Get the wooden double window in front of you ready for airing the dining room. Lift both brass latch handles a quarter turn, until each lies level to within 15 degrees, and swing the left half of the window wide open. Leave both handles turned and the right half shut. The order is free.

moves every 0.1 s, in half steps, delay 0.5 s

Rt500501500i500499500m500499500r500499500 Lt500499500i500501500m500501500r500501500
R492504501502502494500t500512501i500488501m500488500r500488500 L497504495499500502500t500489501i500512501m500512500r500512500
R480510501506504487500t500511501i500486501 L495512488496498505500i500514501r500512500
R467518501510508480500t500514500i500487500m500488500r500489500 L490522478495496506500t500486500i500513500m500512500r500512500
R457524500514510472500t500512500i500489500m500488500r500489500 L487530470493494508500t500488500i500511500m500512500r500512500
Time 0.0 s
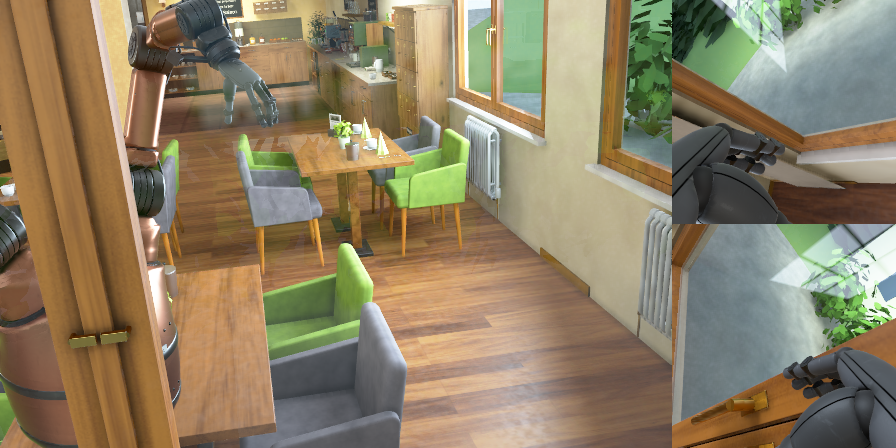C520 R410569482500600501579501438081t513490603i518589604m503590605r489590602e321530527 L456558564500600500420500561081t513510603i518411604m503411605r489410602e396529642

R453530499516512469500t500506500i500495500m500489500r500489500 L486536461491494511500t500498500i500501500m500501500r500507500
R454532497518514470500t500506500i500495500m500495500r500495500 L486538458489492512500t500486500i500509500m500505500r500508500
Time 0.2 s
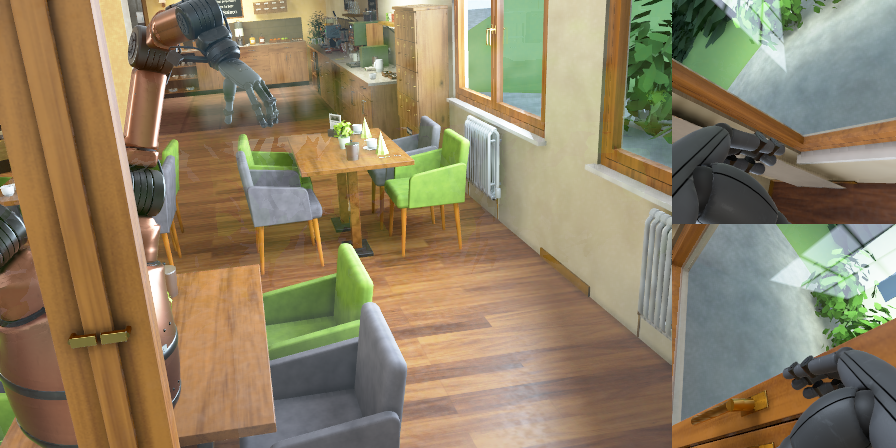C520 R410569482500600501579500438081t513491604i518588605m503589605r489589602e321530527 L456558563500600500420500560081t513509604i518412605m503411605r489411602e396529642

R459532498518516473500t500502500i500499500m500500499r500496500 L487540457489492512500t500495500i500504500m500505500r500504500
R464534498518518473500t501514498i500492499m500498499 L487542454488494511500m500505500
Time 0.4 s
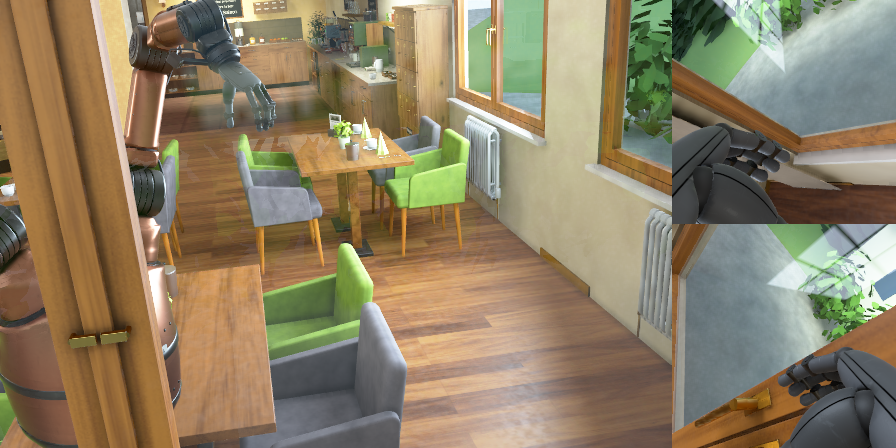C520 R408570482506600504577498437065t513500604i518577605m503579605r489579602e318529528 L455560562498600499420499560066t513501604i518423605m503421605r489421602e397529642

R467536498518520473500t500501500i500499500m500499500 L485544450487494512500t500496500i500503500
R469538496520520475500t501515498i500491499m500494500 L482546447485494514500t500501500i500499500m500502500
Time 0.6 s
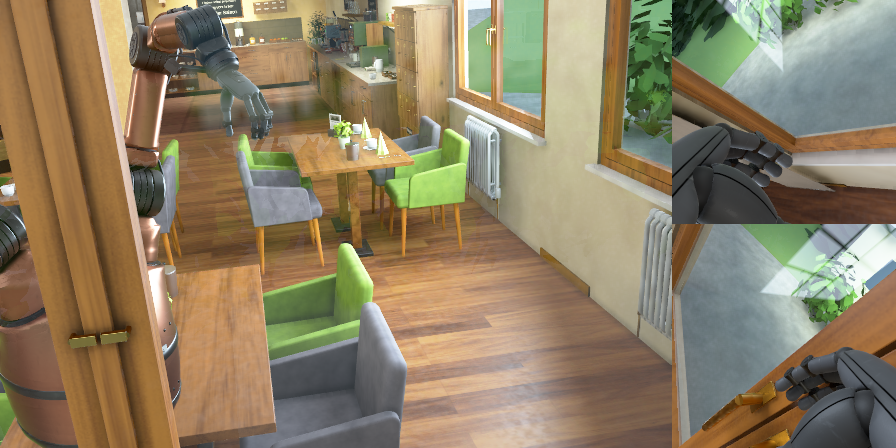C520 R404573483518598509574493433052t513507604i518571605m503572605r490573602e311530530 L454564558495600496418498558052t513493604i518429605m503428605r489428602e397529641

R471538493520522477500t499496501i500502501m500499501 L481548443484494512500i500499500
R477538493518524479500i500502500 L480550438484494512500
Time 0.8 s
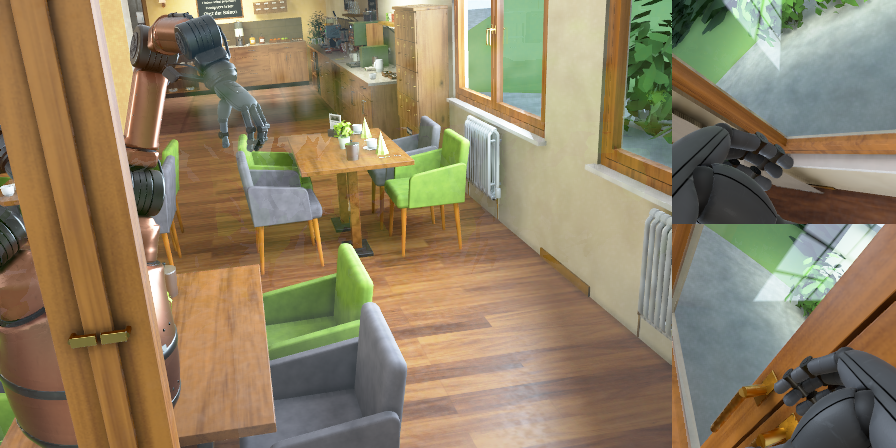C520 R399577483529595514569489429047t513509604i518569605m503569605r490569602e305530533 L452568553491599492417497556047t513489605i518432605m503428605r490431602e399529639

R483540493519526482500 L480552435482496514500
R488542492517526483500t500496500 L480554432480496514500
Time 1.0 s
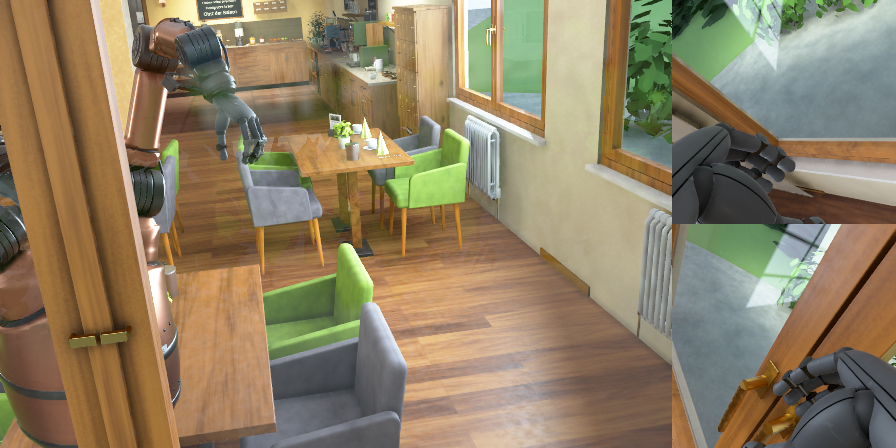C520 R396581483539590518563488423039t513515604i518565605m503568605r490568602e300531535 L450573548487598487416496554042t513487604i518434605m503432605r490433602e400529637

R492542491518528486500 L478556428477496514500
R497542492516532488500 L477556424476496516500
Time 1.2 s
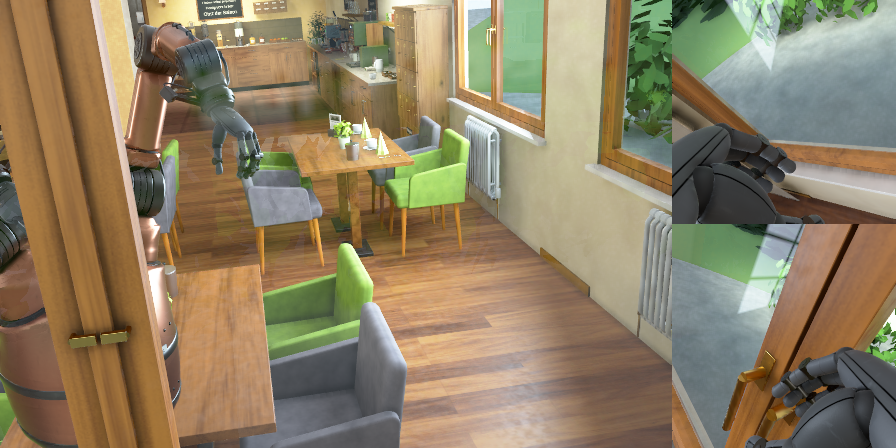C520 R393585482549585521555488418032t513519604i518562605m503566605r490567602e296532536 L448578542482597481415494552041t513486605i518434605m503432605r490433602e402529634

R502542489514532491500 L477558424474498517500
R508542488512534492500 L475558422473500516500
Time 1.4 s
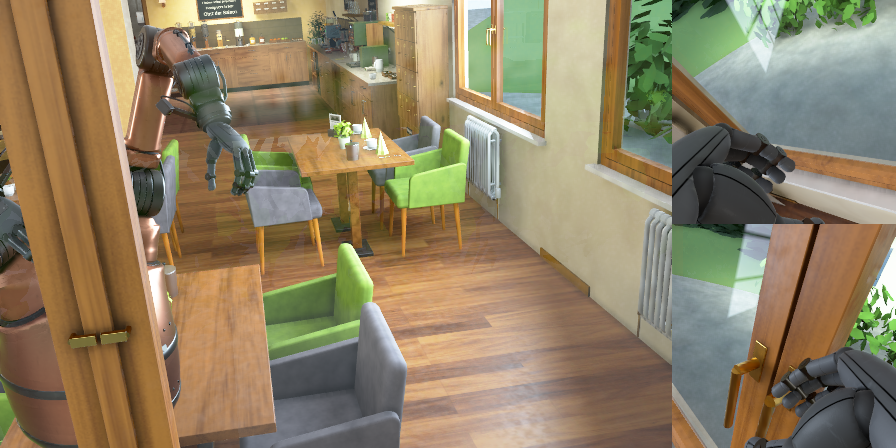C520 R391589481558579521546490412039t512514605i518565605m503566606r490567602e294533537 L446583534478594475414493551042t513488605i518433605m503433605r490433602e404529630

R512540489510534495500 L477558424471502515500
R514538491507534495500 L478554425471504515500
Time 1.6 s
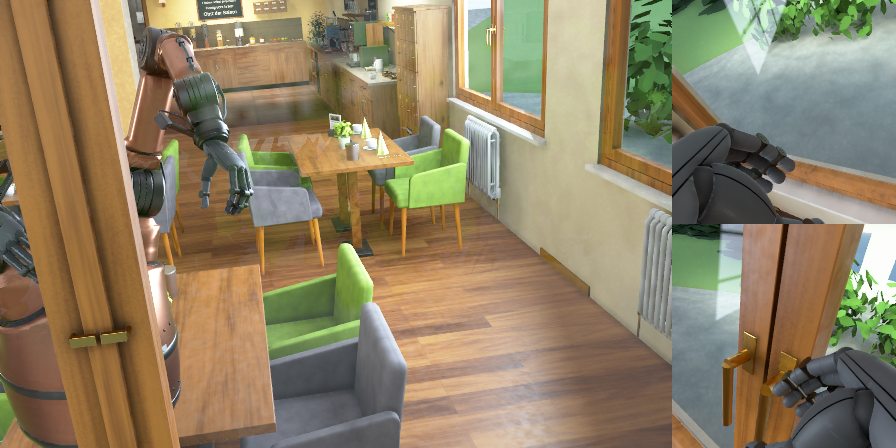C520 R390593481564574520537493407041t512512605i518566605m503567606r490567602e293534536 L444589526473591467414493550042t513488605i518433605m503433605r490433602e407530626

R515538489505534497500 L478552428470506516500
R516538488503534500500 L477550429468506515500
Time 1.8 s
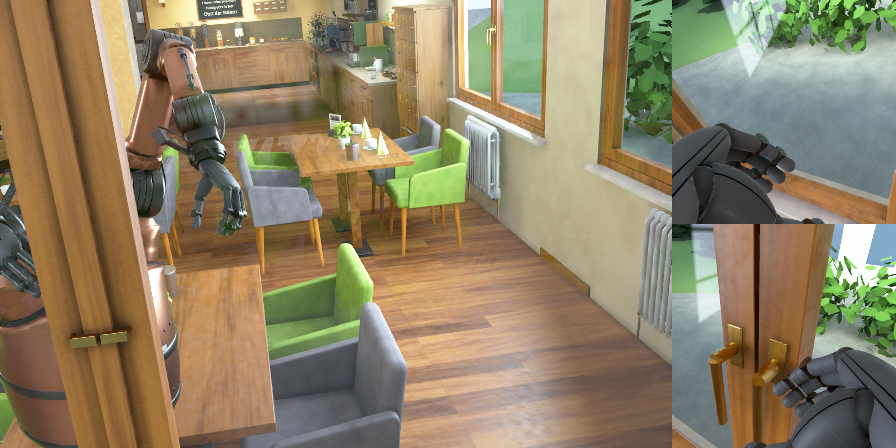C520 R390597479570570516525498403042t512512604i518566605m503567606r490567602e295533536 L441595517468586459414492550042t513488605i518433605m503433605r490433602e409531620

R516536490502534501500 L479548433468508515500
R517534493499534502500 L479546436469512518500
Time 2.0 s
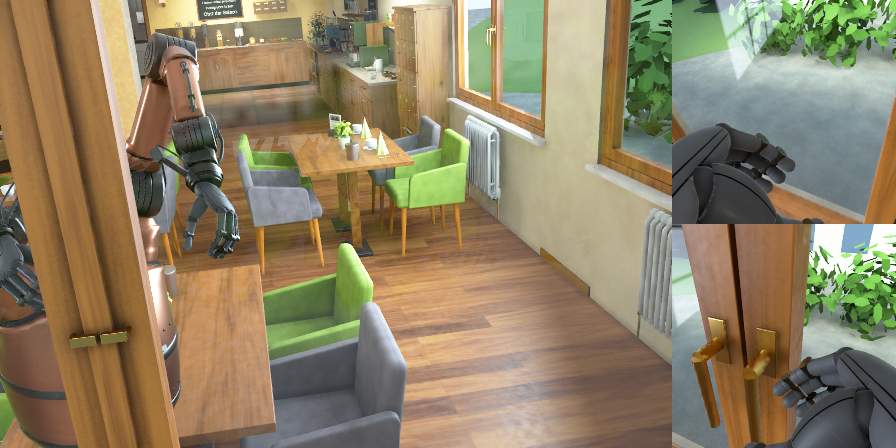C520 R391602478573567510512501401042t512512604i518566605m503567606r490567602e299531535 L438602508463579451415492551042t513488605i518433605m503433605r490433602e412533614

R515530492497532503500 L481542443469514518500
R514528493496532505500 L483538450469514518500e561584463
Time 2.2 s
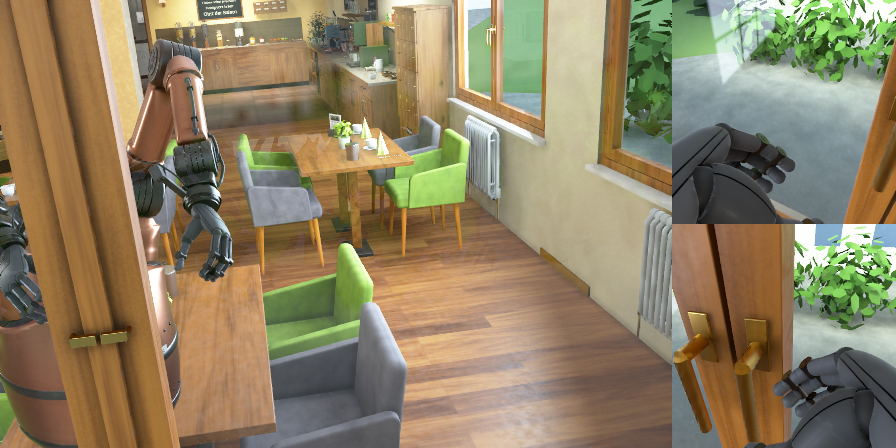C520 R393606476575566502499504400042t512512604i518566605m503567606r490567602e305530534 L435607500458571444416493554042t513488605i518433605m503433605r490433602e416536607

R511524496495526503500 L485528460473512516500
R505518497496520502500 L487520470479510511500
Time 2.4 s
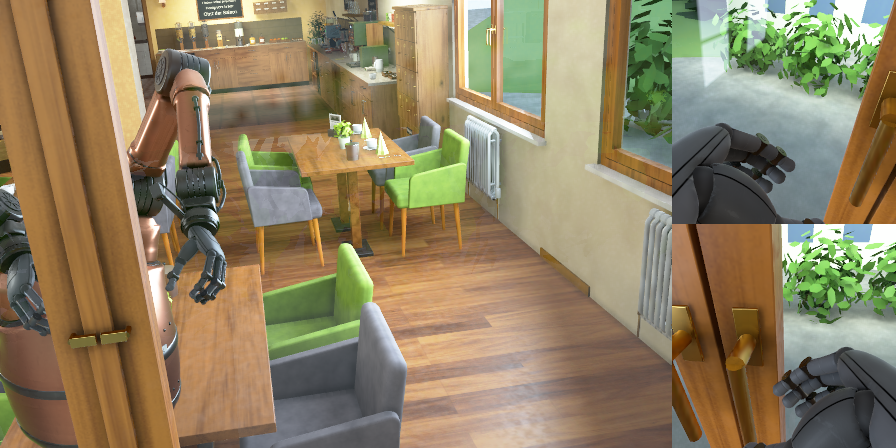C520 R394610475574567493486505401042t512512604i518566605m503567606r490567602e310530530 L432613492452561437418494557042t513488605i518433605m503433605r490433602e421541600

R501510498497512500500 L490512484486508507500
hold
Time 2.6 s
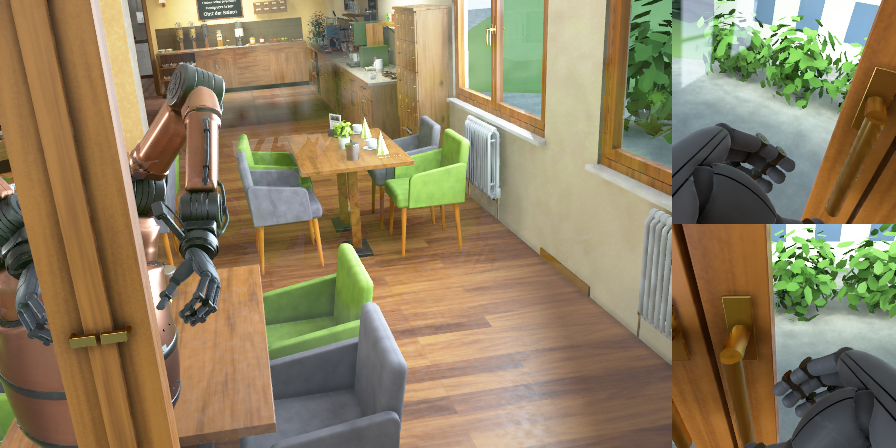C520 R396614473572567483474504404042t512512604i518566605m503567606r490567602e316530526 L429617485445551434422496562042t513488605i518433605m503433605r490433602e428548595

L499500502
hold
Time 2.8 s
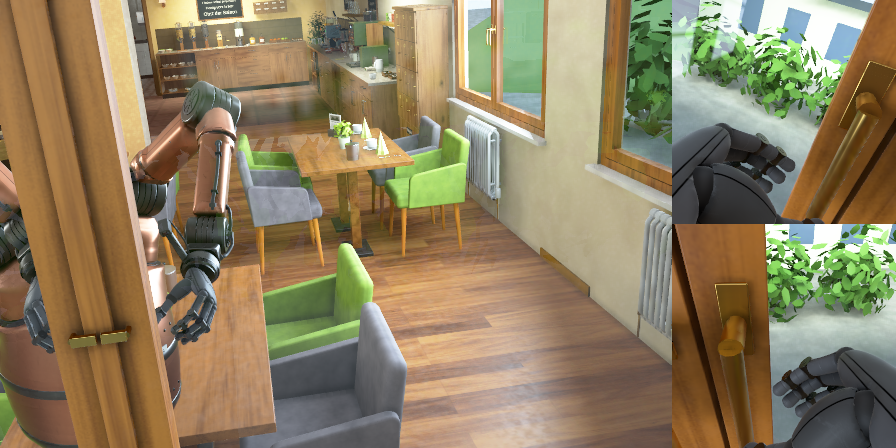C520 R397617472569568474463502407042t512512604i518566605m503567606r490567602e322531522 L428621480438539432425498566042t513488605i518433605m503433605r490433602e434557590

Rt500502500i500499500m500498500r500499500 L500500500t500499500i500501500m500502500r500501500
R507508495t500505500i500495500m500494500r500495500 L498502493t500495500i500505500m500505500r500505500
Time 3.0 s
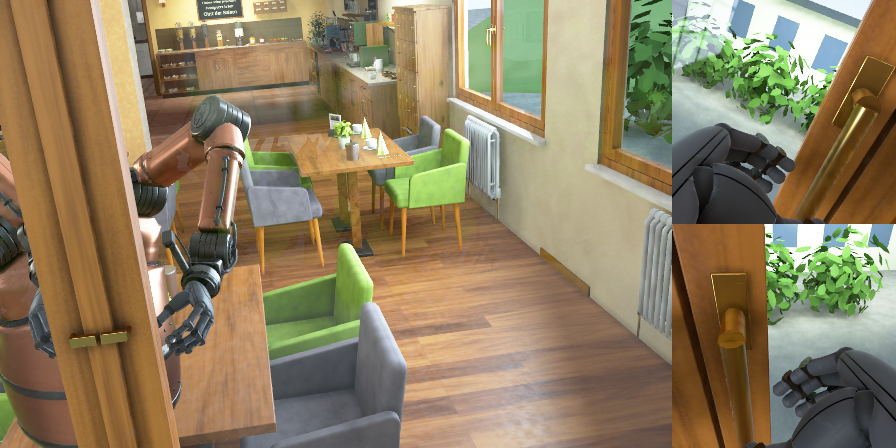C520 R398619471566568469457501410042t512512604i518566605m503567606r490567602e327533520 L426623476435532432428500569042t513488605i518433605m503433605r490433602e439565588

R520522486t500505500e527516473 L495506482m500505500
R529528483t500505500i500496500m500494500r500495500 L490510475t500495500i500505500m500505500r500505500
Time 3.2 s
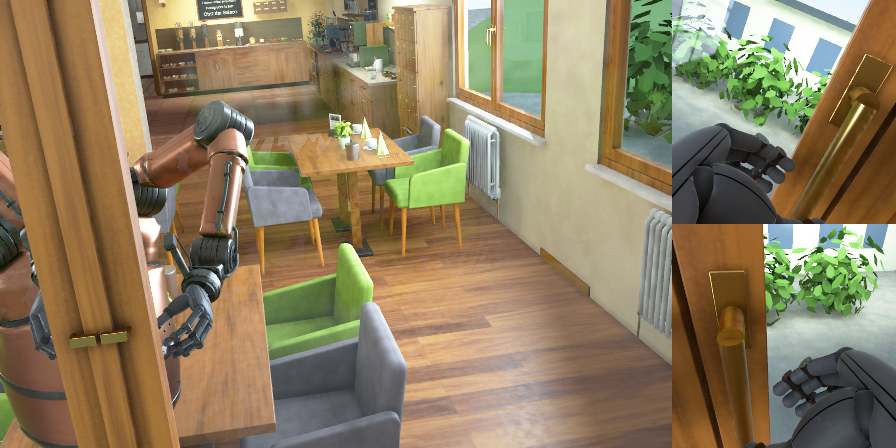C520 R398619472566568468456500410042t512512604i518566605m503567606r490567602e328533519 L426623476434531432428500570042t513488605i518433605m503433605r490433602e440567588

R527526484t500504500i500496500m500494500r500494500 L486510474t500496500i500506500m500505500r500505500
R522522490t500504500i500496500m500494500r500494500 L482508479t500496500i500506500m500505500r500505500
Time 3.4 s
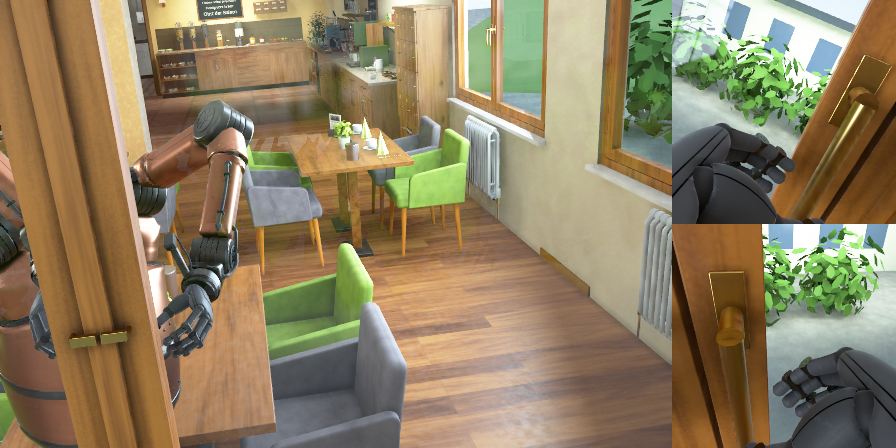C520 R398619472566568468456500410042t512512604i518566605m503567606r490567602e328533519 L426623476434531432428500570042t513488605i518433605m503433605r490433602e440567588

R517518493t500504500i500496500m500494499r500494500 L482506484t500496500i500506500m500506500r500505500
R512512495t500504500i500496500m500494499r500494500 L485504490t500496500i500506500m500506500r500505500
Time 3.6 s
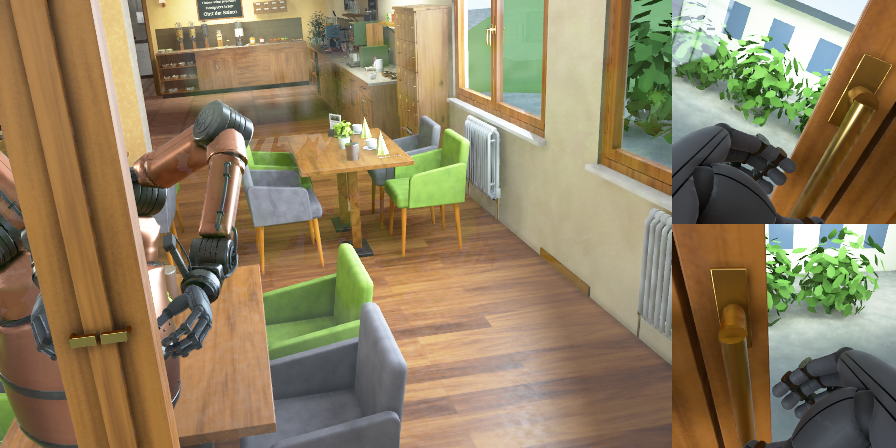C520 R399620471566568468457500410036t513514604i518564605m503563606r490564602e329533518 L426623475434531432428500570037t513486605i518436605m504436605r490435602e440567587

R508508497499500502500t500504500i500496500m500495500r500494500 L489504491t500495500i500506500m500506500r500505500
R504506498t500505500i500496500m500495500r500494500 Lt500495500i500506500m500506500r500505500
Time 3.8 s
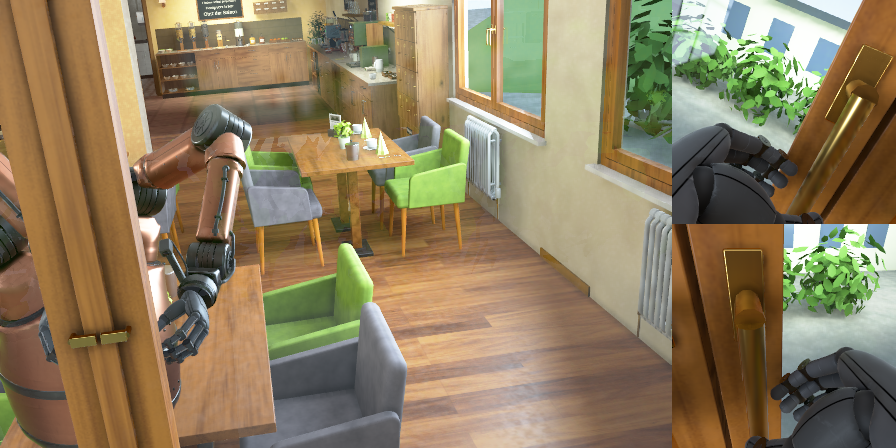C520 R402623469566568468456500410031t513517604i518561605m503560606r490562602e333536515 L425624472434531432428500570032t513483605i518439605m504439605r490438602e439569585

R501502498500500500500t500505500i500496500m500495500r500494500 L498500499t500495500i500506500m500506500r500505500
Rt500505500i500496500m500495500r500494500 Lt500495500i500506500m500506500r500506500
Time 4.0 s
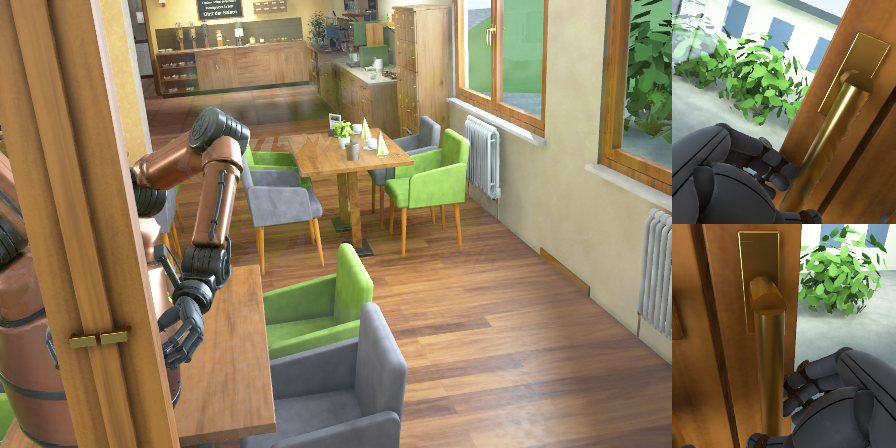C520 R404626468566568468457500410026t513519605i518559605m503556606r490558602e336537512 L423625470434531432428500570026t513481605i518443606m504442606r490441602e438570582

Rt500505500i500496500m500495500r500494500 Lt500495500i500506500m500506500r500506500
Rt500505500i500495500m500500499r500499499 Lt500495500i500506500m500506500r500506500
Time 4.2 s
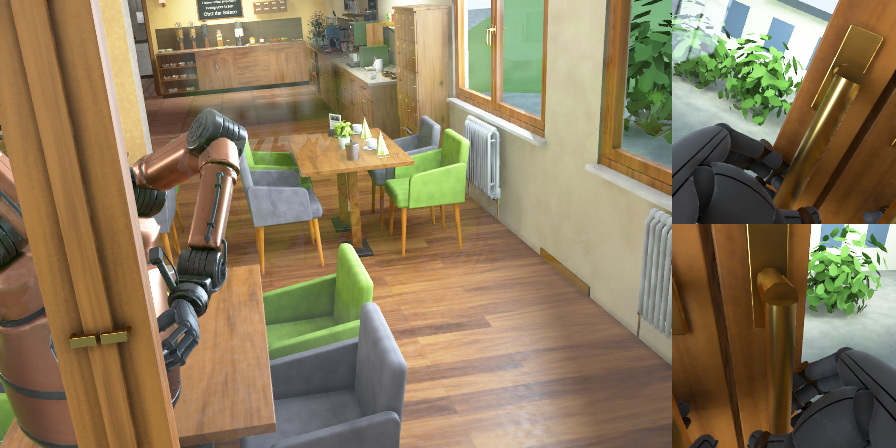C520 R406627467566568468456500410020t513521605i518556605m503552605r490554602e338538511 L421626469434531432428500570020t513479605i518446606m504446606r490444602e438570581

Rt500501500i500495500m500501499 Lt500495500r500501499
R500498503t500500499i500495500 L502500501501500498500t500495500i500502499m500502499r500500499
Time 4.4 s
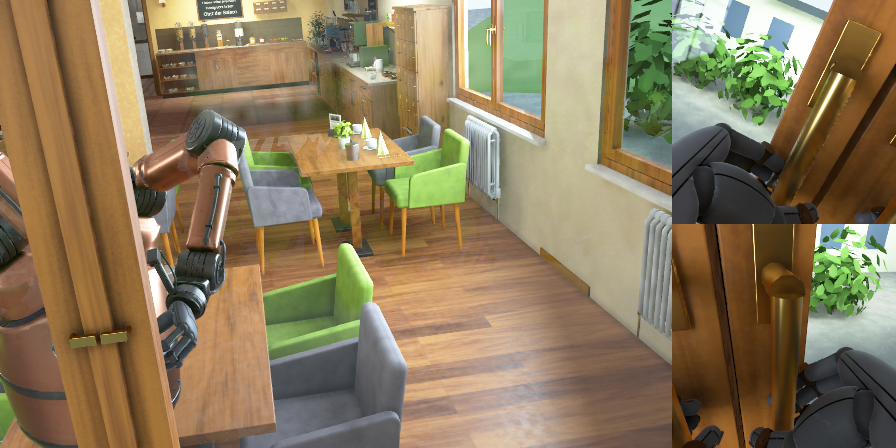C520 R406628467566568468457500410015t513524605i518554605m503550605r490550603e340539511 L421626468434531432428500570013t513476605i518450606m504450606r490447602e437571580

R492496501498500506500i500495500 L505498504502500491500t501489496i499510497m500503498r500503499
R483496501492500512500t500502499i500496500 L513498506502498483500t503472486i498518491m500507495r501504499
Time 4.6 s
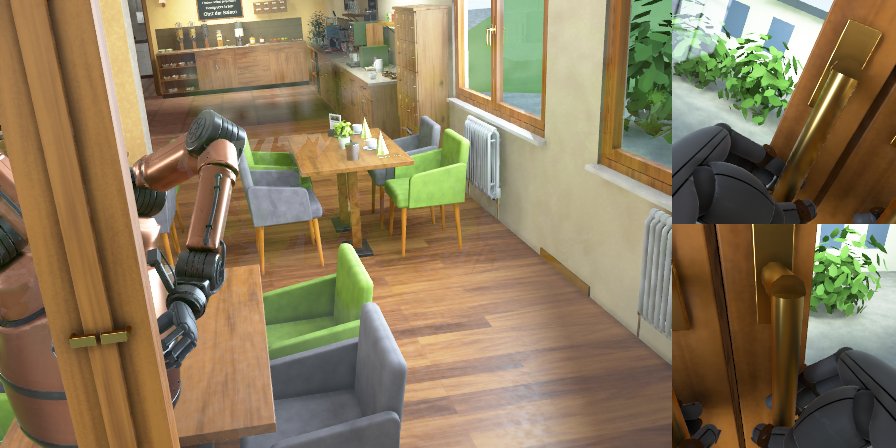C520 R406628467566568468456500410010t513527605i518552605m503547606r489548603e340539510 L421626468434531432428500570007t513473605i518453606m504453606r490451603e437571580

R474494499490500518500t501519494i499492496m500496498r500498499 L523496507501498472500t506460473i497526485m501511493r501506498
R469494496487498521500t503535484i499485491m500492496r501496499 L530494508502500464500t506461473i497525485m501511493r501508497
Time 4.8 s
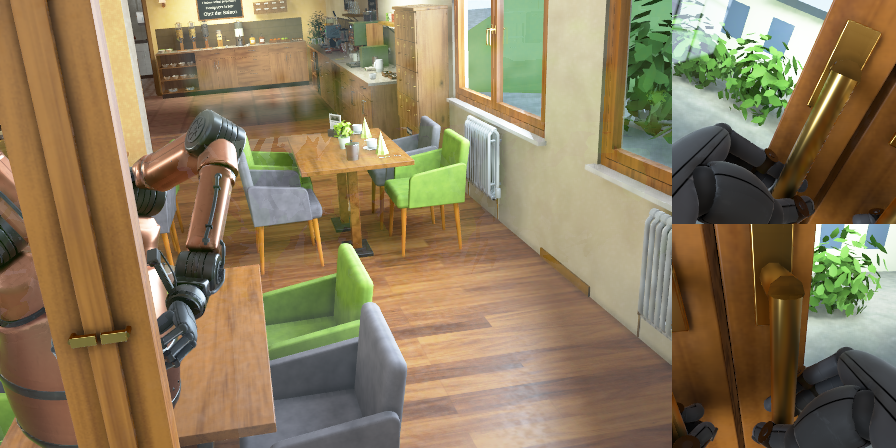C520 R406628467566568468457500410008t513528605i518549605m503547605r489547603e339539510 L421626468434531432428500570002t513470605i518454606m504457606r489452603e437571580

R464490495485498524500t505545472i499480486m501488494r501495498 L532490506503502463500t506466477r501508496
R464486495486498525500t505540474i499483489m501487493r501495498 L529488507503500463500t506469479i497526484m501508495
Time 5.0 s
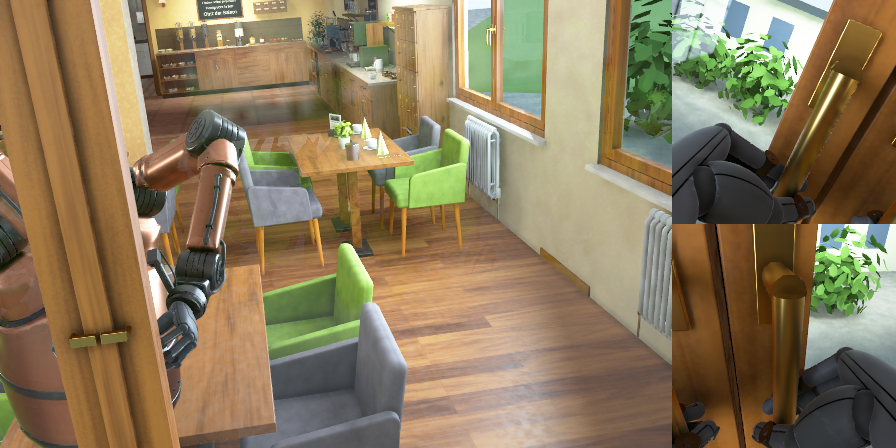C520 R406628467565569468457499410007t513528605i518546605m503548605r489548602e339539510 L421626468434532432428501570002t513471606i518455606m504458605r489452602e437570580

R464484495487496524500t505538475 L529486507503500460500m500507496
R464480495487496521500t505536476i499484491r501492497 L527484505505500461500
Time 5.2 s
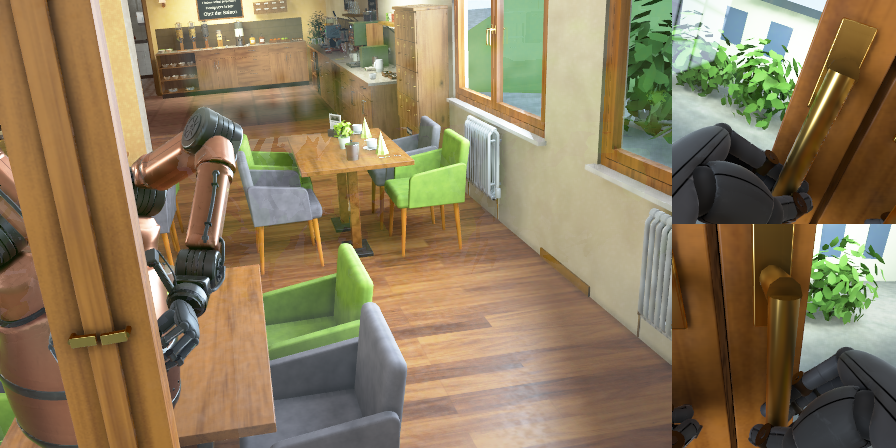C520 R404627467562571466457494410008t515525605i518543605m503548605r489547602e339539511 L422626468437538432428506569000t513466604i518458605m503460604r490453603e436569579

R466478494487496521500t506536476r501491496 L526482507503500463500
R470478495487496524500r501490495 L526478507503502463500
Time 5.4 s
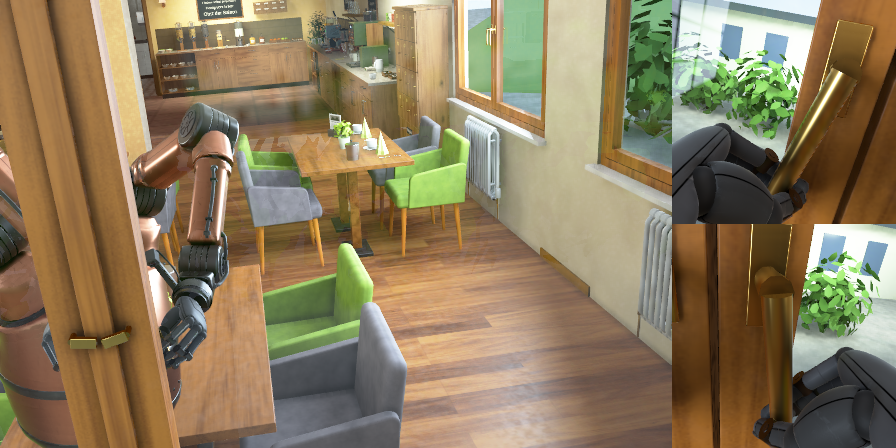C520 R401627466556574463459486410000t515531604i517540603m503547604r490546602e339538512 L426626469442546433430515570000t513462602i518458605m504463602r490455602e434566579

R471476496489494525500t508533479i498481489m501494498r501489495 L524476505505502461500
R473474495490494523500t508531480i498481488m501495498r501491496 L523474504503502460500
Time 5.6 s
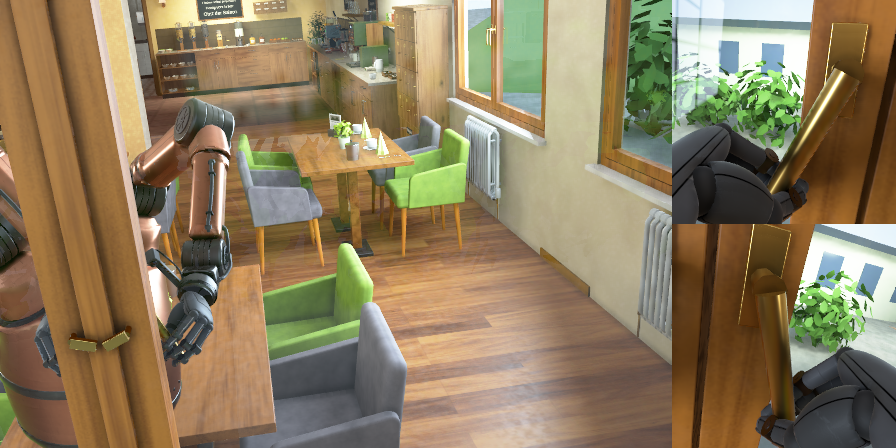C520 R398626466549577460462478410000t514533603i517539602m503546604r490548602e339538512 L429625469449554433433524570000t513463602i518458605m504463602r490455601e432564579

R474472496490494523500t509531480i498480488 L519474503503502463500
R477472496490494523500m501494497 L517472505503502463500
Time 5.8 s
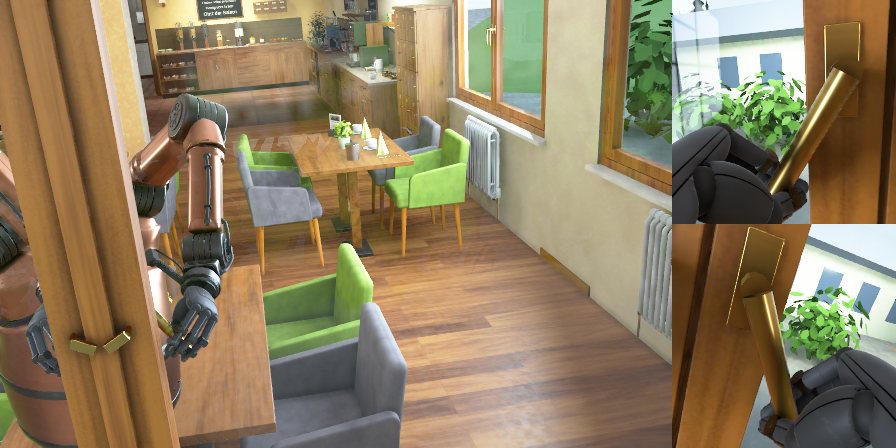C520 R395625465544579457466471411000t512535602i517540603m502543603r490549603e337537513 L432624470457562434437532571000t513463602i518458605m504463602r490456601e429561579

R480472496492492525500 L516472503503502463500m500505497r500504498
R480468496492492525500t509532479i498479487 L511470502503502463500
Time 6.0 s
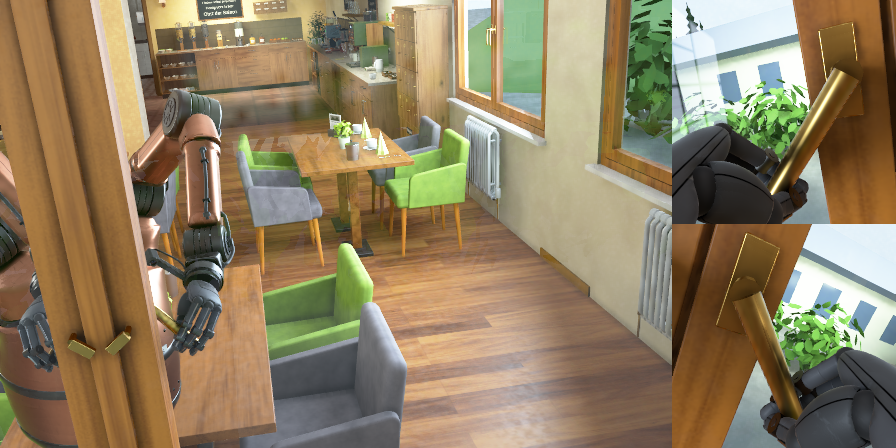C520 R392623465538581455471464411000t511537601i517540603m503540601r490547602e336536514 L435622470465568435443539572000t513463602i518458605m504463602r490456601e427559579

R483466495493492523500 L511468502505502464500
R486468495493492523500i498478486 L507470501506502463500e460478494
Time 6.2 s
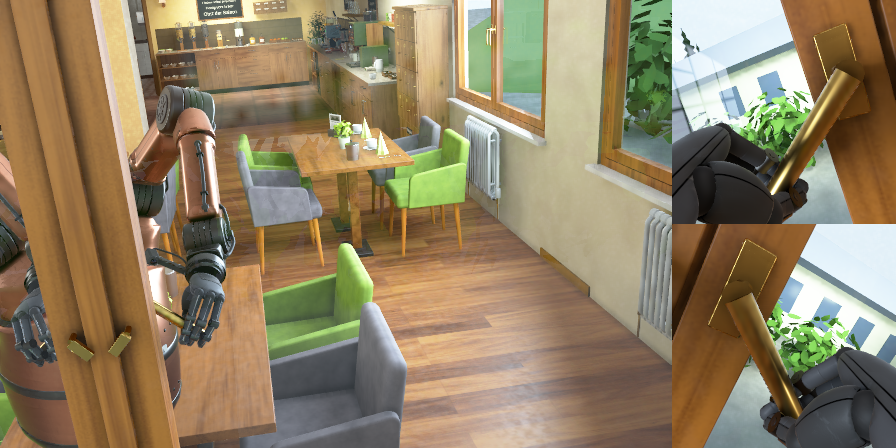C520 R389621464532582453477458412000t511537601i518540603m503540602r490546601e334535516 L438620470475573436450546573000t513463602i518458605m504464602r490456601e424556578

R487466497493490523500t510532479r500497499 L504470501506502463500e457480491
R490466496495490524500i498477486 L503466500505502464500e461482495
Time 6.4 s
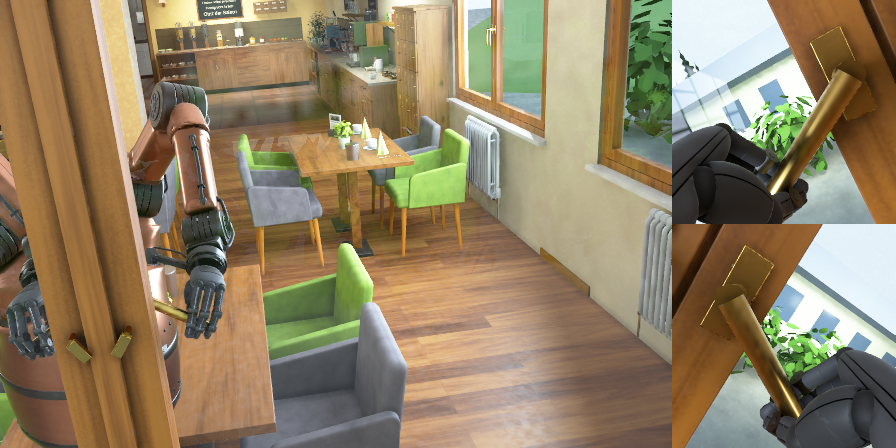C520 R387618464526583451484454413000t512537602i518540603m502539602r490544600e332534517 L440618471485577438457552574000t513463602i518458605m504464602r490457601e421553578

R493470496496492520500r500499500 L500470500504502469500i497527483r501503499e469486496
R494476498498494514500r500500501 L497478500504502477500e476490497
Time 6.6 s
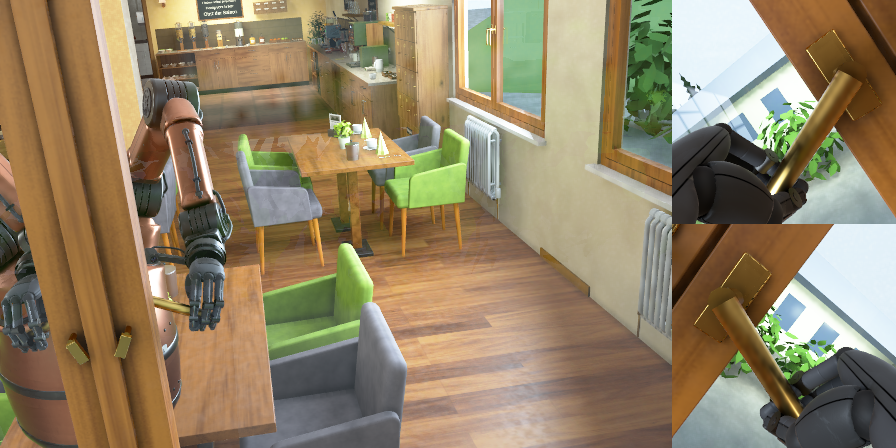C520 R386615464520584449491450414000t512538602i518541604m503538602r490542600e329533519 L442615471495579439465556575000t513463602i518458605m503464602r490457601e418551578

R495482496499498507500 L497488500502502489500e487496497
Le496498499
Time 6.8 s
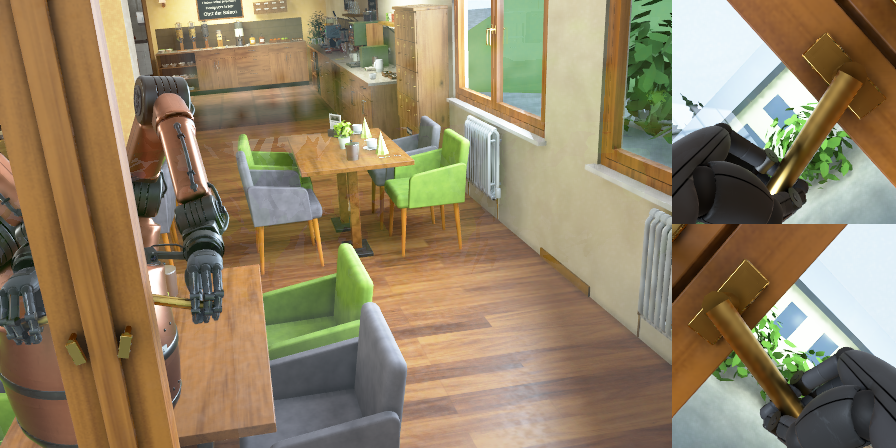C520 R384613463514584448499448415000t512538602i518541604m503538602r490541599e327532520 L443612471506580440474559577000t513463602i518458605m503464602r490457601e414549577

R497492497t510532478r500499500
Ri498476485
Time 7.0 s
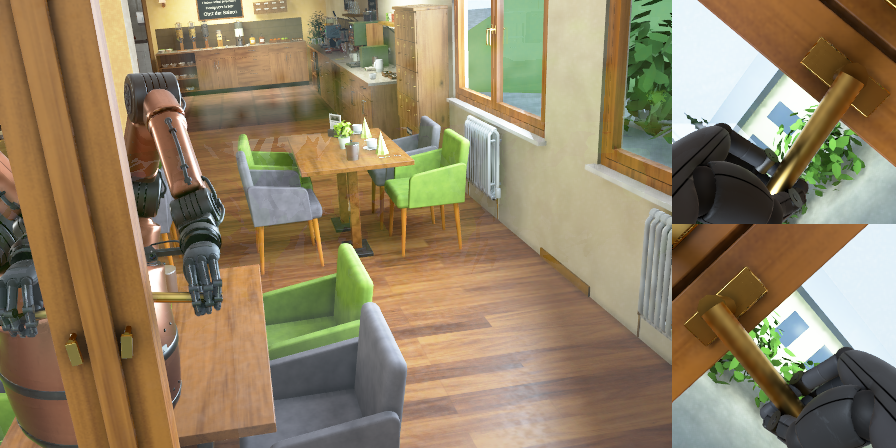C520 R384610463509584447506446416000t512538602i518541604m503538602r490540599e324531522 L444609471515580442482560578000t513463602i518458605m503464602r490457600e410547577

hold
Rt509531480r500499500
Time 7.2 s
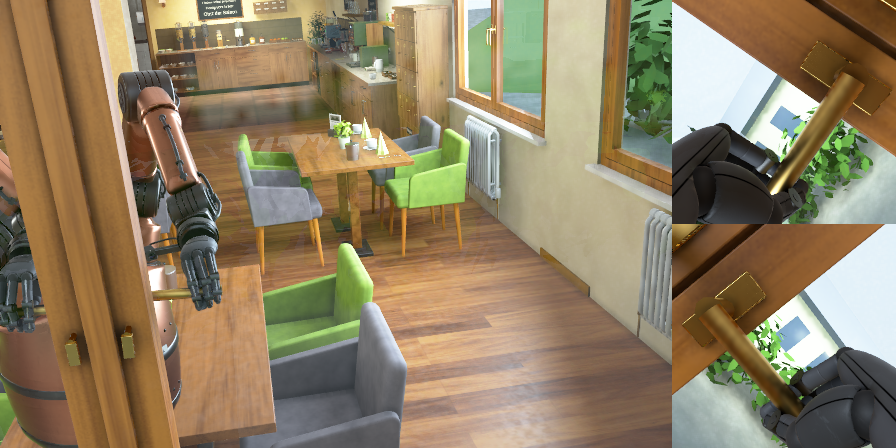C520 R383608463506584447511446416000t512538602i518542604m503538601r490540600e323531523 L445607471521579443487560578000t513463602i518458605m503464602r490458601e407546577

Rt505516492i499488494m501498499 L495498503
R496490499t500499500i500501500m500501500r500501500 L494498510501502498500
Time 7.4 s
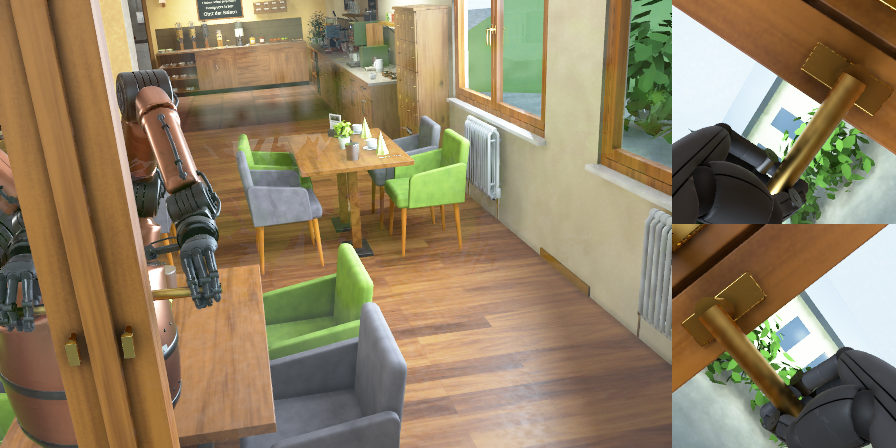C520 R383608463505584447511446416000t512538602i518541604m503538601r490540600e323531523 L445607471521579442487561578000t513463602i518458605m503464602r490458601e406546576

Rt500498500i501502500m499502500r500503500 L493498523
R496490502t500498499i501505500m499505500r500505500 L493498542501504498500t507470480i497529482m501504498
R496488507t500490500i501513501m498512502r499510501 L490498563503506497500
R495486512t500474501i500524501m499524503r499524502 L490498581502506494500
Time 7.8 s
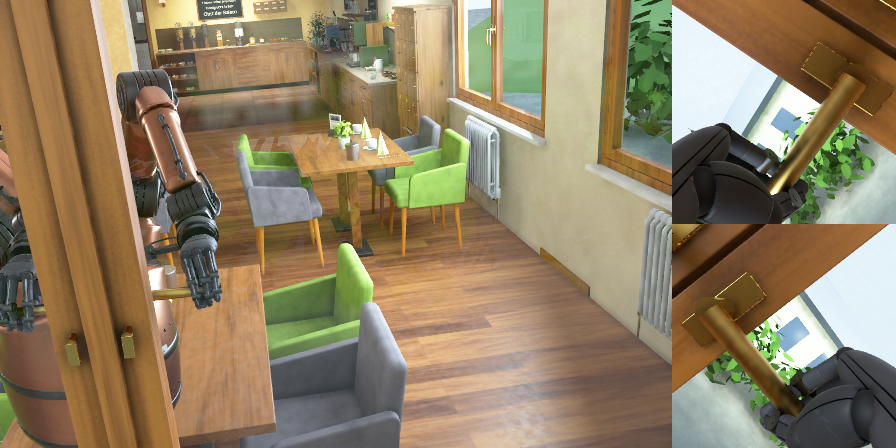C520 R383608463505584446511446416000t512538602i518541604m503538601r490539600e323531523 L445607471521579442487561578000t513463602i518458605m503464602r490458601e406546576

R495482517t501458499i500533501m498533503r497535502 L492498600502508494500
R494478522t501470500i500527500m499528502r500529501 L492498613502510494500
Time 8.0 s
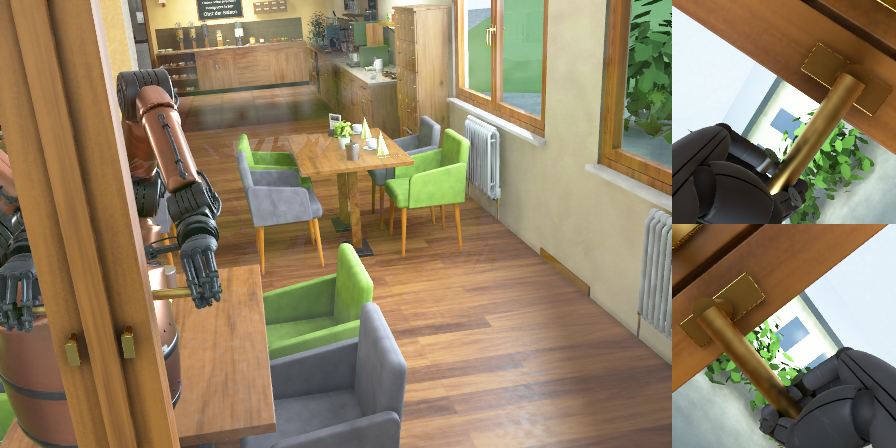C520 R383608463505584446510446416000t512534603i517542604m503538602r490539600e322531523 L445607472521579442488561579000t513462601i518457605m503464602r490458601e406545577

R495468530t500486499m502520500r501519500 L496498619502510494500
R494458540t499500500m503510500 L499496619502510494500
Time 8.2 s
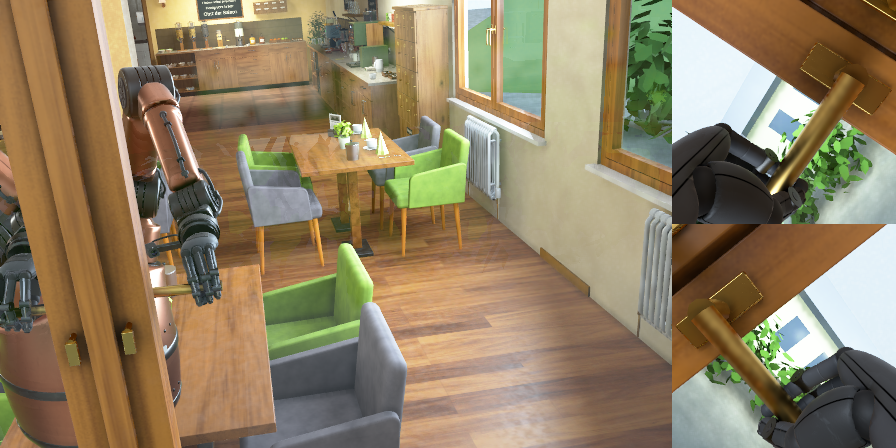C520 R383607462506584447510446416000t512531603i518545604m502541601r490543600e322531524 L444607475520579442489560579000t513462601i518457605m503463603r490457601e407544579

R494452553501498498500t500502501 L502496619504510493500
R491448564m501502500 L505498619502512491500
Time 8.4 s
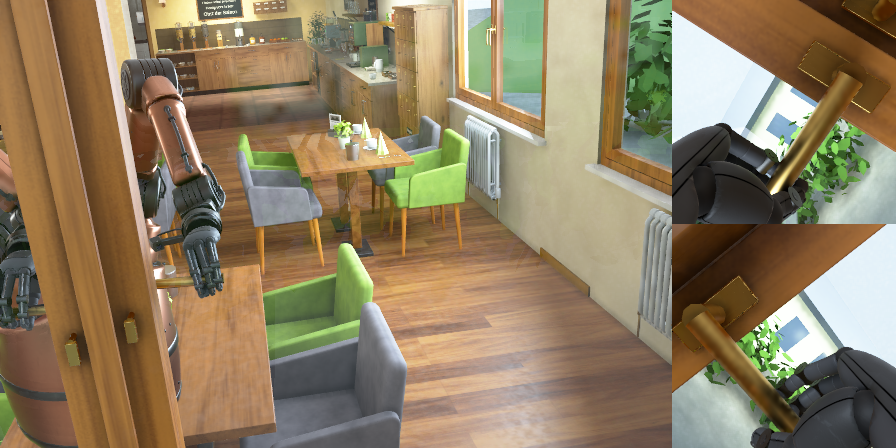C520 R383606463506584446510446416028t512517604i518560606m501556604r489557602e321531524 L444607483521579443492560580000t513462601i518457605m503463603r490457601e407541584

R493454568503500497500 L508498619501512493500
R496466565504500498500 L511498618502510494500
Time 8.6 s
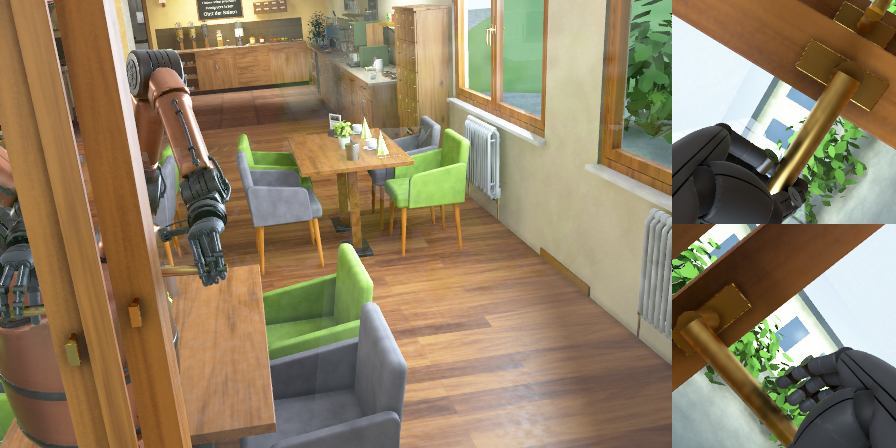C520 R383604465506584447510446416069t513495604i518579606m500575605r488577603e320530525 L444607495520579443496559581000t513462601i518457605m503463603r490457601e409537592

R497478555 L515498617504510493500t507471482i497530481m501505497r500504498
R494486543 L518498616502510491500
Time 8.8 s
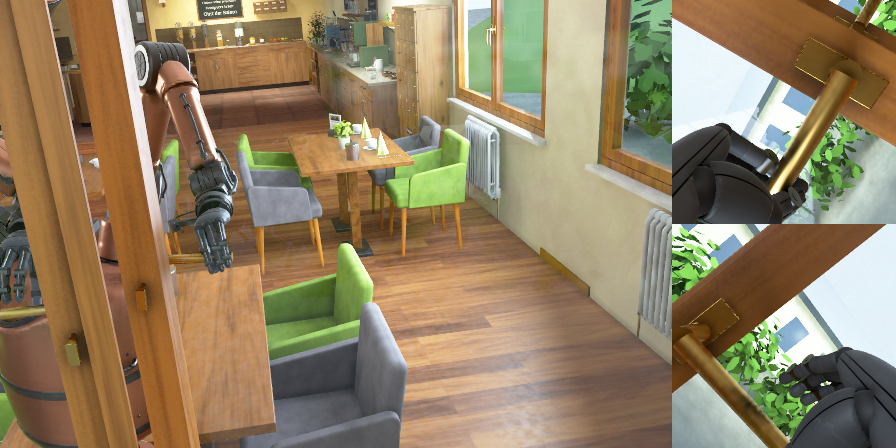C520 R383599469506584447510446416073t512496604i518581605m503581605r489582602e316530528 L444607506520580443501558581000t513462601i518457605m503463603r490457601e410535601

R495494527501500498500 L520498616501510493500
L523498616501510493500
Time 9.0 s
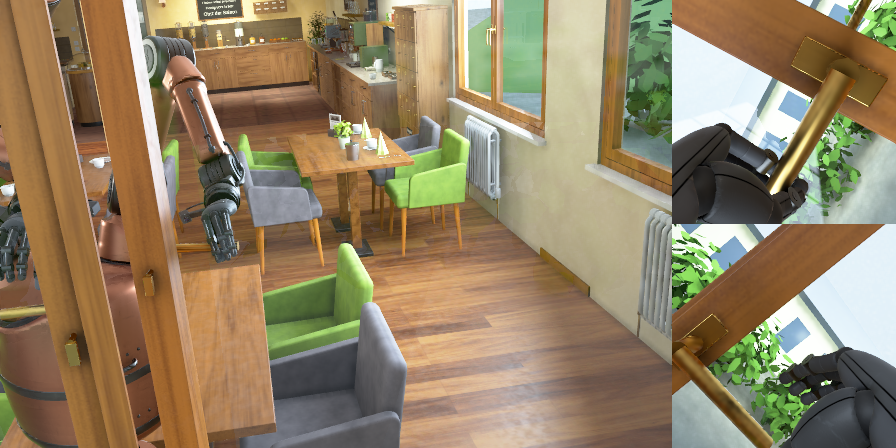C520 R382594476507585447511447416073t513496605i518581605m503582605r489582602e311529532 L446607518520579442506558581000t513462601i518457605m503463603r490457601e411533610

R499498507 L526498616499510492500
L530498614499510492500
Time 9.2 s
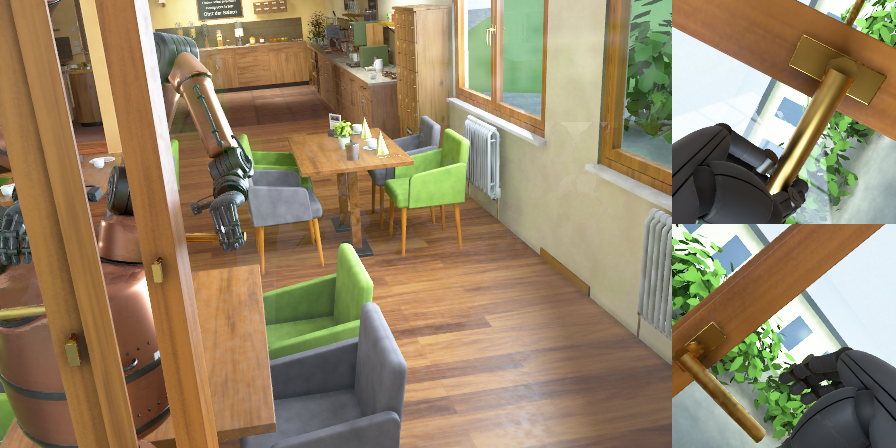C520 R382591482508585449510448415073t513497605i518581605m503582605r489582602e308529534 L448607529519579442510557582000t513462601i518458605m503463603r490456602e411532618

L534498615499510492500t505470481m499506496r501506497
L537498612499510492500
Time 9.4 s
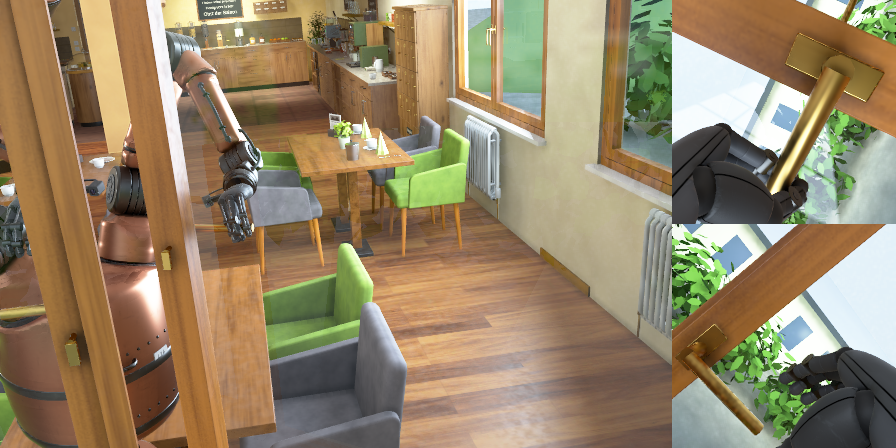C520 R382590486508586449510448415073t513497605i518581605m503582605r489582602e306529535 L450607540519579442515556581000t514462602i518458605m505463603r490456602e411531626

L540498612499510492500m499506495
L544496610499510492500m500506496e525510493
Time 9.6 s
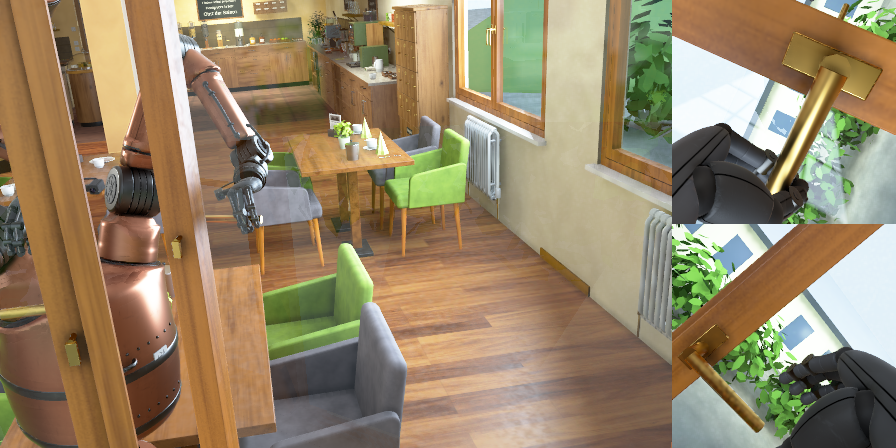C520 R382590486508586449510449415073t513497605i518581605m503582605r489582602e306529535 L453607551519579442520555581000t514463602i518458605m505464603r490456602e410532631

L550496610499510492500
L551496609499510492500r501507497
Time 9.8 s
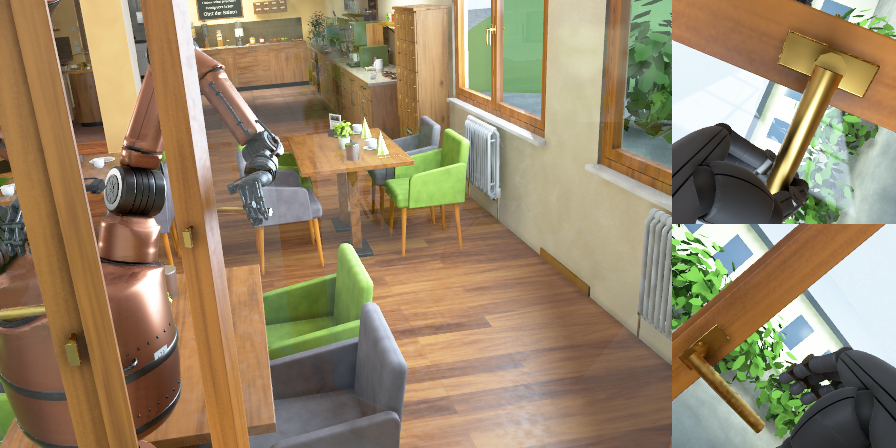C520 R382590486508586449510449415073t513497605i518581605m503582605r489582602e306529535 L457607562519578441525554580000t514463602i518458605m505464603r490456602e409532635

L552496601499508492500
R499498504 L550496595497506492500
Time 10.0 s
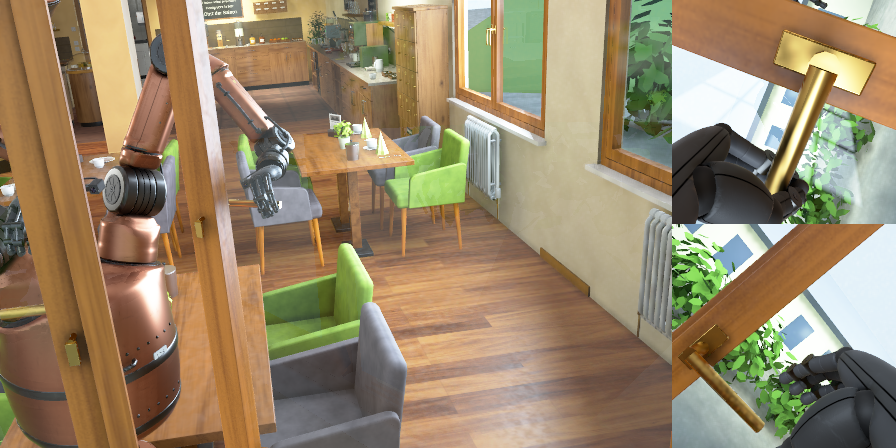C520 R382590486508586449510449415073t513497605i518581605m503582605r489582602e306529535 L461607573518578440530554579000t513462602i518459605m504465602r490456602e410533637

L544496581498506493500m500506496r500508496
L537496567500506494500t506471482
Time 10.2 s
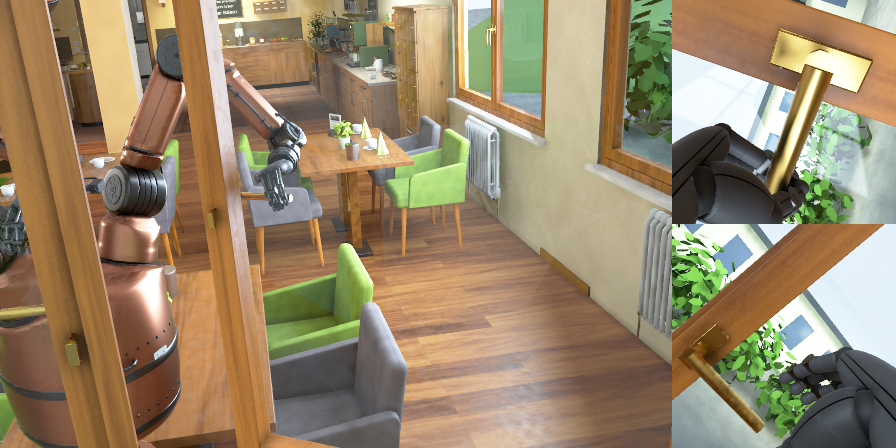C520 R382590486508586449510449415073t513497605i518581605m503582605r489582602e306529535 L466608583518578440535553578000t513462602i518459605m504465602r490456602e413534636

L527494551498504496500r501508496
L519494536498502496500
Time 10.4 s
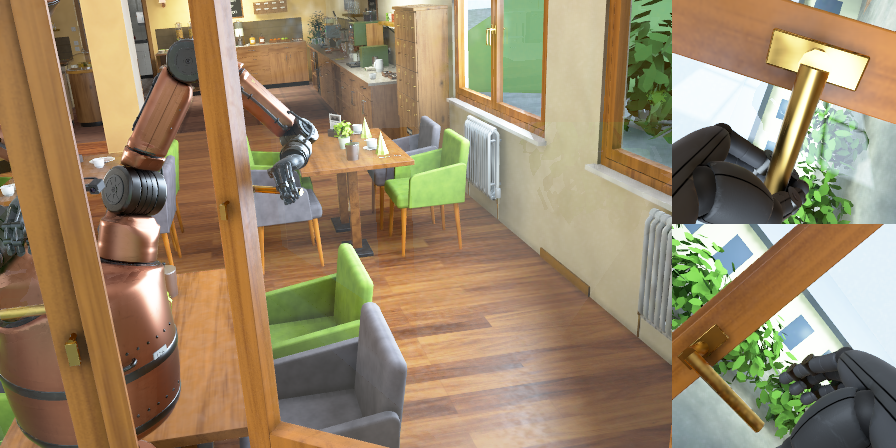C520 R382590486508586449510449415073t513497605i518581605m503582605r489582602e306529535 L471608593517577439539552576000t513462602i518459605m504465602r490456602e418536634

L510494522
Lt507471482
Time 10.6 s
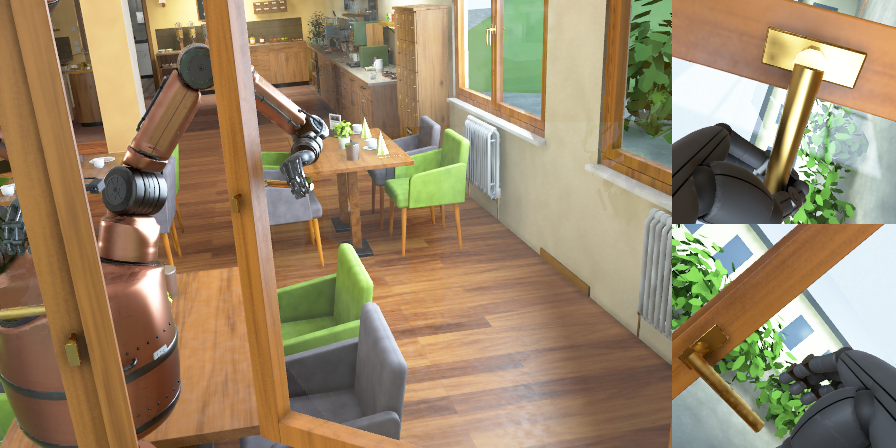C520 R382590486508586449510449415073t513497605i518581605m503582605r489582602e306529535 L476608602517576438542551575000t513462602i518459605m504465602r490456603e423539633

L501494508
hold
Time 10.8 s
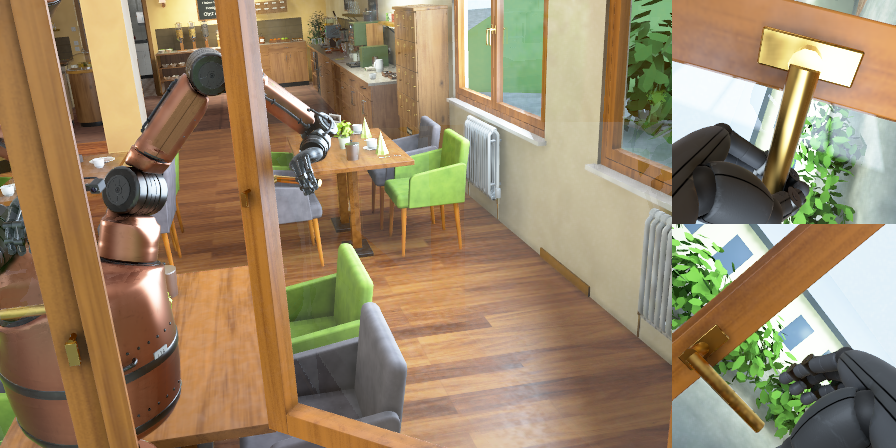C520 R382590487508586449510449415073t513497605i518581605m503582605r489582602e306529535 L480608608516576437545551574000t513462602i518460605m504465602r489456602e428542633

hold
hold
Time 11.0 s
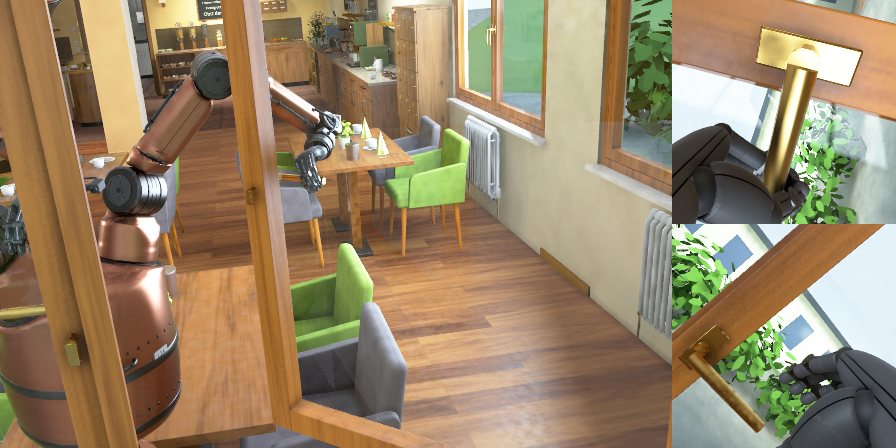C520 R382590487508586449510449415073t513497605i518581605m503582605r489582602e306529535 L482608610517576437546550573000t513462602i518460605m504465602r490456602e431545633

hold
R499498504
Lr501508496
R499498504
R499498504
Lt507471483
L501496508t505479489i497520488m500504497r501506497
Lt501494497i499506497m500501499r500502499
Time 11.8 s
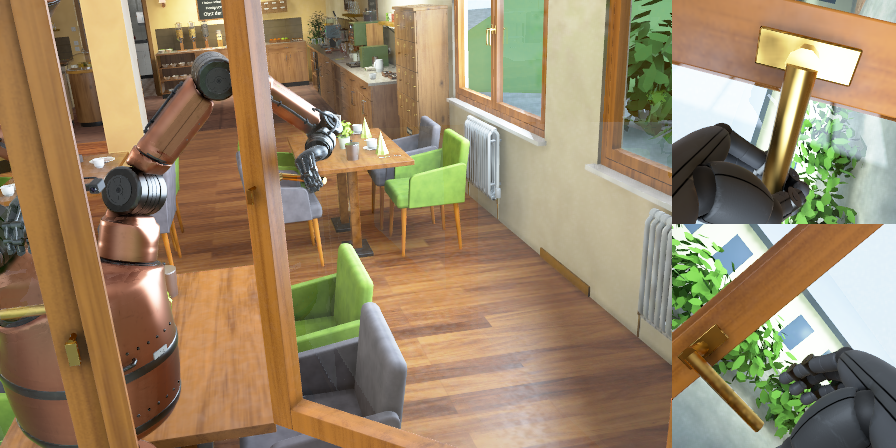C520 R382590487508586449510449415073t513497605i518581605m503582605r489582602e306529535 L482608610517576437546550573000t513462602i518460605m504465602r490456602e431545633

L499494510t500501500i500499500m500499500r500499500
L501492511t500503500i500497500m500496500r500497500
L499492513t500506500i500495499m500493500r500496499
L499490513t499523502i500484501m500476503r500480499
L497488516t499538502i501471500m500463501r499470497
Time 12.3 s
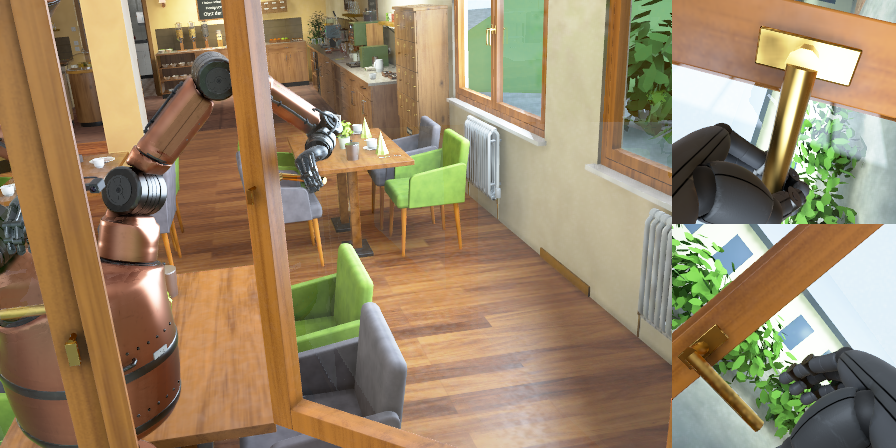C520 R382590487508586449510449415073t513497605i518581605m503582605r489582602e306529535 L482608610517576437547550573000t513462602i518460605m504465602r489456602e431545633

L496482520t499536502i500467501m500457499r502465497
L493474523500496503500t500521500i499476499m500471499r501480498
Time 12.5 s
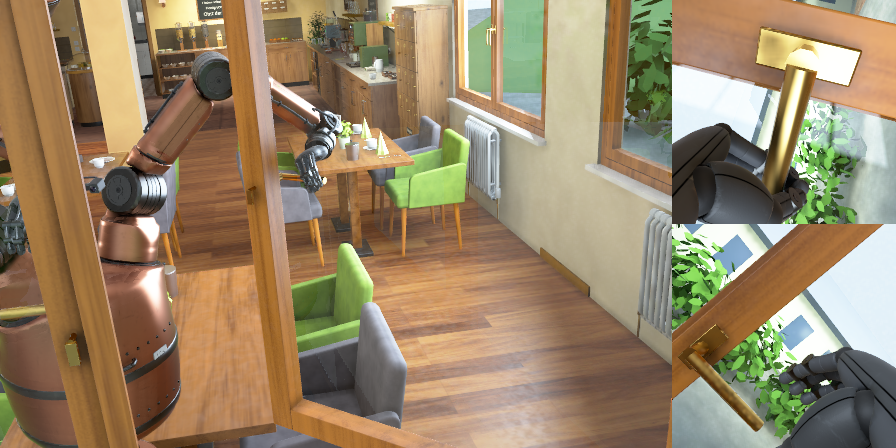C520 R382590487508586449510449415073t513497605i518581605m503582605r489582602e306529535 L482608611517576437547550573000t513463602i518458605m504465602r489455603e431545633

L490462526503488508500m499489501r501493500
L488448529505482512500t500501500m499501502r500501501
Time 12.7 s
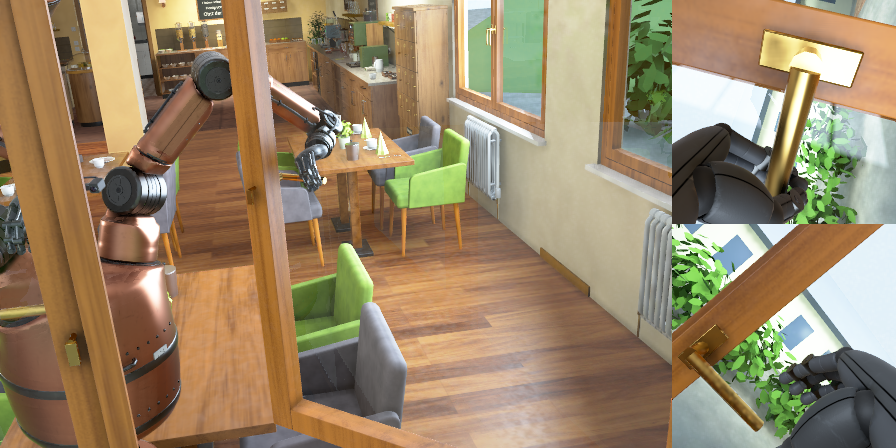C520 R382590487508586449510449415073t513497605i518581605m503582605r489582602e306529535 L482607611517576437547550573000t514464601i518455605m504461602r489450604e431545633

L481428537507482514500r500502501
L476416546507482514500
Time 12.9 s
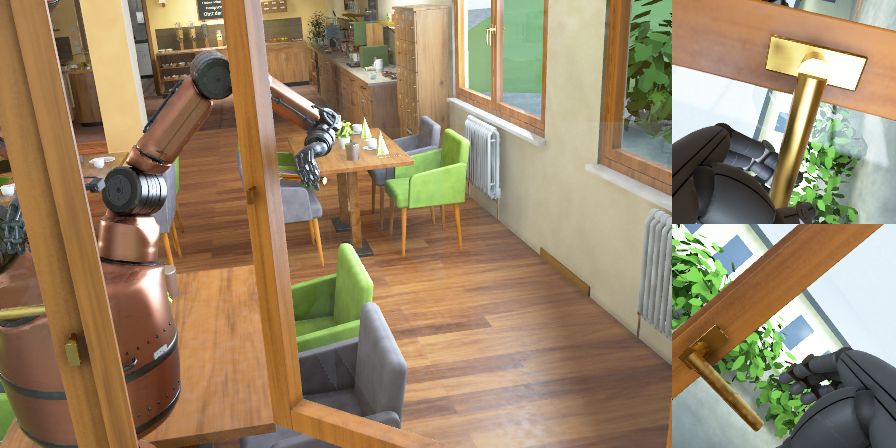C520 R382590487508586449510449415073t513497605i518581605m503582605r489582602e306529535 L482606613517576437546550573028t513483604i518442606m504442605r489435603e430545634

L471412549504482514500
L465416549504482514500
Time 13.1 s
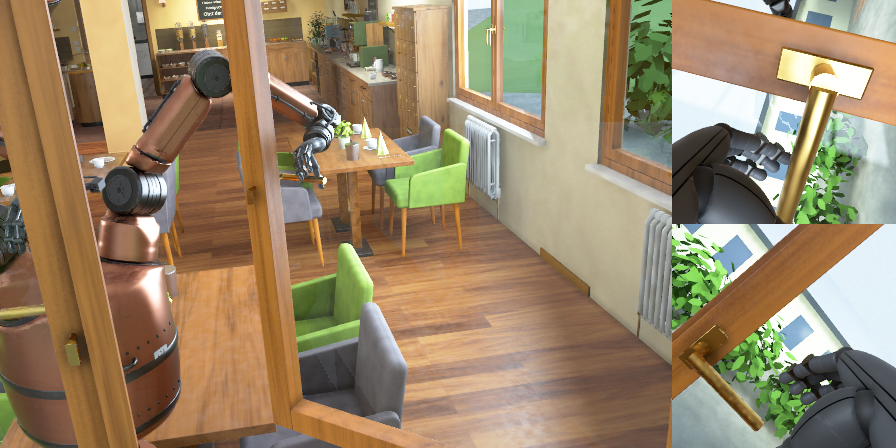C520 R382590487508586449510449415073t513497605i518581605m503582605r489582602e306529535 L481603615518576437545551574071t512503605i518422606m504417604r490416601e429543635

L454426550501482514500
L441438552501482514500
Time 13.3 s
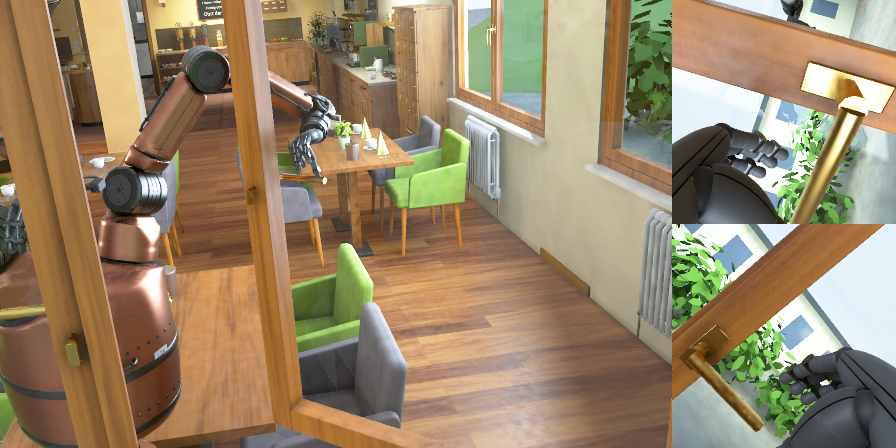C520 R382590487508586449510449415073t513497605i518581605m503582605r489582602e306529535 L480598618518578440538551577074t513504604i518418605m503416605r490416602e424540637

L428456554498482514500
L415474551497482516500
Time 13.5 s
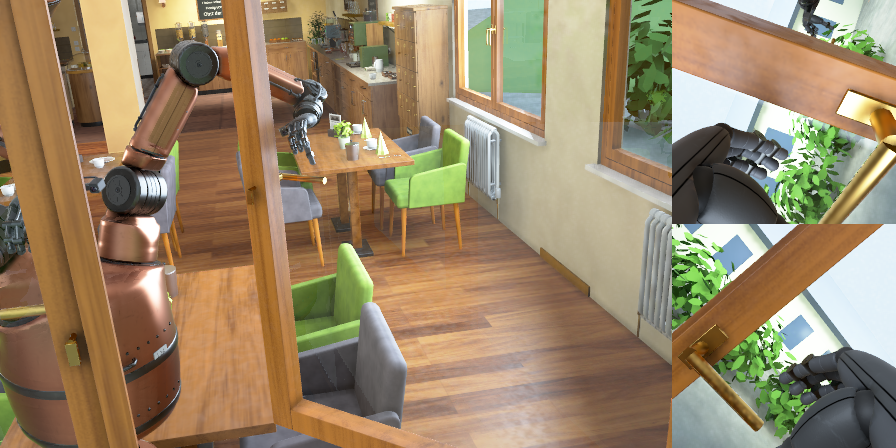C520 R382590487508586449510449415073t513497605i518581605m503582605r489582602e306529535 L478589623518580443529551581074t512504605i517418605m503418606r490417602e417537641

L408490539495480514500
L402498523495478514500
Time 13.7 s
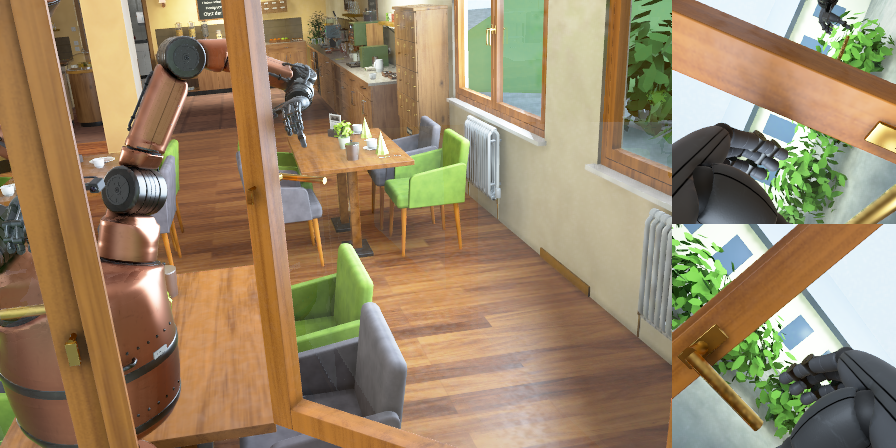C520 R382590487508586449510449415073t513497605i518581605m503582605r489582602e306529535 L474580629518582445521551583073t512504605i517418605m503418606r490417602e409534645

L402498497492476515500
L406494471491474516500
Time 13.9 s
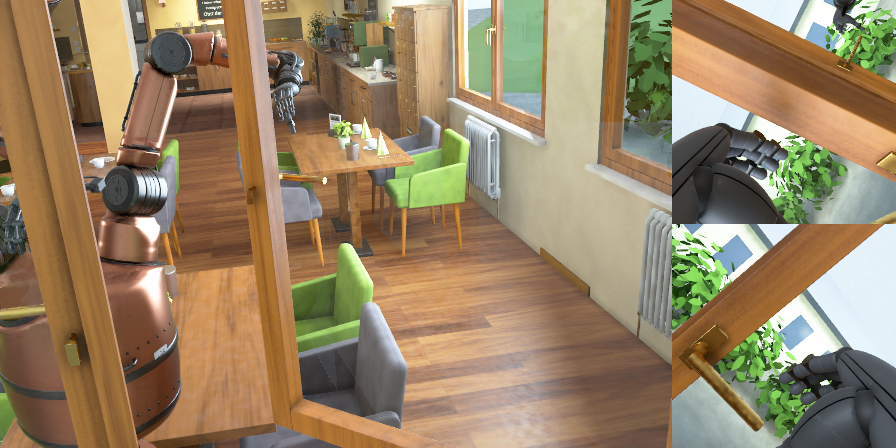C520 R382590487508586449510449415073t513497605i518581605m503582605r489582602e306529535 L468573635518583447512552585073t512504605i517418605m503418606r490417602e400532650

L417488446491474513500
L430482428489474512500
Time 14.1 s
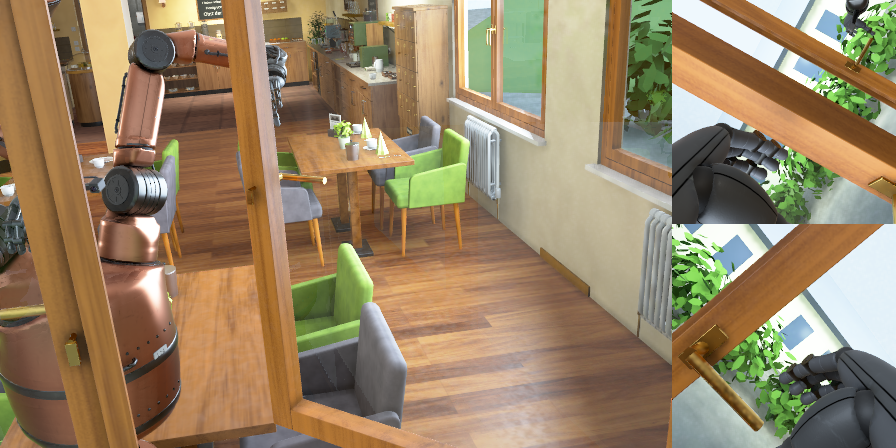C520 R382590487508586449510449415073t513497605i518581605m503582605r489582602e306529535 L459570640517583447503553584073t512504605i517418605m503418606r490417602e389532655

L439480418488474511500
L448480414486474509500
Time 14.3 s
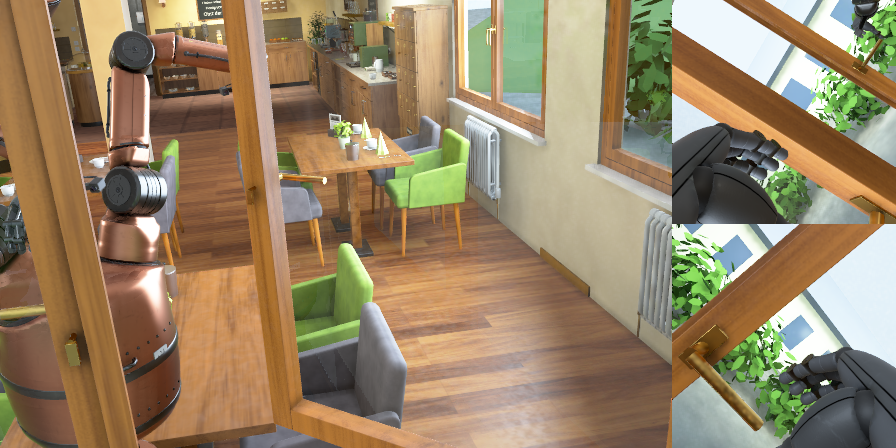C520 R382590487508586449510449415073t513497605i518581605m503582605r489582602e306529535 L449570643517583447493555583073t512504605i517418605m503418606r490417602e375533659

L463478412485472508500
L481476409485470505500
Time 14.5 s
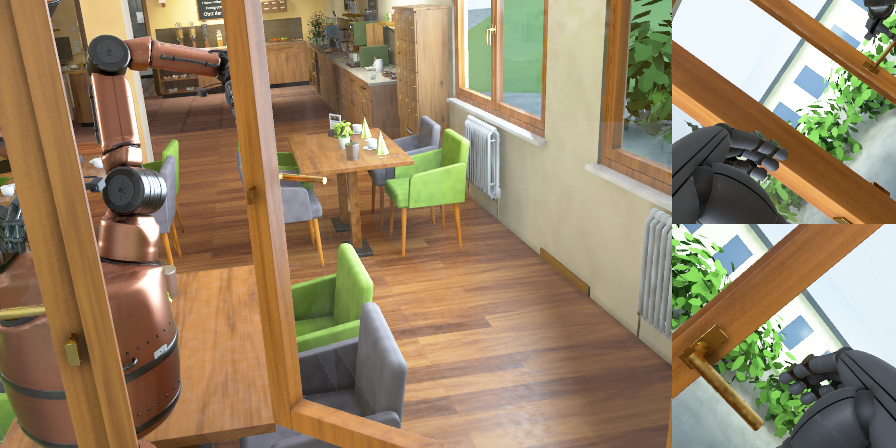C520 R382589487508586449510449415073t513497605i518581605m503582605r489582602e306529535 L438569641518582446481557580073t512504605i517418605m503418606r490417602e361534658

L508474409485468502500
L533472414485468502500
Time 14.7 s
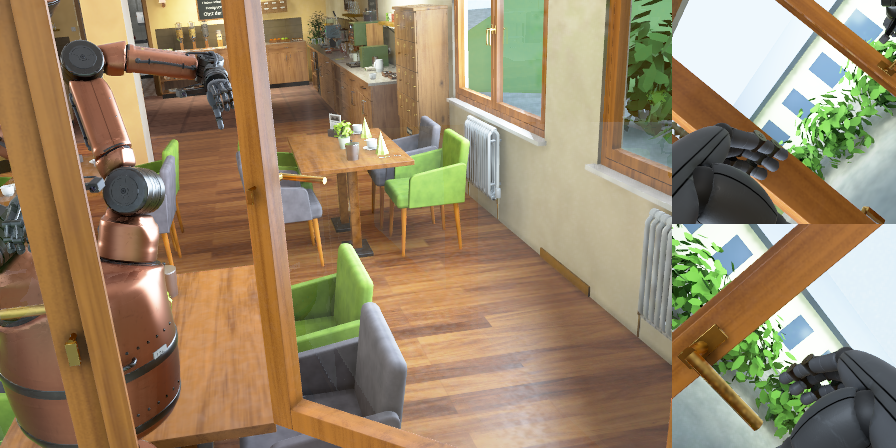C520 R382590487508586449510449415073t513497605i518581605m503582605r489582602e306529535 L430568633520581444471559575073t512504605i517418605m503418606r490417602e348536652

L552472429483468501500
L562476448484468500500
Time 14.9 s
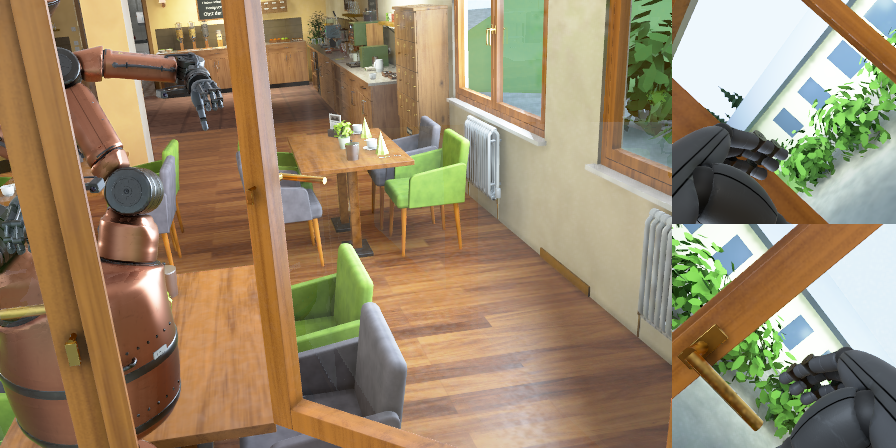C520 R382590487508586449510449415073t513497605i518581605m503582605r489582602e306529535 L425565624523579443462561569073t512504605i517418605m503418606r490417602e337539644

L555480468489472498500
L540486485491480498500
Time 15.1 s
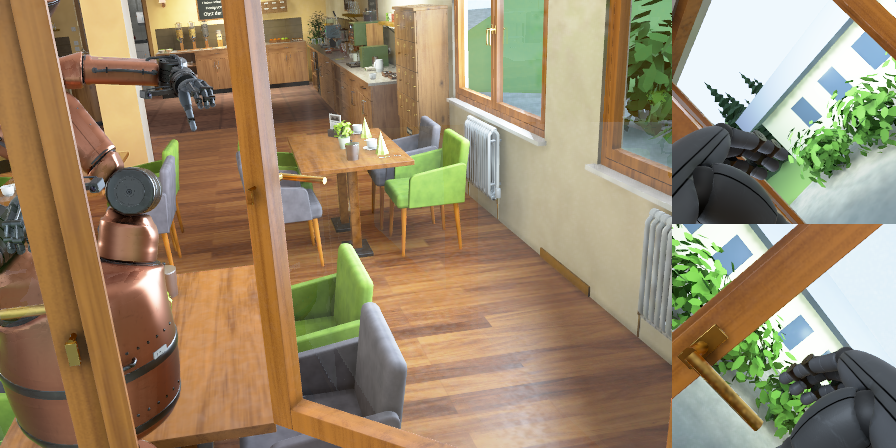C520 R382590487508586449510449415073t513497605i518581605m503582605r489582602e306529535 L422563614528576441453564560073t512504605i517418605m503418606r490417602e328543635

L521492494494490498500
L506496500498496499500
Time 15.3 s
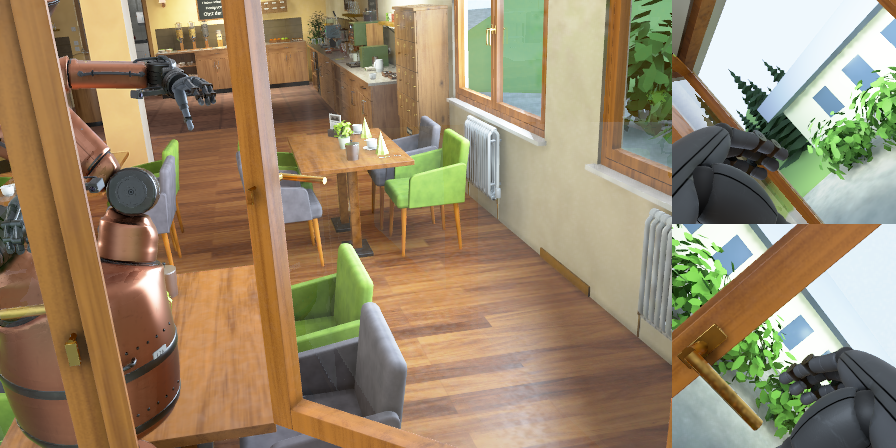C520 R381590487508586449510449415073t513497605i518581605m503582605r489582602e306529535 L425560604535573441445567551073t512504605i517418605m503418606r490417602e325544628

hold
hold
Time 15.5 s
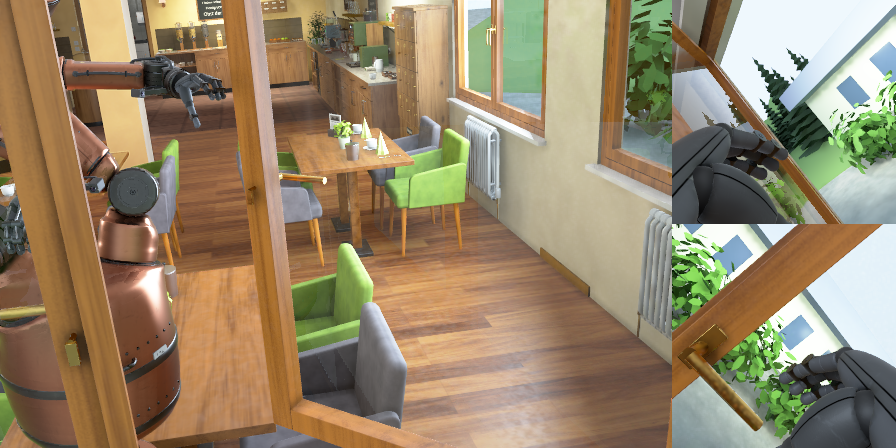C520 R382590487508586449510449415073t513497605i518581605m503582605r489582602e306529535 L432557598542570442440569540073t512504605i517418605m503418606r490417602e326544623

L500500500
hold
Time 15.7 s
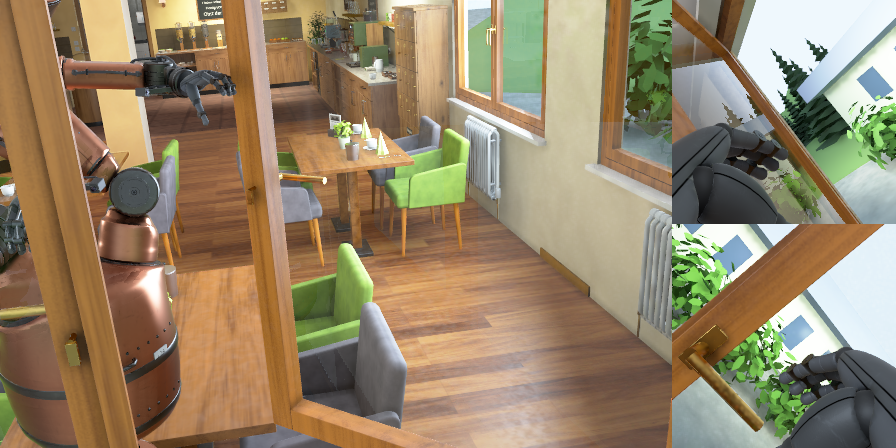C520 R382590487508586449510449415073t513497605i518581605m503582605r489582602e306529535 L437555596547568443437571533073t512504605i517418605m503418606r490417602e327543621

L503500505
L508500512
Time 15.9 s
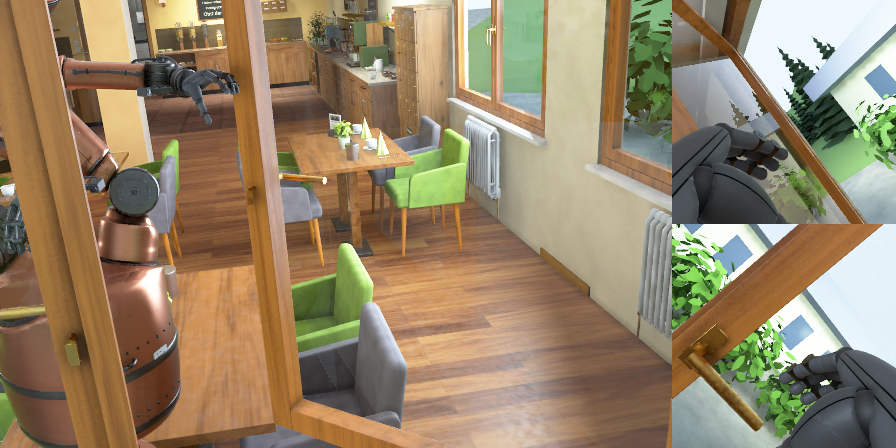C520 R382590487508586449510449415073t513497605i518581605m503582605r489582602e306529535 L438555595548567443437571531073t512504605i517418605m503418606r490417602e327543620

L513498519
L513498522
L513500525500498500500
L515500529500496500500
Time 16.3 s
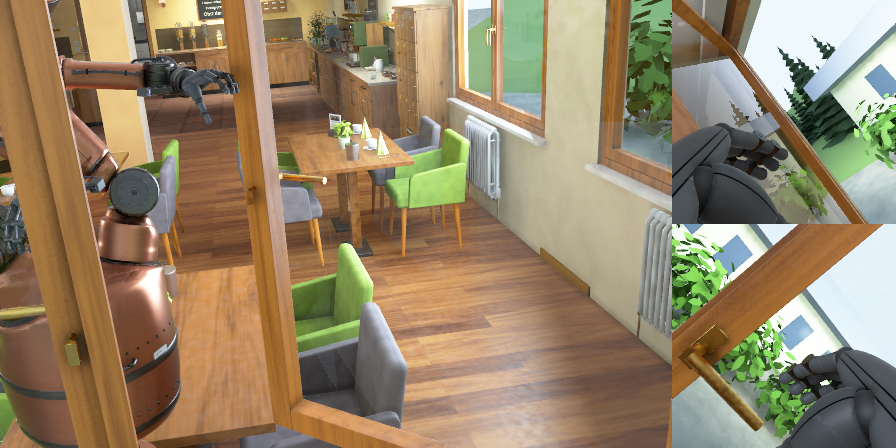C520 R382590487508586449510449415073t513497605i518581605m503582605r489582602e306529535 L438555595548567443437571531073t512504605i517418605m503418606r490417602e327543620

L523500541500494500500
L529502555499494502500r498500500
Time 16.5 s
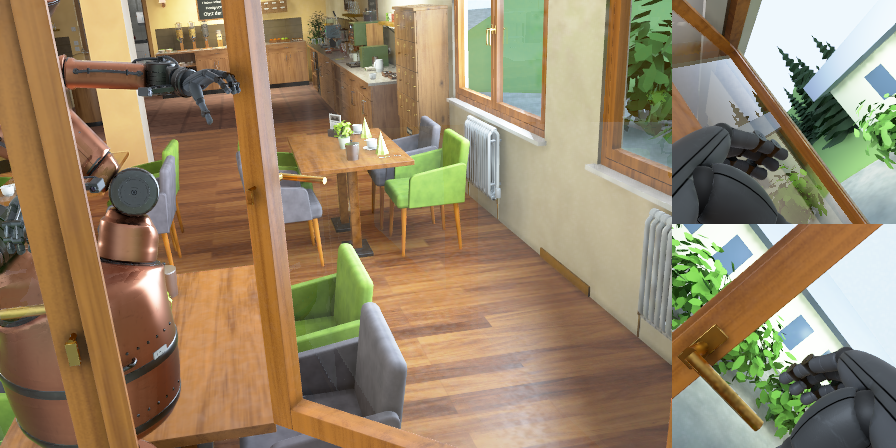C520 R382590487508586449510449415073t513497605i518581605m503582605r489582602e306529535 L438555597548567443437571531073t512504605i517418605m503418606r490417602e328542621

L537502567499492502500
L542502574496490502500r497499500
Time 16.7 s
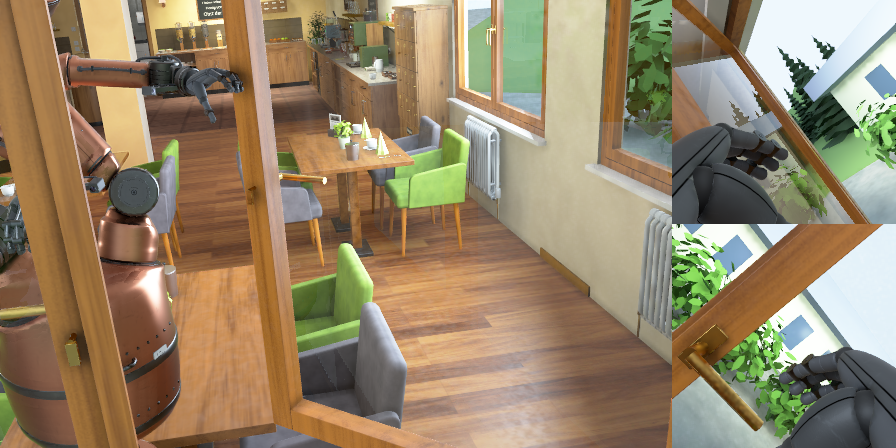C520 R382590487508586449510449415073t513497605i518581605m503582605r489582602e306529535 L440555599548567443437571531073t512504605i517418605m503418606r490417602e329541622

L545504579496490502500
L548504582499488502500r497499500
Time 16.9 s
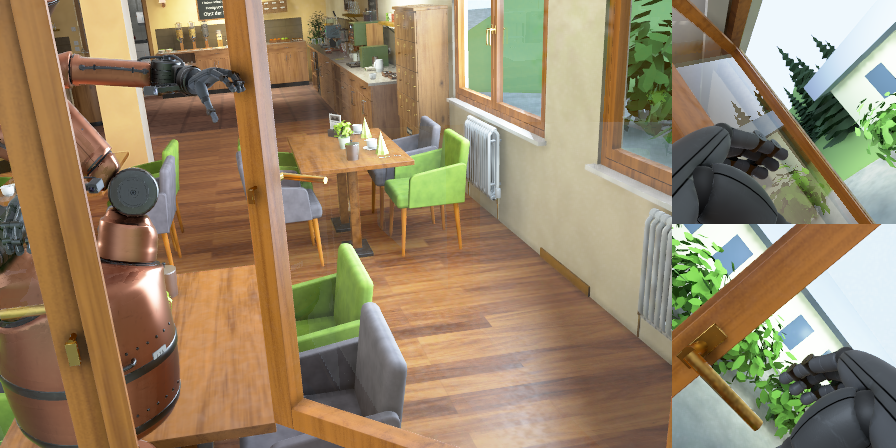C520 R381590486508586449510449415073t513497605i518581605m503582605r489582602e306529535 L441555600549567444437571531073t512504605i517418605m503418606r491418602e330540623

L552504583499488502500e557474520
L555504583499488502500r497500500
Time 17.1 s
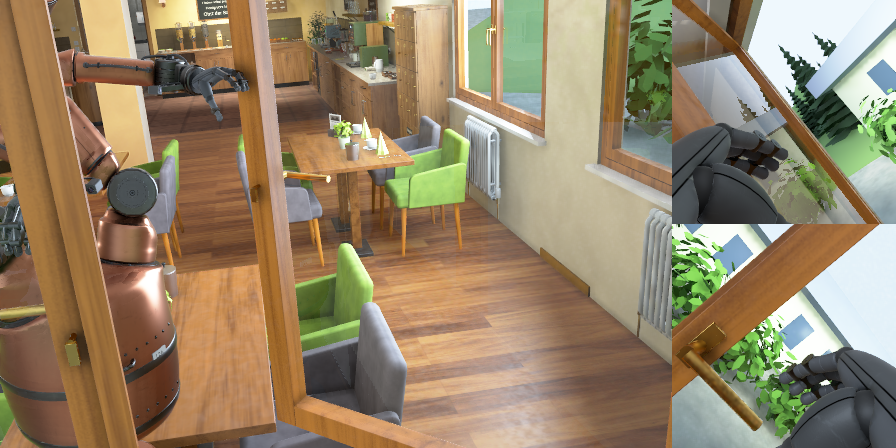C520 R381590486508586449510449415073t513497605i518581605m503582605r489582602e306529535 L443555604550568446437571531073t512504605i517418605m503418606r491418602e333538625

L559506584499486502500
L559506584497486503500r496500500
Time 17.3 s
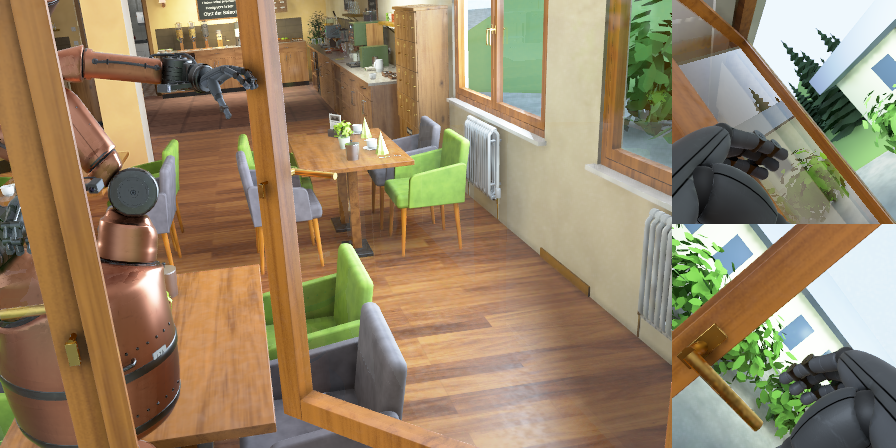C520 R382590487508586449510449415073t513497605i518581605m503582605r489582602e306529535 L447555611551568447436571529073t512504605i517418605m503418606r491418602e336536627

L561506582497486503500
L563506579499486502500
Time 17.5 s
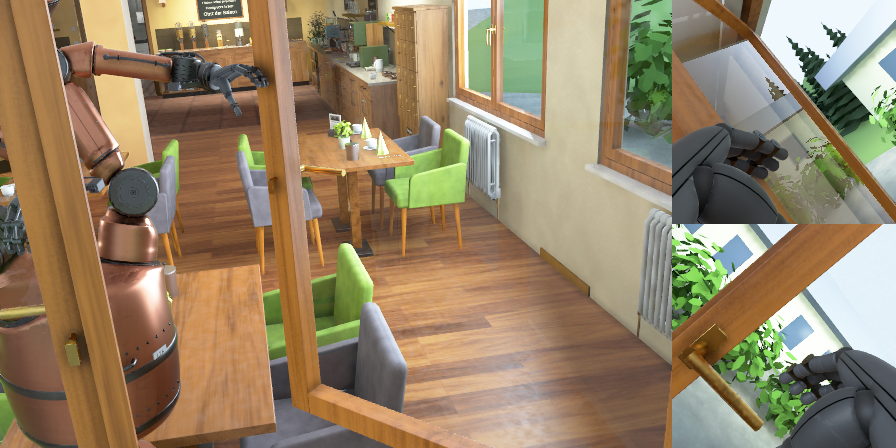C520 R382590487508586449510449415073t513497605i518581605m503582605r489582602e306529535 L452556619553568449435571527073t512504605i517418605m503418606r491417602e341534630

L565506578499486502500
L566506576499486502500r495500500
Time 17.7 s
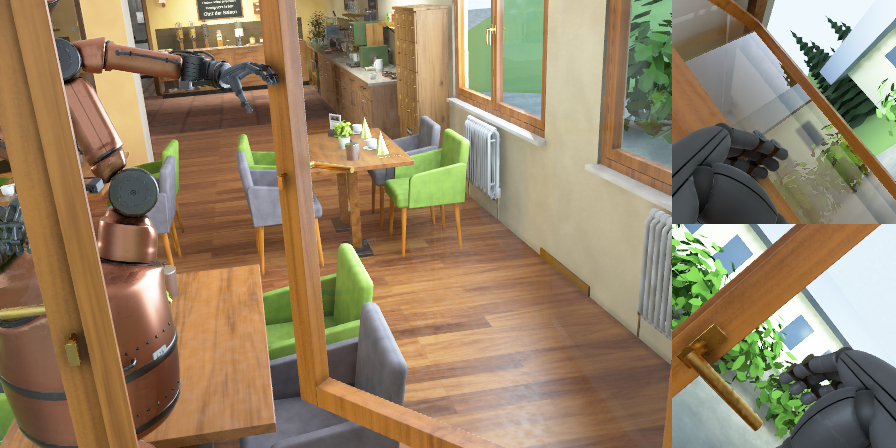C520 R381590486508586449510449415073t513497605i518581605m503582605r489582602e306529535 L457556627555568452434571525073t512504605i517418605m503418606r491417602e348531632

L567506575499484502500
L569508573499484502500
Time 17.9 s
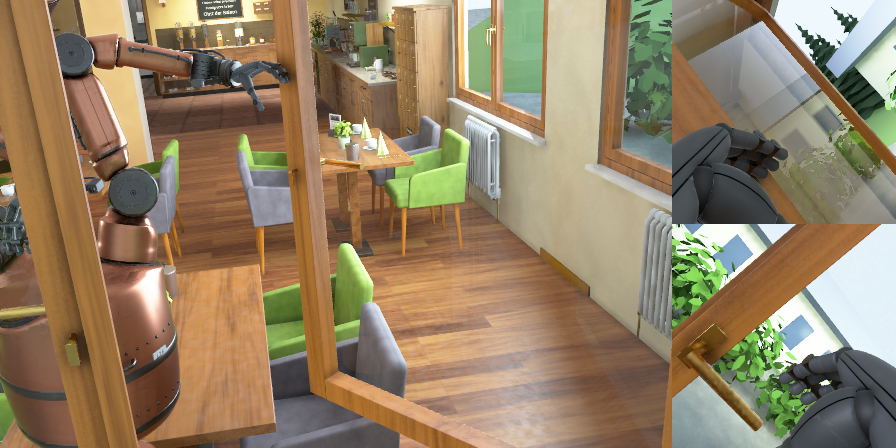C520 R381590487508586449510449415073t513497605i518581605m503582605r489582602e306529535 L463556635556569454433570523073t512504605i517418605m503418606r491417602e354529635

L571508573499484502500r495500500
L573508572497486503500
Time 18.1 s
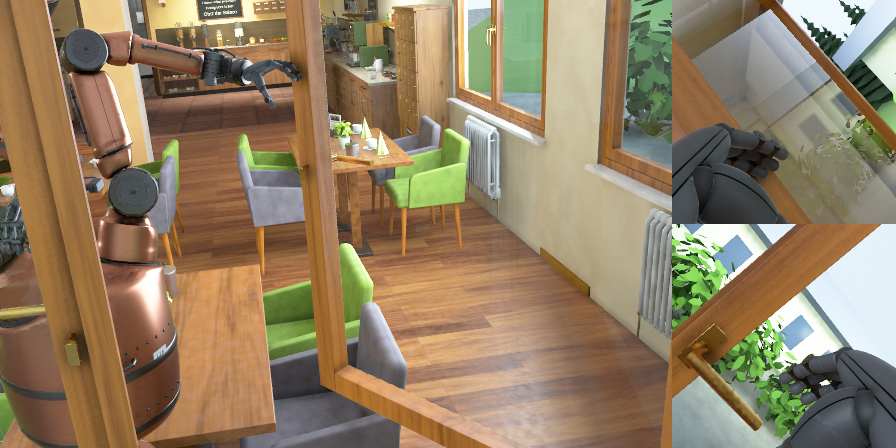C520 R381590487508586449510449415073t513497605i518581605m503582605r489582602e306529535 L469557642558569457432570520073t512504605i517418605m503418606r491417602e361528638

L573508569499486504500r494500500
L571508562500484503500
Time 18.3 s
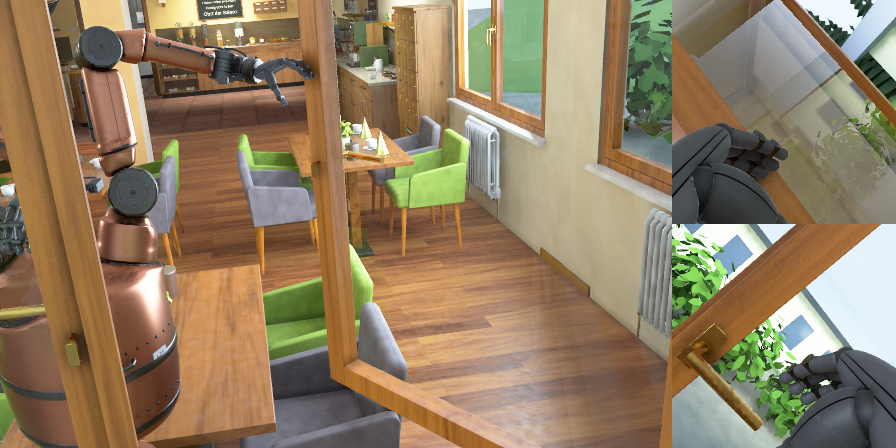C520 R381590487508586449510449415073t513497605i518581605m503582605r489582602e306529535 L476557649560569459431570518073t512504605i517418605m503418606r491417602e368527641

L567508557499484502500r495499500
L564506551499486502500
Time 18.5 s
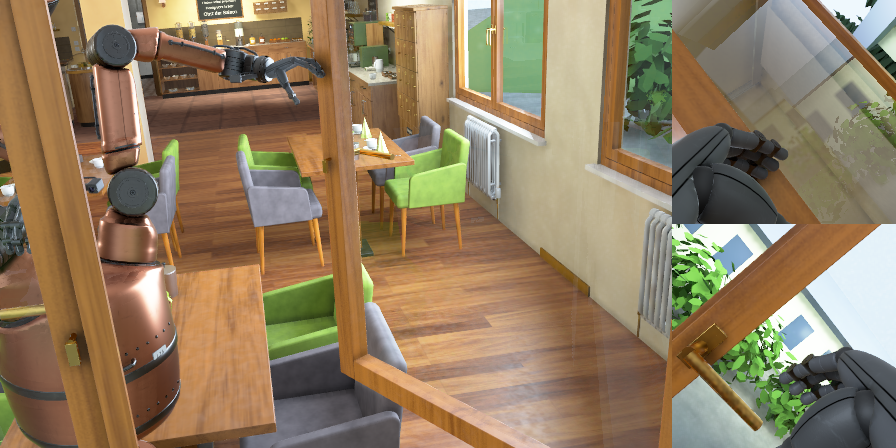C520 R381590487508586449510449415073t513497605i518581605m503582605r489582602e306529535 L483558656561569462430570515073t512504605i517418605m503418606r490418602e375527643

L561506548500488503500r497498500
L557506544500488503500r497497500
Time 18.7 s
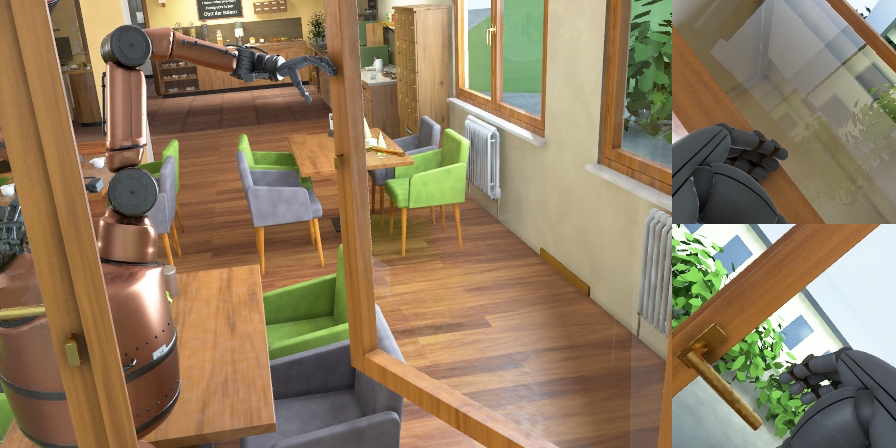C520 R381590487508586449510449415073t513497605i518581605m503582605r489582602e306529535 L490558663563569465429570512073t512504605i517418605m503418606r490418602e383528646

L554506542499490502500
L549506538499490502500
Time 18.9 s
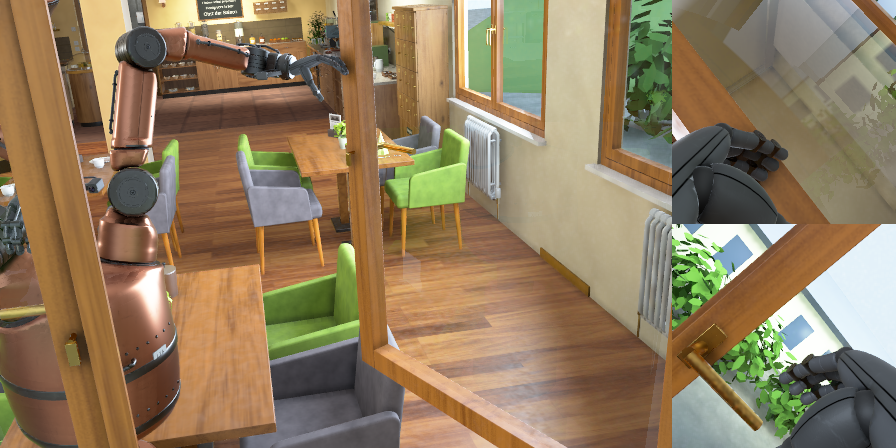C520 R381590487508586449510449415073t513497605i518581605m503582605r489582602e306529535 L497559669564570468428569509073t512504605i517418605m503418606r489419602e390529647

L545506534499490502500r497496500
L540506530500492500500
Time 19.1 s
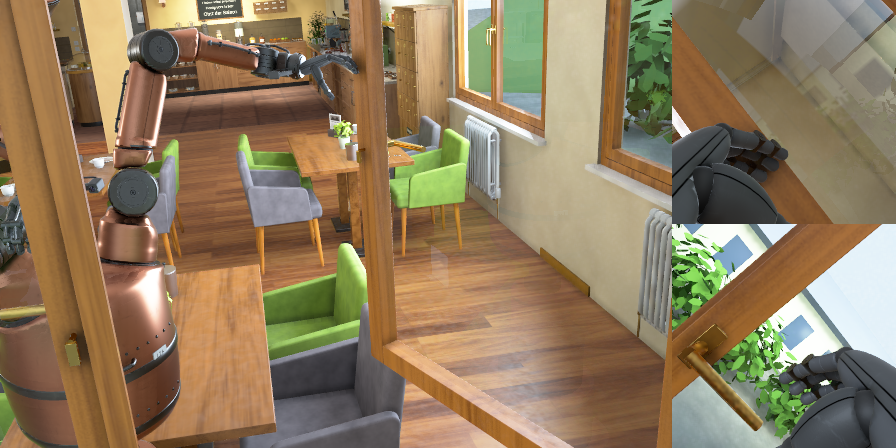C520 R381590487508586449510449415073t513497605i518581605m503582605r489582602e306529535 L504559674565570471428569506073t512504605i517418605m503418606r488419602e397531649

L534506525500492500500r497496499
L528506522
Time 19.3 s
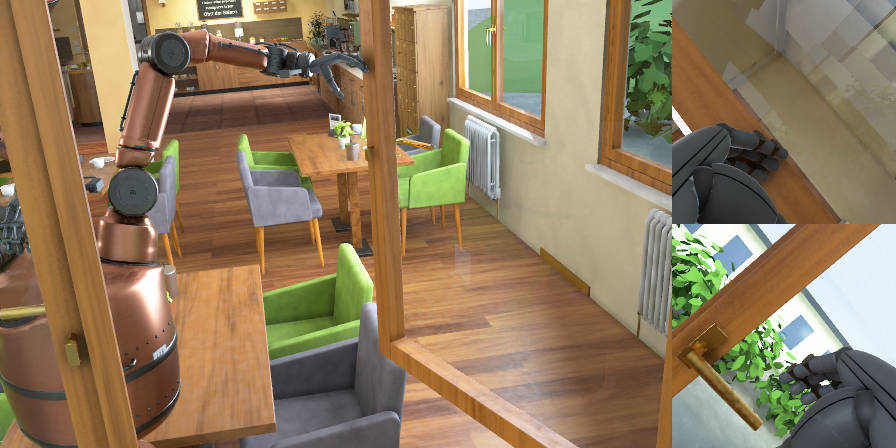C520 R381590487508586449510449415073t513497605i518581605m503582605r489582602e306529535 L510559678565571473427569504073t512504605i517418605m503418606r488419602e402533650

L524504518499494502500r498496499
L520504517
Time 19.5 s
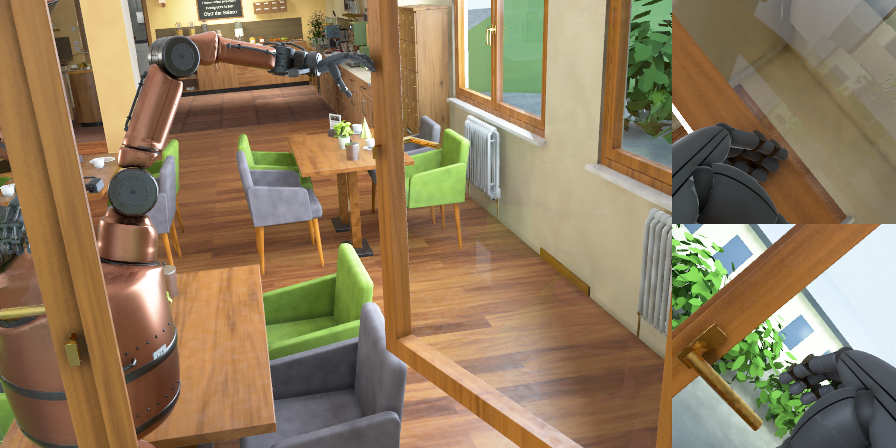C520 R381590487508586449510449415073t513497605i518581605m503582605r489582602e306529535 L515559681566571475427568501073t512504605i517418605m503418606r489419602e407535651

L515504513
hold
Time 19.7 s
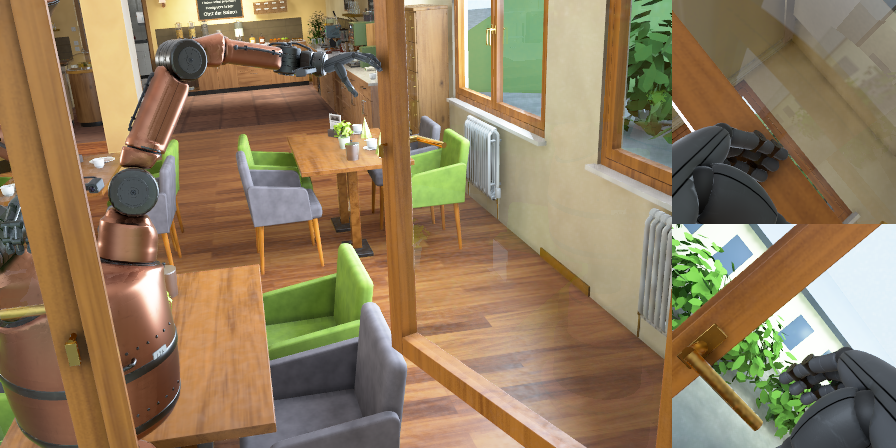C520 R381590487508586449510449415073t513497605i518581605m503582605r489582602e306529535 L519560684567571477427569500073t512504605i517418605m503418606r489418603e411537652

Lr497495499
L503502505
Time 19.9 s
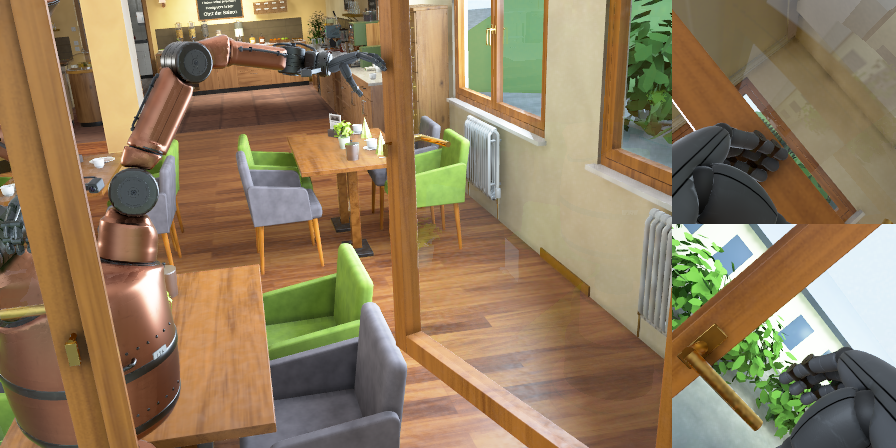C520 R381590487508586449510449415073t513497605i518581605m503582605r489582602e306529535 L521560685567571478427569499073t512504605i517418605m503418606r489418602e413539652

hold
L496502502
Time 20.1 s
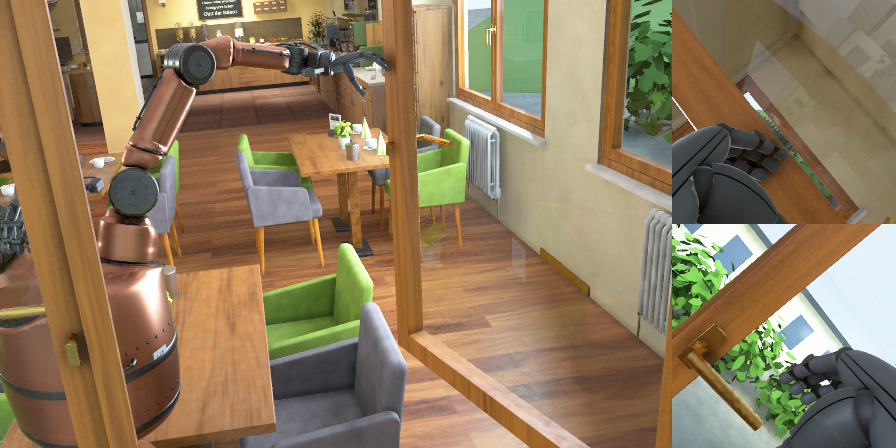C520 R381590487508586449510449415073t513497605i518581605m503582605r489582602e306529535 L523560686567571479427569498073t512504605i517418605m503418606r489418602e415540653

L481502494
L464500484r498497500
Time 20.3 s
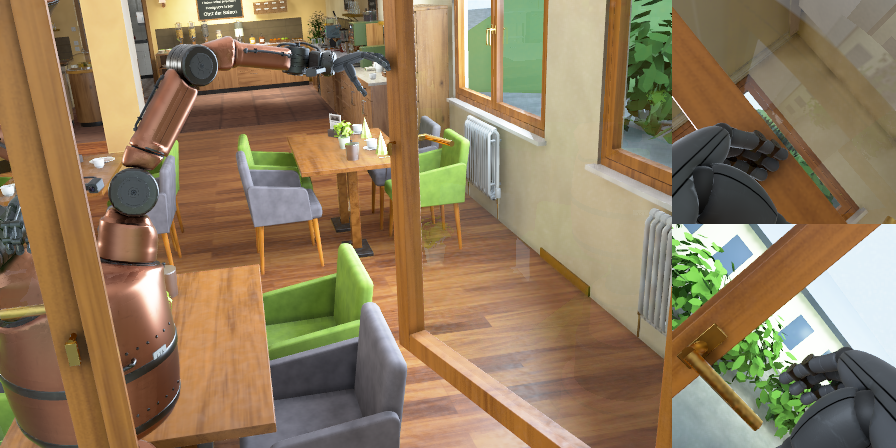C520 R381590487508586449510449415073t513497605i518581605m503582605r489582602e306529535 L524560687568571479427569498073t512504605i517418605m503418606r489418602e416540653

L444496472r501501501
L434496466r503503501
L431496463r503504501
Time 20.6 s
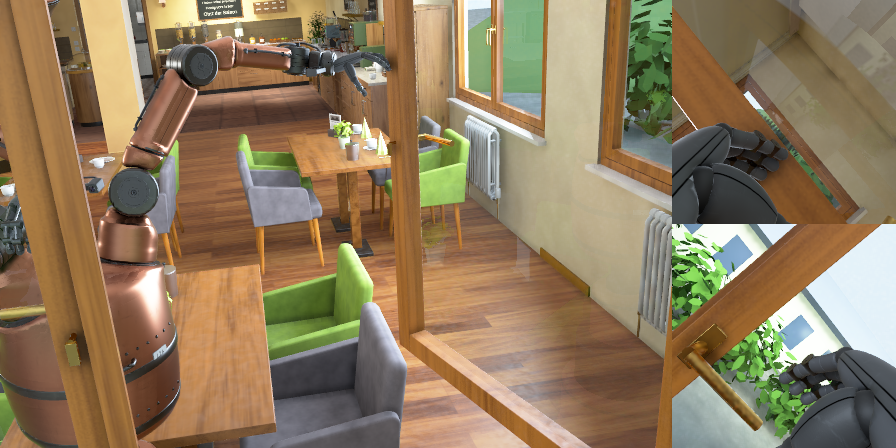C520 R381590487508586449510449415073t513497605i518581605m503582605r489582602e306529535 L524560687567571479427569497073t512504605i517418605m503418606r489417602e416540653

L441498470
L458500479
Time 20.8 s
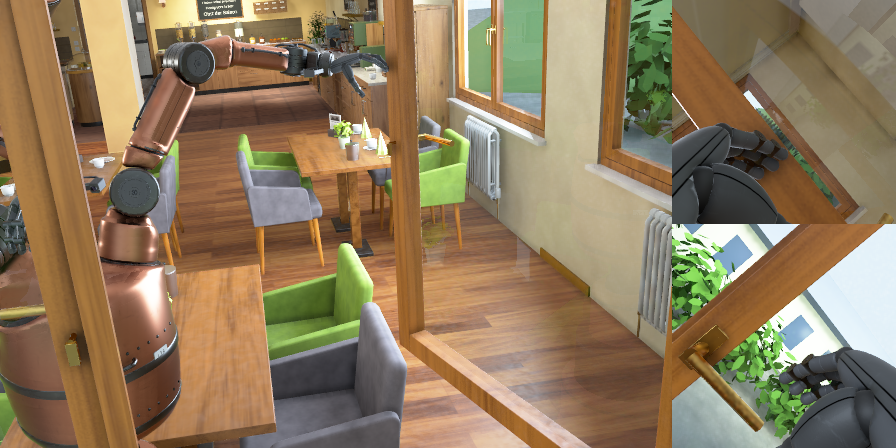C520 R382590487508586449510449415073t513497605i518581605m503582605r489582602e306529535 L521561686567571479427568497073t512504605i517418605m503418606r487414601e413539652

L475502489
hold
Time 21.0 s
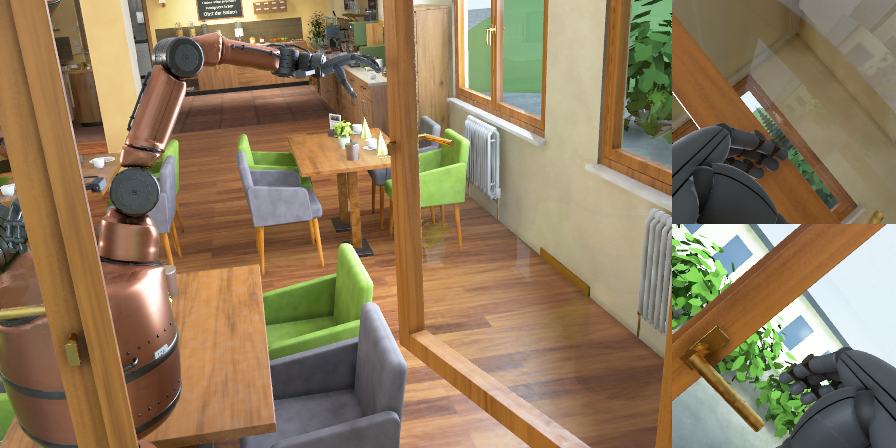C520 R382590487508586449510449415073t513497605i518581605m503582605r489582602e306529535 L515561683567571479427568497073t512504605i517418605m503418606r487414602e407535651

hold
hold
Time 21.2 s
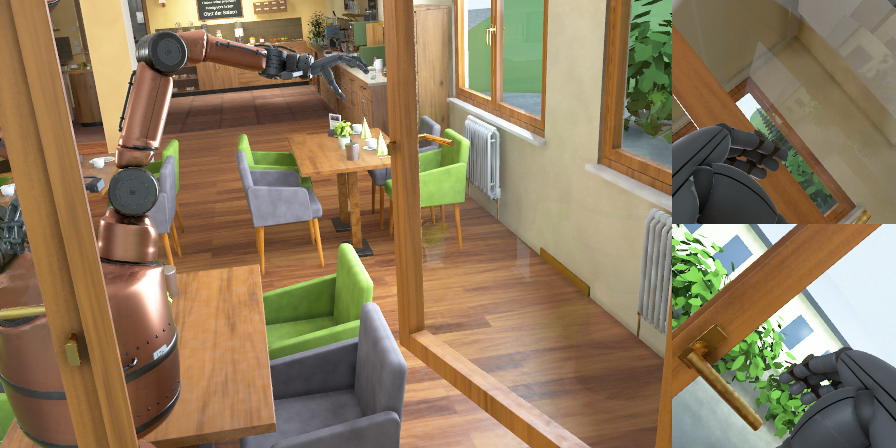C520 R381590487508586449510449415073t513497605i518581605m503582605r489582602e306529535 L507560679568571479427569497073t512504605i517418605m503418606r489417602e399532649

L500498500
hold
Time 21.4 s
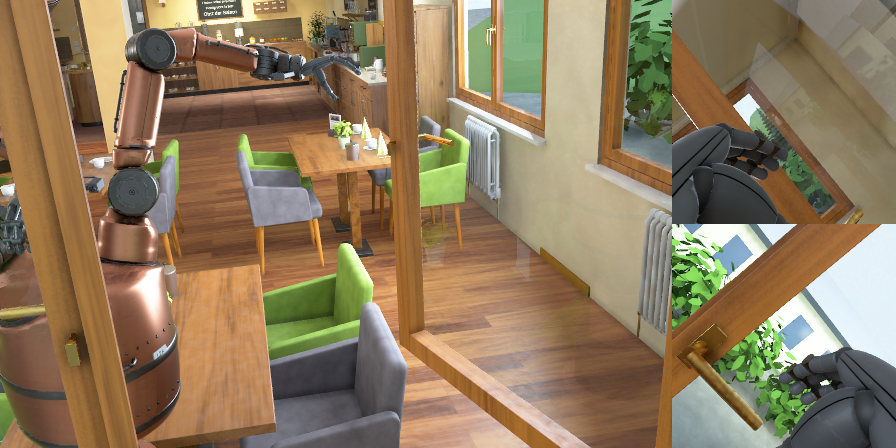C520 R382590487508586449510449415073t513497605i518581605m503582605r489582602e306529535 L503560677567571479427568497073t512504605i517418605m503418606r490417603e394530648

hold
hold
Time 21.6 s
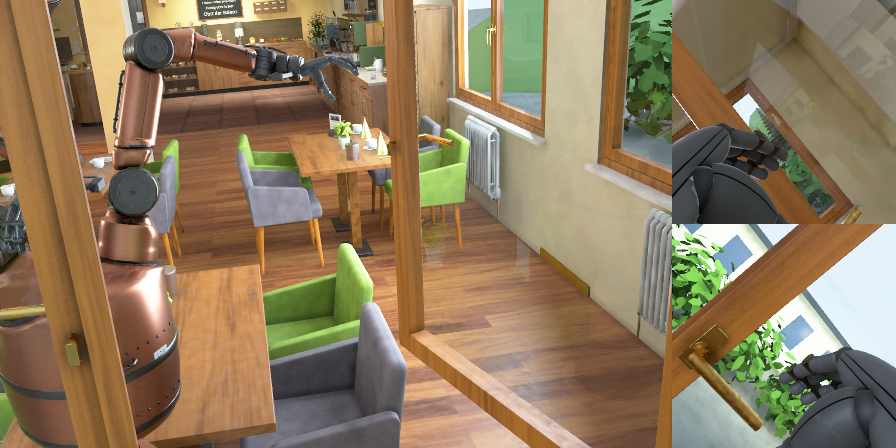C520 R382590487508586449510449415073t513497605i518581605m503582605r489582602e306529535 L503561677567571479427568497073t512504605i517418605m503418606r490417603e392530648

hold
hold
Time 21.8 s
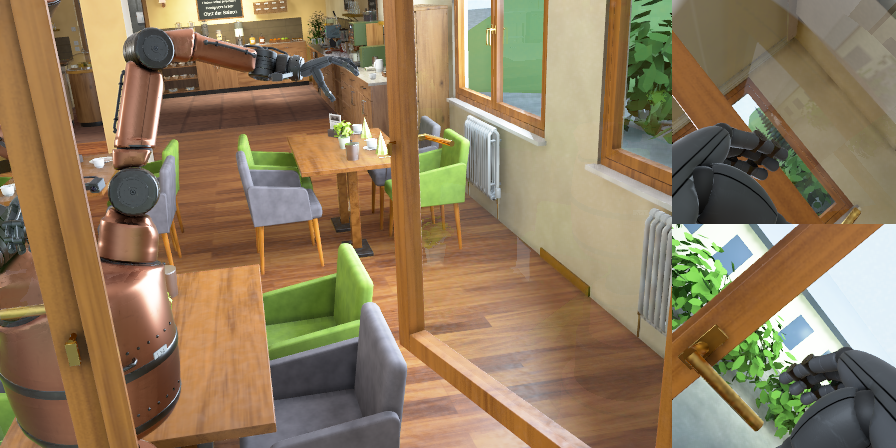C520 R382590487508586449510449415073t513497605i518581605m503582605r489582602e306529535 L503561677567571479427568497073t512504605i517418605m503418606r490417603e392530648

hold
hold
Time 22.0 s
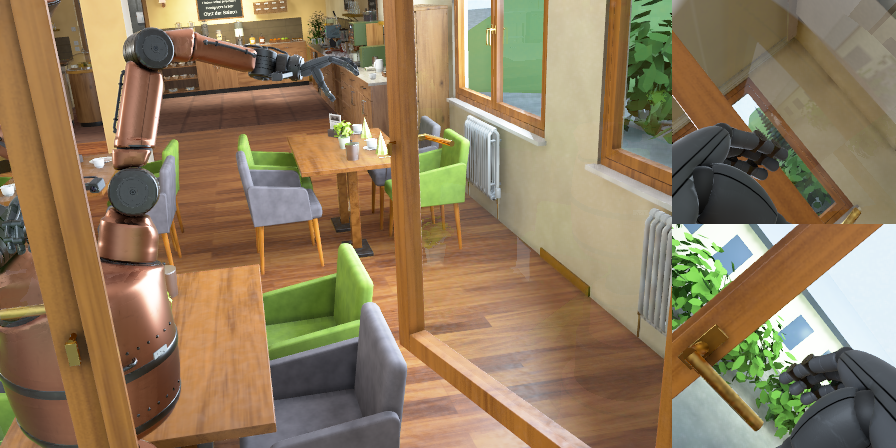C520 R382590487508586449510449415073t513497605i518581605m503582605r489582602e306529535 L503560677567571479427568497073t512504605i517418605m503418606r490417603e392530648

hold
hold
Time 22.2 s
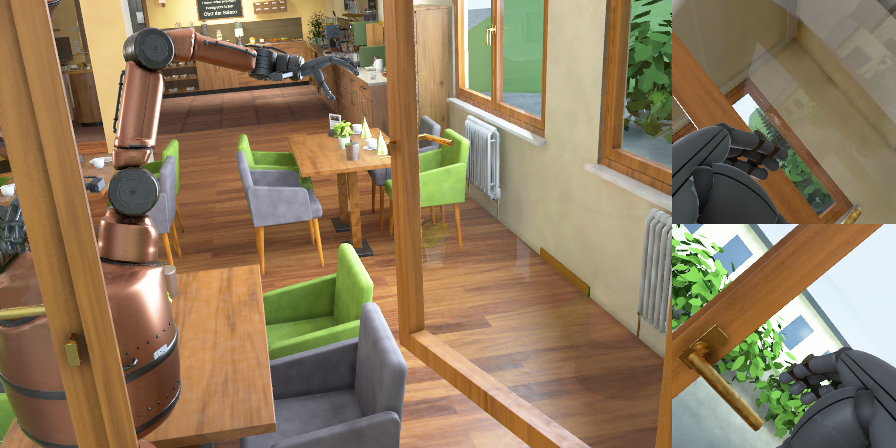C520 R382590487508586449510449415073t513497605i518581605m503582605r489582602e306529535 L503560677567571479427568497073t512504605i517418605m503418606r490417603e392530648

hold
hold
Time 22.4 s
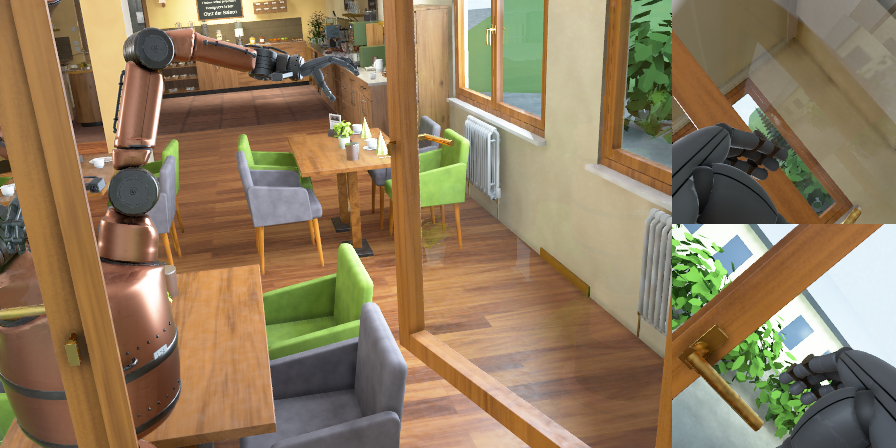C520 R382590487508586449510449415073t513497605i518581605m503582605r489582602e306529535 L503560677567571479427568497073t512504605i517418605m503418606r490417603e392530648

done
